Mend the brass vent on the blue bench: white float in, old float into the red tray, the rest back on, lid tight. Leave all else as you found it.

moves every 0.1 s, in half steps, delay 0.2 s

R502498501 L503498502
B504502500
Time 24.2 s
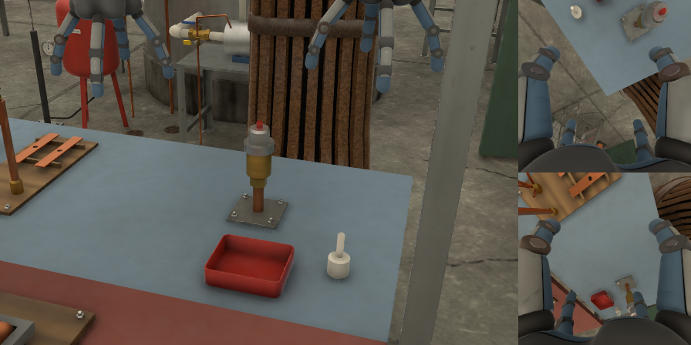C528 R427600537500600500600500497195t500390679i609500679m500609679r391500679e472555628 L549586510500600500400500503195t500610679i610500679m500390679r390500679e520521610

B512506500
L503500499 B523511500
B533516500
B539519500
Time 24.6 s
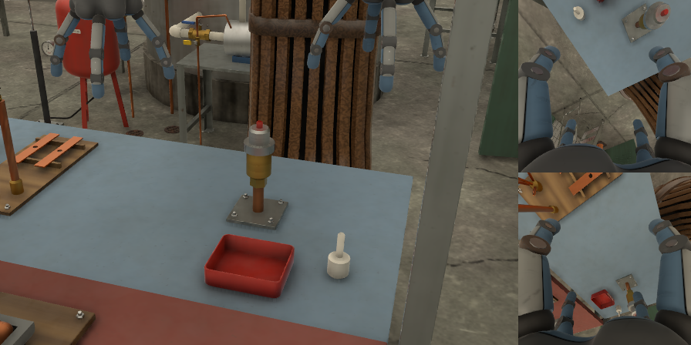C528 R429600533500600500600500497195t500390679i609500679m500609679r391500679e474555622 L551585506501600500400501503195t500610679i610500679m500390679r390500679e523521605

R505500496 B539519500
L502500501 B534516501
B526512501
B515507500
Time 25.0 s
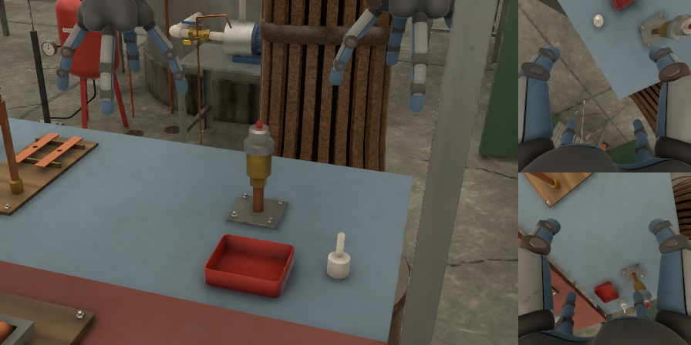C528 R438601513500600501600500497195t500390679i609500679m500609679r391500679e482555605 L560587487500600501400500503195t500610679i610500679m500390679r390500679e530521588

hold
R499496509
hold
hold
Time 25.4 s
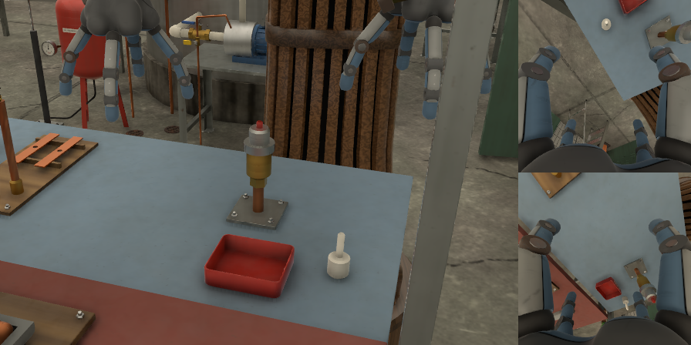C528 R439600511500600500600500497195t500390679i609500679m500609679r391500679e484555602 L561586485500600500400500503195t500610679i610500679m500390679r390500679e532521585

hold
hold
hold
hold
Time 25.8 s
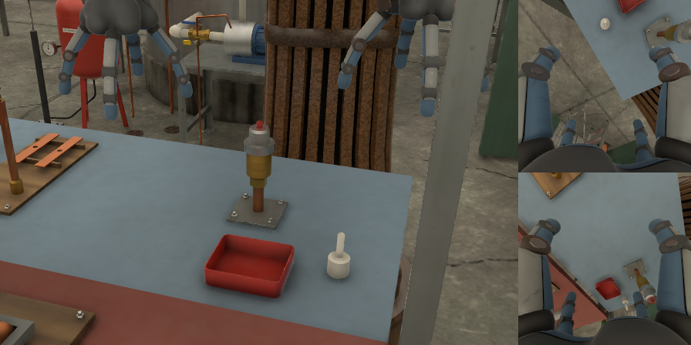C528 R439600510500600500600500497195t500390679i609500679m500609679r391500679e483555602 L561586484500600500400500503195t500610679i610500679m500390679r390500679e532521584

hold
hold
R498498503500502500500t500504500i496500500m500496500r504500500 L494500506500516500500t500496500i495500500m500505500r505500500
R494498506t500510500i490500500m500490500r510500500 L486504508500532500500t500490500i490500500m500510500r510500500
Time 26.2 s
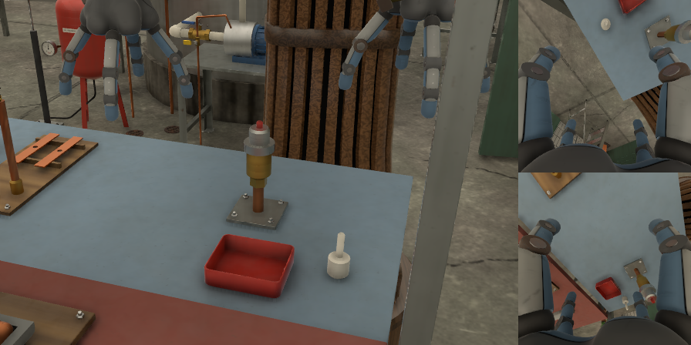C528 R439600511500600500600500497195t500390679i609500679m500609679r391500679e483555602 L561586485500600500400500503195t500610679i610500679m500390679r390500679e532521585

R490498508500504500500t500511500i489500500m500489500r511500500 L479504511500546500500t500489500i488500500m500512500r512500500
R486496510500506500500t500509500i489500500m500489500r511500500 L473504514500560500500t500491500i489500500m500511500r511500500
R484496514500508500500t500506500i489500500m500489500r511500500 L463504517500574500500t500494500i489500500m500511500r511500500
R480496516499508502500t500505500i489500500m500489500r511500500 L458506521502584501500t500494500i489500500m500511500r511500500
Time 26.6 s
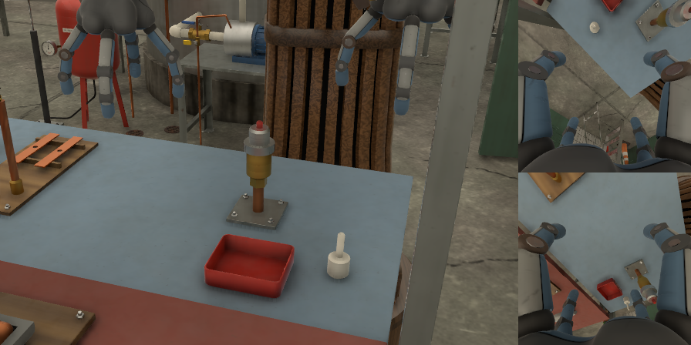C528 R436600512500600500600500494174t500403679i597500679m500597679r403500679e483555602 L556587486501600500407501537174t500597679i596500679m500404679r404500679e536526589

R478496517499508502500t500506500i489500500m500489500r511500500 L454508521501594503500t500494500i489500500m500511500r511500500
R477496518500510500500t500507500i489500500m500489500r511500500 L450508523501602503500t500493500i489500500m500511500r511500500e543534515
R475496517500510500500t500508500i489500500m500489500r511500500 L447508524502606501500t500492500i489500500m500511500r511500500e542530512
R474498519500510500500t500508500i489500500m500489500r511500500 L445510524502606501500t500492500i489500500m500512500r512500500e541528507
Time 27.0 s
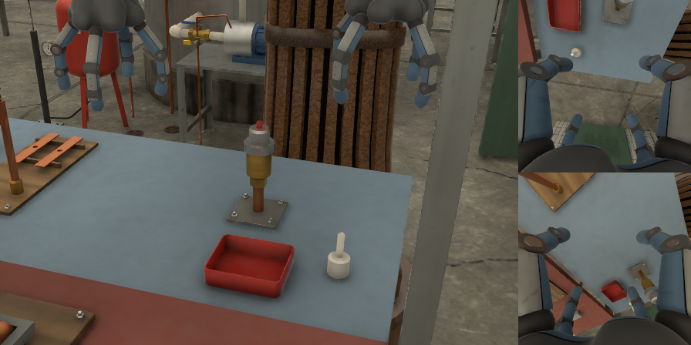C528 R431600516500600500599500487152t500411679i583500679m500583679r417500679e483555603 L545589491501600500455500589152t500589679i583500679m500417679r417500679e545535594

R474498519500510500500t500509500i489500500m500489500r511500500 L445510524501606503500t500491500i488500500m500512500r512500500e540526504
R474496519500508500500t500509500i489500500m500489500r511500500 L445508524501606503500t500491500i488500500m500512500r512500500e536522499
R477494518502508501500t500509500i488500500m500488500r512500500 L445508524501606503500t500491500i488500500m500512500r512500500e531516496
R478496517502510501500t500509500i488500500m500488500r512500500 L445508524501606503500t500491500i488500500m500512500r512500500e525512494
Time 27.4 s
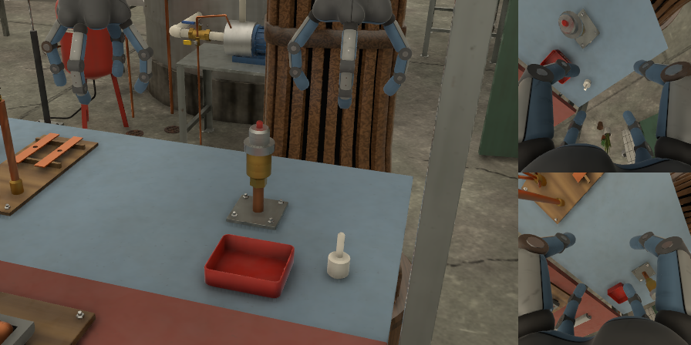C528 R425599519501600500598499480128t500422679i569500679m500569679r431500679e482555603 L532591496501600500536500593126t500578679i568500679m500432679r432500679e555541595

R480498513499510502500t500510500i488500500m500488500r512500500 L446508523501606503500t500490500i488500500m500512500r512500500e520510491
R482498514499510502500t500511500i487500500m500487500r513500500 L447508524502606501500t500488500i495500500m500505500r505500500e515506491
R483496515500510500500t500512500i487500500m500487500r513500500 L447508524499606502500t500488500i495500500m500505500r505500500e511504490
R484496514500508500500t500512500i487500500m500487500r513500500 L447508524501606503500t500488500e508502491
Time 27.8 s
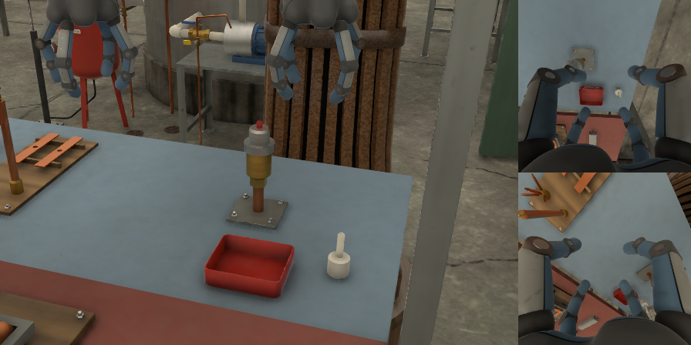C528 R420599522500600500596500473100t500435679i554500679m500554679r446500679e481555602 L520593501501600501593499537100t500565679i555500679m500445679r445500679e560543594

R485498512500508500500t500513500i487500500m500487500r513500500 L450506523501606503500t500495499i489500498m500511498r511500498e506500487
R488496511500510500500t500513499i487500499m500487499r513500499 L455506519499606502500t500498500i499500500m500501500r501500500e503500488
R489496510500510500500t500513499i493500499m500493499r507500499 L461510518499606502500t500498500e503500488
R492498509500508500500t500513500i495500500m500495500r505500500 L465512518501606503500e504500486
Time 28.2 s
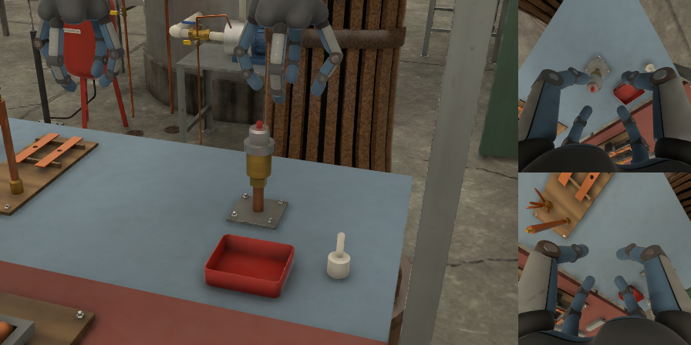C528 R416599525501600500594500466067t500451679i538500679m500538679r462500679e480555602 L508595505501600500590499456084t500555679i549500678m500452678r452500678e562544592

R493498507502506501500t500505500i499500500m500499500r501500500 L470514514501604503500t500498500e506500487
R495498508501506503500t500504498i489500496m500489496r511500496 L478520512499602502500e506500487
R496498507499506502500t500503500i499500500m500499500r501500500 L485522509499596502500
R497498505500504500500t500505499i494500498m500494498r506500498 L490522508499590502500
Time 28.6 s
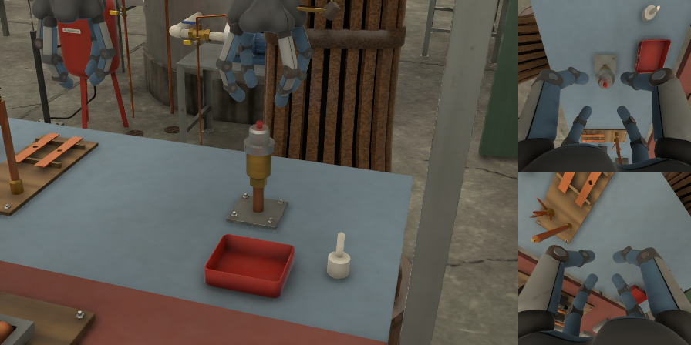C528 R414599526500600500592500461051t500462678i532500678m500532678r468500678e480555602 L501599508501600500530500405085t500553679i552500679m500448679r448500679e563544590

Rt500511496i487500494m500487494r513500494 L494518506499578502500
Rt500501501i504500501m500504501r496500501 L498516503500566500500
R502498504i508500503r492500503 L501514503502552501500
L501510503501540503500
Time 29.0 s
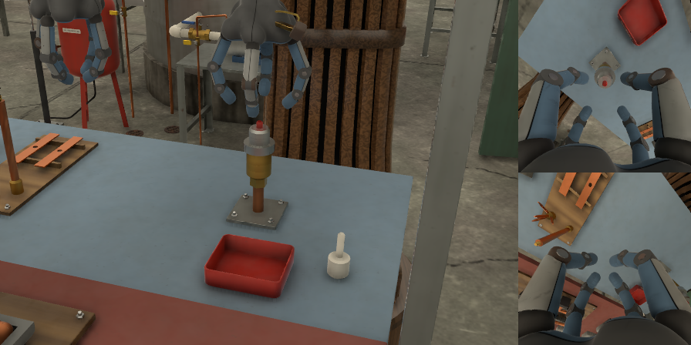C528 R413599526500600501591500459033t500470676i524500675m500524675r476500675e480555602 L499604509501600500469500405085t500552679i552500679m500448679r448500679e566545587

L501504503499522502500
L503500502
hold
hold
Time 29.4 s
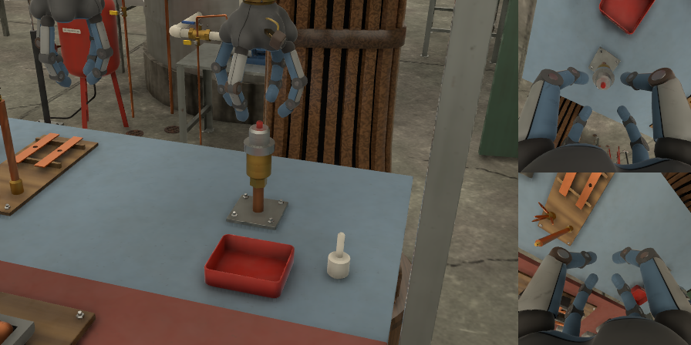C528 R413599526500600501591500459048t500466679i533500678m500534678r467500678e480555602 L498605509500600500452500413085t500552679i552500679m500448679r448500679e567545586

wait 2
R503496502 L503498502
L505496503
R503496502
hold
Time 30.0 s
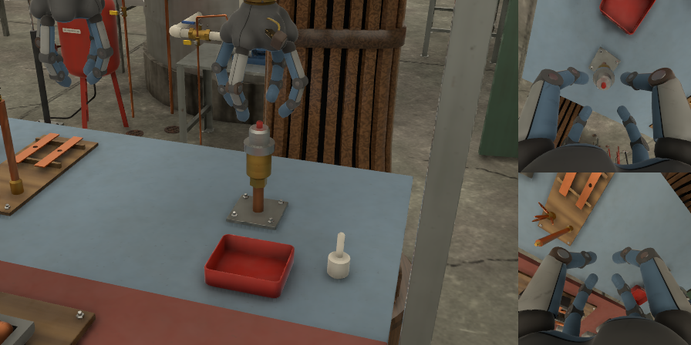C528 R413599526500600501591500459048t500466679i533500678m500534678r467500678e480555602 L499605509500600500452500412085t500552679i552500679m500448679r448500679e568545587

R503498502
hold
L503508502t500495500i495500500m500505500r505500500
L503526502e495500504
L504542500t500495500i494500500m500505500r505500500
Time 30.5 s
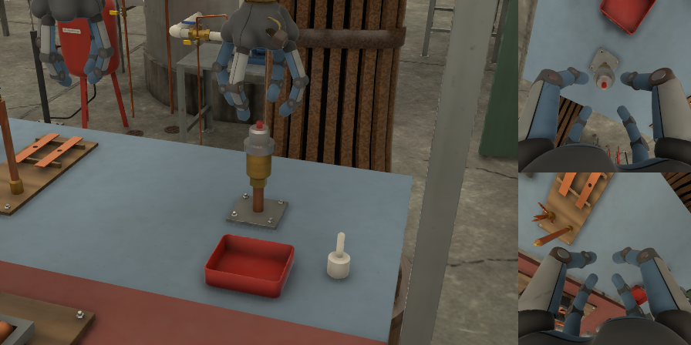C528 R413598526500600501591500459048t500466679i533500678m500534678r467500678e480555602 L499606509500600500452500412083t500551679i551500679m500449679r449500679e568545587

L503554502t500495500i495500500m500505500r505500500
L506558501t500495500i495500500m500505500r505500500
L506554501t500495500i494500500m500505500r505500500
L503542502t500495500i495500500m500505500r505500500
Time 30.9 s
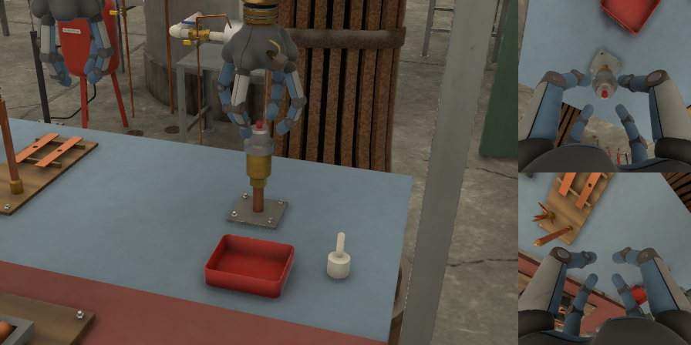C528 R413598526500600501591500459048t500466679i533500678m500534678r467500678e480555602 L500618509501600501452501412069t500544679i544500679m500456679r456500679e568546587

L503532502t500495500i494500500m500505500r505500500
L503520502t500495500i494500500m500506500r506500500
L502508504t500500499i494500500m500506500r506500500
Li498500500m500506500r506500500
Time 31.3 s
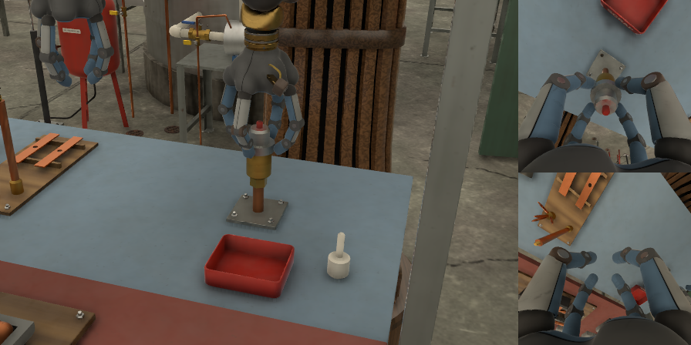C528 R413598526500600501591500459048t500466679i533500678m500534678r467500678e480555602 L500625508500600500452500412058t500539679i538500679m500462679r462500679e569546586

Lm500506500r500500499
L502500504i500500499m500506500r500500499
Lt500497499i493499497m500505497r507499497
Lt500488496i480499492m500516492r521499492
Lt500479491i469499485m500527485r531500485
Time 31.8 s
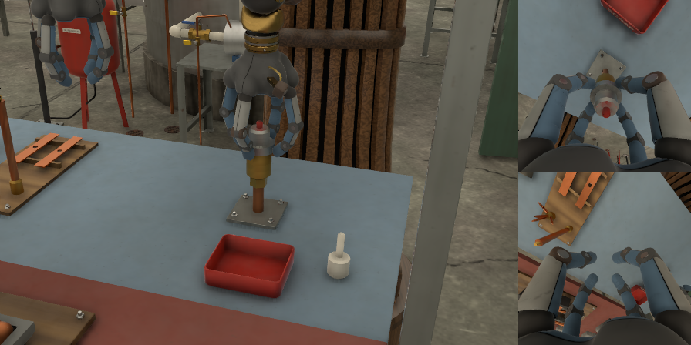C528 R413598526500600501591500459048t500466679i533500678m500534678r467500678e480555602 L500626509500600500452500412053t500541678i537501679m500468679r464501679e569546587

Lt500477489i465500481m500531482r534500482
Lt500478490i466500482m500531482
hold
L503496502500496500500
L502496501500486500500
L501498503500462500500
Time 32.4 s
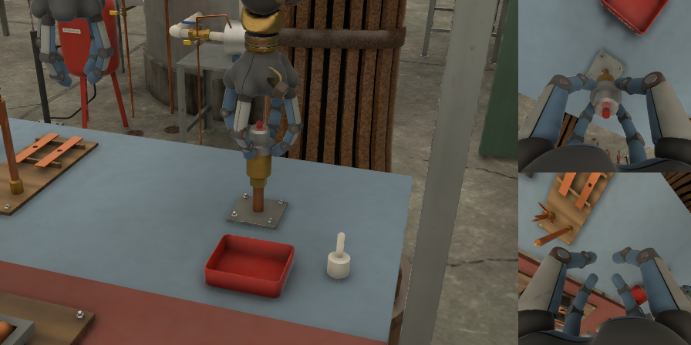C528 R413598526500600501591500459048t500466679i533500678m500534678r467500678e480555602 L500626509500600500453500412050t500539678i535500679m500469678r466500678e569546587

L499496502500430500500e484494507
L499496502500410500500
L499496502500404500500
L500496500500402500500e479492508
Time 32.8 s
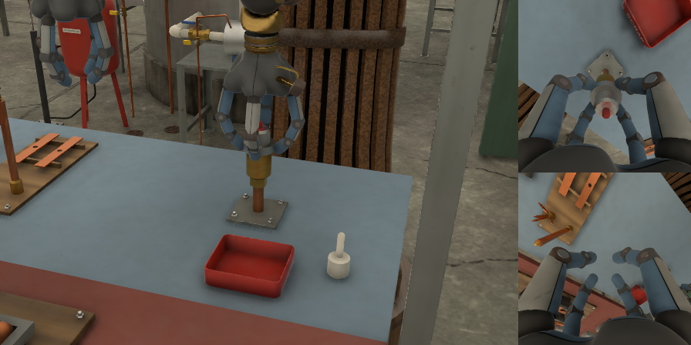C528 R413598526500600501591500459048t500466679i533500678m500534678r467500678e480555602 L499626509500600500499500400050t500539678i535500679m500469678r466500678e567545588

L500496500500402500500
L500496500500402500500
L501496498500402500500
L501496498500402500500e474488507
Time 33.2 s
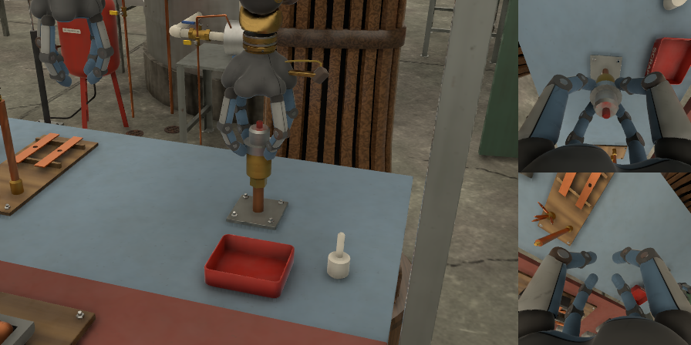C528 R413598526500600501591500459048t500466679i533500678m500534678r467500678e480555602 L499626508500600500568500427050t500539678i535500679m500469678r466500678e564544590

L501496498500402500500
L501496498500402500500i466501482r533502483
L504496498500400500500
L504496498500398500500e470486510
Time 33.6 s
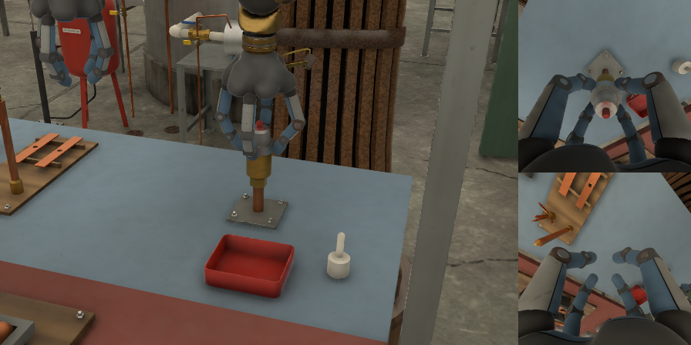C528 R413598526500600501591500459048t500466679i533500678m500534678r467500678e480555602 L499626508500600500600500494050t500539678i535500679m500469678r466500678e560543592

L506496499500398500500
L504496500500398500500
L504496500500396500500e470486510
L506496501500396500500
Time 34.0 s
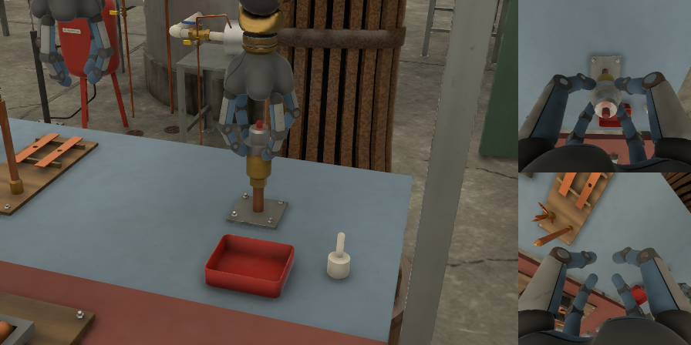C528 R413599526500600501591500459048t500466679i533500678m500534678r467500678e480555602 L499626507500600500575500567050t500539678i536501679m500469678r466500678e555540594

L506496501500398500500
L506496501500398500500e468480510
L506496501500398500500
L505496503498398499500
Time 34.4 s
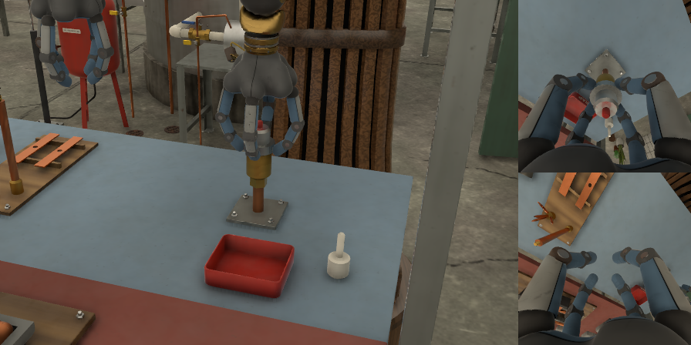C528 R413598526500600501591500459048t500466679i533500678m500534678r467500678e480555602 L500626507500600500504500600050t500539678i536501679m501469678r466500678e549537598

L505496503498396499500e465476511
L504496505500396500500
L504498505500398500500
L504496505500398500500e460470508
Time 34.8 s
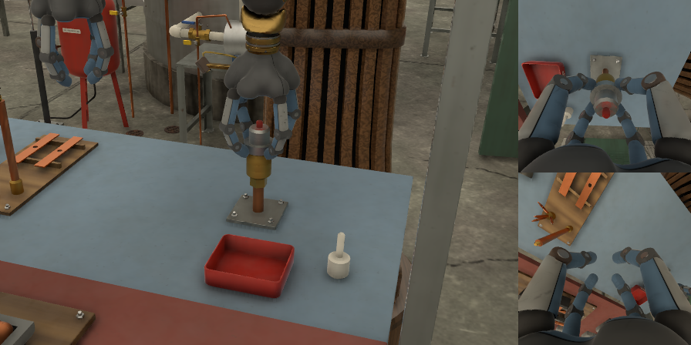C528 R413598526500600501591500459048t500466679i533500678m500534678r467500678e480555602 L500626507500600500431500573050t500539678i536501679m500469678r466500678e541533601

L503496507500398500500m499530483r533503483
L501496506498398499500
L501496506499398497500
L501496506500398500500
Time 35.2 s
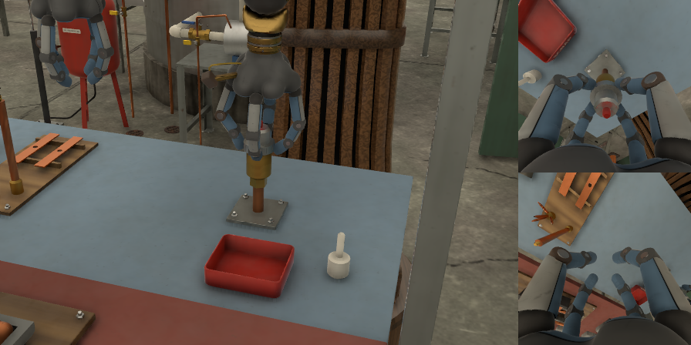C528 R413599526500600501591500459048t500466679i533500678m500534678r467500678e480555602 L501626508500600500400500502050t500539678i535500679m500469678r466501679e533526603

L500498504500396500500
L500498504500396500500
L500496504501400498500e464460489
L498496503499404497500
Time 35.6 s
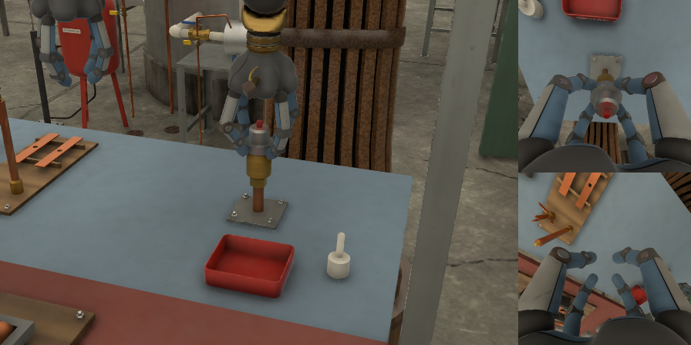C528 R413598526500600501591500459048t500466679i533500678m500534678r467500678e480555602 L500626509499600500429500430050t500539678i535500679m500469678r465501679e526519603

L499498502498436499500
L502498501500476500500
hold
hold
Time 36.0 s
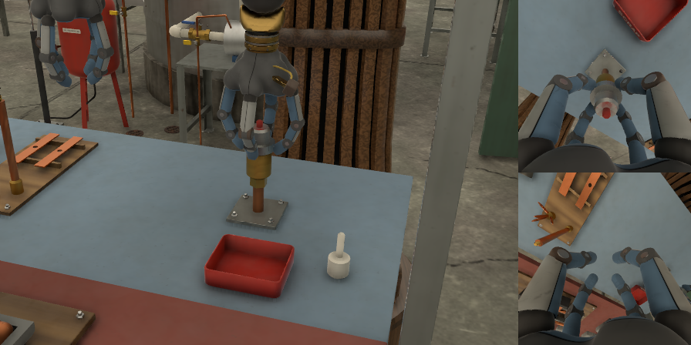C528 R413598526500600501591500459048t500466679i533500678m500534678r467500678e480555602 L500625509500600500470500405050t500539678i535500679m500469678r465501679e522514603

Lt500481491i471501486m500526486r529502486
L502498501500502500500t500492497i487501495m500512495r513501495
L501498498t500501500i500501500m501500500r500500501
L501498498500502500500t500501500i501500500m500499500r499500500
L502498497500504500500t500502500i501500500m500499500r499500500
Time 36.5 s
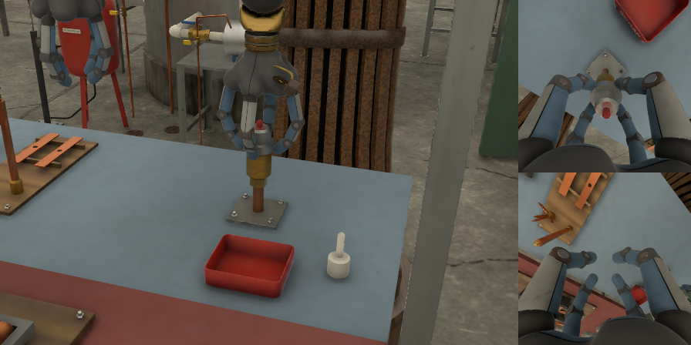C528 R413598527500600501591500459048t500466679i533500678m500534678r467500678e480555602 L500625509500600500469500405052t500539678i536500679m500468678r465501679e522514602

Lt500502500i501501499m500499499r498501499
L501498498498504499500t500504500i503501499m500498499r497501499
L500498500498512499500t500501500r497501499
L502498501500546500500t500499500m501500499r498500500
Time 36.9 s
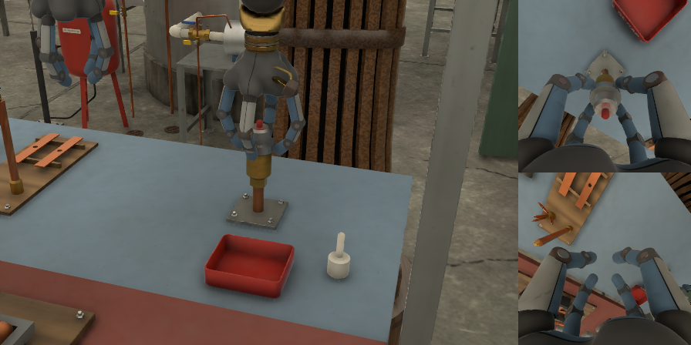C528 R413599526500600501591500459048t500466679i533500678m500534678r467500678e480555602 L500625508500600500467500406058t500542678i538500679m499464679r462501679e522514602

L503498502500582500500t500498500
L503500502499598502500
L503500502501600503500t500499500
L501498503502600501500m501502499e527526495
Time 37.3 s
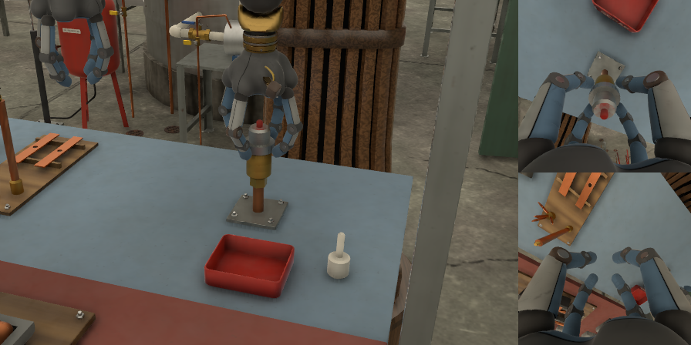C528 R413598526500600501591500459048t500466679i533500678m500534678r467500678e480555602 L499625508501600500430500429060t500542678i540501678m499462678r460501679e526519603

L501498503500602500500
L502500501499604502500m500501500
L502500501502606501500
L501498503502604501500
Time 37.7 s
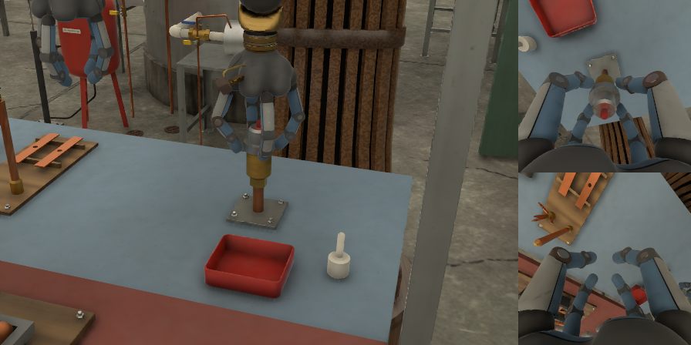C528 R413598526500600501591500459048t500466679i533500678m500534678r467500678e480555602 L500625508501600500400501499059t500541678i540501678m500463678r460501679e534527603

L503498502499604502500m500502500e531524491
L503498502499604502500
L501498503502604501500
L502500501502604501500
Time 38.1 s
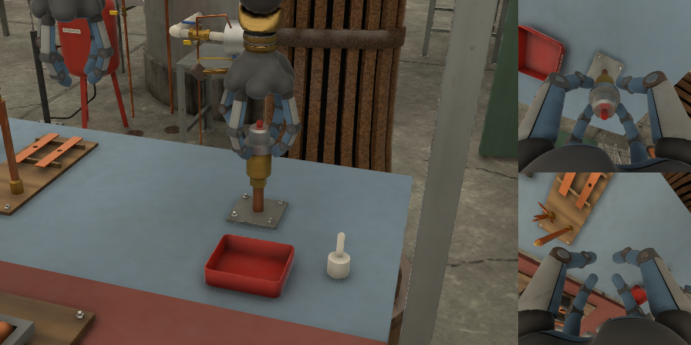C528 R413598526500600501591500459048t500466679i533500678m500534678r467500678e480555602 L500625508500600499431501572059t500541678i540501678m499463678r460501679e542533601

L502500501502604501500m501502499e529520483
L503498502499604502500
L501498503499604502500m502502499e526514485
L502500504500602500500
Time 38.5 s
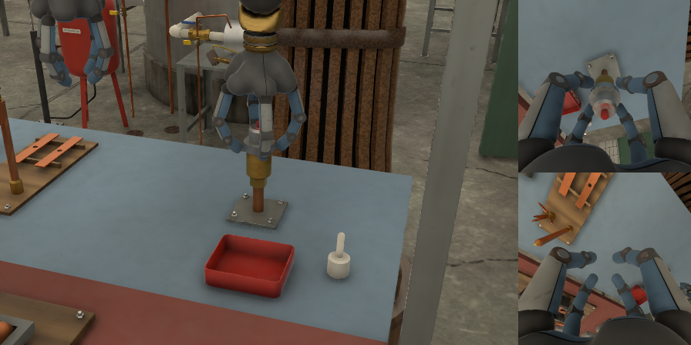C528 R413599526500600501591500459048t500466679i533500678m500534678r467500678e480555602 L499625508501600500505500600059t500541678i540501678m499463678r460501679e550538598

L503498502502600501500
L503498502502600501500
L503498502500600500500e517508485
L502500501500598500500
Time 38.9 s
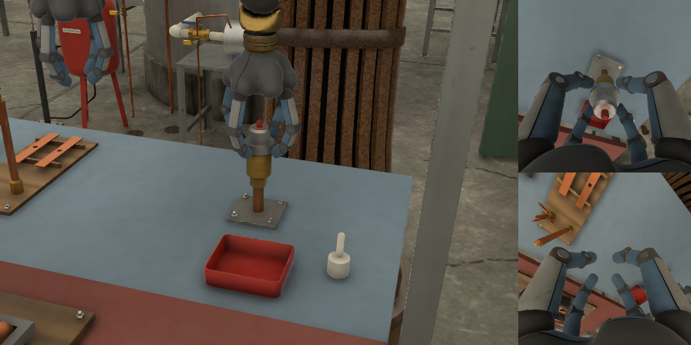C528 R413598527500600501591500459048t500466679i533500678m500534678r467500678e480555602 L499625508500600500574500567059t500541678i540501678m500463678r460501679e556541595

L502498501500598500500m500503499
L503498502500600500500
L503498502499600502500e512504489
L503500502502598501500
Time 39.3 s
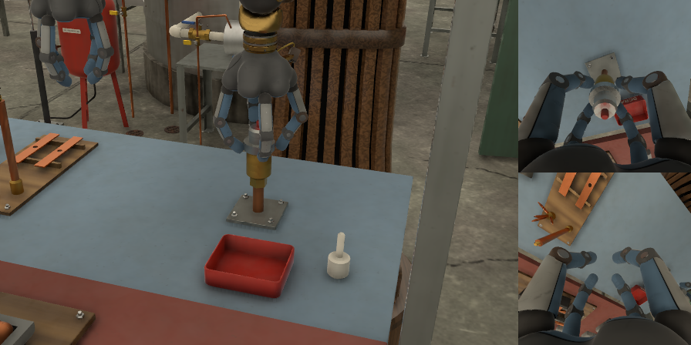C528 R413598526500600501591500459048t500466679i533500678m500534678r467500678e480555602 L499625508501600500600499496058t500541678i540501678m500463678r460501679e561543592

L502498504500598500500
L503498502500600500500
L503498502499600502500
L504498500499598502500e508502491
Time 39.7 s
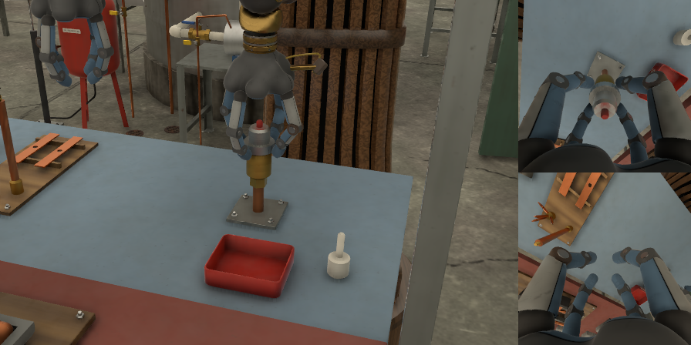C528 R413599526500600501591500459048t500466679i533500678m500534678r467500678e480555602 L499625508501600500569499428058t500541678i540501678m499464678r460501679e564544589

L503498499500598500500
L502498501500600500500
L502498501500598500500
L502498501500590500500
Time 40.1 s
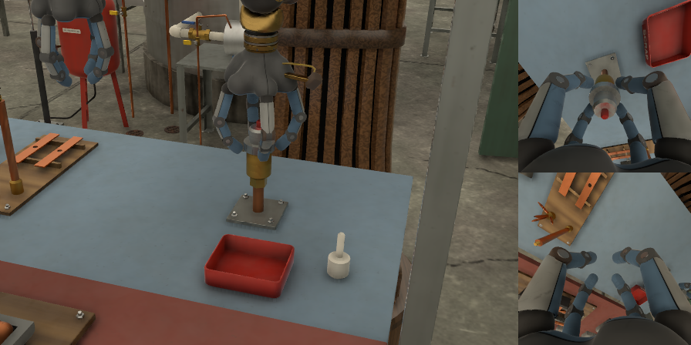C528 R413598527500600501591500459048t500466679i533500678m500534678r467500678e480555602 L499625508501600500499500400058t500541678i540501678m499463678r460501679e567545587

L504498500500558500500
Lm502503499
L502498501499502502500
hold
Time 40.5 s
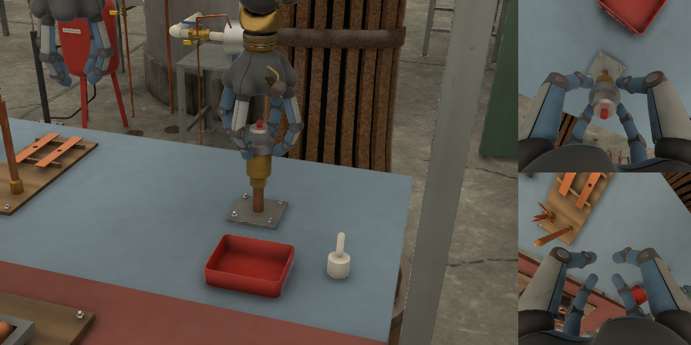C528 R413598526500600501591500459048t500466679i533500678m500534678r467500678e480555602 L500625508501600500448500415058t500541678i540501678m499463678r460501679e569545586

Li499499500m502500500r502499500
Lt500497501i496499501m501499501r505499500
L502500501502498501500
L502500501502496501500t500496500i496500500r505500500e489498503
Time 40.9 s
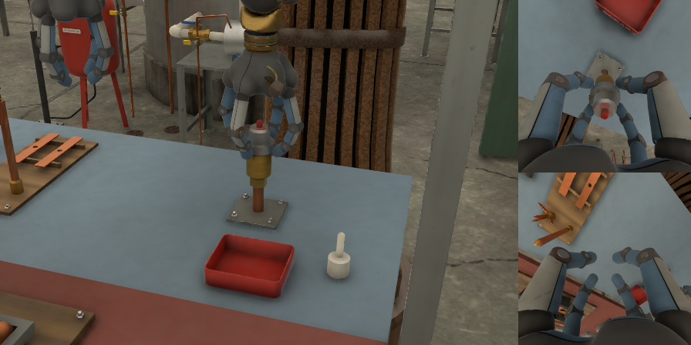C528 R413598527500600501591500459048t500466679i533500678m500534678r467500678e480555602 L499625508500600500448500415059t500541678i540500678m499463678r461500679e569545586

L503498502500488500500t500495500i499500500r500500499e491498504
L502498504500458500500t500495500
L502500504500424500500t500497499i493500498m500507498r507500498
L502500504500406500500t500489494i480500491m500519492r520500492
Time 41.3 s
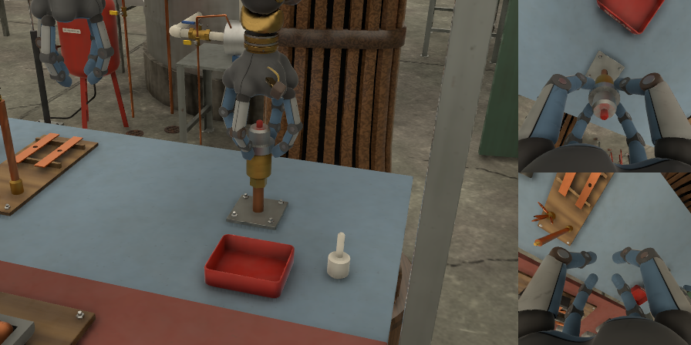C528 R413598526500600501591500459048t500466679i533500678m500534678r467500678e480555602 L499625508500600500456500410056t500537679i538500679m500461679r463500679e568545586

L502498504500402500500t500480490i469499484m500530485r530500486e482494510
L503498502500402500500t500477488i466499481m500532483r532500483
L501496503500400500500t500478489i467499483r532500483
L501496503501400498500m500531484
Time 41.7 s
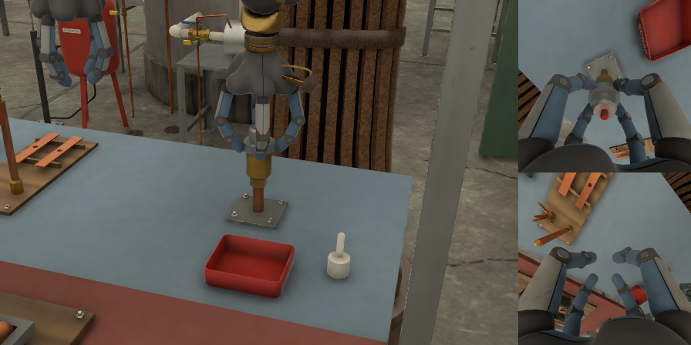C528 R413598526500600501591500459048t500466679i533500678m500534678r467500678e480555602 L499626508499600500525500403051t500535678i536501678m500465678r465500678e566545589

L501496503501400498500e476490508
L501496503500400500500
L501496503500402500500
L501496503500402500500e473488509
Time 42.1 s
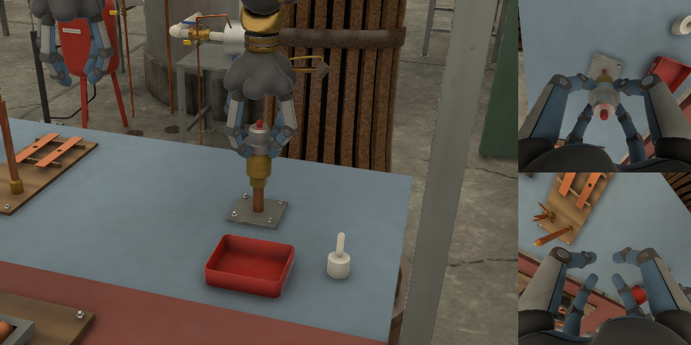C528 R413598526500600501591500459048t500466679i533500678m500534678r467500678e480555602 L499626508500600500586500448050t500535678i536501678m500465678r466500678e562544591

L501496503500400500500
L501496503502400501500
L501496503502400501500e471488508
L501496503500402500500
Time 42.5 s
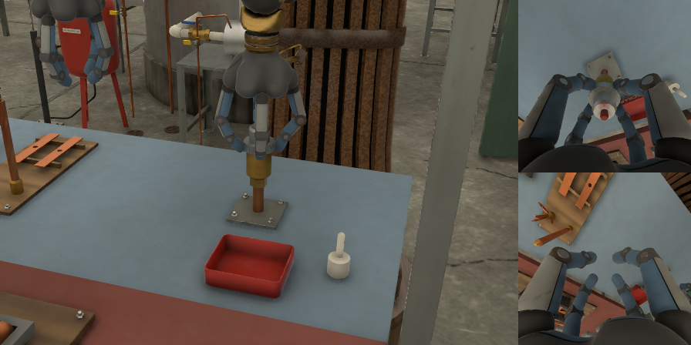C528 R413598526500600501591500459048t500466679i533500678m500534678r467500678e480555602 L500625508500600500597500523050t500535678i535500678m500465678r466500678e558542594

L501496503500402500500
L501496503502400501500e466482509
L501496503502398501500
L501496503500396500500
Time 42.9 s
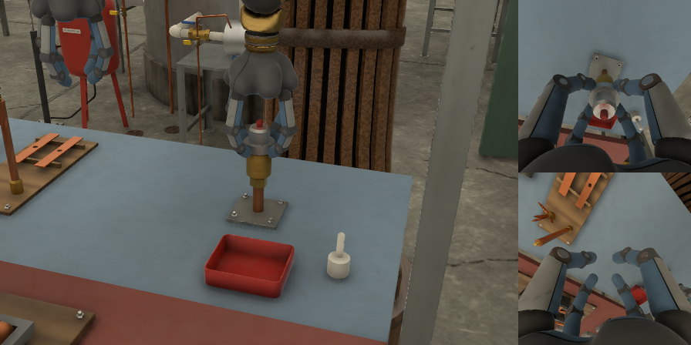C528 R413598526500600501591500459048t500466679i533500678m500534678r467500678e480555602 L500625508500600500554500584050t500535678i535500678m500465678r466500678e553540597

L501496503500396500500e461476509
L501496503500396500500
L500496500500396500500
L502496501500396500500
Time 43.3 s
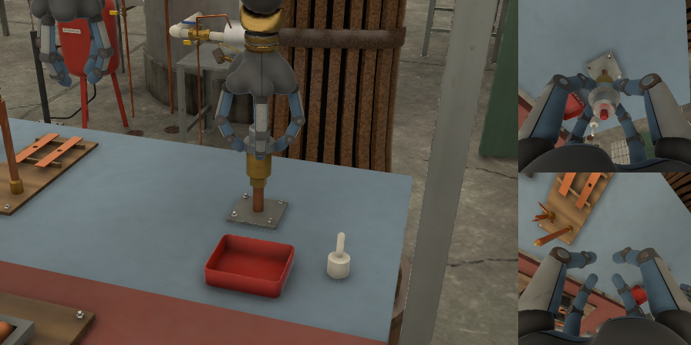C528 R413598526500600501591500459048t500466679i533500678m500534678r467500678e480555602 L500625508500600500478500597050t500535678i535500678m500465678r466500678e545535600

L502496501500396500500e458470507
L502496501499396502500
L502496501499394502500m501530484r532501483
L502496501500394500500
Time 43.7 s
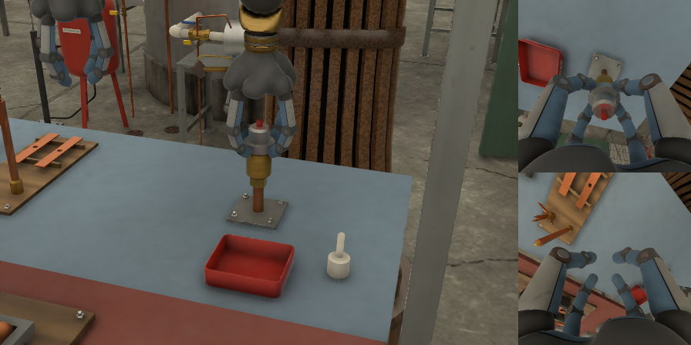C528 R413599526500600501591500459048t500466679i533500678m500534678r467500678e480555602 L499625508500600500414500551050t500535678i535500678m500465678r466500678e537530602

L502496501500396500500
L502496501500396500500e460460496
L502496501500396500500
L502496501500396500500
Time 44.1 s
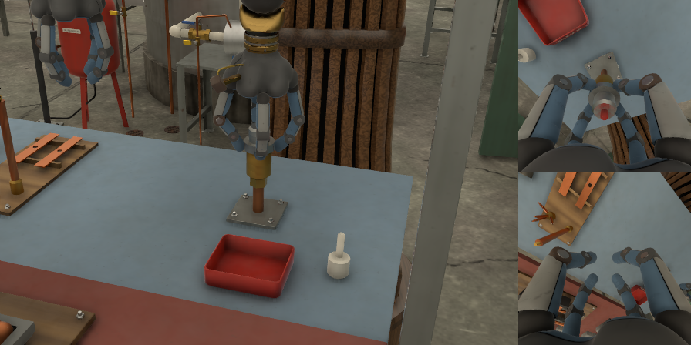C528 R413598526500600501591500459048t500466679i533500678m500534678r467500678e480555602 L499625508499600500404500473050t500535678i535500678m501465678r466500678e529522603

L502496501498398499500
L503496502500404500500
L503496502500440500500
L503496502501480498500
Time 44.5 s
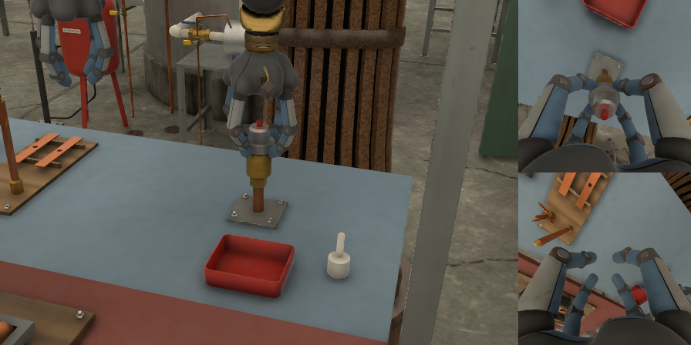C528 R413599526500600501591500459048t500466679i533500678m500534678r467500678e480555602 L499625508499600500452500412050t500535678i536501678m501465678r466500678e522515602

hold
hold
Lt500488495i481499492m501517493r519501492
Lt500499500i498500500m500502500r502500500
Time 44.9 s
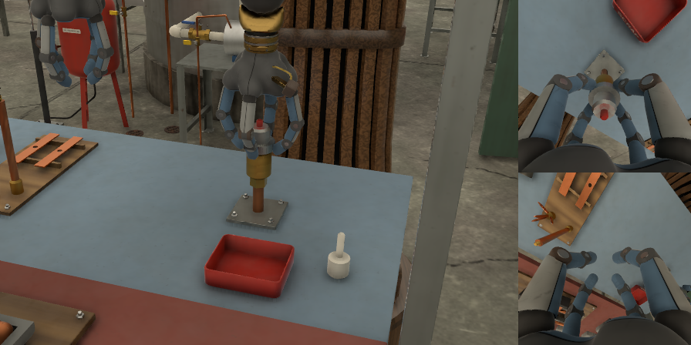C528 R413598526500600501591500459048t500466679i533500678m500534678r467500678e480555602 L499625508500600501468500405050t500535678i536501678m501465678r466500678e522514601

L503498502500502500500t500501500i501500500m500499500r499500500
L503498502500504500500t500501499i501500499m500499499r499500499
L502498501500506500500t500501499i501500499m500499499r499500499
L502498501500512500500t500502500i502500500m500498500r498499500
L503498502499546502500t500505500i506500500m500494500r494499500
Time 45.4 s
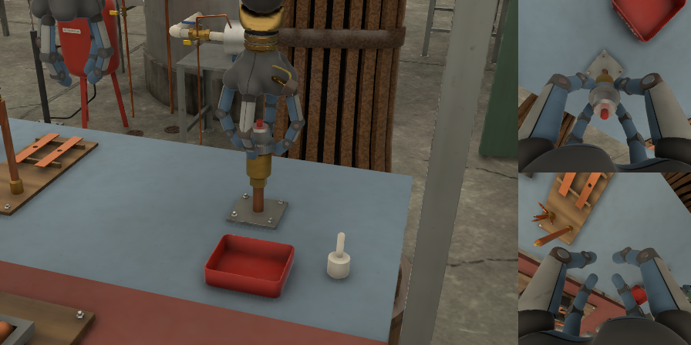C528 R413598527500600501591500459048t500466679i533500678m500534678r467500678e480555602 L499625508500600501466500406055t500538678i538501679m500463678r463501678e522514601

L503498502499582502500i505500500
L502498501498598499500t500503500m500496500
L501500503500602500500
L502500504499604502500i500499500e525528497
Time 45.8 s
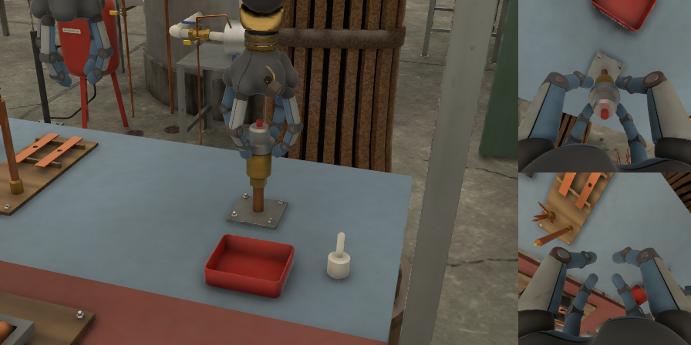C528 R413598526500600501591500459048t500466679i533500678m500534678r467500678e480555602 L499625508500600500429500429065t500542678i543501679m500458678r458500678e527519603

L503498502499604502500
L502498501499604502500
L502500501502604501500
L503498502502604501500
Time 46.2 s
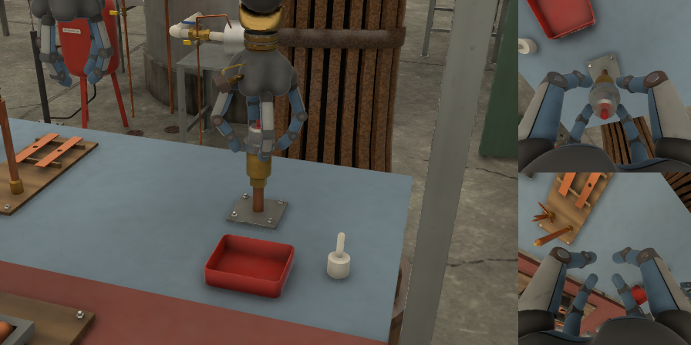C528 R413598526500600501591500459048t500466679i533500678m500534678r467500678e480555602 L499625508500600500400500502067t500543678i543500679m500457678r457500678e534527603

L503498502499604502500
L502500501499604502500
L502500501500604500500e529520483
L503498502502602501500
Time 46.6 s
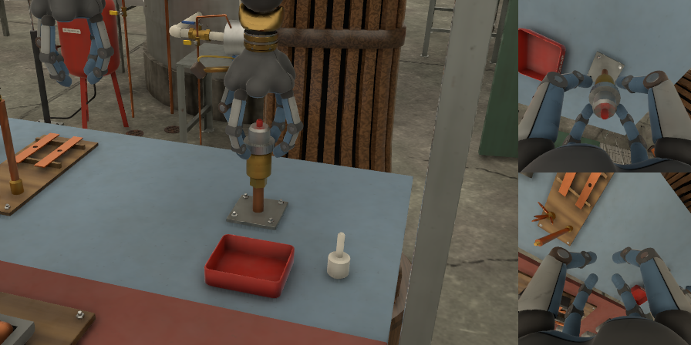C528 R413598526500600501591500459048t500466679i533500678m500534678r467500678e480555602 L499625508500600499433500574067t500543678i543500679m500457678r457500678e543534601

L502498504502604501500
L502498501499604502500e527516484
L502498501499604502500
L502498501500602500500
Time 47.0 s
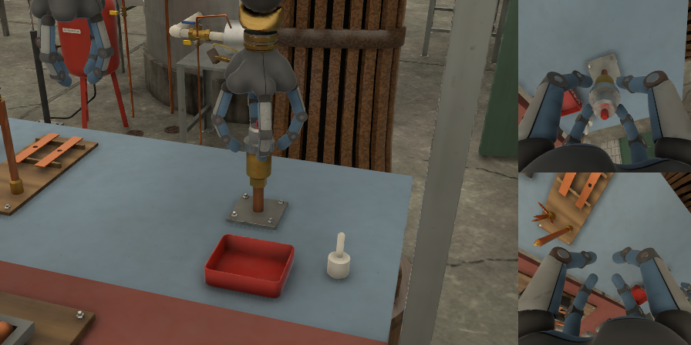C528 R413599526500600501591500459048t500466679i533500678m500534678r467500678e480555602 L499625508500600500507500600067t500543678i543500679m500457678r457500678e550538598

L504500500500600500500
L503500502502598501500e518508486
L503498502500598500500
L499496502499598502500
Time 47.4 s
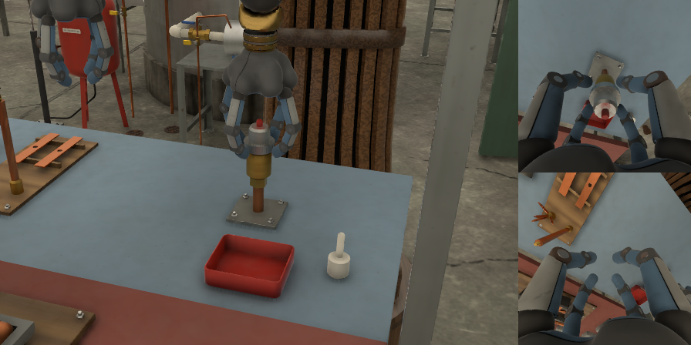C528 R413598526500600501591500459048t500466679i533500678m500534678r467500678e480555602 L500625508500600500576500565067t500543678i543500679m500457678r457500678e556541595

L502498501499598502500
L503500502500600500500e511502486
L503500502500600500500
L501498503500598500500
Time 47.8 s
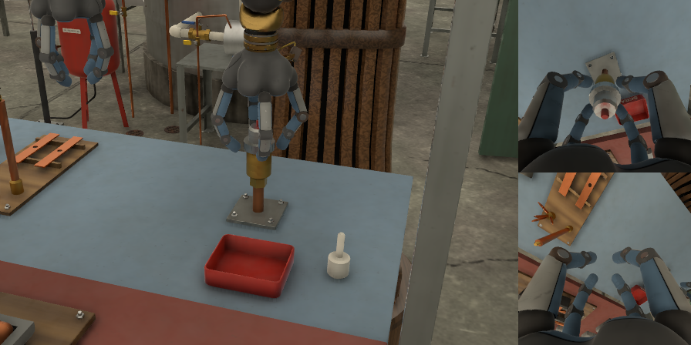C528 R413598526500600501591500459048t500466679i533500678m500534678r467500678e480555602 L499625508500600500600500495067t500543678i543500679m500457678r457500678e561543592

L502498504500598500500
L503498502499598502500e509502489
L502498501501598503500
L502498501500600500500
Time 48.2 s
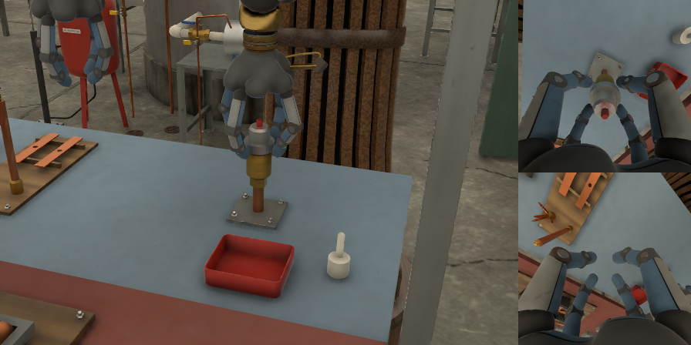C528 R413598526500600501591500459048t500466679i533500678m500534678r467500678e480555602 L500625508500600500568500427067t500543678i543500679m500457678r457500678e564544590

L503498502500600500500
L502498501499598502500
L502498501499596502500e505502492
L503498502500588500500
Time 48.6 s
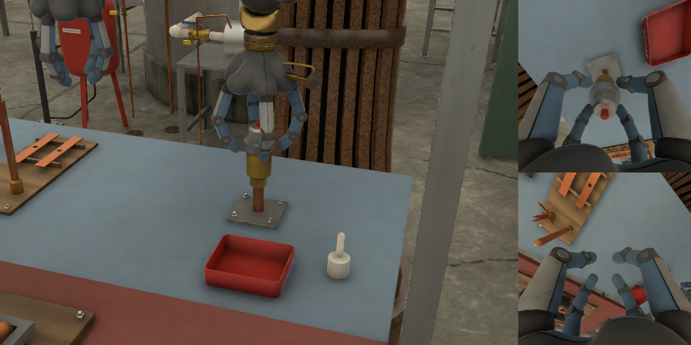C528 R413599526500600501591500459048t500466679i533500678m500534678r467500678e480555602 L499625508500600500498500400067t500543678i543500679m500457678r457500678e567545587

L502498504500554500500
hold
hold
hold
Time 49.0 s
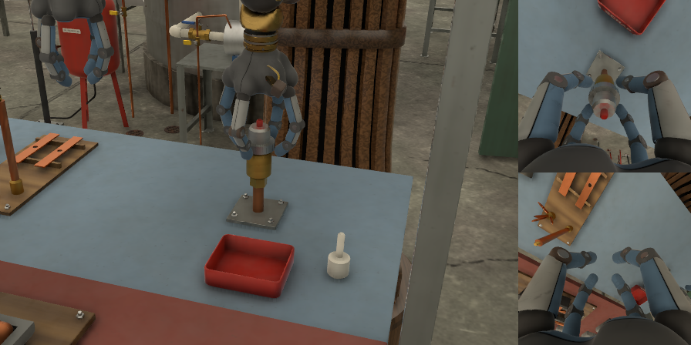C528 R413598526500600501591500459048t500466679i533500678m500534678r467500678e480555602 L500625508500600500448500414067t500543678i543500679m500457678r457500678e568545586

Lt500496500i495500500m500504500r503500500
hold
Lt500496500i495500500r503500500
L501498503499498502500t500496500i495500500m500504500r503500500
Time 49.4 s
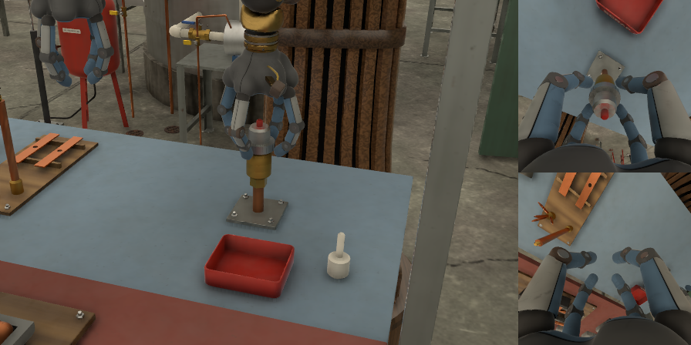C528 R413598526500600501591500459048t500466679i533500678m500534678r467500678e480555602 L500625508500600500449500414061t500540678i540500679m500459678r459500678e568545586

L501498503499494502500t500496500i495500500m500504500r503500500
L502498501500486500500t500501501i500501500r503500501
L502498501500454500500t500501500i501500500m500499500r503500501
L501498503500422500500r504500500
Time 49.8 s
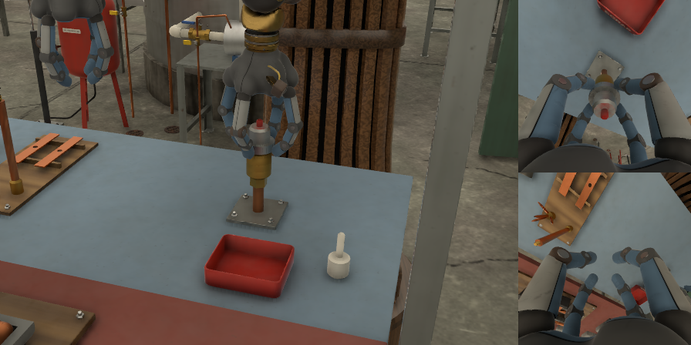C528 R413598526500600501591500459048t500466679i533500678m500534678r467500678e480555602 L499625508500600500454500411056t500537679i538500679m500462679r462500679e568545586

L502496501500406500500r506500500e480494509
L503496502500402500500t500497499i495500498m500504499r505501498
L502498504500400500500t500488495i481500492m500517493r517501492
L503498502500400500500t500480491i470500486m500528487r528501485
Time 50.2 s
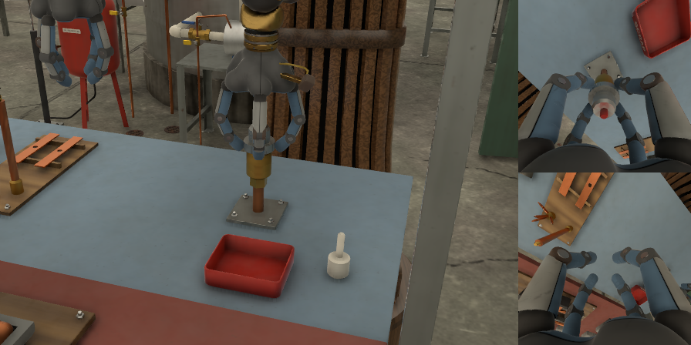C528 R413599526500600501591500459048t500466679i533500678m500534678r467500678e480555602 L499625508500600500519500402057t500538679i539500679m500462678r465499680e566545588

L503496502500400500500t500477489i467500483m500530485r533501482e479492508
L502494501500400500500m500529485
L502494501500400500500
L502494504502400501500e476492508
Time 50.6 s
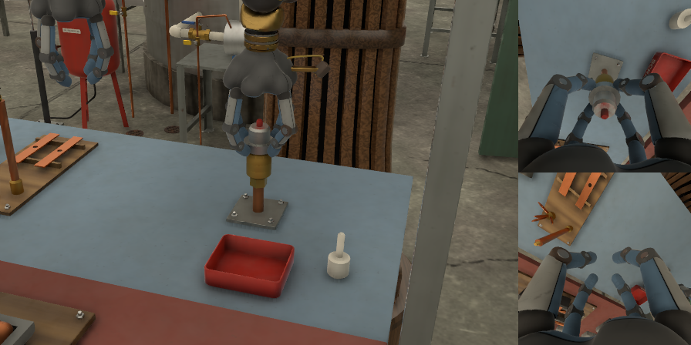C528 R413598526500600501591500459048t500466679i533500678m500534678r467500678e480555602 L499625508500600500582500443051t500535678i536500678m500465677r466499678e563544591

L502494504502402501500
L501494503500402500500
L501494503500400500500e472486511
L501492503500400500500
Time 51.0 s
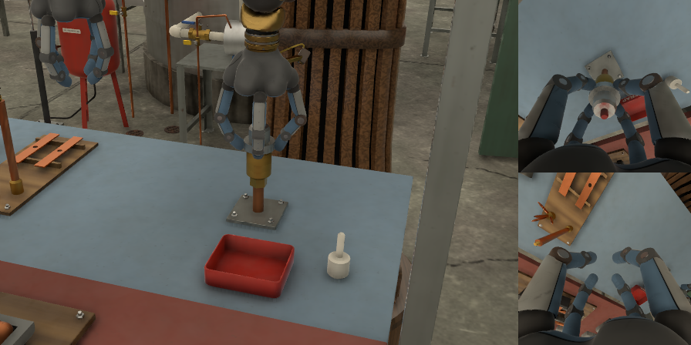C528 R413599526500600501591500459048t500466679i533500678m500534678r467500678e480555602 L499625508500600500599500516051t500535678i536500678m500465677r466499678e559543593

L501492503500400500500
L501492503500400500500e470486510
L501492503502400501500e466482512
L501492503502400501500e466482512
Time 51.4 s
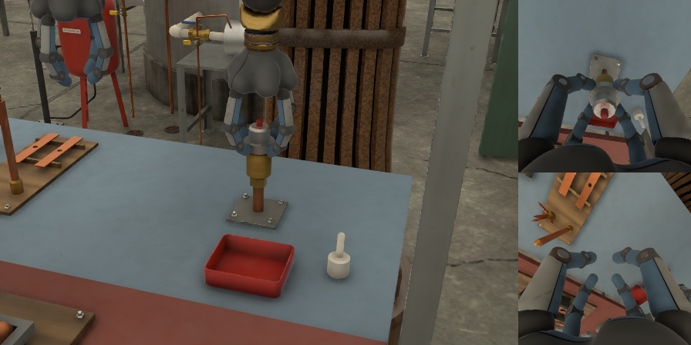C528 R413599526500600501591500459048t500466679i533500678m500534678r467500678e480555602 L500625508500600500559500581051t500535678i536500678m500465677r466499678e554540596

L501492503500398500500e465480511
L501492503500396500500e464476513
L501492503500394500500e462474512
L501492503500394500500e461474509
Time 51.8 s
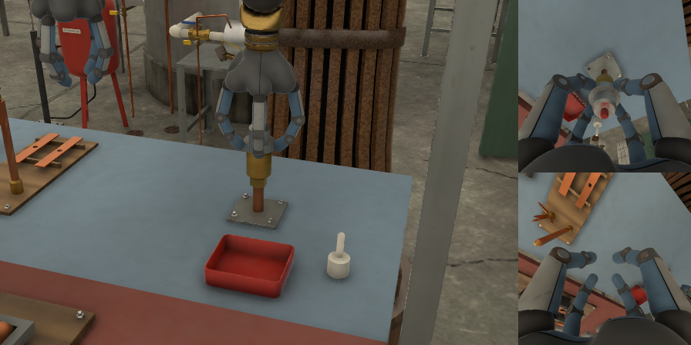C528 R413598526500600501591500459048t500466679i533500678m500534678r467500678e480555602 L500625508500600500484500599051t500535678i536500678m500465677r466499678e547536600

L499492502500396500500e461472509
L499492502500396500500e461468506
L500492500500396500500e459466505
L502492501498396499500e460466503
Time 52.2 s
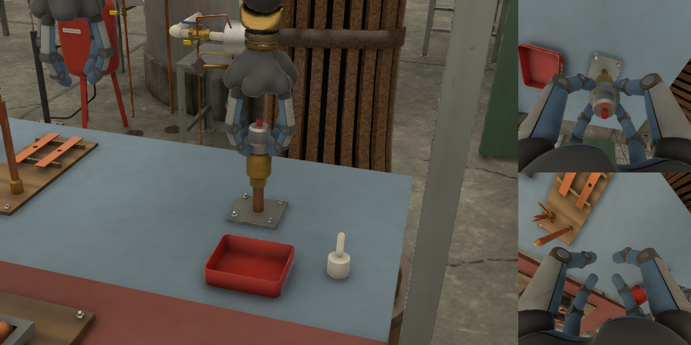C528 R413598526500600501591500459048t500466679i533500678m500534678r467500678e480555602 L500625508500600501417499556051t500535678i536500678m500465677r466499678e539531602

L500492500498396499500e461464502
L500492500500396500500e461462499
L502492501500396500500e462462497
L502492501500394500500
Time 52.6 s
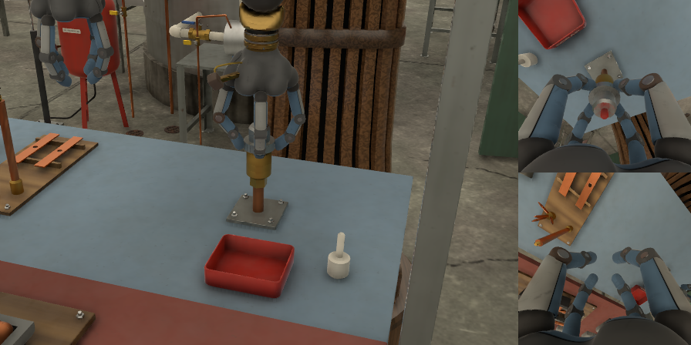C528 R413599526500600501591500459048t500466679i533500678m500534678r467500678e480555602 L499625508500600501402500479051t500535678i536500678m500465677r466499678e530523603

L502492501500396500500
L502492501498398499500
L502492501498406499500
L502494501500442500500
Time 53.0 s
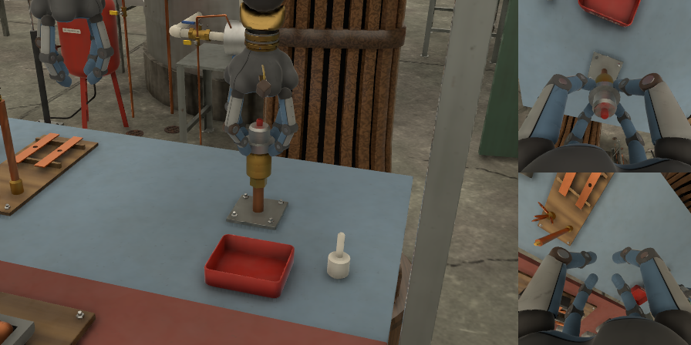C528 R413599526500600501591500459048t500466679i533500678m500534678r467500678e480555602 L499624508500600500447500415051t500535678i536500678m500465677r466499678e523516603

hold
Li468501483m499529485
hold
L502498504500500500500
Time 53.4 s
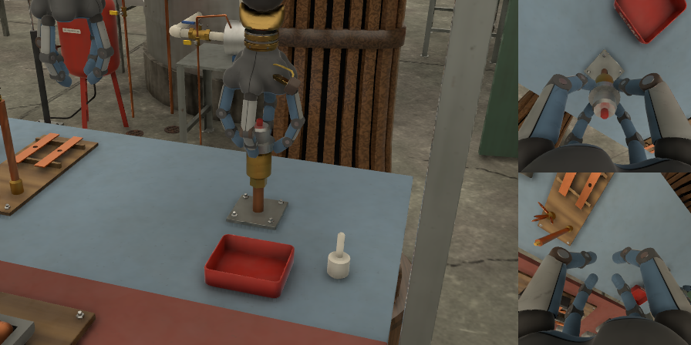C528 R413598526500600501591500459048t500466679i533500678m500534678r467500678e480555602 L499624508500600500471500404051t500535678i536500678m500465677r466499678e521513602

hold
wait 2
L503496499500502500500t499481491i473501487m499524488r528500486
L503494499500504500500t500492497i488500496m499511496r512500495
L503496499500506500500t500501500i500501500m500501500r500501500
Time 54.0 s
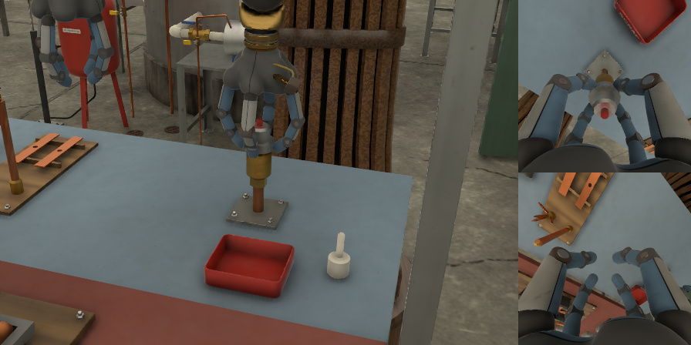C528 R413599526500600501591500459048t500466679i533500678m500534678r467500678e480555602 L499624508500600500471500404051t500536678i536500678m500465677r466499678e521513602

L503498499t500501500i501500500m500499500r499500500
L503500499500504500500t500502500i501500500m500499500r499500500
L503502499500512500500i501500499m500499499r499500499
L504502500500544500500t500504499i504501499m500496499r496500499
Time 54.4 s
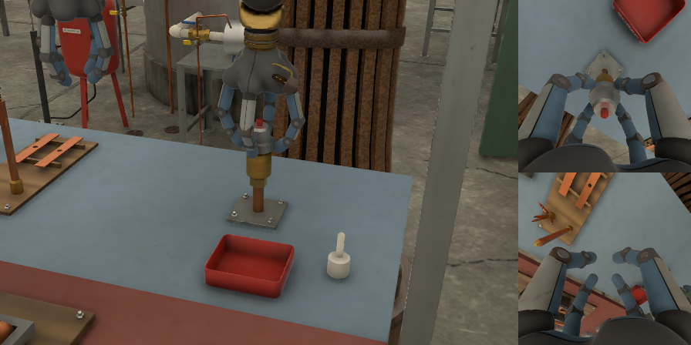C528 R413598527500600501591500459048t500466679i533500678m500534678r467500678e480555602 L499624508500600500468500405055t500538678i538500679m500463678r464499679e522514602

L503500502499576502500t500504500i505500500m500494500r492500500
L503498502499590502500m501494501r492500500
L503498502500594500500m500497501r496500500
L501498503500594500500t500501500r500501500
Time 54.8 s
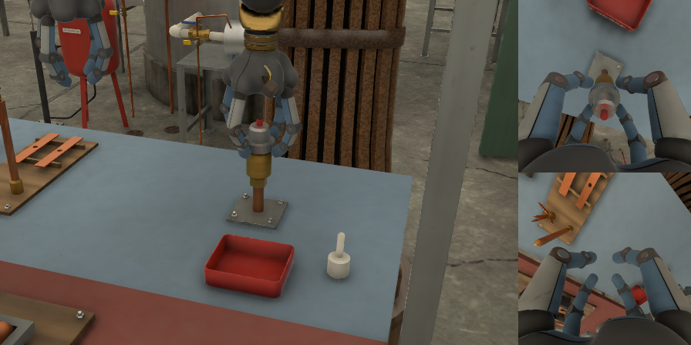C528 R413599526500600501591500459048t500466679i533500678m500534678r467500678e480555602 L499625508500600500427500432065t500542678i543500679m500458678r457500679e526519603

L501498503499592502500r501500500
L502500501499592502500e527524495
L503500502500592500500
L503498502500592500500
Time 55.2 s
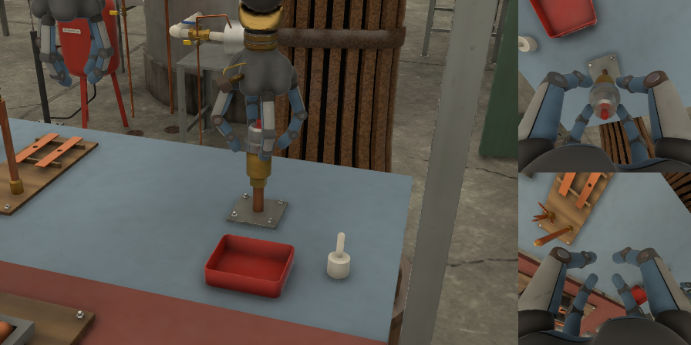C528 R413598526500600501591500459048t500466679i533500678m500534678r467500678e480555602 L499625508500600500400500497067t500543678i543500679m500456678r456500678e533526603

L503498502502592501500
L502498501502592501500
L502498501499586502500
L503500502499552502500
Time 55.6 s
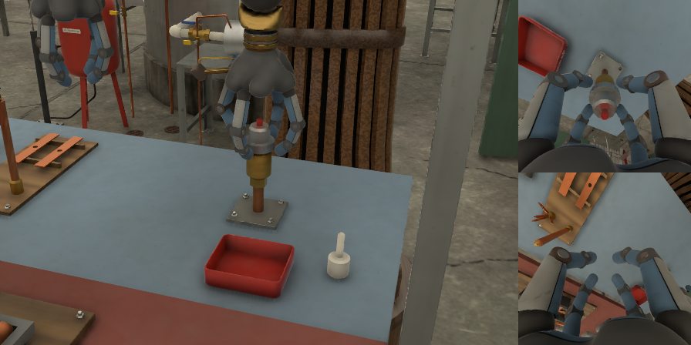C528 R413598526500600501591500459048t500466679i533500678m500534678r467500678e480555602 L499625508501600500423500564067t500543678i543500679m500456678r456500678e540532601

hold
L501498503502502501500
hold
hold
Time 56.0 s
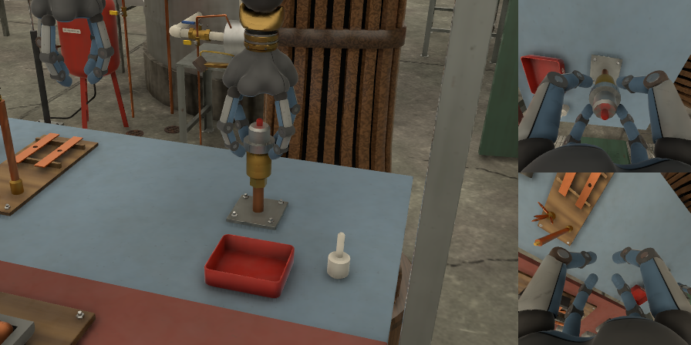C528 R413598526500600501591500459048t500466679i533500678m500534678r467500678e480555602 L499625508500600500440500580067t500543678i543500679m500456678r456500678e543534601

L503498502t500499500i498500500m500502500r502500500
Lt500496500i495500500m500504500r504500500
L503498502500498500500
L503498502500496500500t500496500i495500500m500504500r504500500
L501498503500494500500t500496500i495500500m500504500r504500500e490494501
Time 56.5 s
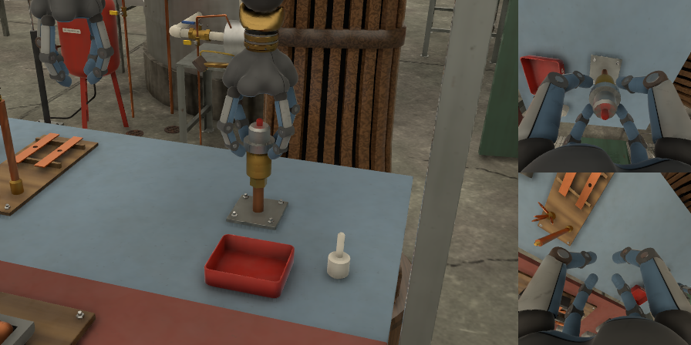C528 R413598526500600501591500459048t500466679i533500678m500534678r467500678e480555602 L500625508500600500440500580062t500540678i540500679m500459678r459500678e543534601

L501498503499488502500t500499500i495500500m500504500r504500500e487492501
L502496501500456500500t500502501i501500500m500504501r504500501
L503496502500422500500t500497499i494500497m500505498r505501498
L503496502500410500500t500487495i481499491m500517492r518501492
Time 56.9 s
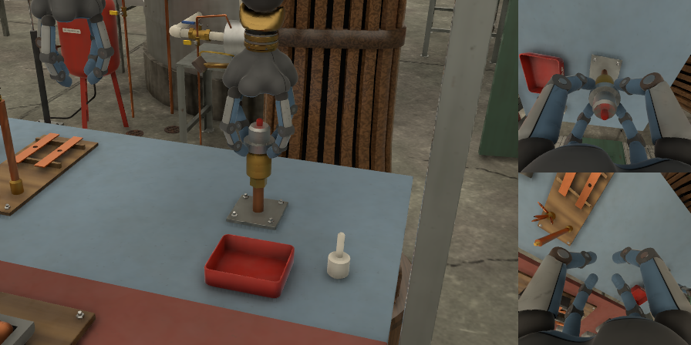C528 R413598526500600501591500459048t500466679i533500678m500534678r467500678e480555602 L499625508499600500432499574056t500538679i537501679m500462679r462499679e540532601

L501496503500408500500t500479490i469499485m500528485r529501485
L501494503498408499500t500478489i467500483m500530484r531501483e461466502
L501494503498408499500
L501494503500408500500r531500484
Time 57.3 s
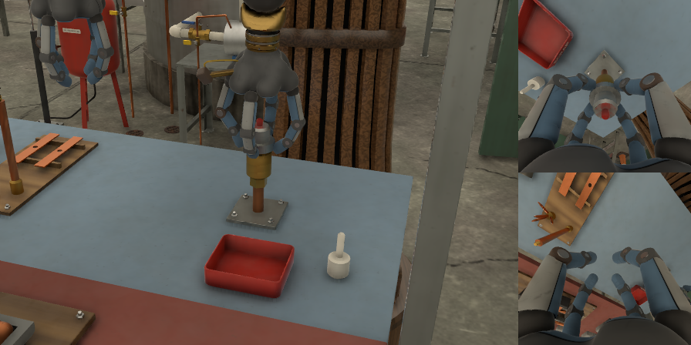C528 R413599526500600501591500459048t500466679i533500678m500534678r467500678e480555602 L500625508499600500401499513051t500536678i535500678m500465678r464499678e533526603

L502494501500408500500
L502494501501408498500
L502496501501408498500
L502496504500408500500
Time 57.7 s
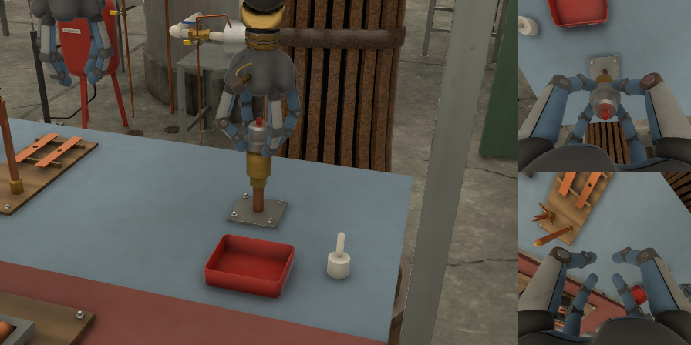C528 R413598526500600501591500459048t500466679i533500678m500534678r467500678e480555602 L499624508499600500416499445051t500535678i534500678m500465678r464499678e527519603

L503496502500414500500
L501494503500446500500
L502496501
hold
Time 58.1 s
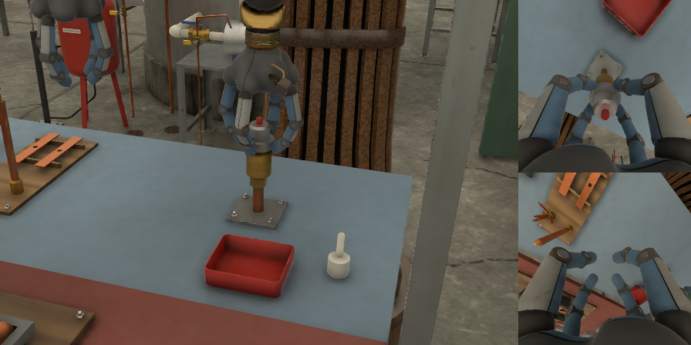C528 R413598526500600501591500459048t500466679i533500678m500534678r467500678e480555602 L500624508499600500467500405051t500535678i534500678m500465678r464499678e522514602

hold
R520498498t500503499i498500500m500498500r502500500 L503480502e482478498
R539498494497500501500t500505499i496500500m500496500r504500500 L505460503
R559498489t500504500r504500500 L513444506e494496520
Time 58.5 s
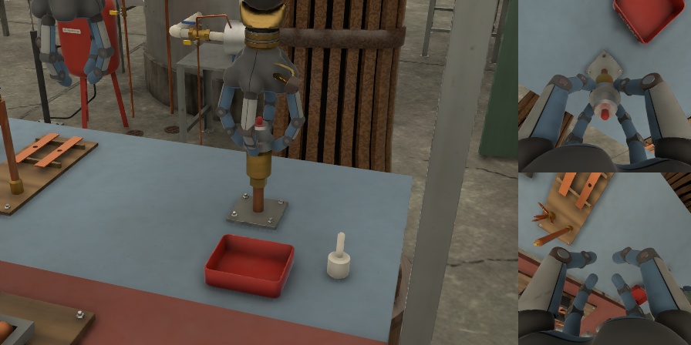C528 R414598526500600501591500459048t500466679i533500679m500534678r467500679e481555603 L500624508499600500470500405051t500535678i534500678m500465678r464499678e520512602

R572498486t500501500i497500499m500497499r503500499 L530436509e505510529
R588500484t500506498i490500496m500490496r510500496 L557444514e514518535
R597500481t500501500i499500500m500499500r501500500 L581456522e520522536
R600502480t500504498i495500498m500495498r506500498 L594468523e509508531
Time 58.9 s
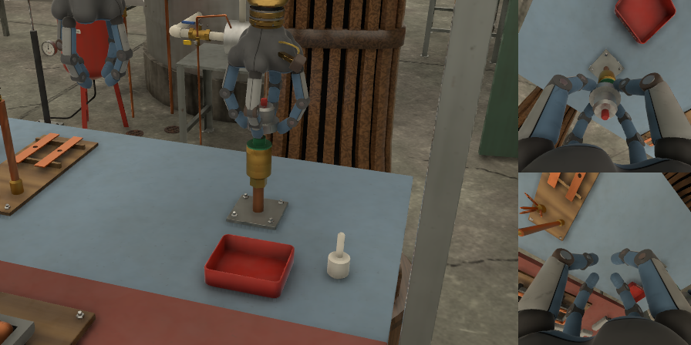C528 R427599523499600499591500459039t500471678i529500678m500529678r471500678e485556608 L504611509499600500470499405051t500535678i534500678m500465678r464499678e521513610

R600504480t500498501i504500502m500503502r496500502 L598476524e501500524
R600504480m500503502 L598480524
R598504479 L598482524r530499484e503502514
R599506482r498500501 L600484525e501500510
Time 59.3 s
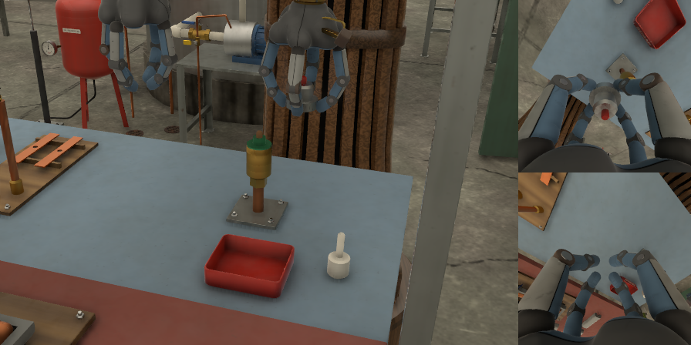C528 R449600519499600500591501459034t500473678i526500677m500526677r474500677e488556613 L524605514499600499470499405051t500535678i534500678m500465678r464499678e523515617

R599508482 L597484526e503504507
R599508482 L594486523e500502500
R597510481 L588490522e499500494
R592512482 L575492519e495494490
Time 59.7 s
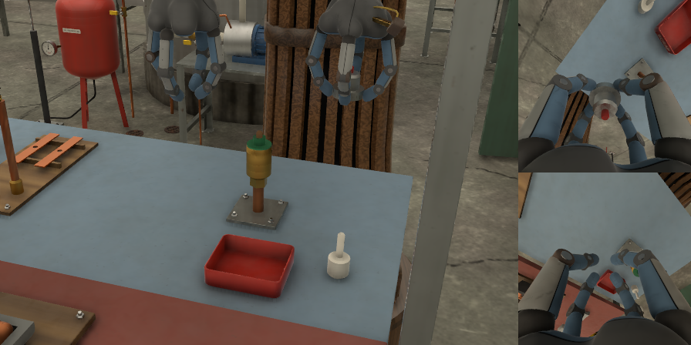C528 R471601514499600500591501459037t500472678i528500678m500529679r471500679e490556614 L546601519499600499470499405051t500535678i534500678m500465678r464499678e523515619

R583514484 L565492517
R572516486 L554492515
R561518489 L546494513e496498488
R547520492 L534494510e491494487
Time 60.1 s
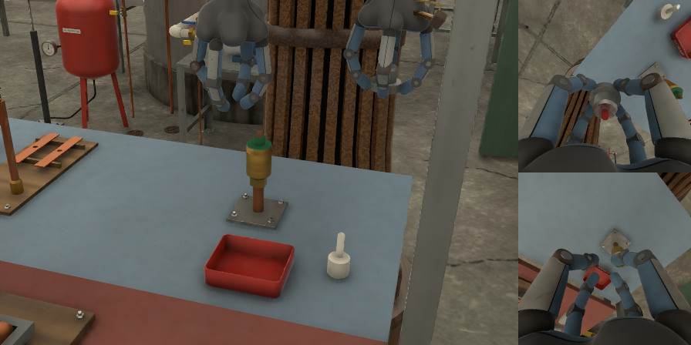C528 R490605509499600500591501459037t500472678i528500678m500529679r471500679e490555611 L561600522499600500470500405051t500535678i534500678m500465678r465499678e523516618

R534522495 L524496508
R517522499
R507520500 L505498503
R503512502
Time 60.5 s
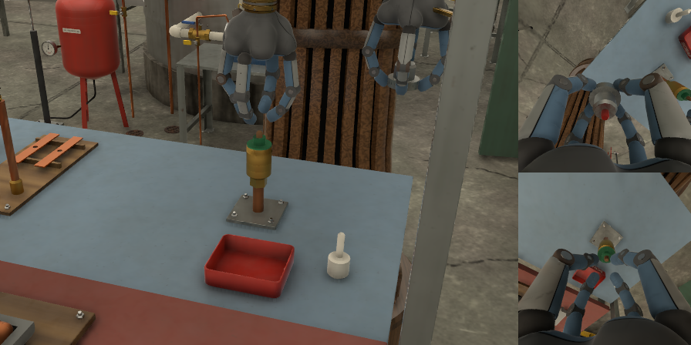C528 R499610507499600500591500459037t500472678i528500678m500529679r471500679e491556610 L568599524499600500470500405051t500535678i534500678m500465678r465499678e523515617

hold
hold
hold
R502512501t500502500i498500500m500497500r502500500
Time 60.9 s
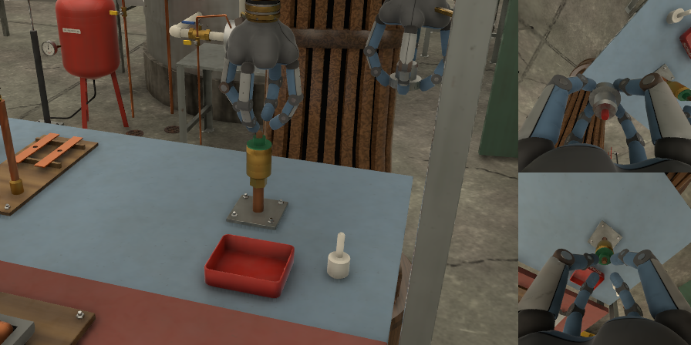C528 R500612507500600500591500459037t500472678i528500678m500529679r471500679e491556611 L568599524499600500470500405051t500535678i534500678m500465678r464499678e523515617

R501526503501500498500t500504500i496500500m500495500r505500500
R502532504m500495500
R501532503t500504500i496500500m500495500r505500500
R501528503t500504500i496500500m500495500r505500500
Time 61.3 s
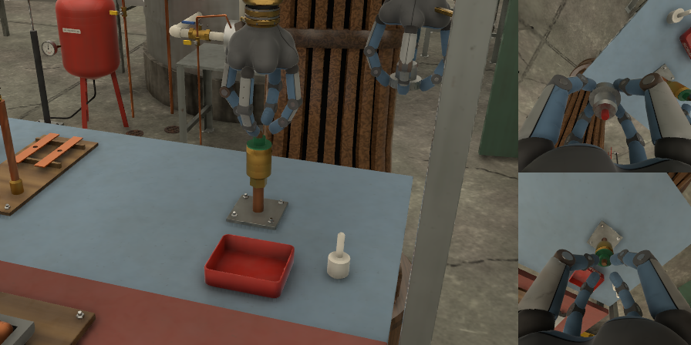C528 R500616508501600500591500459031t500475678i526500679m500526679r474500679e491556611 L568599524499600500470500405051t500535678i534500678m500465678r464499678e523515617

R502520504t500504500i496500500m500495500r505500500
R502510504t500504500i496500500m500494500r505500500
Rt500499500i496500500m500495500r505500500
Ri498500500m500500499r499500500
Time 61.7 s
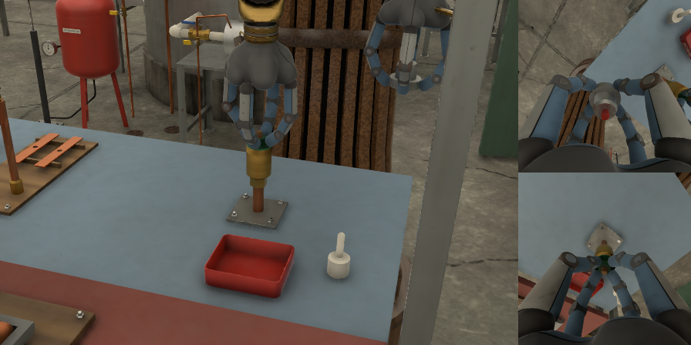C528 R500621508501600500591499459021t500479679i522500679m500520679r480500679e491556611 L568599524499600500470500405051t500535678i534500678m500465678r464499678e523515617

Rt500504498i496500497m500496497r505500497
Rt500508497i492500495m500491495r509501495
Rt500509496i489500494m500487494r513500494 L502498501
Rm500487494
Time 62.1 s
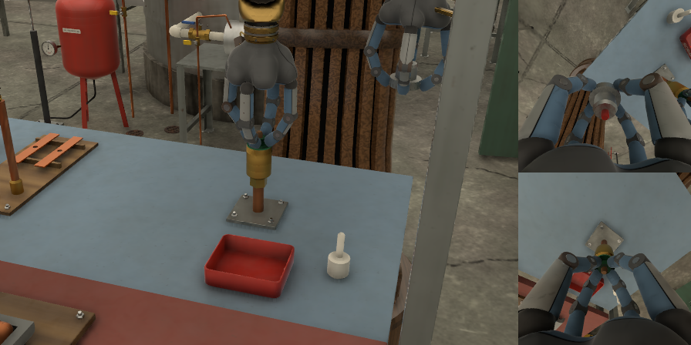C528 R500621508501600500591499459019t500480678i520500678m500519678r481500678e491556611 L568599524499600500470500405051t500535678i534500678m500465678r464499678e523515616

Rm500488494
R502500504r511500494
R502482504
R502458504
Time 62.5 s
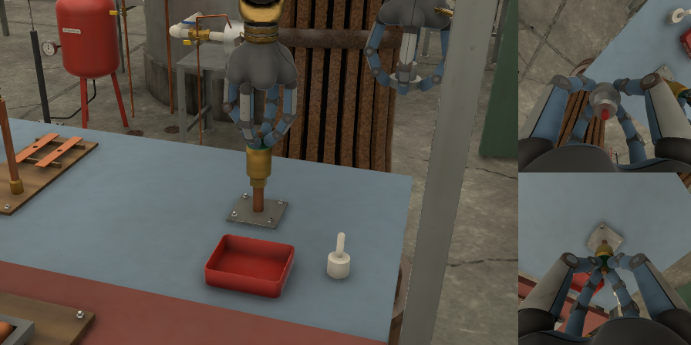C528 R500621508501600500591499459018t500480678i520500678m501518678r482500678e491556611 L568599524499600500470500405051t500535678i534500678m500465678r464499678e523515616

R498438511
R493434526
R480460558
R468494586e502494579
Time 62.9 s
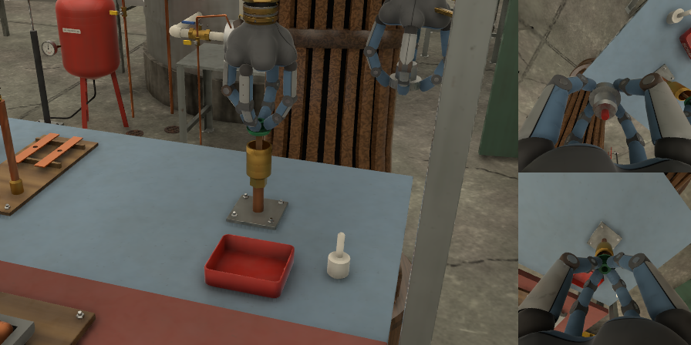C528 R499610510501600500591499459018t500480678i520499678m501518678r482500678e491556613 L568599524499600500470500405051t500535678i534500678m500465678r464499678e523515617

R464524595i489502495m498488494
R466544592
R470558582 Li468501482m500529485r530498485
R473568573
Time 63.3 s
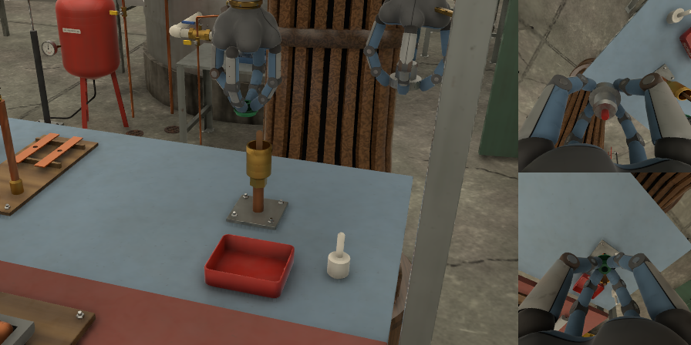C528 R491614529501600500591499459018t500480678i520500678m501518678r482500678e492554633 L568599524499600500470500405051t500535678i534500678m500465678r464499678e523515617

R475580562
R480586554
R486586541
R491584530
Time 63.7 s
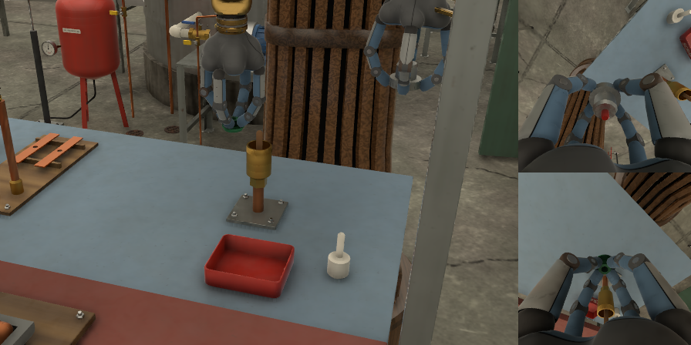C528 R485631543501600500591499459018t500480678i520500678m501518678r482500678e493550646 L568599524499600500470500405051t500535678i534500678m500465678r464498678e523515616

R494576520
R500566512499500502500
R501554506
R502544504
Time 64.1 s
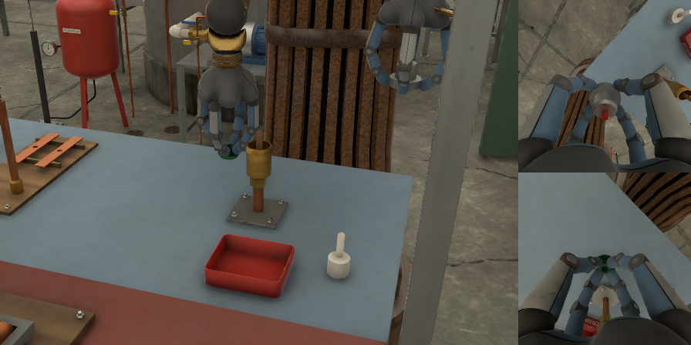C528 R483649547501600500591500459018t500480678i520500678m501518678r482500678e493550647 L568599524499600500470500405051t500535678i534500678m500465678r464498678e523515616

R502532501
R502520501
R502508501i489503494r511498494
hold
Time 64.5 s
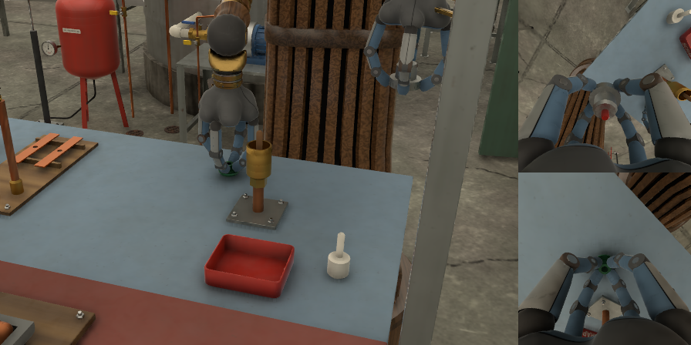C528 R483657548500600500591500459018t500480678i520500678m501518678r482500678e493551645 L568599524499600500470500405051t500535678i534500678m500465678r464498678e523515616

R502498501
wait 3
R501500503
hold
hold
R501498503t500504498i495501497m499494497r505500497
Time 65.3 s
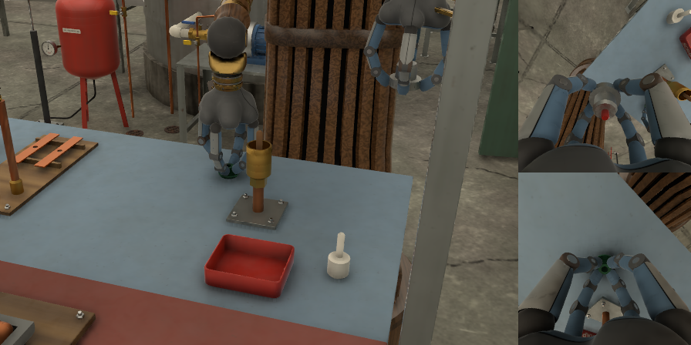C528 R483657548500600500591500459018t500480678i520500678m500518678r482500678e493551645 L568599524499600500470500405051t500535678i534500678m500465678r464498678e523515616

Rt500501500i499500500m500499500r501500500 Lt499479490i467500482r530499485
R502498501t500499500i501500500m500501500r499500500
R502494501t500498500i501500500m500502500r499500500
R502478501t500498499i502500499m500502499r498500499
R502460501t500497499i503500499m500503499r497500499
R504438498t500496500i505500500m500506500r494500500
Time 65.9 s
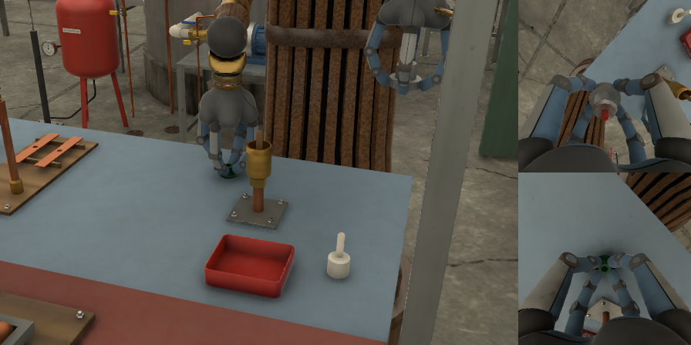C528 R483656548500600500591500459022t500478679i522500679m500520679r480500679e493550646 L568599524499600500470500405051t500535678i534500678m500465678r464498678e523515616

R506422494i504500501
R511410483t500498501r496500501e507502497
R515404469e506506480
R520406453m500501500
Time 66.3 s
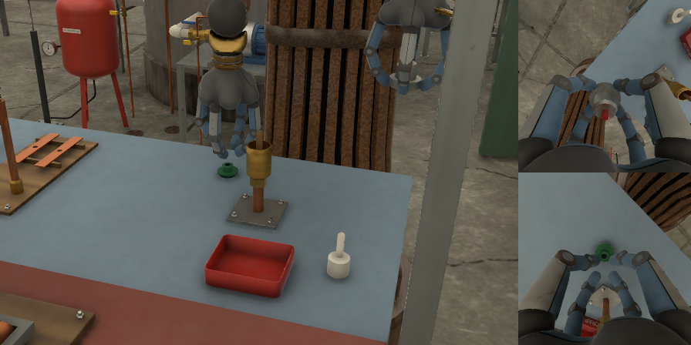C528 R484641547500600500591500459032t500474678i526500678m500525678r475500678e493550648 L568599524499600500470500405051t500535678i534500678m500465678r464498678e523515616

R524414442
R530422434
R533430429
R533440424
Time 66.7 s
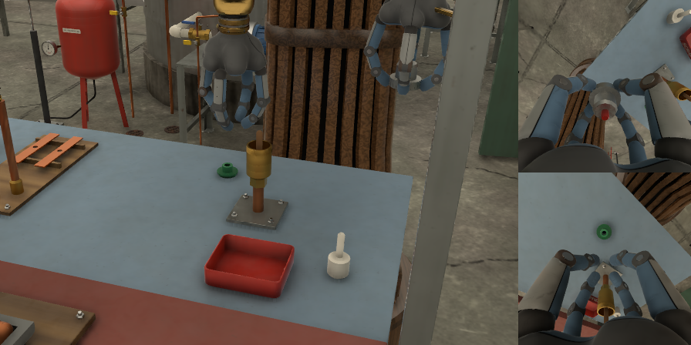C528 R488622535500600500591500459033t500473679i526500679m500526679r474500679e492553638 L568599524499600500470500405051t500535678i534500678m500465678r464498678e523515616

R533452424
R532468430
R529480438
R524498451
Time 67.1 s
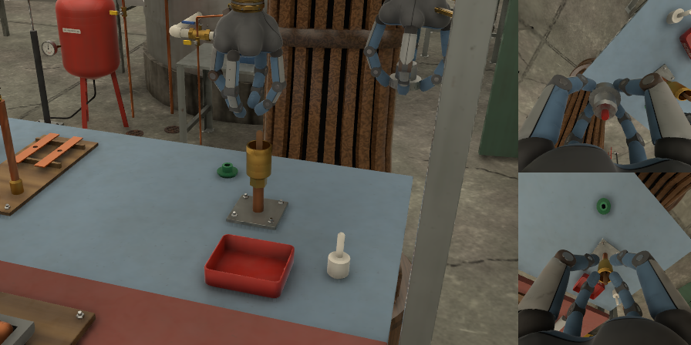C528 R495610518500600500591500459034t500473679i526500679m500526679r474500679e491555619 L568599524499600500470500405051t500535678i534500678m500465678r464498678e523515616

R518512464
R510518480
R503518495
R502510501
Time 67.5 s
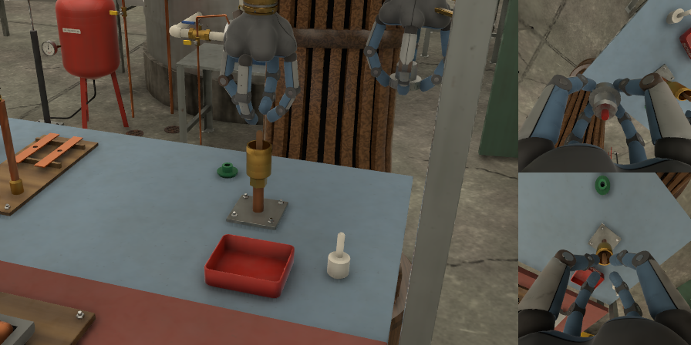C528 R499611508500600501591500459034t500473679i526500679m500526679r474500679e490556610 L568599524499600500470500405051t500535678i534500678m500465678r464498678e523515617

R502502504
hold
hold
R502510501t500503500i498500500m500498500r503500500
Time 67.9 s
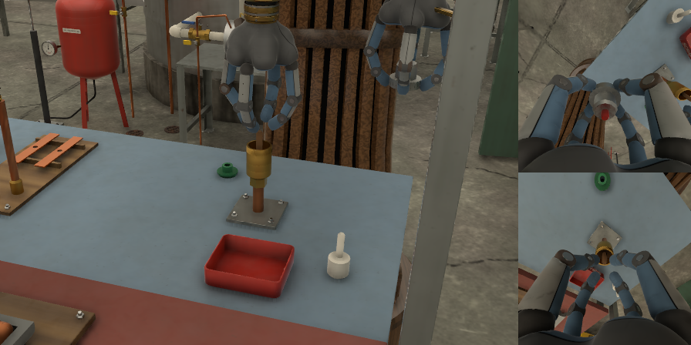C528 R500613508500600500591500459034t500473679i526500679m500526679r474500679e490556611 L568599524499600500470500405051t500535678i534500678m500465678r464498678e523515617

R502520501t500505500i495500500m500496500r505500500
R501524503t500505500m500496500r505500500
R501524503t500505500i495500500m500495500r505500500
R502522501t500505500i495500500m500495500r505500500
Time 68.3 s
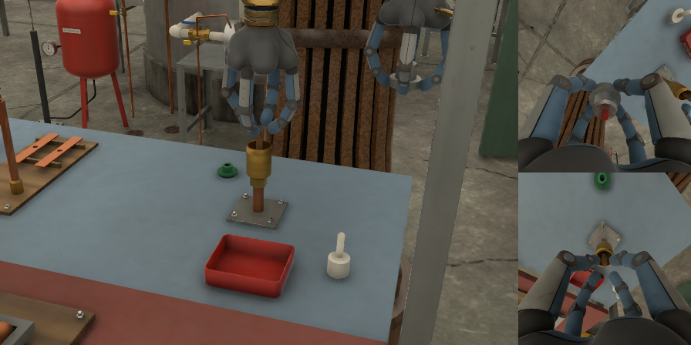C528 R500616508500600500591500459027t500477679i523500679m500524679r477500679e490556611 L568599524499600500470500405051t500535678i534500678m500465678r464498678e523515616

R502514501t500505500i495500500m500495500r506500500
R502506501t500505500i495500500m500495500r506500500
Rt500505500i495500500m500495500r506500500
Rt500505500i494500500m500495500r506500500
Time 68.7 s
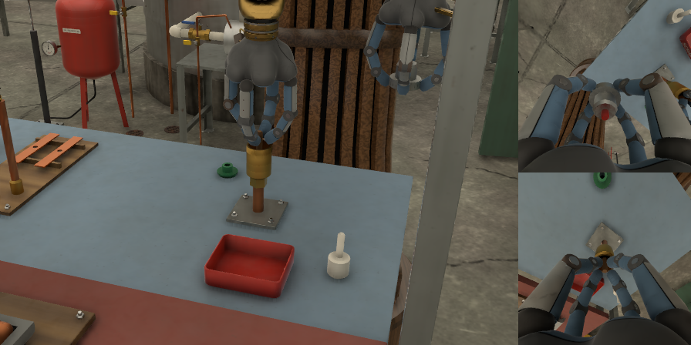C528 R499620508500600500591500459016t500483679i518500679m500519679r483500679e490556611 L568599524499600500470500405051t500535678i534500678m500465678r464498678e523515616

Rt500505500i494500500m500494500r506500500
Rt500502499i496500498m500497498r504500498
R503498502t500505496i492500494m500493495r508500494
R503484502t500508494i488500491m500488492r513500491
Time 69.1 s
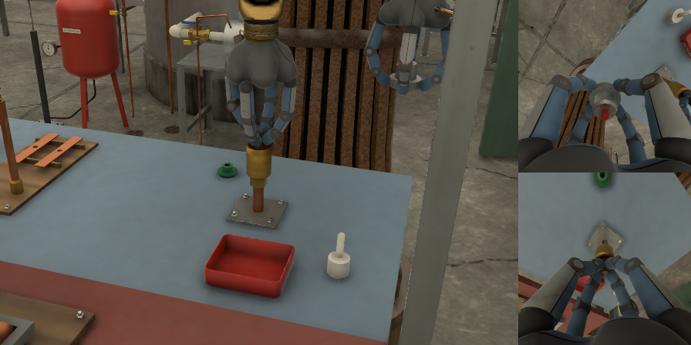C528 R499620508500600500591500459008t500487680i515500681m500515680r487500681e490556611 L568599524499600500470500405051t500535678i534500678m500465678r464498678e523515616

R502464501t500509495i487500492r513500492
R502444501t500508496
R501434498
R500438477
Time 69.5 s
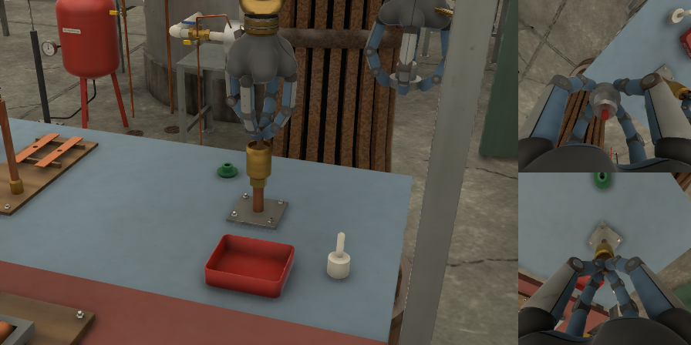C528 R499615508500600500591500459007t500488679i514500679m501514678r488500679e490556611 L568599524499600500470500405051t500535678i534500678m500465678r464498678e523515616

R497452448
R496482424
R496510412
R495528410
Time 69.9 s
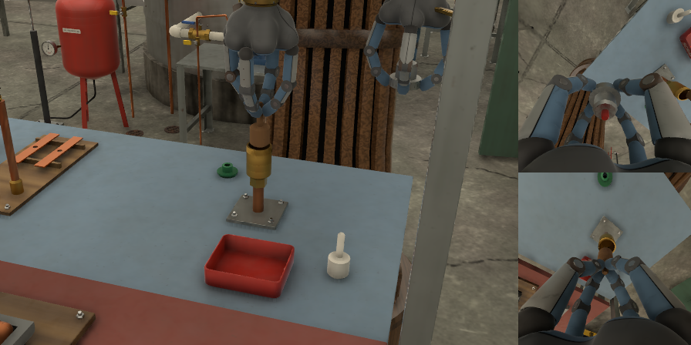C528 R499604500500600500591500459007t500488679i514500679m501514679r488500679e489555599 L568599524499600500470500405051t500535678i534500678m500465678r464498678e523515616

R496534412
R495540417
R497544422
R496546431
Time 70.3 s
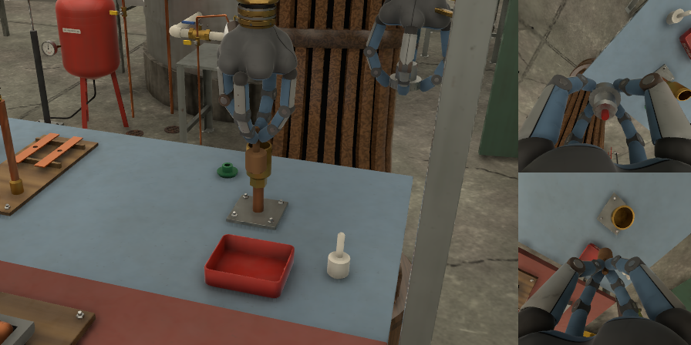C528 R497611479500600501591500459007t500488679i514500679m501514679r488500679e488551580 L568599524499600500470500405051t500535678i534500678m500465678r464498678e523515617

R498548440
R497548451
R499546464
R502540478
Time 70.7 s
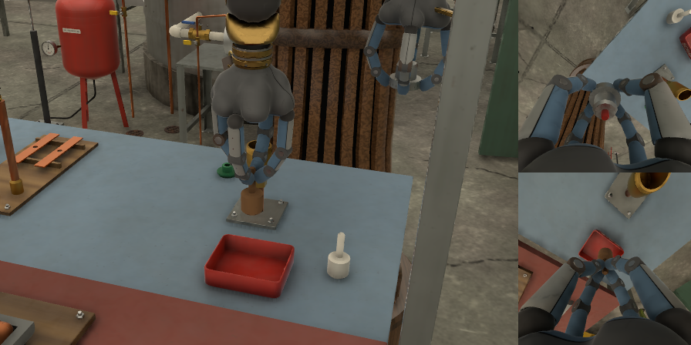C528 R496621464500600501591500459007t500488679i514500679m501514679r488500679e487545566 L568599524499600500470500405051t500535678i534500678m500465678r464498678e523515617

R503536488
R502528497
R502520501
R503510502
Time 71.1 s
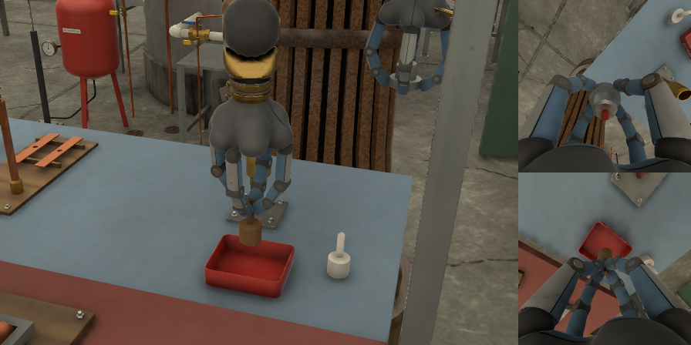C528 R496631459500600501591500459007t500488679i514500679m501514679r488500679e487543561 L568599524499600500470500405051t500535678i534500678m500465678r464498678e523515617

hold
hold
hold
R501514503
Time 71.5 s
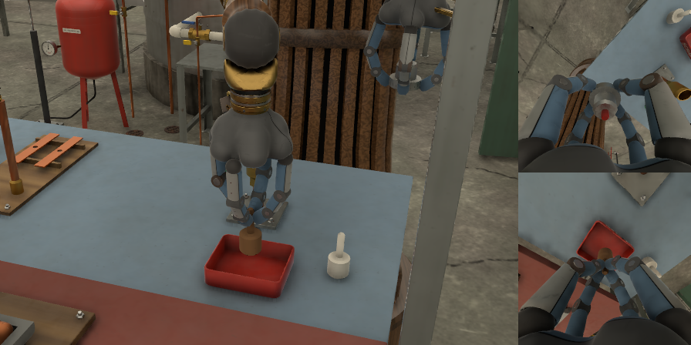C528 R496633459500600500591500459007t500488679i514500679m501514679r488500679e487543561 L568599524499600500470500405051t500535678i534500678m500465678r464498678e523515617

R501532503
R502538501
R502534501
R501526503
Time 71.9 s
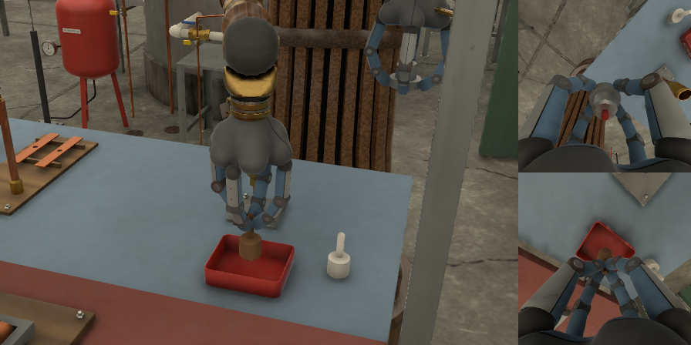C528 R496638459500600500591500459007t500488679i514500679m501514679r488500679e487542559 L568599524499600500470500405051t500535678i534500678m500465678r464498678e523515617

R502518504t500508495i488500494m499489494r513499493
hold
hold
R501498503
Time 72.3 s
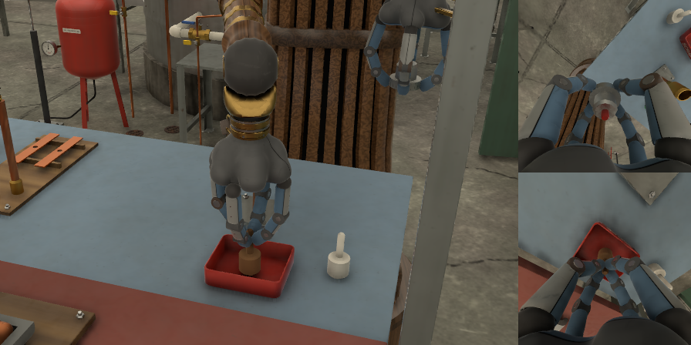C528 R496644459500600500591500459007t500488679i514500679m500514679r488500679e488542558 L568599524499600500470500405051t500535678i534500678m500465678r464498678e523515617

hold
Rt500506497i491500496m500492496r510499495
R502496501t500502499i497500499m500497499r503500499
Rt500499500i501500500m500501500r499500500
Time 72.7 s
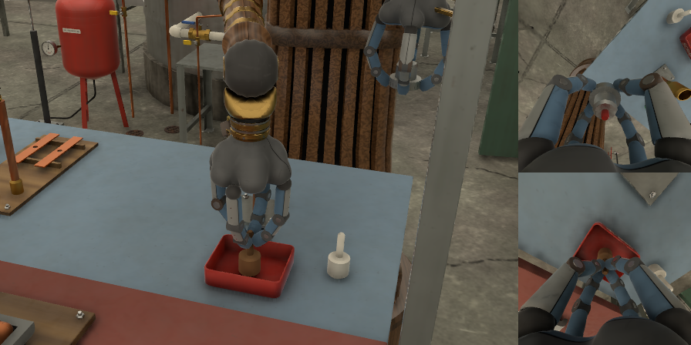C528 R496644459500600500591500459007t500488678i514500679m500514679r488500679e488542558 L568599524499600500470500405051t500535678i534500678m500465678r464498678e523515617

Rt500499500
R501492503t500498499i502500499m500502499r498500499
R501476503t500498499i502500499m500502499r498500499
R505460503t500495500i506500500m500506500r493500500
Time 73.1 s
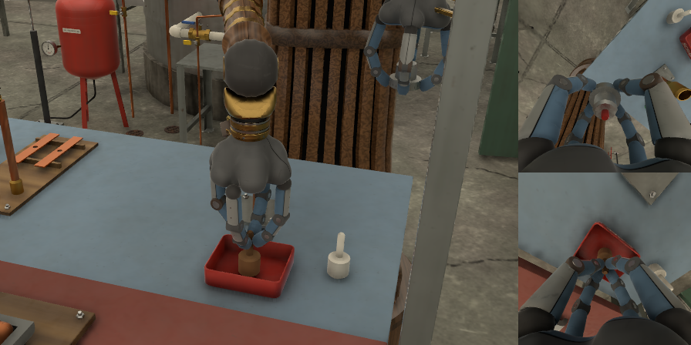C528 R496643459500600500591500459011t500486679i516500679m500516679r486500680e487542558 L568599524499600500470500405051t500535678i534500678m500465678r464498678e523515617

R524446503t500489500i510500500m500511500r488500500
R546440503i509500500m500509500
R572450502t500494500
R594464505
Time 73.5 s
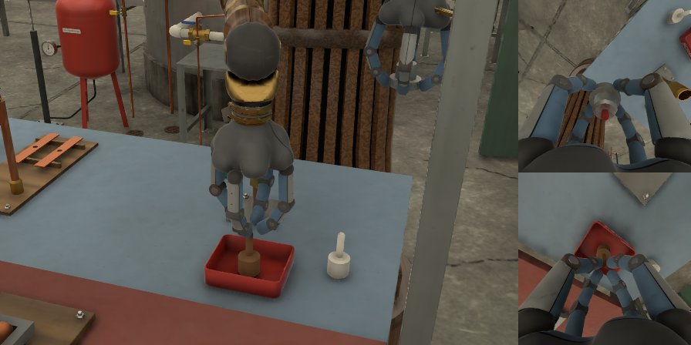C528 R499634459500600500591500459026t500477678i523500679m500523678r477500679e489543562 L568599524499600500470500405051t500535678i534500678m500465678r464498678e523515617

R601480504m500501501
R596494506
R584504505 Lt499479490m501529486r530498485
R571514504 Lt499479490
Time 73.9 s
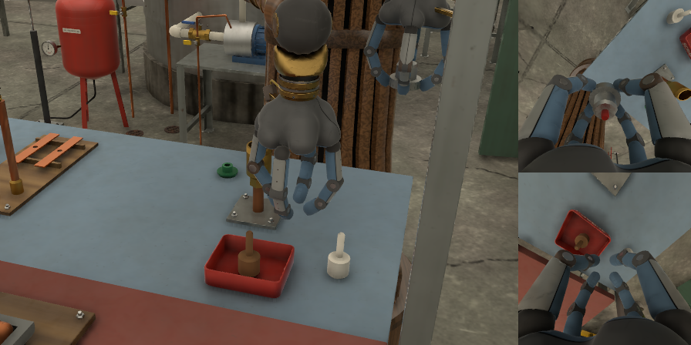C528 R518628459500600500591500459034t500474678i527500679m500527679r473500679e495542560 L568599524499600500470500405051t500535678i534500678m500465678r464498678e523515617

R552524504 Lt499479490
R533528504 Lt499480490i467500482m500529485r530499484
R515528502 Lt499480490
R505522503 Lt499480490
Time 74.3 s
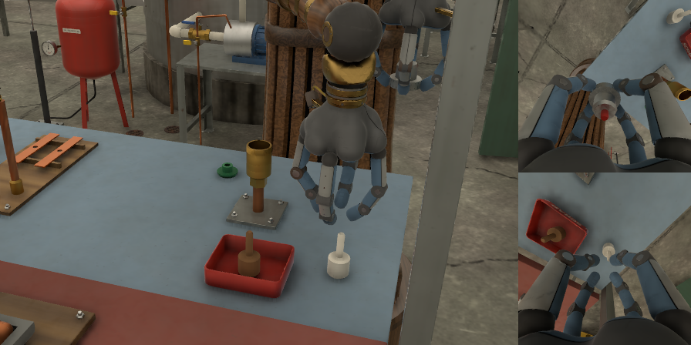C528 R532632460500600500591500459034t500474678i527500679m500527679r473500679e500540556 L568599524499600500470500405051t500535677i534499678m500465678r464498678e523515617

R501510503 Lt499480490
Lt499480490
R502498501 Lt499480490
Lt499480490
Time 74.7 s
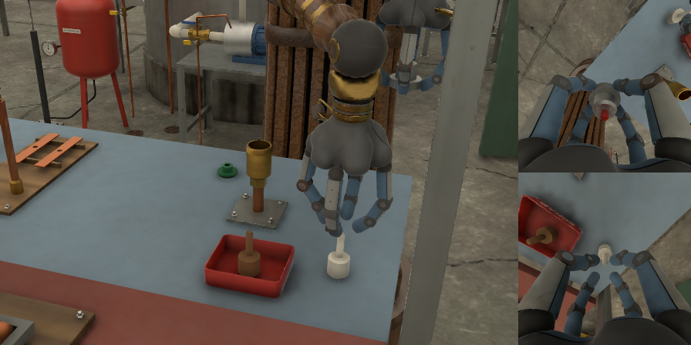C528 R533636460500600500591500459034t500474678i527500679m500527679r473500679e500539556 L568599524499600500470500405051t500535677i534499678m500465678r464498678e523515617

Rt500502500i498500500m500497500r503500500 Lt499480490
R502508501t500504500i495500500m500495500r505500500 Lt499480490m500530485
R502520501t500504500m500494500r505500500 Lt499480490
R503526499t500504500i495500500m500494500r506500500 Lt499480490
R503526499t500504500i495500500m500494500r506500500 Lt499480490
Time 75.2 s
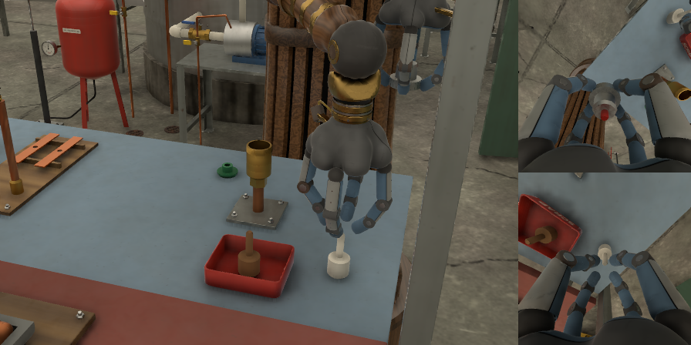C528 R533638460500600500591500459028t500477679i524500679m500524679r476500679e500539555 L568599524499600500470500405051t500535677i534499678m500465678r464498678e523515617

R503522502t500504500i495500500m500494499r506500499 Lt499480490
R502516501t500504500i495500500m500494499r506500499 Lt499480490
R502506501t500504501i495500500m500494500r505500500 Lt499480490
Rt500504500i494500500m500495500r505500500 Lt499480490
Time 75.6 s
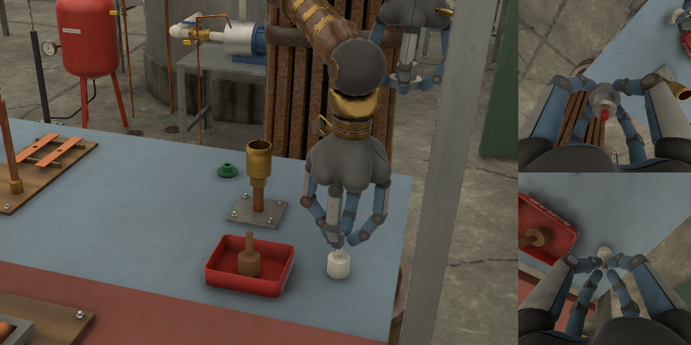C528 R534644459500600500591500459016t500482679i518500679m500517679r483500679e502537552 L568599524499600500470500405051t500535677i534499678m500465678r464498678e523515617

Rt500505500i494500500m500495500r505500500 Lt499480490
Rt500502498i497500498m500497498r502500498 Lt499480490
Rt500505497i493500495m500493495r507500495 Lt499480490
R501496503t500508495i489500492m500488493r511500493 Lt499480490
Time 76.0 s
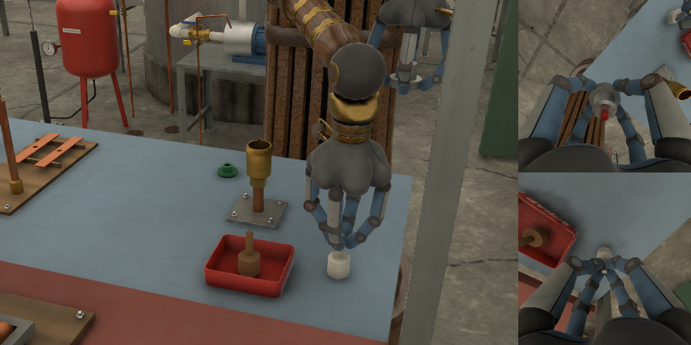C528 R534644459500600500591500459009t500485680i515500681m500513680r486500680e502537552 L568599524499600500470500405051t500535677i534499678m500465678r464498678e523515617

R501480503i487500492m500488493r512500493 Lt499480490
R499464506i488500493 Lt499480490
R489450517t500508496 Lt499480490
R480440532 Lt499480490
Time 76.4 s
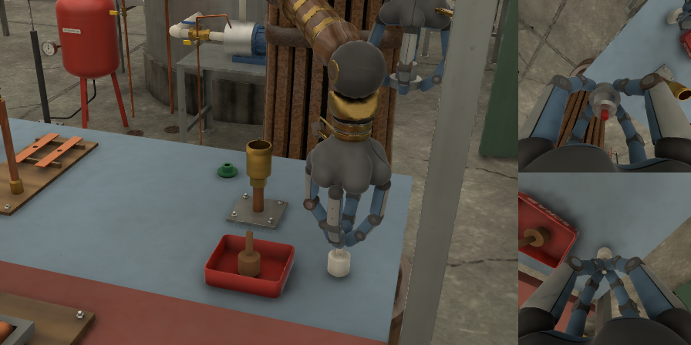C528 R534642459500600500591500459007t500486679i514500678m500512679r487500678e501539554 L568599524499600500470500405051t500535677i534499678m500465678r464498678e523515617

R470434547 Lt499480490
R464432558 Lt499480490
R459434562 Lt499480490
R457436565 Lt499480490
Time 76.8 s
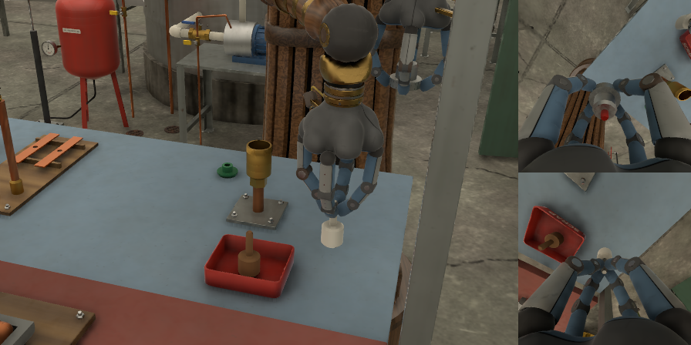C528 R528628467501600499591499459007t500486679i514500678m500512678r487500678e495546569 L568599524499600500470500405051t500535677i534499678m500465678r464498678e523515617

R456440567 Lt499480490
R455442568 Lt499480490
R454444570 Lt499480490
R453448572 L503498502498500499500t499480490
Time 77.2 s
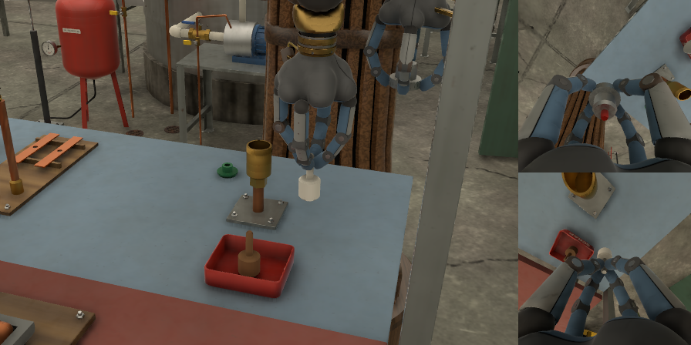C528 R518614481501600499591499459007t500486679i514500678m500512678r487500678e492552585 L568599524499600500470500405051t500535677i534499678m500465678r464498678e523515617

R455456568 Lt499480490
R458462563 Lt498480490
R461472558 L502498501t498480490
R467484553 Lt498480490
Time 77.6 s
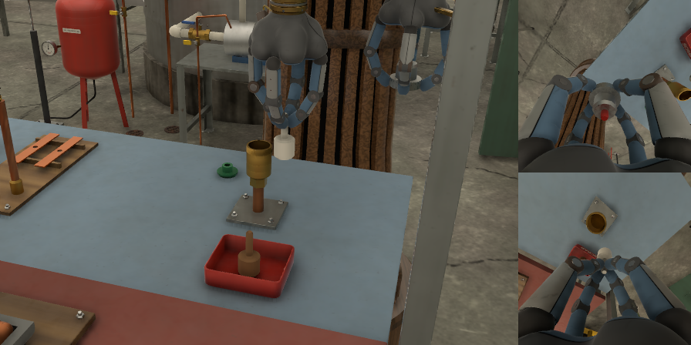C528 R508603496501600499591499459007t500486679i514500678m500512678r487500678e490555599 L568599524500600500470500405051t500535677i534499678m500465678r464498678e523515617

R473500542 Lt498480490
R480514532 Lt498480490m501530484
R490518520 Lt498480490
R499518509 Lt498480490
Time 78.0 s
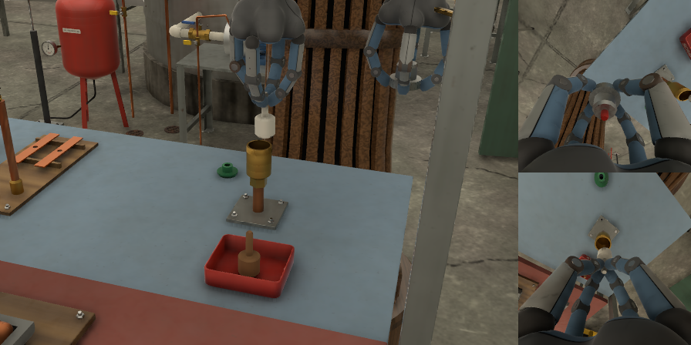C528 R500601506501600499591499459007t500486679i514500678m500512678r487500678e490555608 L568599524500600500470500405051t500535677i534499678m500465678r464498678e523515617

Lt498480490
R502502501 Lt498480490m500530484
Lt498480490
Lt498480490
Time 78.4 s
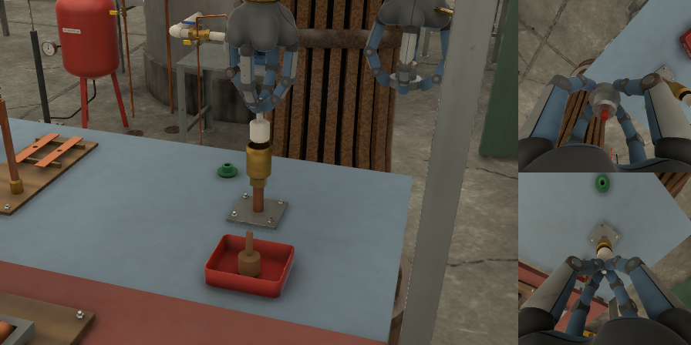C528 R499605508500600500591500459007t500486679i514500678m500512678r487500678e490555609 L568599524500600500470500405051t500535677i534499678m500465678r464498678e523515617

Lt498480490
R502502501 Lt498480490
R502506501 Lt498480490
R502512501 Lt498480490
R502518501 Lt498480490
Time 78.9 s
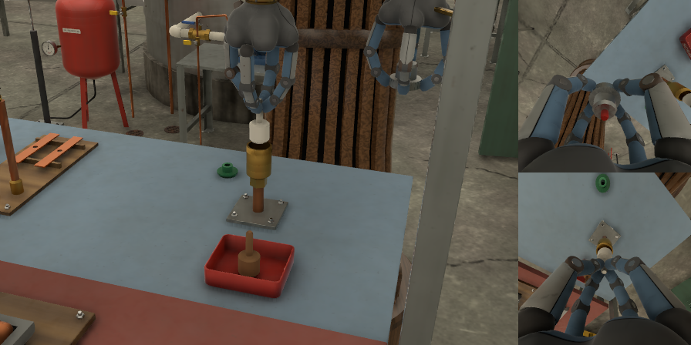C528 R499605508500600500591500459007t500486679i514500678m500512678r487500678e490556609 L568599524500600500470500405051t500535677i534499678m500465678r464498678e523515617

R502524501 Lt498480490
R502528504 Lt498480490
R502534504 Lt498480490
R503534502 Lt498480490i468500482
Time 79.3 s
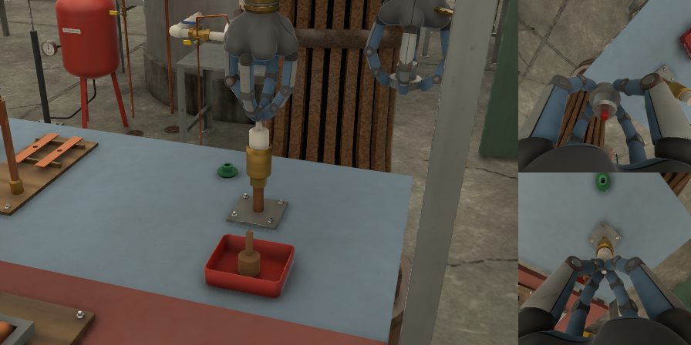C528 R499610507500600500591500459007t500486679i514500678m500512678r487500678e490556610 L568599524500600500470500405051t500535677i534499678m500465678r464498678e523515617

R502532501 Lt498480490
R502526501t500508495i489499494r512501494 Lt498480490
R503520502 Lt498480490
R503512502 Lt498480490
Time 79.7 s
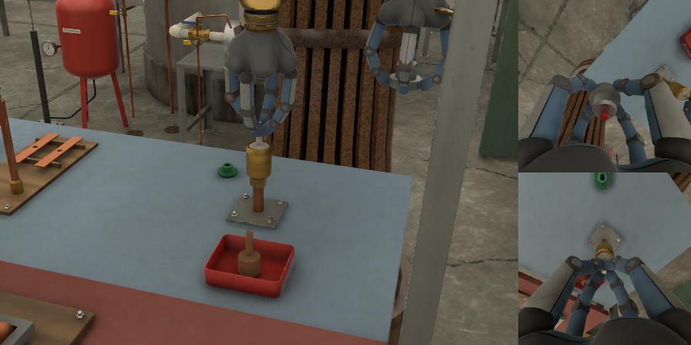C528 R499618508500600500591500459007t500486679i514500678m500512678r487500678e490556611 L568599524500600500470500405051t500535677i534499678m500465678r464498678e523515617

R502506501 Lt498480490
Lt498480490
Lt498480490
Lt498480490
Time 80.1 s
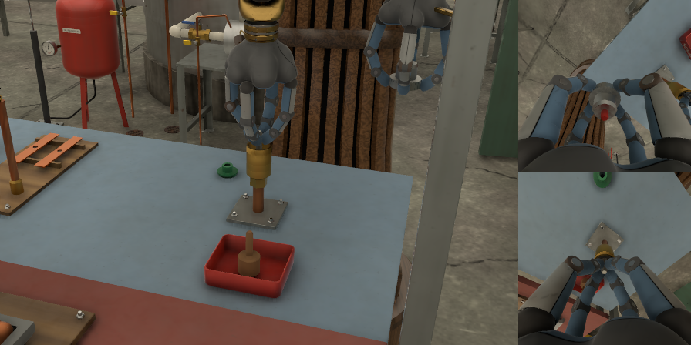C528 R499621507500600500591500459007t500486678i514500679m500512678r488500679e490556611 L568599524500600500470500405051t500535677i534499678m500465678r464498678e523515617

Rt500506497i491500496m500491496r509500496 Lt498480490
Rt500502499i497500499m500497499r503500499 Lt498480490
Rt500499500i501500500m500501500r499500500 Lt498480491
Lt498480491
Rt500498499i502500499m500502499r498500499 Lt498480490r531499484
Rt500498499i502500499m500502499r498500499 Lt498480490
Rt500494500i506500500m500508500r493500500 Lt498480490
Rt500489500i511500500m500512500r488500500 Lt498480490
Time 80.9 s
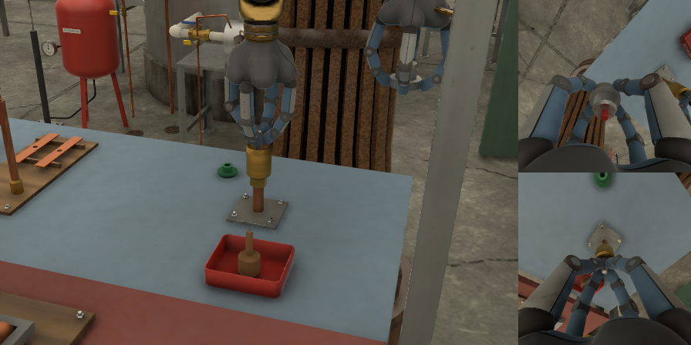C528 R499621507500600500591500459011t500483678i516500679m500514678r485500679e490556611 L568599524500600500470500405051t500535678i534499678m500465678r464498678e523515617

Rt500490501i511500501m500512501r488500501 Lt498480490
Lt498480490
Lt498480490
Ri501500500r498500500 Lt498480490
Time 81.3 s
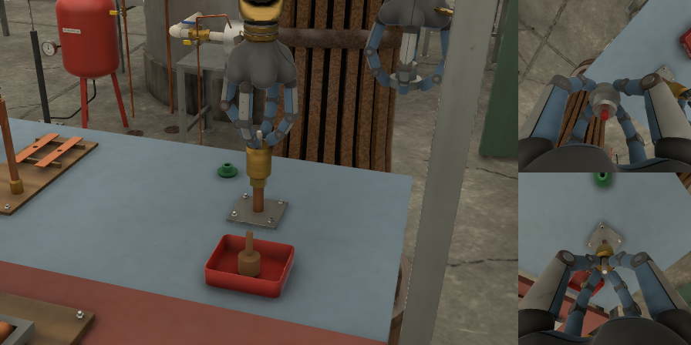C528 R499621507500600500591500459034t500472679i527500679m500526679r474500679e490556611 L568599524500600500470500405051t500535678i534499678m500465678r464498678e523515617

Lt498480490
R503496502 Lt498480490m501531484
R503494502 Lt498480490
R501480503 Lt498480490
R499462506 Lt498480490
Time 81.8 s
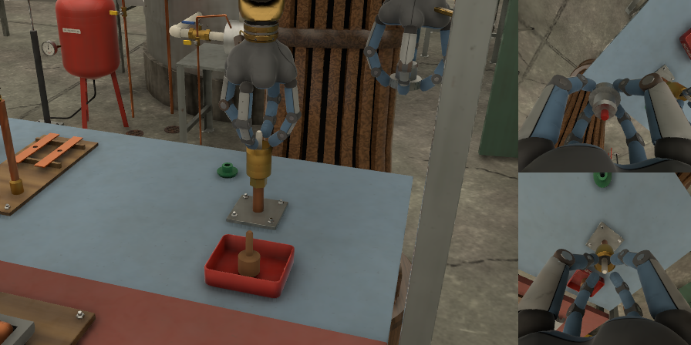C528 R500620507500600500591500459037t500471679i528500679m500528679r471500679e490556611 L568599524500600500470500405051t500535678i534499678m500465678r465498678e523515617

R494454525 Lt498480490i468499482
R485458547 Lt498480490
R473482573 Lt498480490m500531484
R467508590 Lt498480490
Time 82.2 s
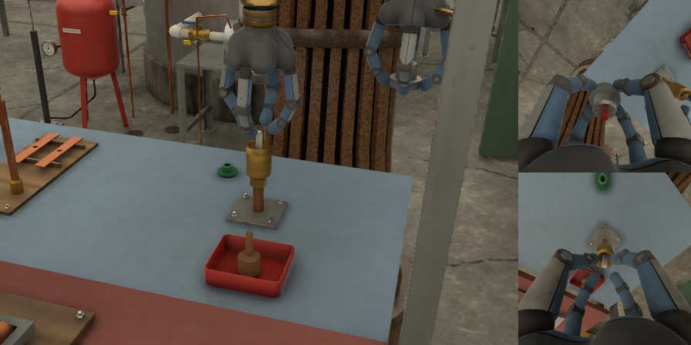C528 R498613511500600500591500459037t500471679i528500679m500528679r471500679e490555616 L568599524500600500470500405051t500535678i534499678m500465678r465498678e523515617

R465530594 Lt498480490
R466544588 Lt498480490i468500482
R471558581 Lt498480490
R474568571 Lt498480490
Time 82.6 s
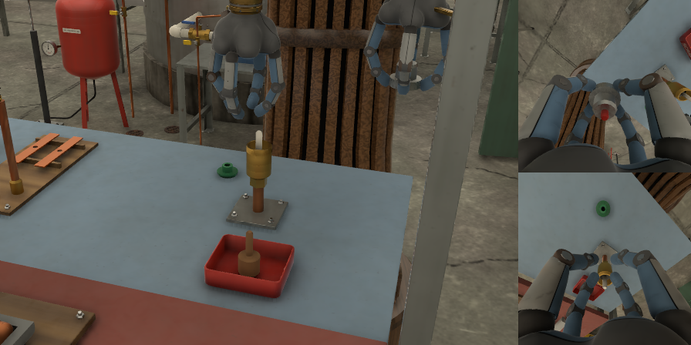C528 R491616529501600500591499459037t500471679i528500679m500528679r471500679e491553636 L568599524500600500470500405051t500535678i534499678m500465678r464498678e523515617

R477574559 Lt498480490
R485574547e510488537 Lt498480490
R490570534 Lt498480490
R495564523 Lt498480490
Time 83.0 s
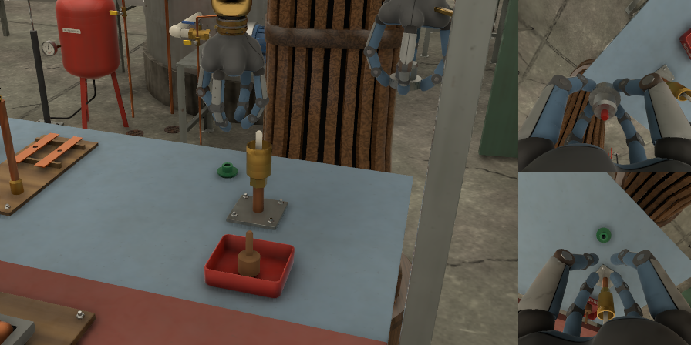C528 R485631544501600500591500459037t500471679i528500679m500528679r471500679e492550648 L568599524500600500470500405051t500535678i534499678m500465678r464498678e523515617

R497554512 Lt498480491
R499544506 Lt498480491
R501534503 Lt498480490
R503522502 Lt498480490
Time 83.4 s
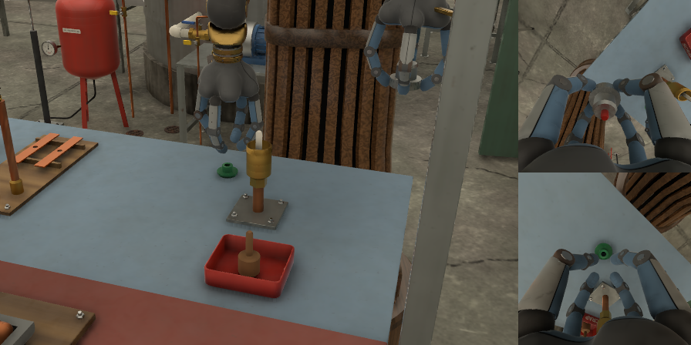C528 R483645548500600500591500459037t500471679i528500679m500528679r471500679e492550648 L568599524500600500470500405051t500535678i534499678m500465678r464498678e523515617

R503510502 Lt498480490
Lt498480490r531498485
Lt498480490
Lt498480490
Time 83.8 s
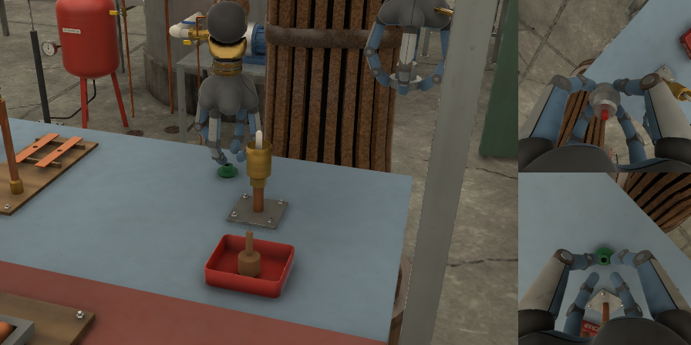C528 R483650548500600500591500459037t500471679i528500679m500528679r471500679e492550647 L568599524500600500470500405051t500535678i534499678m500465678r464498678e523515617

R502500501t500503500i497500500m500497500r503500500 Lt498480490r531498484
R501510503t500505500i495500500m500494500r505500500 Lt498480490
R500520504t500505500i494500500r505500500 Lt498480490
R500524504t500505500i494500500m500494500r505500500 Lt498480490
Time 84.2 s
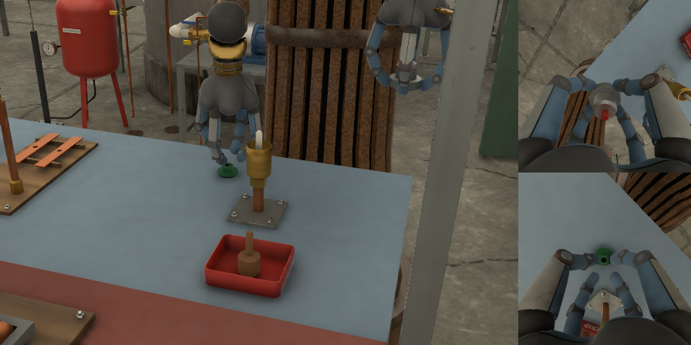C528 R483650548500600500591500459034t500473679i527500679m500527679r472500679e492550647 L568599524500600500470500405051t500535678i534499678m500465678r464498678e523515617

R500526504t500505500i494500500m500494500r505500500 Lt498480490
R500522504t500505500i494500500m500494500r505500500 Lt498480490
R500514504t500506500i494500500m500494500r506500500 Lt498480490
R501506503t500500499i498500499m500499499r503500499 Lt498480490
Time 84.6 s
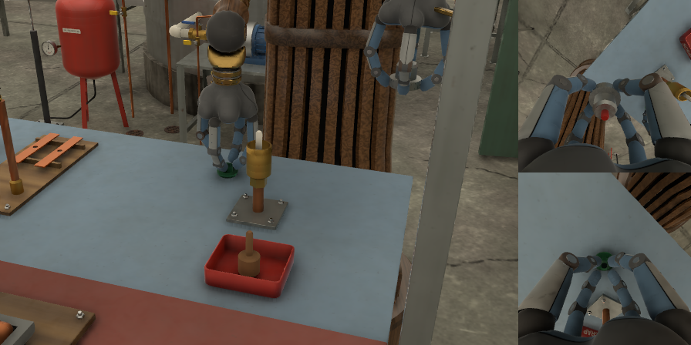C528 R483656549500600500591500459021t500480679i520500680m500520680r479500679e492550646 L568599524500600500470500405051t500535678i534499678m500465678r464498678e523515617

R501504503t500504497i494500496m499493496r505500497 Lt498480490
Rt500507496i490500494m499489494r509500495 Lt498480490
R501500503t500509496i487500493m500486493r512500493 Lt498480490m501531484
R501486503 Lt498480490
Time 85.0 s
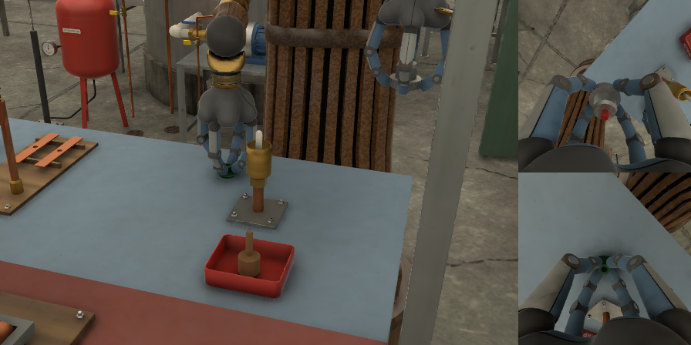C528 R483657549500600500591500459018t500481679i518500679m500519679r480500679e491550646 L568599524500600500470500405051t500535678i534499678m500465678r464498678e523515617

R502466501 Lt498480490
R504444498 Lt498480490
R505430496 L502498504t498480490
R507418488 Lt498480490
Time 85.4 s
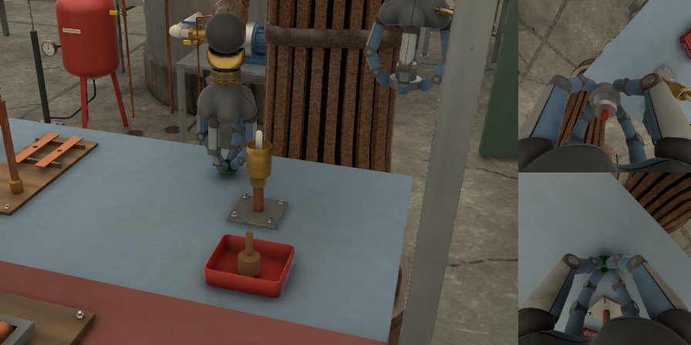C528 R482652549500600500591500459017t500481679i518500679m500518679r481500679e492550648 L568599524500600500470500405051t500535678i534499678m500465678r464498678e523515617

R512410477 Lt498480490
R517410466 Lt498480490
R519414458 Lt498480490
R522420450 Lt498480490
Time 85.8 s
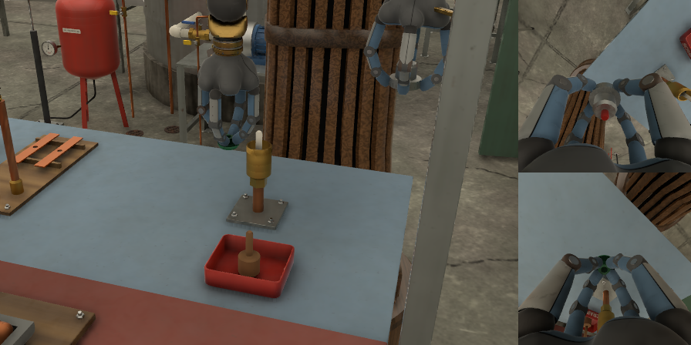C528 R484634545500600499591500459017t500481679i518500679m501518679r481500679e491550647 L568599524500600500470500405051t500535678i534499678m500465678r464498678e523515617

R525424440 Lt498480490
R530432434 Lt498480490
R532442430 Lt498480490
R531454432 Lt498480490i469500482
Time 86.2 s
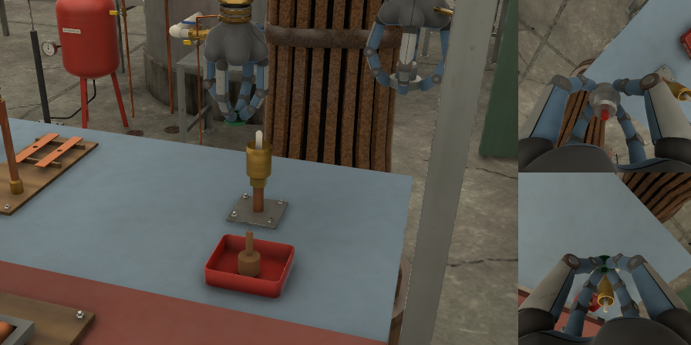C528 R489617533500600500591500459017t500481679i518500679m501518679r481500679e490553634 L568599524500600500470500405051t500535678i534499678m500465678r464498678e523515617

R530464434 Lt498480490
R528478440 Lt498480490
R527490446 Lt498480490i469500483
R521504459 Lt498480490
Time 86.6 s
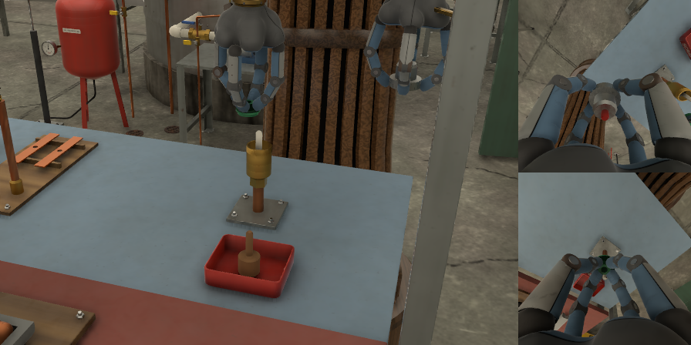C528 R495607517500600500591500459017t500481679i518500679m501518679r481500679e490555618 L568599524500600500470500405051t500535678i534499678m500465678r464498678e523515617

R515512469 Lt498480490
R508518484 Lt498480490
R505516496 Lt498480490r532499483
R503510502 Lt498480490
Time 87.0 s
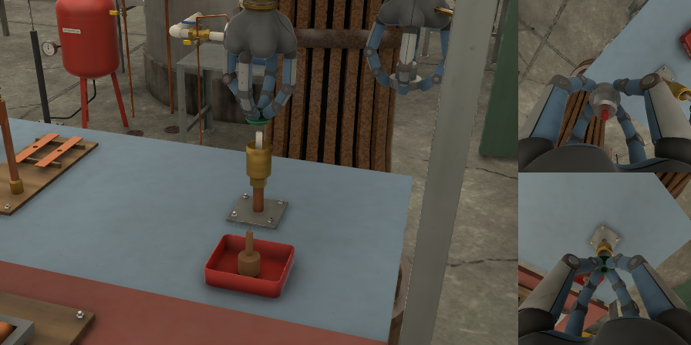C528 R499609508500600500591500459017t500481679i518500679m501518679r481500679e490555610 L568599524500600500470500405051t500535678i534499678m500465678r464498678e523515617

Lt498480490
Lt498480490
Lt498480490
R502498501499502502500 Lt498480490
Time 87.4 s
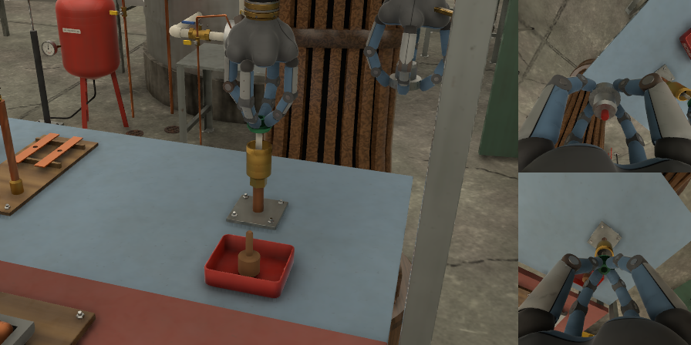C528 R500611508500600500591500459017t500481679i518500679m501518679r481500679e490555610 L568599524500600500470500405051t500535678i534499678m500465678r464498678e523515617

R502502501499508502500 Lt498480490
R502506504500514500500 Lt498480490
R502512504500516500500 Lt498480490
R503518502500516500500 Lt498480490
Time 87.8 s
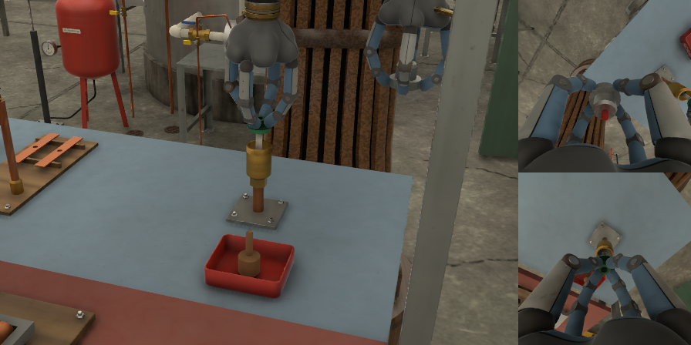C528 R500612508500600500589500454017t500481679i518500679m501518679r481500679e490555611 L568599524500600500470500405051t500535678i534499678m500465678r464498678e523515617

R502524501500516500500 Lt498480490i469499483
R502528501500516500500 Lt498480490
R503524502498516499500 Lt498480490
R503518502498518499500 Lt498481490
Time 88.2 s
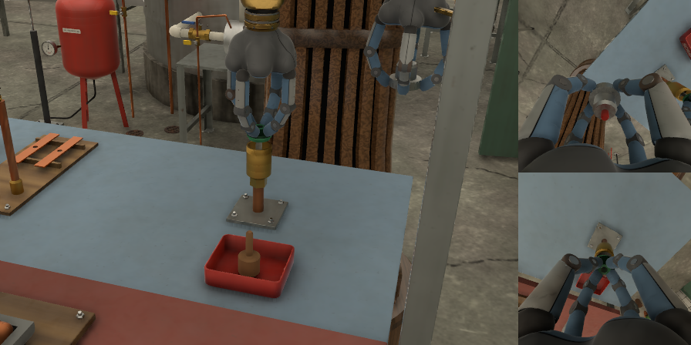C528 R499618508500600500582500443017t500481679i518500679m501518679r481500679e490555611 L568599524500600500470500405051t500535678i534499678m500465678r464498678e523515617

R502512501499532502500 Lt498481490
R502506501499544502500 Lt498481490
R503504502500550500500 Lt498481490m500531483
R502502501500546500500 Lt498481490
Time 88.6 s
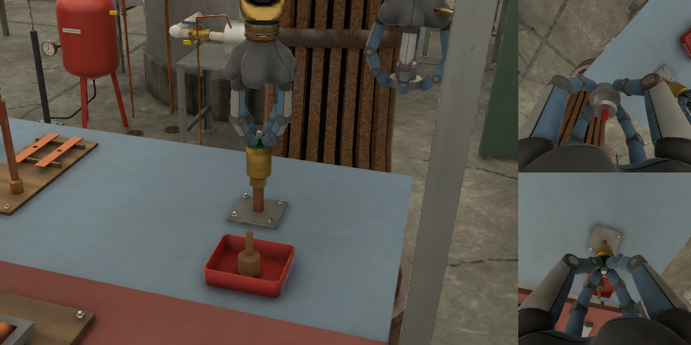C528 R500621508500600500566500425017t500481679i518500679m501518679r481500679e490555611 L568599524500600500470500405051t500535677i534499678m500465678r464498678e523515617

R501502503500528500500 Lt498481490
Rt500509495i488501494 Lt498481491r531499484
Lt498481491
R501502503500500500500 Lt498481491
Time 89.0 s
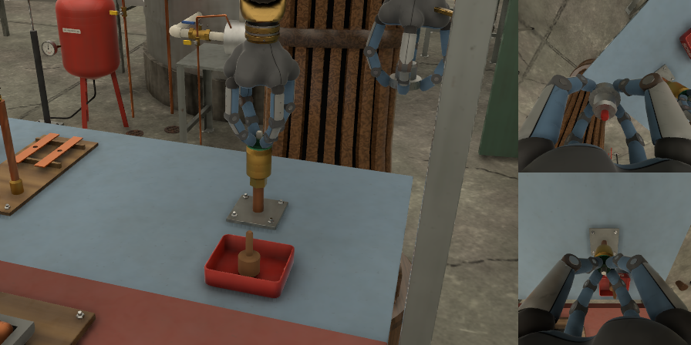C528 R500621508500600500547500412017t500481679i518499679m501518679r481500678e490555611 L568599524500600500470500405051t500535677i534499678m500465678r464498678e523515617

Lt498481491
Rt500507496i491501495m499491495r508499496 Lt498481491
R501500503t500502499i497500499m500497499r503500499 Lt498481491i470500484
R501498503t500499500i501500500m500501500r499500500 Lt498481491r532498484
Rt500499500i501500500m500501500r499500500 Lt498481490r532498483
R502494501t500498500i502500500m500502500r498500500 Lt498481490
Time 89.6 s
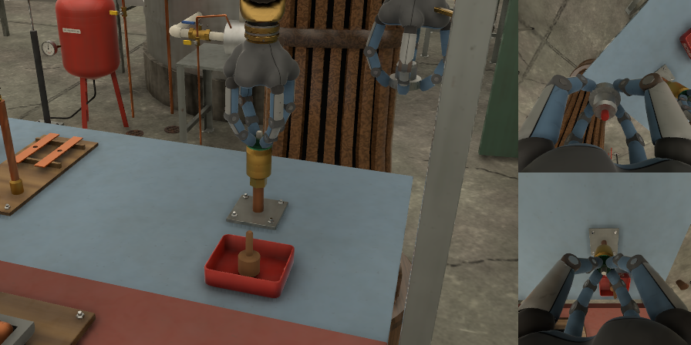C528 R500621508500600500547500412018t500481679i518499679m501518679r480500679e490556611 L568599524500600500470500405051t500535677i534499678m500465678r464498678e523515617

R503478502t500498500i502500500m500502500r498500500 Lt498481491
R498462503t500495500i506500500m500507500r495500500 L499498502t498481491
R479454508t500492500i509500500m500510500r491500500 L487498499500502500500t498481491
R455452512m499508500r493500500 L468500494500506500500t498481491
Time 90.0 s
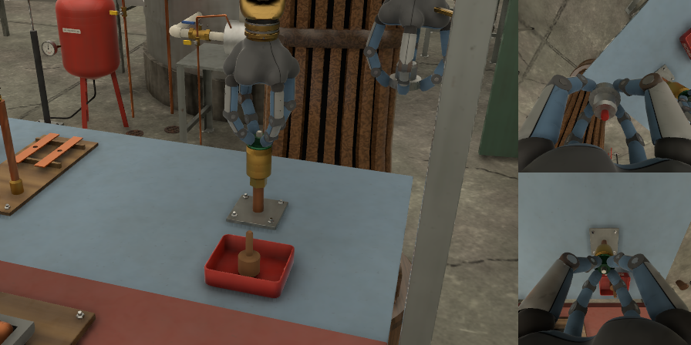C528 R500618508500600500547500412023t500478679i521499679m501521679r478500679e490556611 L568599524500600500470500405051t500535677i534499678m500465678r464498678e523515617

R430458518 L450502490500512500500t498481491e497498505
R413466521 L435506487500514500500t498481491e510512511
R405474523 L421506483500516500500t498481491e511512509
R404478525 L412508483499516502500t498481491e502500501
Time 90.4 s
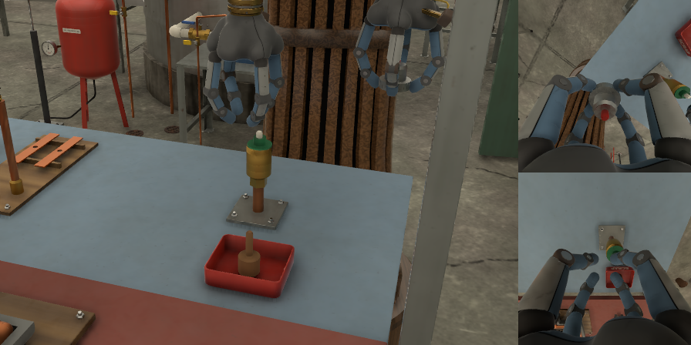C528 R487608510500600499547499412039t500471679i529499679m500530679r471500679e489556614 L559600522500600500464500407051t500535677i534499678m500465678r464498678e523515619

R402482524 L409510479499516502500t498481491e494492494
R404484522 L409510479499516502500t498481490e491492487
R404486522 L409512479499516502500t498481490e491492485
R402486524 L407514479499516502500t498481491e503506483
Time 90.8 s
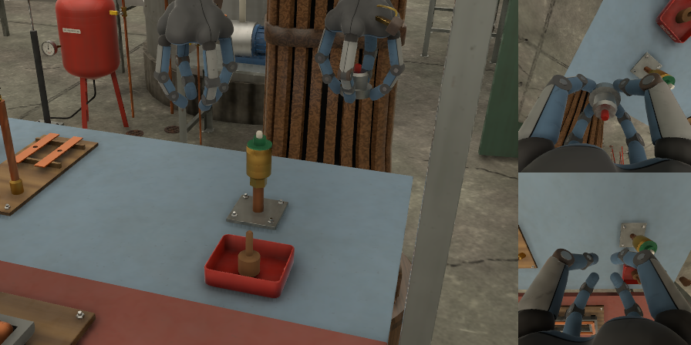C528 R465604515501600500548499412040t500470679i529499679m500530679r470500679e488556615 L539602517500600500453500412051t500535677i534499678m500465678r464498678e522514618

R402486524 L408514480499516502500t498481491e506508480
R402488524 L415518482499514502500t498481491e500500474
R408488523 L419520482499512502500t498481491e487486468
R416488521 L425522484499508502500t498481491e482480465
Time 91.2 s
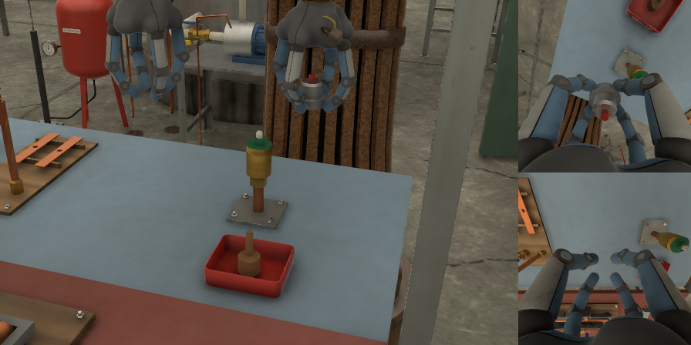C528 R443601520501600500548499412040t500470679i529499679m500530679r470500679e486556611 L518606512501600501442501418051t500535677i534499678m500465678r464498678e522515613

R425492519 L437524487498504503500t498481490e490486468
R434492518 L454528490t498481490
R448494515 L474532496t498481491
R459494512 L492534502t498481491
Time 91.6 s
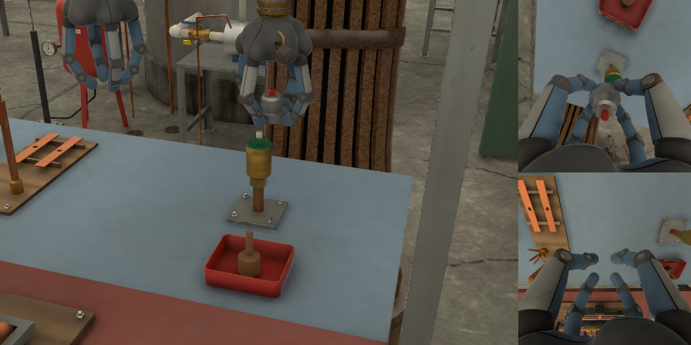C528 R424600524501600500548499412040t500470679i529499679m500530679r470500679e483555606 L502612508501600501438501422051t500535677i534499678m500465678r464498678e520512606

R470494510 L501528503t498481491
R479496508 L503520502t498481491
R491496504 L503510502t498481491
Lt498481491
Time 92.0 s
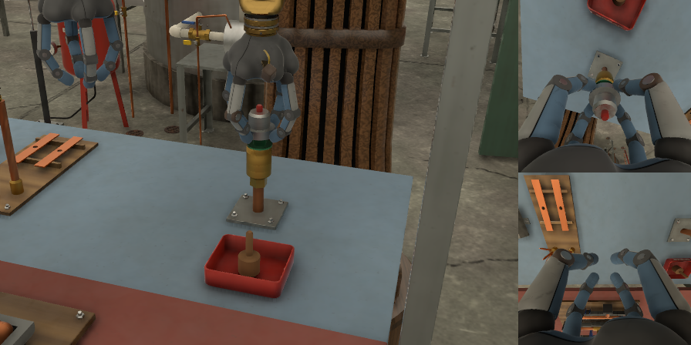C528 R415599526500600500548500412040t500470679i529499679m500530679r470500679e481555603 L500619508500600500438500422051t500535677i534499678m500465678r464498678e522514604

Lt498481491
Lt498481491
Lt498481491
Lt498481491
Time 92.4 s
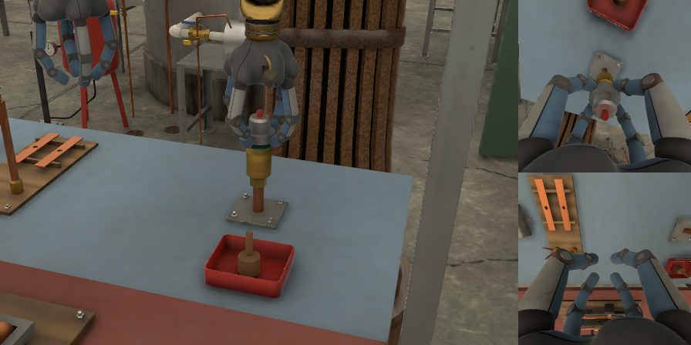C528 R414599526500600500547500412040t500470679i529499679m500530679r470500679e481555603 L500620508500600500438500422051t500535677i534499678m500465678r464498678e522514604

R501498503 L502498501t498481491
L502502501t498481491
L502508501500492500500t498481491
R503498502 L503512502500478500500t498481491
L502512504500468500500t498481491
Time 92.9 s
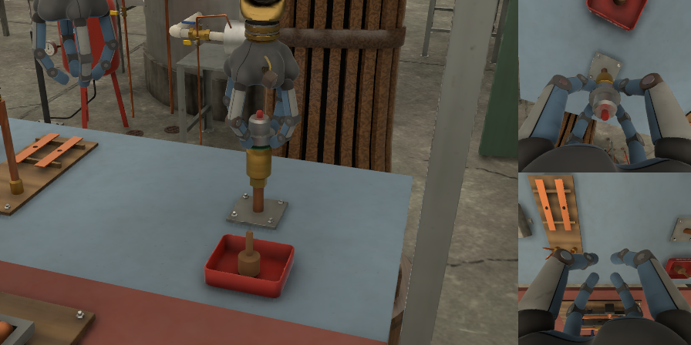C528 R414599526500600500547500412040t500470679i529499679m500530679r470500679e481555603 L500622508500600500440500420051t500535677i534499678m500465678r464498678e522514603

L501512503500464500500t498481491
L503510502500464500500t498481491
L504504500500466500500t498481491
L503500502500498500500t498481491r531498484
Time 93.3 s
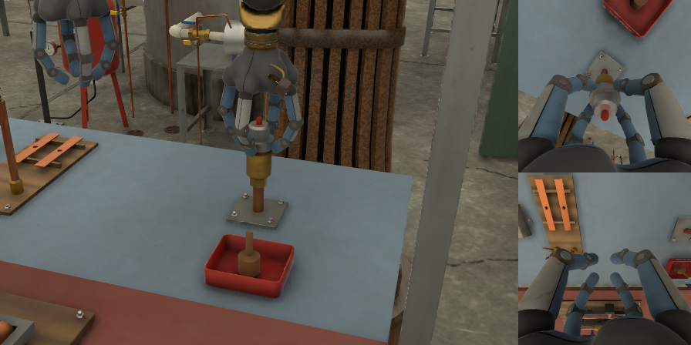C528 R414599526500600500547500412040t500470679i529499679m500530679r470500679e481555603 L500625508500600500463500407051t500535677i534499678m500465678r465498678e521513601

L503500502498552499500t498481491m498530485r532500483
L503500502498588499500t498481491m499531484r531500484
L502500501500600500500t498481491r530499485
L502500501500602500500t498481491e525530497
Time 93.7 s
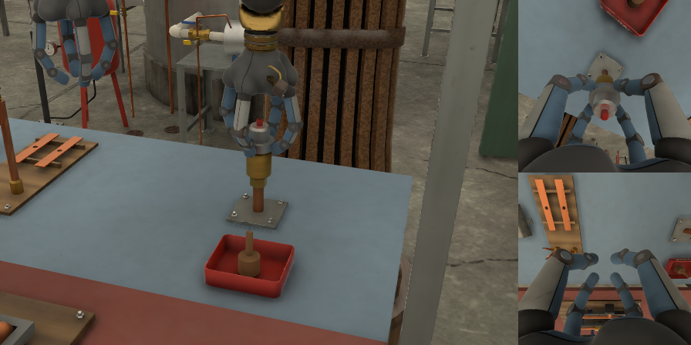C528 R414599526500600500547500412040t500470679i529499679m500530679r470500679e481555603 L499625508500600500437500422051t500535677i535500678m500465678r465498678e524516602

L502500501499602502500t498481491
L502500501499604502500t498481491
L502500501500606500500t498481491r529499485
L502500501500606500500t498481491
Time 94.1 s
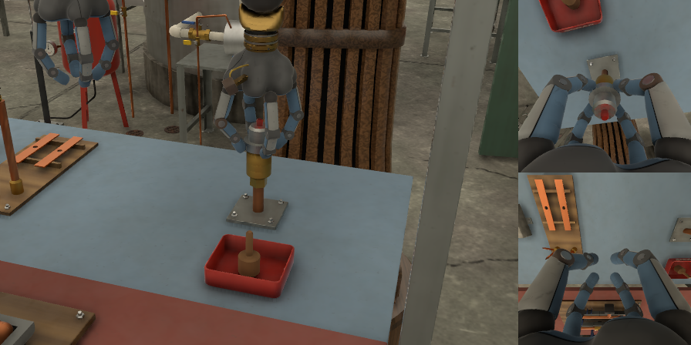C528 R414599526500600500547500412040t500470679i529499679m500530679r470500679e481555603 L499625508500600500401500489051t500535677i535499678m500465678r465498678e530523603

L502500501500606500500t498481491r530499484e531528491
L502500501499606502500t498481491
L502500501499606502500t498481491r530498485
L502500501500608500500t498481491
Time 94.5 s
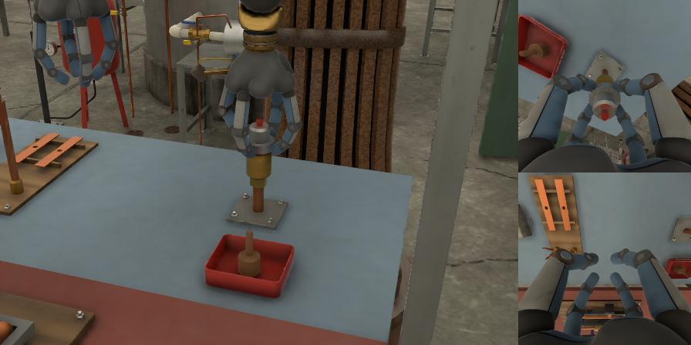C528 R414599526500600500547500412040t500470679i529499679m500530679r470500679e481555603 L499625508500600500424500565051t500535677i535499678m500465678r465498678e538530602

L502498501500608500500t498481491e531520484
L502498501499606502500t498481491r531498484
L502498501499606502500t498481491
L502498501500606500500t498481491
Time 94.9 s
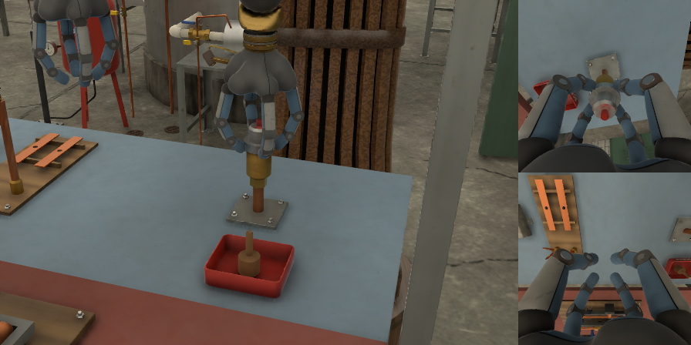C528 R414599526500600500547500412040t500470679i529499679m500530679r470500679e481555603 L499625508500600500496500600051t500535677i535499678m500465678r465498678e546536600

L502498501500604500500t498481491e523512482
L502498501502602501500t498481491r532499483
L502498501499602502500t498481491
L503496502499600502500t498481491r531499484e521512485
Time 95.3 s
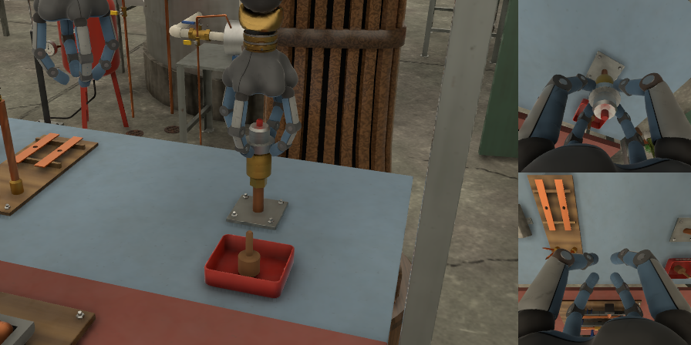C528 R414599526500600500547500412040t500470679i529499679m500530679r470500679e481555603 L499625508501600500569500572051t500535677i535500678m500465678r465498678e553540596

L503496502500600500500t498481491
L502496501500600500500t498481491r532499483
L503496502500600500500t498481491r531498484
L503496502500602500500t498481491e513504487
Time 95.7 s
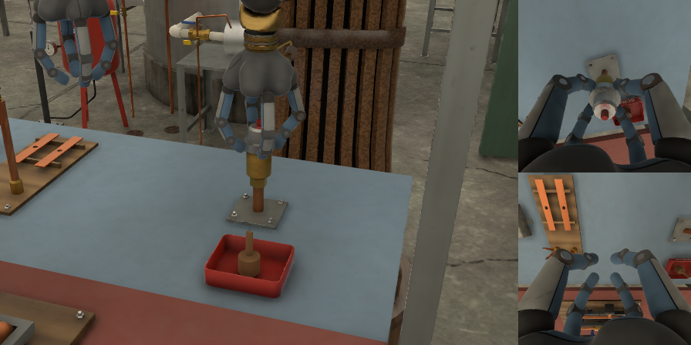C528 R414599526500600500547500412040t500470679i529499679m500530679r470500679e481555603 L500625508500600500600500503051t500535678i535499678m500465678r465498678e559543593

L503496502500600500500t498481491
L503496502500596500500t498481491
L503496502500596500500t498481491r531499484
L503496502500596500500t498481491e507500488
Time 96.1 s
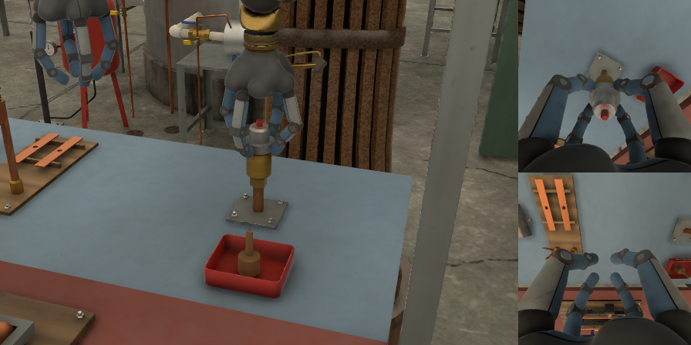C528 R414599526500600500547500412040t500470679i529499679m500530679r470500679e481555603 L500625508501600500574499433051t500535678i535499678m500465678r465498678e563544591

L502496501500596500500t498481491
L502496501500596500500t498481491
L502496501500596500500t498481491
L502496501500596500500t498481491e504500490
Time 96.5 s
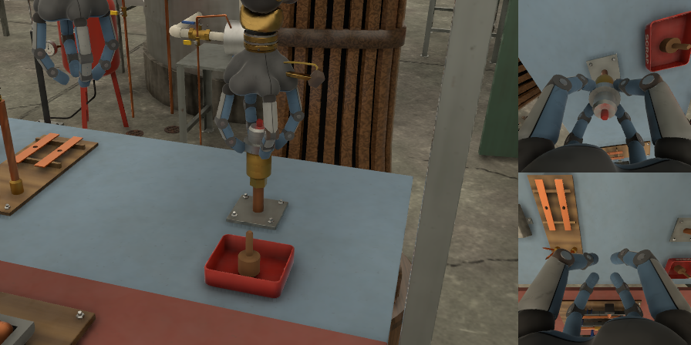C528 R414599526500600500547500412040t500470679i529499679m500530679r470500679e481555603 L500625508500600500509500400051t500535678i535499678m500465678r465498678e566545588

L503496502500590500500t498481491
L503496502500554500500t498481491
L503496502500518500500t498481491
Lt498481491
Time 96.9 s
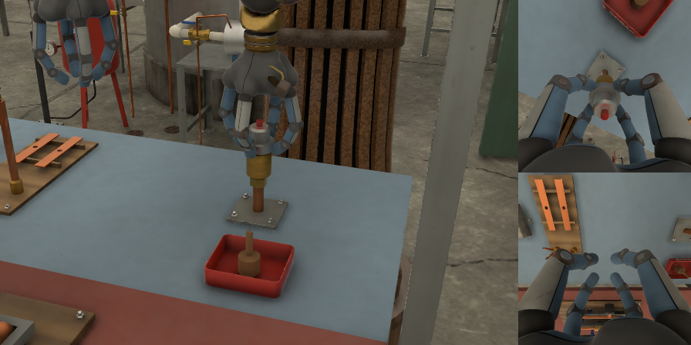C528 R414599526500600500547500412040t500470679i529499679m500530679r470500679e481555603 L500625508500600500450500413051t500535678i535499678m500465678r465498678e568545587

Lt498481491
Lt498485494i477499489m500524489r524499489
L502496501500498500500t499495498i492500497m500509497r509500497
Lt500501500i501500500m500499500r499500500
L502498501500498500500t500501500i501500500
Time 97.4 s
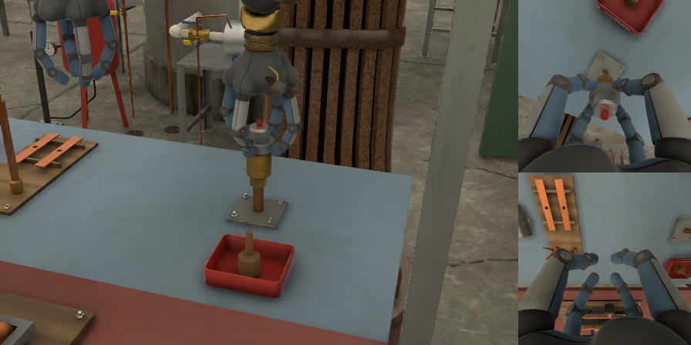C528 R414599526500600500547500412040t500470679i529499679m500530679r470500679e481555603 L500625508500600500449500414051t500535678i535500678m500465678r465498678e568545586

L502498501500496500500t500502500i501500500m500499500r499500500
L503498502500494500500t500502500i501500500m500499500r498500500
L502498504500488500500t500504499i503500499m500497499r497500499
L501498503500456500500t500502499r497501499
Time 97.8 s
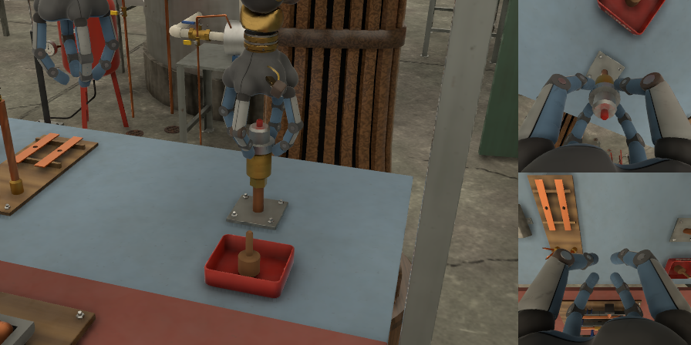C528 R414599526500600500547500412040t500470679i529499679m500530679r470500679e481555603 L500625508500600500451500413056t500538678i537500678m501462679r462498679e568545586

L501498503499422502500t500501500i503500500m500497500r497501500
L502498504500406500500t500502501i503500501m499497501r497501501e484496511
L503498502500402500500i503500501r498501501
L501498503500402500500t500502501
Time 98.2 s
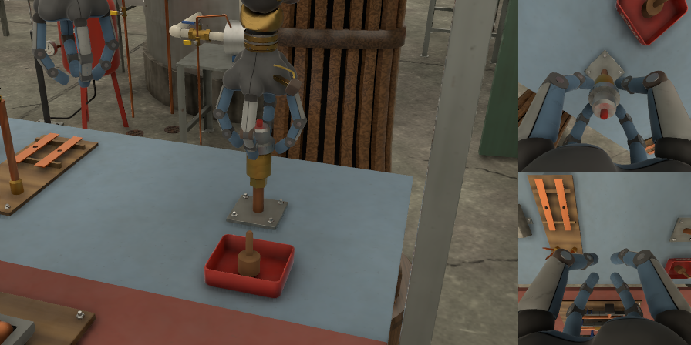C528 R414599526500600500547500412040t500470679i529499679m500530679r470500679e481555603 L500625508500600500491500400062t500540678i540500678m501459678r459498678e566545588

L502498501500400500500r499501500e479492508
L502498501500400500500m500499500
L501498503500400500500
L502500501500400500500e478490510
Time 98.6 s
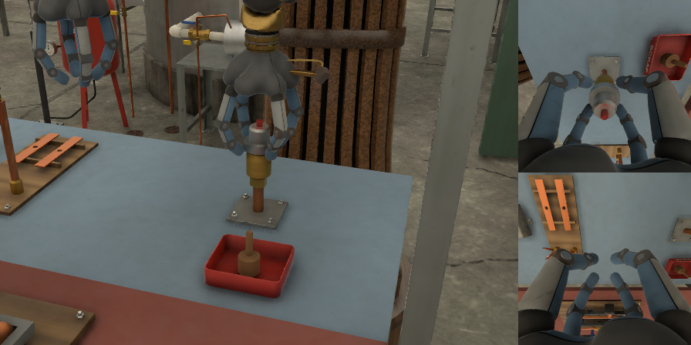C528 R414599526500600500547500412040t500470679i529499679m500530679r470500679e481555603 L500625508499600500563500423066t500543679i543500678m500458679r457500679e563544591

L502498501500402500500
L501498503500402500500
L503498502501400498500e473488509
L502498504500400500500
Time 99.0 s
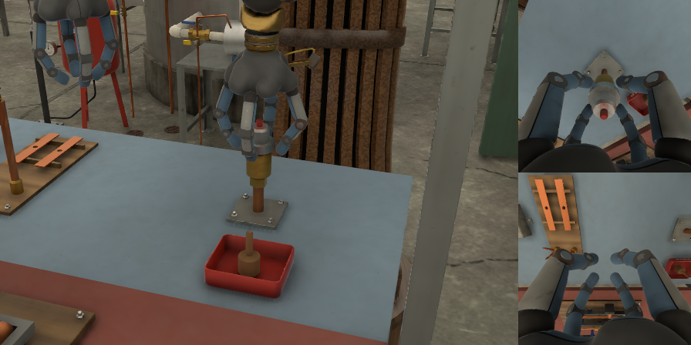C528 R414599526500600500547500412040t500470679i529499679m500530679r470500679e481555603 L499625508499600500599501488066t500543679i543500678m500457679r457500679e559543593

L501498503500400500500
L503498502500400500500e470484510
L502498501500402500500
L501498503500402500500
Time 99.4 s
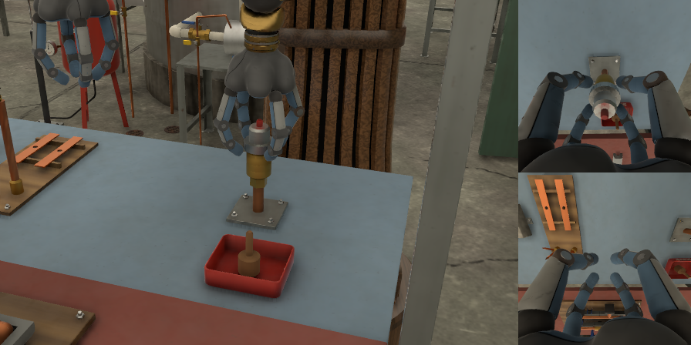C528 R414599526500600500547500412040t500470679i529499679m500530679r470500679e481555603 L500625508500600500579500562066t500543679i543500678m500457679r457500679e554540596

L503498502500398500500e465480511
L503498502500396500500
L501498503500396500500
L501498503500396500500e460474508
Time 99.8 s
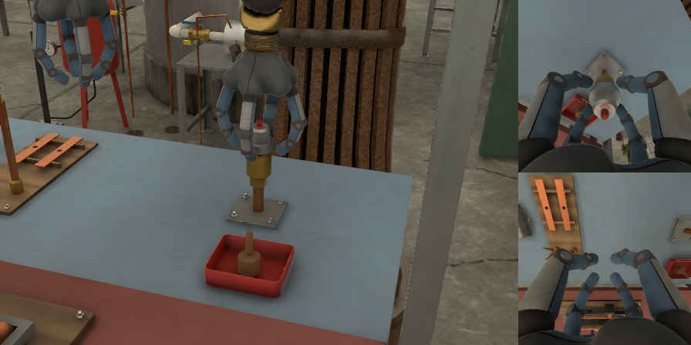C528 R414599526500600500547500412040t500470679i529499679m500530679r470500679e481555603 L500625508499600500512500599066t500543679i543500678m500457679r457500679e547537599

L502496501500396500500
L501496503501396498500
L503498502501396498500
L503498502498396499500e459468505
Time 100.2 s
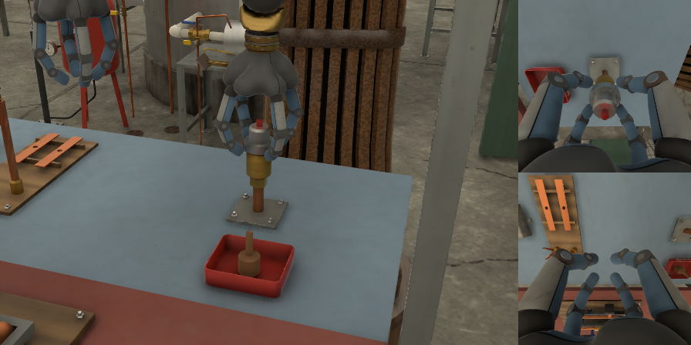C528 R414599526500600500547500412040t500470679i529499679m500530679r470500679e481555603 L499625508499600500437499577067t500543679i543500678m500457679r457500679e539531601

L503498502498396499500
L501496503500396500500
L501496503500396500500
L502498501498396499500
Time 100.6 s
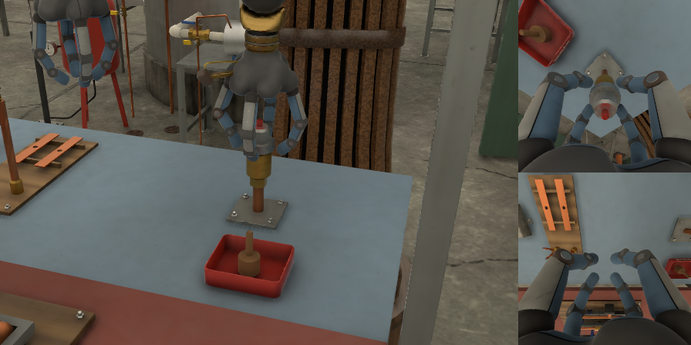C528 R414599526500600500547500412040t500470679i529499679m500530679r470500679e481555603 L500625508500600500400500508067t500543679i543500678m500457679r457500679e531524603

L503498502499398497500
L502498504500400500500
L501498503500400500500e468460487
L502498501500406500500
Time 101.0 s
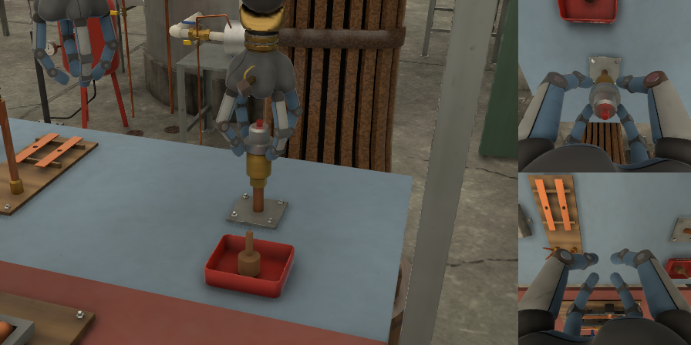C528 R414599526500600500547500412040t500470679i529499679m500530679r470500679e481555603 L500625508500600500425500434067t500543679i543500678m500457679r457500679e524517603

L502496501500440500500
L503498502501478498500
hold
hold
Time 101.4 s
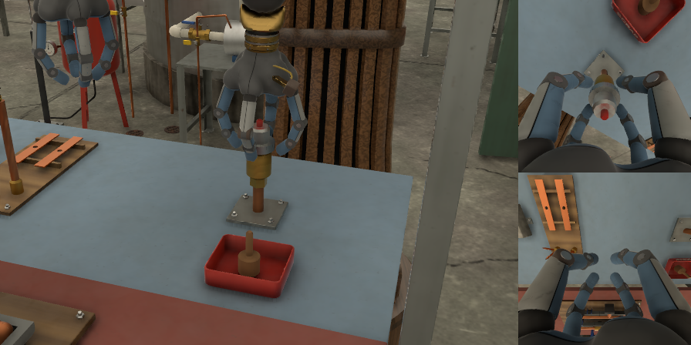C528 R414599526500600500547500412040t500470679i529499679m500530679r470500679e481555603 L500625508499600500472500404067t500543679i543500678m500457679r457500679e520512601

L503498502498502499500t500498500i499500500m500502500r502500500
Lt500495500i496500500m500505500r505500500
L501498503500502500500
L501498503500504500500t500495500i496500500m500505500r505500500
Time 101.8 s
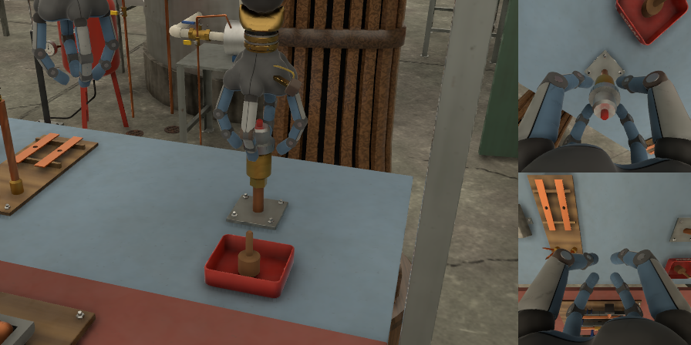C528 R414599526500600500547500412040t500470679i529499679m500530679r470500679e481555603 L500625508500600500472500404064t500542679i542500678m500458679r458500679e520512601

L503498502499506502500t500495500i496500500m500505500r505500500
L503498502499514502500t500495500i496500500m500505500r505500500
L503498502500546500500t500501500i496500500m501500500r501500500
L503500502500582500500t500495498i494501498m501507497r507500497
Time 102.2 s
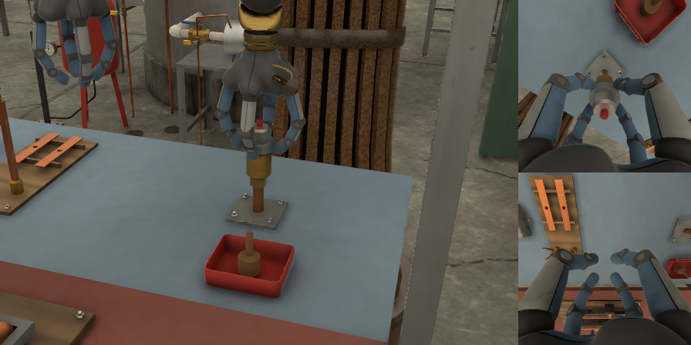C528 R414599526500600500547500412040t500470679i529499679m500530679r470500679e481555603 L499625508500600500468500405054t500536679i537500679m499463679r463500679e521512602

L503500502500598500500t500485493i482501492m500520491r520500491
L503500502500600500500t500477489i471500485m500531484r531500484
L502498501500602500500t500476488i469500483m500533483r533500482
L502498501500604500500e528530496
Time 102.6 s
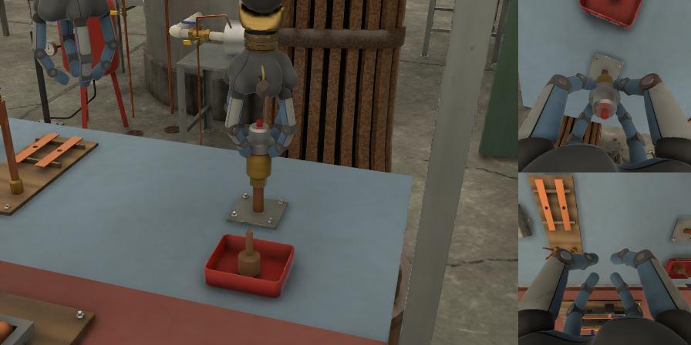C528 R414599526500600500547500412040t500470679i529499679m500530679r470500679e481555603 L499625508500600500419500441052t500535679i536500678m500464678r464500679e527520603

L503498502499604502500
L503496502499604502500
L503498502500604500500r532500483
L502498501500604500500e532524487
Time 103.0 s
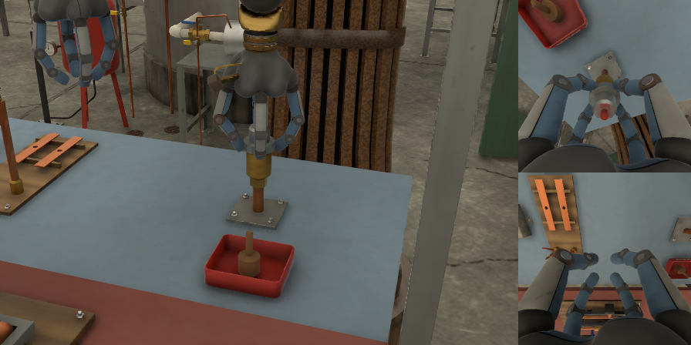C528 R414599526500600500547500412040t500470679i529499679m500530679r470500679e481555603 L499625508500600499401500517051t500535678i535500678m500465678r465500678e534527603

L502496501500604500500
L502496501500606500500
L502496501500606500500
L502496501502604501500e528520485
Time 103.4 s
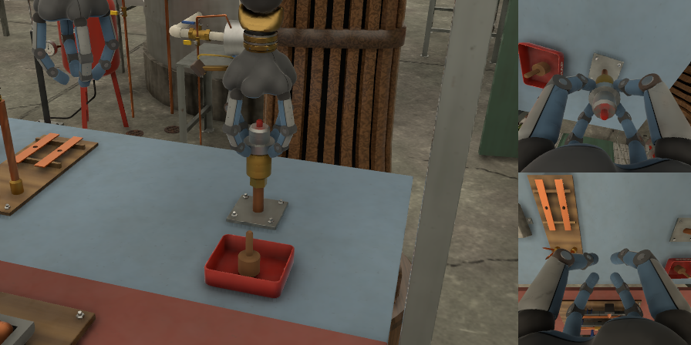C528 R414599526500600500547500412040t500470679i529499679m500530679r470500679e481555603 L499625508501600500445501583051t500535678i535500678m499465678r465500678e543534601

L502496501502604501500
L502496501499604502500
L502496501499602502500e526512485
L502496501500600500500
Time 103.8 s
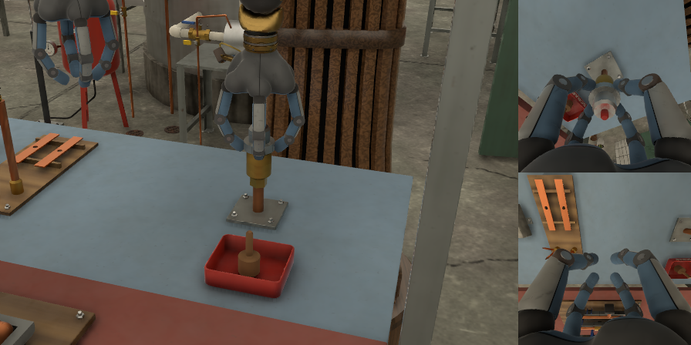C528 R414599526500600500547500412040t500470679i529499679m500530679r470500679e481555603 L499625508500600500522500597051t500535678i535500678m499465678r465500678e550539598

L502498501500600500500
L502496501500600500500
L502496501500600500500e517508485
L502498501499600502500
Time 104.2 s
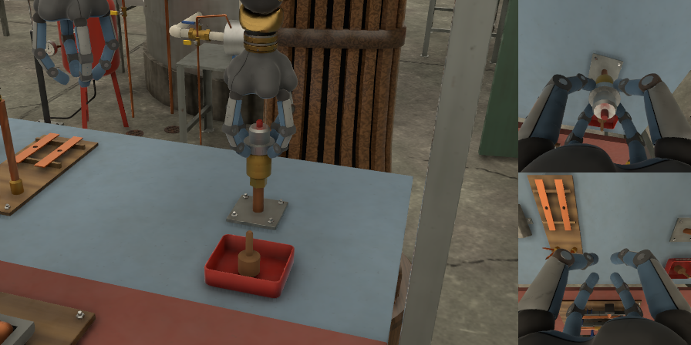C528 R414599526500600500547500412040t500470679i529499679m500530679r470500679e481555603 L500625508500600500584500553050t500535678i535500678m499465678r465500678e556542595

L502496501499600502500
L502496501500600500500e511502486
L502498501500600500500
L502496501500600500500
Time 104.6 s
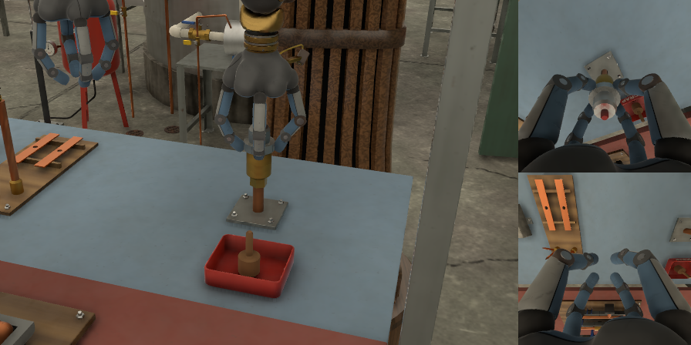C528 R414599526500600500547500412040t500470679i529499679m500530679r470500679e481555603 L500625508500600500598500479050t500535678i535500678m500465678r465500678e561543592

L502496501500598500500
L502498501500598500500e509502489
L501496503499600502500
L502496504499598502500
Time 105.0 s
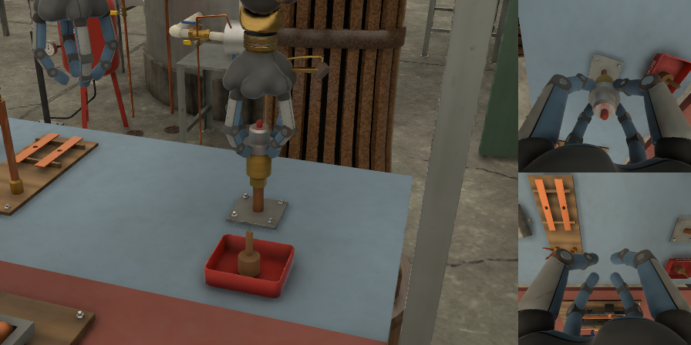C528 R414599526500600500547500412040t500470679i529499679m500530679r470500679e481555603 L500625508501600500556500417050t500535678i535500678m500465678r465500678e564545589

L502496501500596500500e506498490
L502498501500596500500
L501496503500592500500
L503496502500562500500
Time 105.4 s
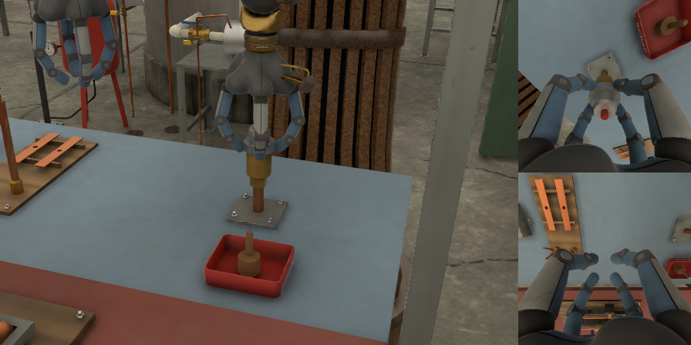C528 R414599526500600500547500412040t500470679i529499679m500530679r470500679e481555603 L499625508500600500483500401050t500535678i535500678m500465678r465500678e567545587

hold
hold
L502496504499500502500
Lm499532483r532501483
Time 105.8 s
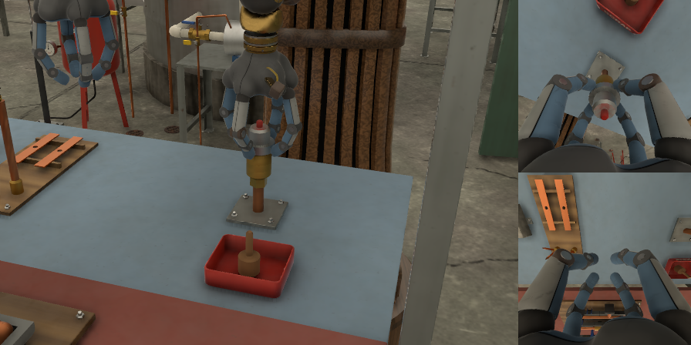C528 R414599526500600500547500412040t500470679i529499679m500530679r470500679e481555603 L500625508500600500449500414050t500535678i535500678m500465678r465500678e568545586

Lt500486494i481500491m499520491r520501491
L502496501500498500500t500497499i496500499m500504499r504500499
Lt500501500i501500500m500499500r499500500
L502498501500496500500t500501500i501500500m500499500r499500500
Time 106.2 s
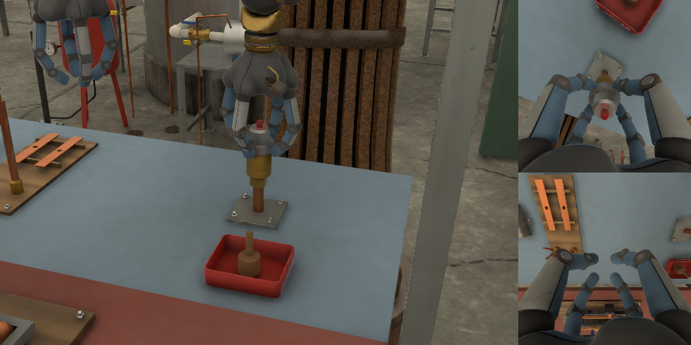C528 R414599526500600500547500412040t500470679i529499679m500530679r470500679e481555603 L500625508500600500449500414051t500535679i535500678m500465678r465500678e568546586

Lt500501499i501500499m500499499r499500499
L503498502500496500500t500502499i502500499m500498499r498500499
L503498502500480500500t500506500i505500500m500495500r494500500
L502498504500444500500m500495500e487496506
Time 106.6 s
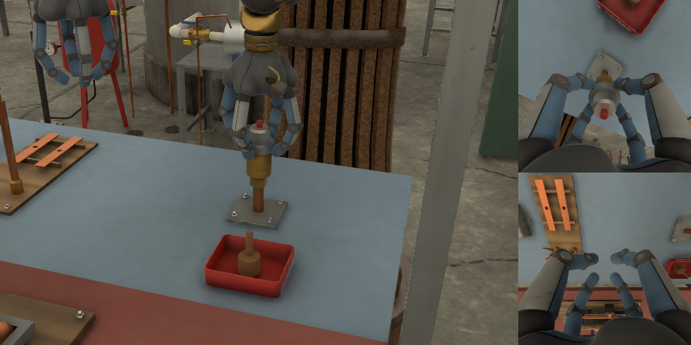C528 R414599526500600500547500412040t500470679i529499679m500530679r470500679e481555603 L499625508500600500451500413056t500537678i538500678m500462679r462500678e568545586

L501498503500416500500
L501498503500404500500
L503500502500402500500e483494508
L502498501500400500500
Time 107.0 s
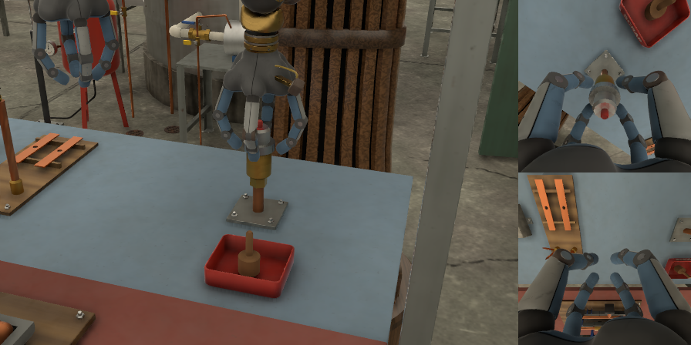C528 R414599526500600500547500412040t500470679i529499679m500530679r470500679e481555603 L499625508500600500496500400066t500543679i542500678m500457678r457500679e566545588

L501498503500400500500i501500501
L501498503500402500500e479494511
L503498502500402500500
L502498504500400500500
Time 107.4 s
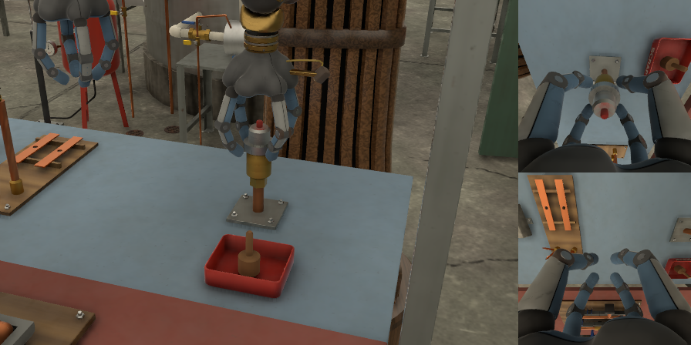C528 R414599526500600500547500412040t500470679i529499679m500530679r470500679e481555603 L500625508500600500567500426067t500543679i543500679m500457678r457500679e563544591

L502498501500400500500e476488508
L502498501500400500500
L503498502501402498500
L503498502500402500500e473488509
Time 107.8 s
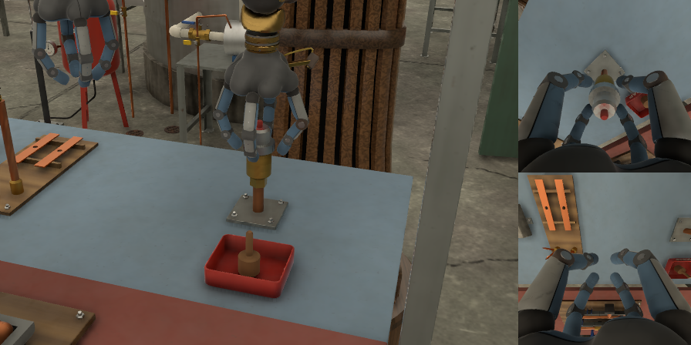C528 R414599526500600500547500412040t500470679i529499679m500530679r470500679e481555603 L499625508499600500600501494067t500543679i544500679m500457678r457500679e559543593

L501498503500400500500
L501498503500400500500
L502498501500398500500e468484510
L503498502500396500500
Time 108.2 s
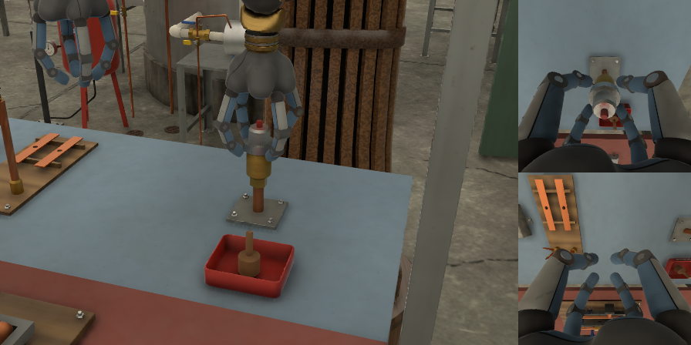C528 R414599526500600500547500412040t500470679i529499679m500530679r470500679e481555603 L499625508500600500576500565067t500543679i544500679m500457678r457500679e554540596

L501498503500396500500
L502498501500396500500e463476510
L503498502500396500500
L502498504500396500500
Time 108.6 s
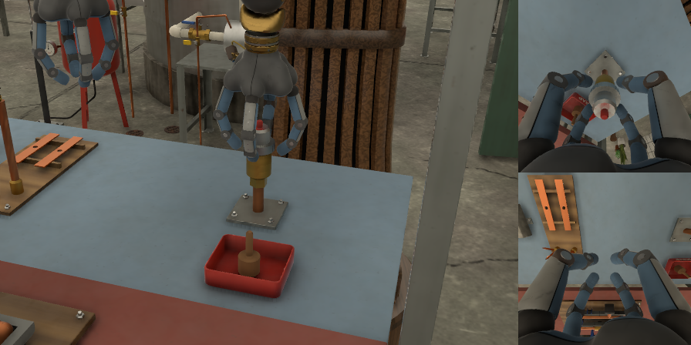C528 R414599526500600500547500412040t500470679i529499679m500530679r470500679e481555603 L499625508499600500506500600067t500543679i544500679m500457678r457500679e547537599

L503498502501396498500e460470508
L502496501501396498500
L501496503498396499500
L501498503498396499500
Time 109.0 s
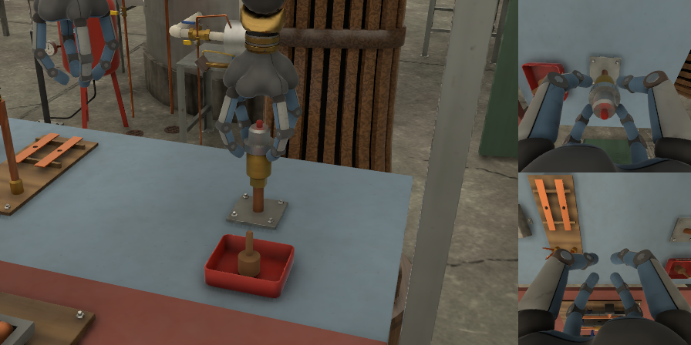C528 R414599526500600500547500412040t500470679i529499679m500530679r470500679e481555603 L500625508499600500431499573067t500543679i544500679m500457678r457500679e539531602

L502498501500396500500e461464499
L503498502500396500500
L502498504500396500500
L501498503500398500500
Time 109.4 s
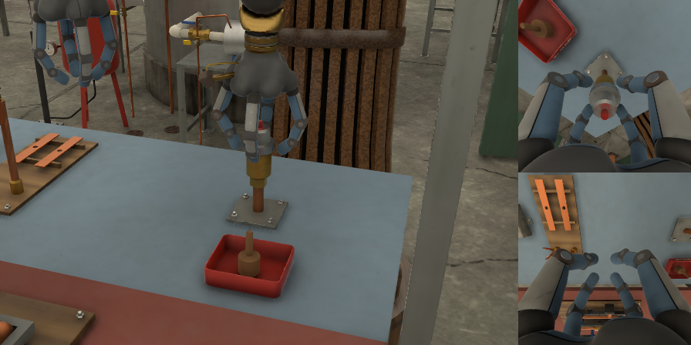C528 R414599526500600500547500412040t500470679i529499679m500530679r470500679e481555603 L500625508499600500400499500067t500543679i544500679m500457678r457500679e531524603

L502496501498400499500
L502496501499400497500
L501498503500400500500
L502498501500416500500e474468489
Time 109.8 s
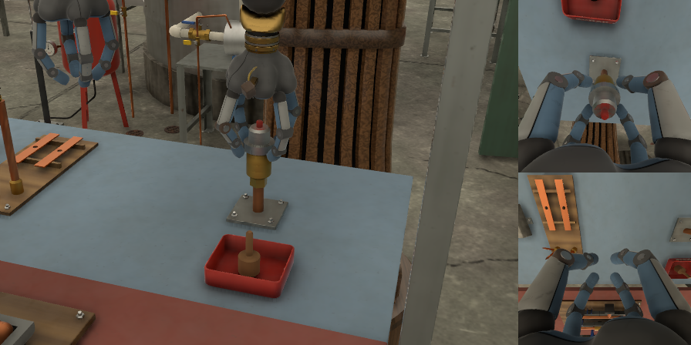C528 R414599526500600500547500412040t500470679i529499679m500530679r470500679e481555603 L500625508500600500429499429067t500543679i544500679m500457678r457500679e524517602

L503498502500456500500
hold
hold
hold
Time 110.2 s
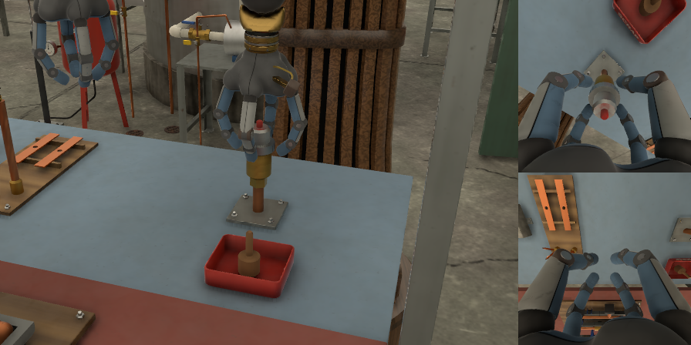C528 R414599526500600500547500412040t500470679i529499679m500530679r470500679e481555603 L500625508500600500471500404067t500543679i544500679m500457678r457500679e521512601

Lt500496500i495500500m500503501r504500500
Lt500495500i494500500m500504501r505500500
L502498501500502500500t500495500i494500500m500504500r505500500
L502498501500504500500t500495500i494500500m500506500r505500500
L503498502500506500500t500495500i494500500m500506500r505500500
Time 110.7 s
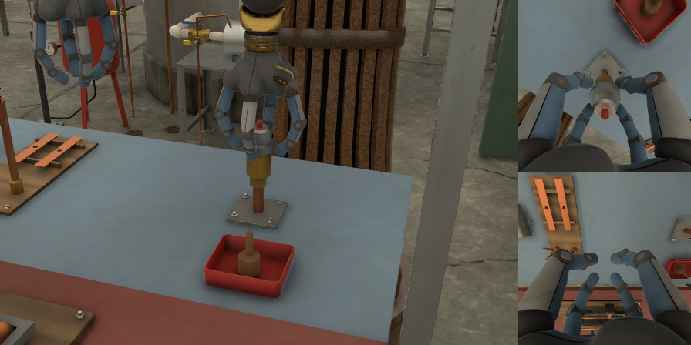C528 R414599526500600500547500412040t500470679i529499679m500530679r470500679e481555603 L499625508500600500470500404060t500539679i539500679m500459679r460500679e521513601

L502498504500512500500t500499500i499500499m500505500r501500500
L502498504500546500500t500492496i487500494m500512495r512500495
L502500504500582500500t500483492i474500487m501523488r524500488
L502498501500598500500t500476488i465501481m501532482r533499482
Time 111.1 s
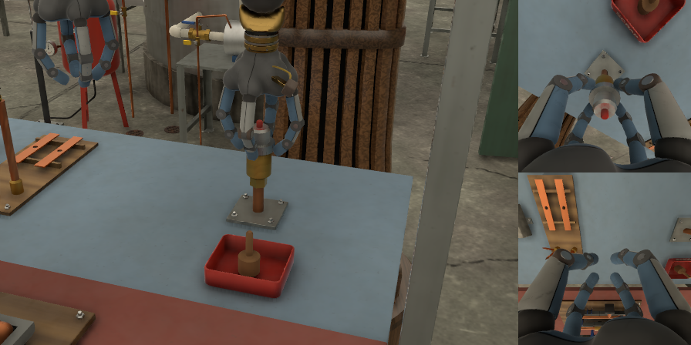C528 R414599526500600500547500412040t500470679i529499679m500530679r470500679e481555603 L499625508500600500461500408054t500537679i537500680m500463680r463500679e522514602

L502498501500600500500i466501482r531499483
L503496502500602500500r531499484e527528498
L503496502499604502500t500478489
L503496502499604502500
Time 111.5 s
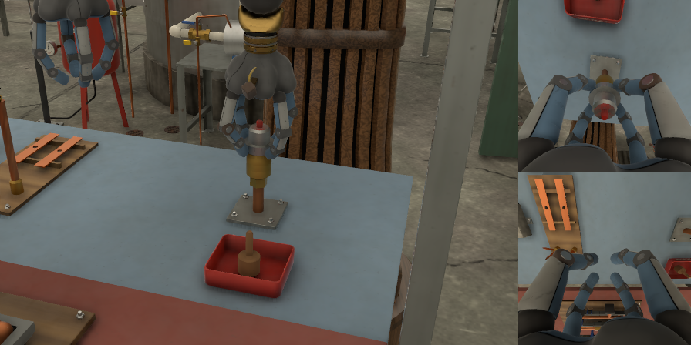C528 R414599526500600500547500412040t500470679i529499679m500530679r470500679e481555603 L499626508501600500409500459051t500535678i535499678m499465678r465500678e529522603

L503496502500604500500
L502496501500604500500
L503496502500604500500e531524489
L503496502500604500500
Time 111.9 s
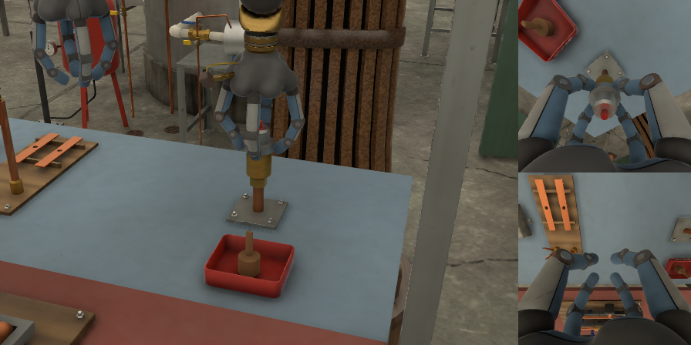C528 R414599526500600500547500412040t500470679i529499679m500530679r470500679e481555603 L499626508500600500407501538051t500535678i535499678m499465678r465500678e537529602

L502496501500604500500i467502482m502531483
L503496502500604500500
L503496502500604500500e527518484
L502496501500604500500
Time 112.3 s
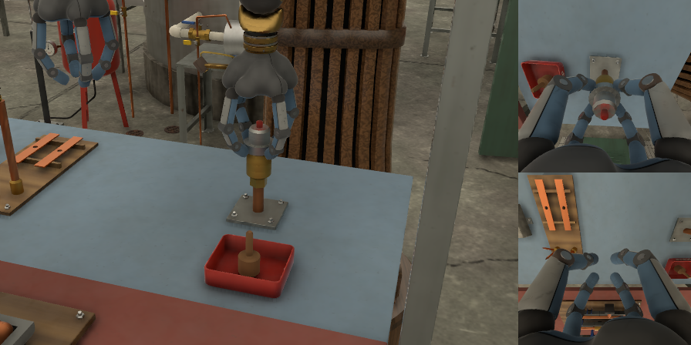C528 R414599526500600500547500412040t500470679i529499679m500530679r470500679e481555603 L499626508500600500463501593051t500535678i535499678m499465678r465500678e545535600

L502496501500604500500
L503496502500604500500
L502496501500604500500e522510483
L502496501500602500500
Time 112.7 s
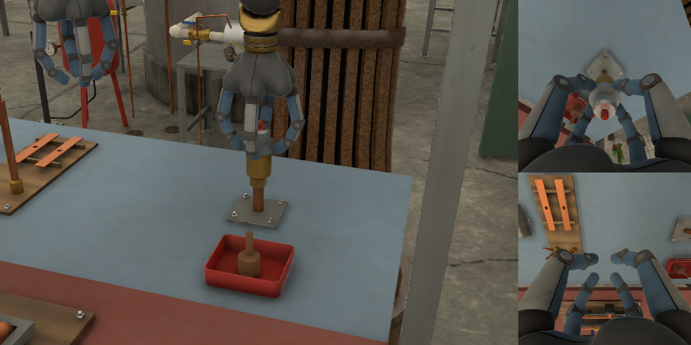C528 R414599526500600500547500412040t500470679i529499679m500530679r470500679e481555603 L499626508501600500542500591051t500535678i535500678m500465678r465500678e552540597

L502496501500600500500i467503483m502530484
L502496501500600500500e517508485
L502496501499600502500
L503496502499600502500
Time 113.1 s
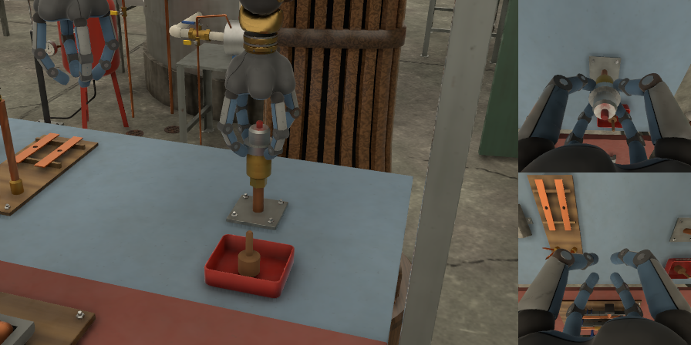C528 R414599526500600500547500412040t500470679i529499679m500530679r470500679e481555603 L499626508501600500594499534051t500535678i535500678m500465678r465500678e557542594

L502496501500600500500e511502486
L502496501500600500500
L502496501500598500500
L503496502499598502500
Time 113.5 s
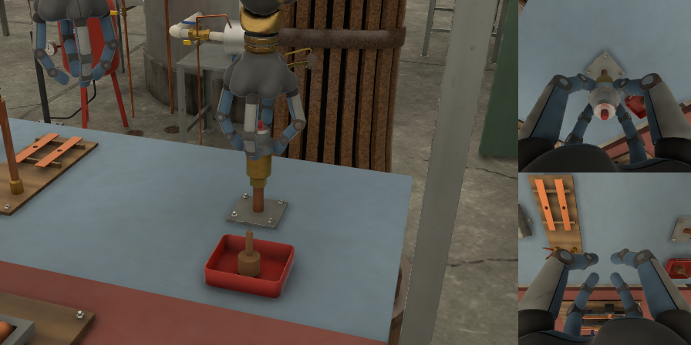C528 R414599526500600500547500412040t500470679i529499679m500530679r470500679e481555603 L499626508500600500591500459051t500535678i535500679m500465678r465500678e562544591

L503496502499600502500e511502490
L503496502500600500500
L502496501500600500500
L502496501499594502500
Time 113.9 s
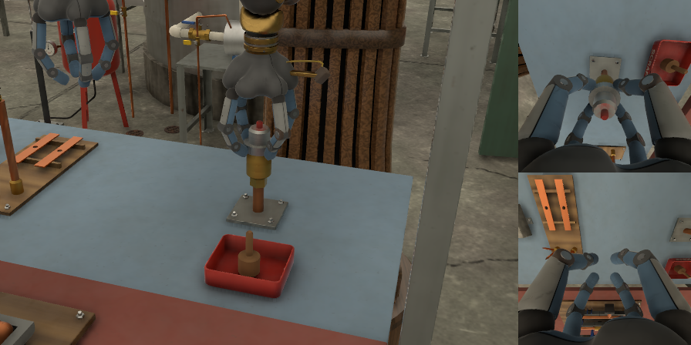C528 R414599526500600500547500412040t500470679i529499679m500530679r470500679e481555603 L500626508500600500536500407051t500535678i535500679m500465678r465500678e565544589

L503496502499574502500
L501496503500560500500i468505483m505531484e499500494
L502496501500554500500
L502496501500546500500
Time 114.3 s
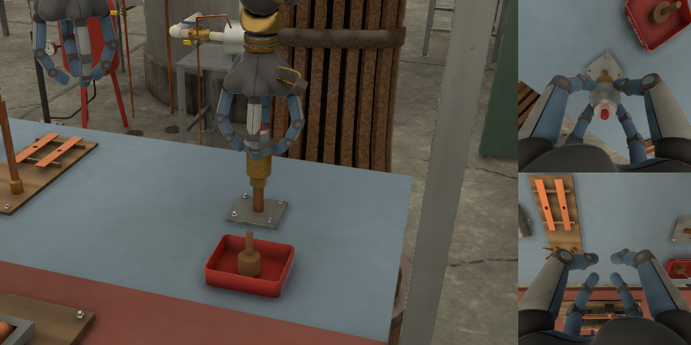C528 R414599526500600500547500412040t500470679i529499679m500530679r470500679e481555603 L500626508500600500473500404051t500535678i535500679m499465678r465500678e567545587

L502496501500526500500
hold
hold
Lt500485493i478503490m503521490r521500491
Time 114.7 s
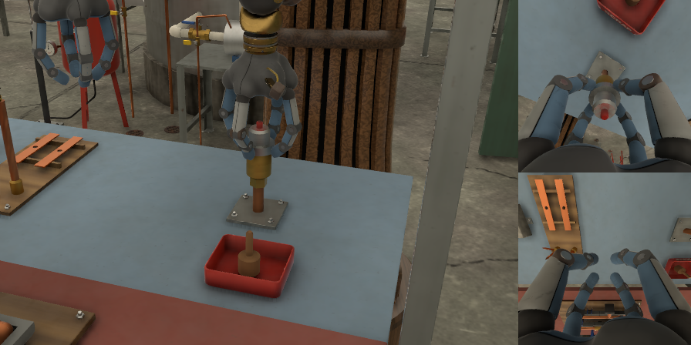C528 R414599526500600500547500412040t500470679i529499679m500530679r470500679e481555603 L500626508501600500449500414051t500535678i535500679m499465678r465501678e568545586

L502496501499500502500t500496498i494501498m501505498r505500498
L502496501499498502500t500501500i501500500m500499500r499500500
L503496502500498500500t500501500i501500500m500499500r499500500
L501498503500496500500t500502500i501500500m500499500r499500500
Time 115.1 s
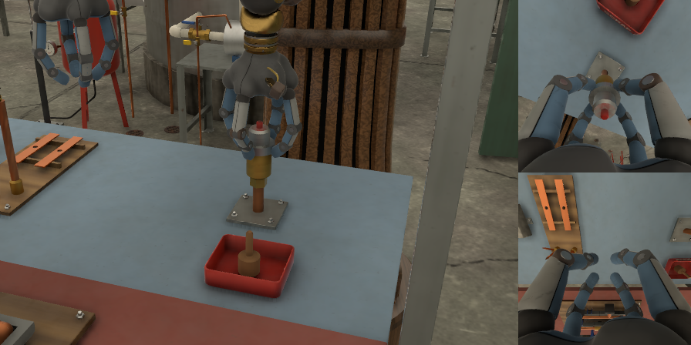C528 R414599526500600500547500412040t500470679i529499679m500530679r470500679e481555603 L500626508500600499450500413054t500536678i536499679m499463679r463500678e568546587

L501498503500490500500t500502500i502500500m500499500r499500500
L503498502500460500500t500505500i506501500m500495500r495500500
L503498502500428500500i506501499m500494499r495500500e484494507
L502498504500414500500t500503500i504501499m501496500
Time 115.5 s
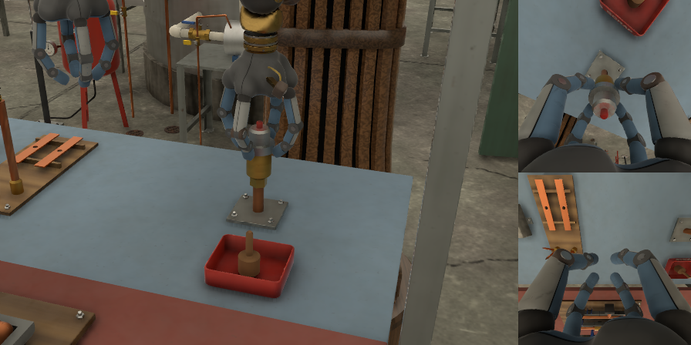C528 R414599526500600500547500412040t500470679i529499679m500530679r470500679e481555603 L500626508500600500463500407060t500540679i540499679m499460679r461500679e568545587

L501498503500412500500
L502500501500410500500
L501498503500418500500
L502498504500450500500e487496506
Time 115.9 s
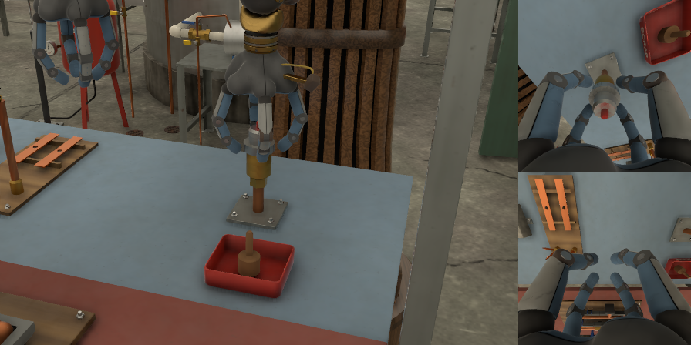C528 R414599526500600500547500412040t500470679i529499679m500530679r470500679e481555603 L500626508500600500530500405067t500543679i544500678m500456679r457500679e565545589

hold
hold
hold
Lt500496500i496500500m500505500r504500500
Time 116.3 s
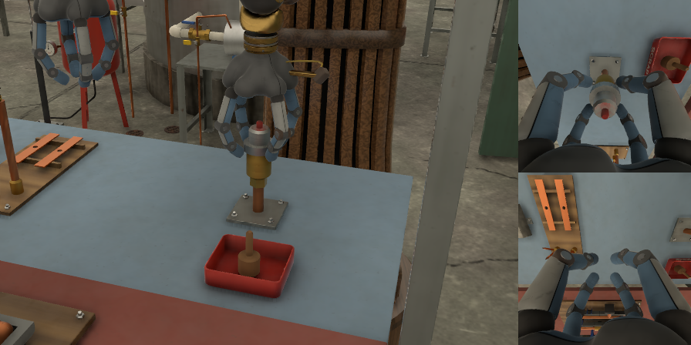C528 R414599526500600500547500412040t500470679i529499679m500530679r470500679e481555603 L499626508500600500550500414067t500543679i544500678m500456679r457500679e564544590

hold
L502498501t500496500i496500500m500505500r504500500
L502498501499502502500t500496500i496500500m500505500r504500500
L502498501499506502500t500496500i496500500m500505500r504500500
L503498502500508500500t500499500i496500500m500505500r504500500
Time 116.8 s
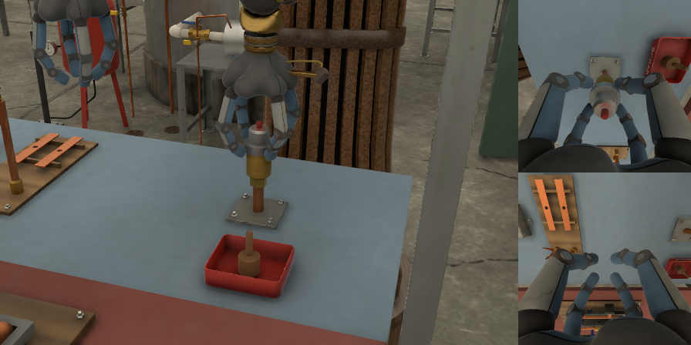C528 R414599526500600500547500412040t500470679i529499679m500530679r470500679e481555603 L499626508500600500550500413057t500538679i540500678m500461679r461500679e564545590

Lt500501500i501500500m500500499r505500500
L502498501500504500500t500491497i489500496m501513495r512499496
L503500502500516500500t500482492i477500489m501525488r523499488
L503498502500532500500t500476488i467501483m501534482r532499482
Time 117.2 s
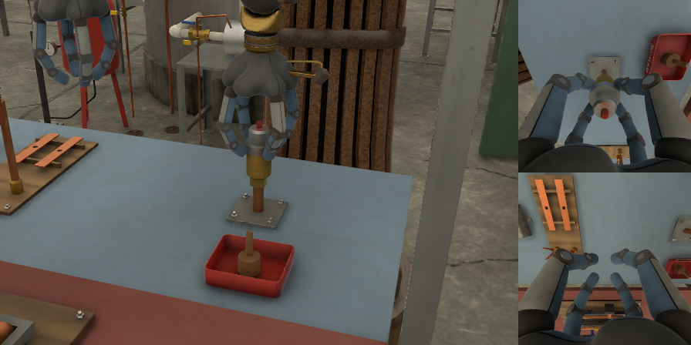C528 R414599526500600500547500412040t500470679i529499679m500530679r470500679e481555603 L499625508500600500546500411055t500538679i538500679m500463679r464501679e564545589

L503498502500542500500
L501498503500544500500t500478489i470503484m504534482r532497483
L501496503500542500500i471504484
L501496503500540500500i471506485m506533482r532495483
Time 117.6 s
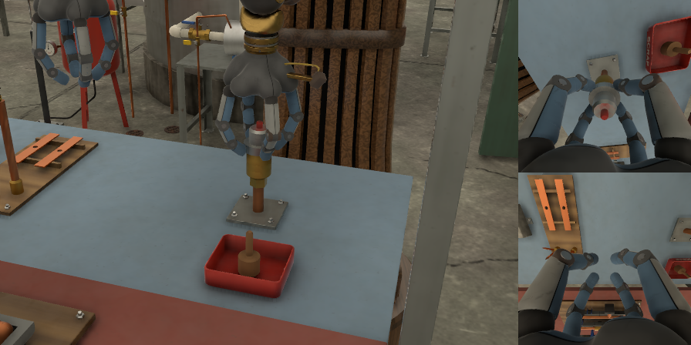C528 R414599526500600500547500412040t500470679i529499679m500530679r470500679e481555603 L500626508500600500524500403051t500535678i535497678m497465678r465503678e566545588

L501496503500526500500
Li470510484m510533482r531491483
Li470512484m512533482r531489483
L503498502500500500500
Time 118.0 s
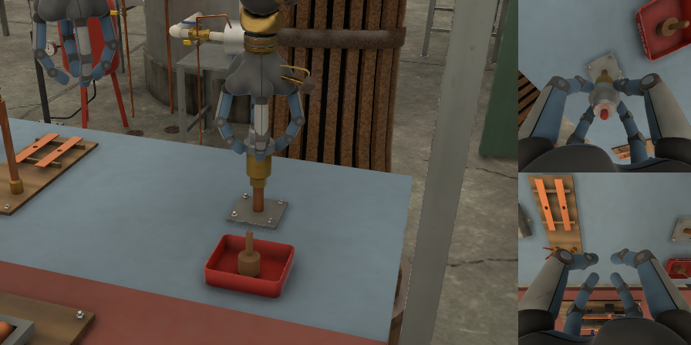C528 R414599526500600500547500412040t500470679i529499679m500530679r470500679e481555603 L499626508500600500503500400050t500535678i535494678m494465678r465506678e566545588

Li470513484m512533482r531487483
hold
Li470514484m513533482r531487483
L503498502
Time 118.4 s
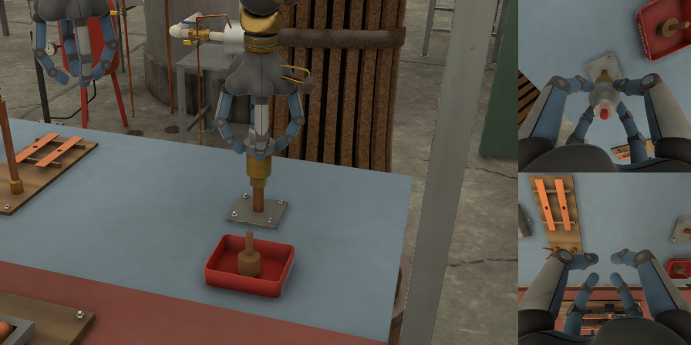C528 R414599526500600500547500412040t500470679i529499679m500530679r470500679e481555603 L499626508500600500505500400050t500535678i536496678m496465678r466504678e566545588

Lt500484493i477509489m507525488r523492489
Lt500495499i493502498m502507498r506498498
Lt500501500i500499500m499500500r499500500
L503498502t500501500i501500500m499499500r499500500
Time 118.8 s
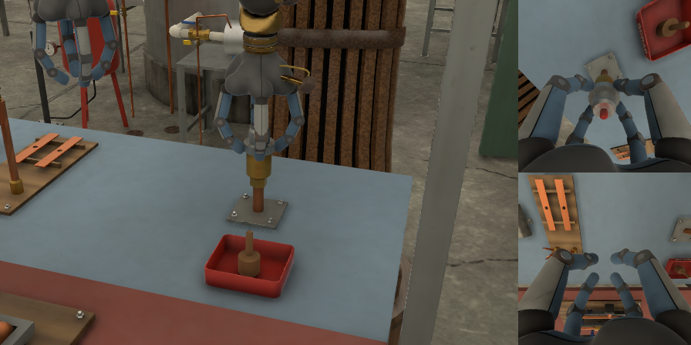C528 R414599526500600500547500412040t500470679i529499679m500530679r470500679e481555603 L499626508500600500505500400051t500535678i536496678m497465678r466504678e566545587

L503498502t500502499m500499499r499499499
Lt500502499i502501499m501498499r498499499
Lt500506500i506502500m502493500r493498500
Lt500509500i510503500m504488500r488496500
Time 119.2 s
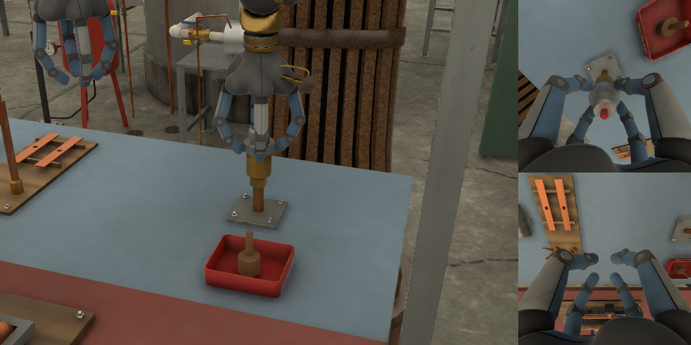C528 R414599526500600500547500412040t500470679i529499679m500530679r470500679e481555603 L500626508500600500503500400056t500538678i538495678m495462679r463505678e566545587

Lt500507501i508503501m504491501r491497501
Lm503496500
Lt500502500r499499500
Lt500501500i501501500r500499500
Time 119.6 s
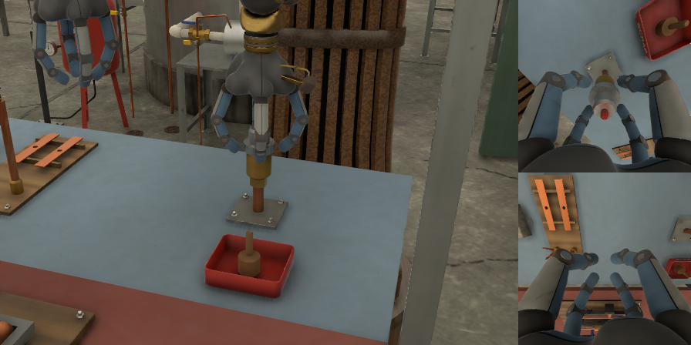C528 R414599526500600500547500412040t500470679i529499679m500530679r470500679e481555603 L500626508500600500503500400075t500546679i547499678m499452679r453501679e566545587

hold
L501496503
L501492503
L503476502
L503458502500498500500
L503438502500494500500
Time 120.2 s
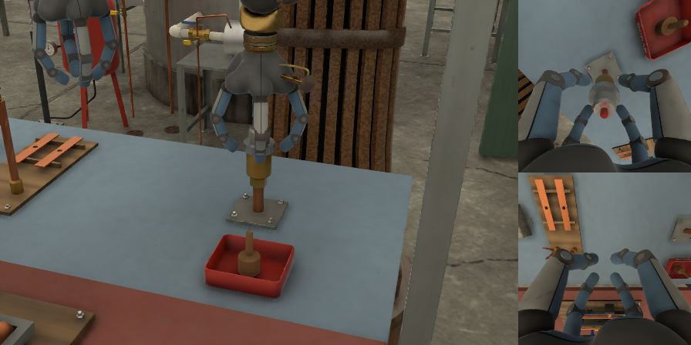C528 R414599526500600500547500412040t500470679i529499679m500530679r470500679e481555603 L499624508500600500503500400076t500548679i548500679m500452679r452500679e567545588

L505420503500488500500
L516408505500484500500
L535408508501480498500e502502508
L564428514501478498500e521512515
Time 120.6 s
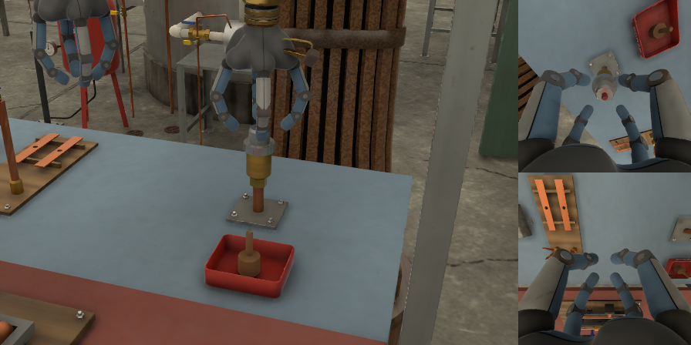C528 R414599526500600500547500412040t500470679i529499679m500530679r470500679e481555603 L500609508500600499509500400076t500548679i548500679m500452679r452500679e567546589

L584450520503478499500e543520518
L598470521503478499500e559522518
L598482521501478498500e563520520
L591490521501478498500
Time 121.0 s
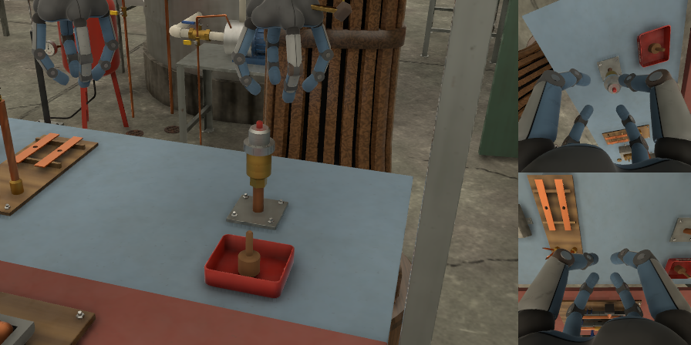C528 R414599526500600500547500412040t500470679i529499679m500530679r470500679e481555603 L514595511499600499525500403076t500548679i548500679m500452679r452500679e577550593

L578492518501478498500
L567492514501480498500
L555494513503482499500
L543496510503484499500
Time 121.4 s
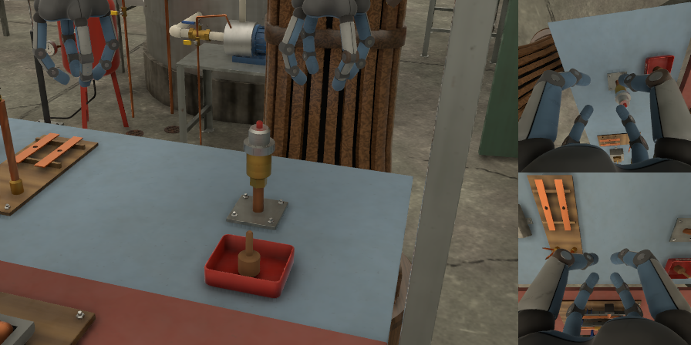C528 R414599526500600500547500412040t500470679i529499679m500530679r470500679e481555602 L533592515500600499541499409076t500548679i548500679m500452679r452500679e591554597

L532496509501488498500
hold
L508500503
hold
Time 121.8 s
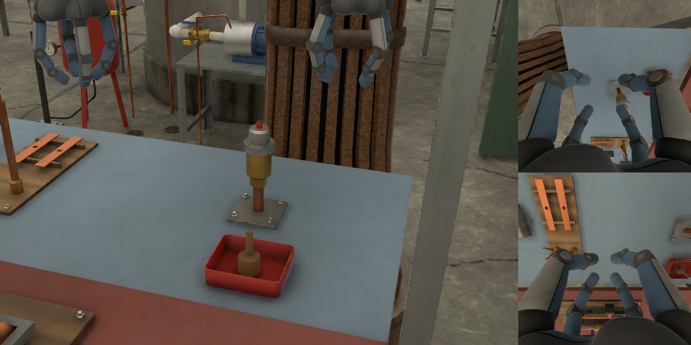C528 R414599526500600500547500412040t500470679i529499679m500530679r470500679e481555602 L541591517500600500550500414076t500548679i548500679m500452679r452500679e596554599

hold
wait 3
L501498503
hold
hold
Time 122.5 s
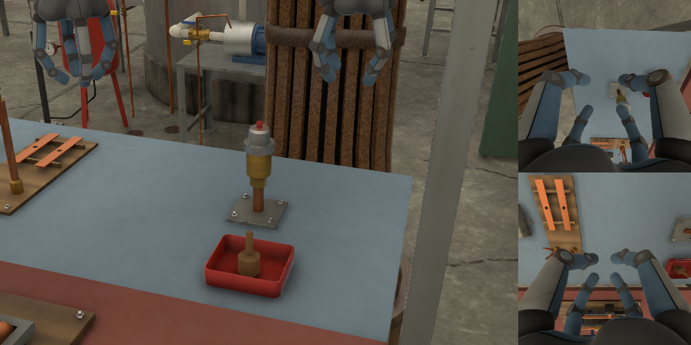C528 R414599526500600500547500412040t500470679i529499679m500530679r470500679e481555603 L541592517501600500550500414076t500548679i548500679m500452679r452500679e596554599

hold
hold
hold
hold
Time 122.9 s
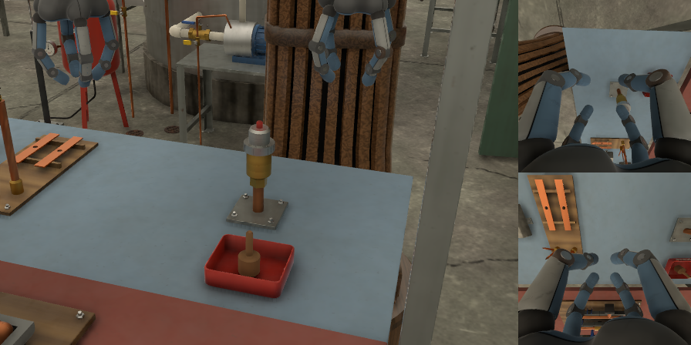C528 R414599526500600500547500412040t500470679i529499679m500530679r470500679e481555602 L541592517501600500550500414076t500548679i548500679m500452679r452500679e596554599

hold
hold
hold
hold
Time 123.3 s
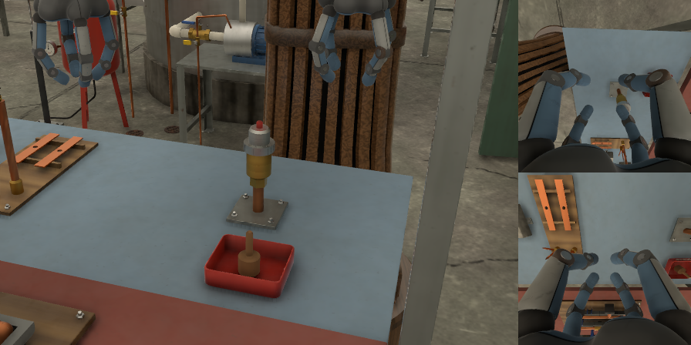C528 R414599526500600500547500412040t500470679i529499679m500530679r470500679e481555602 L541592517501600500550500414076t500548679i548500679m500452679r452500679e596554599

done
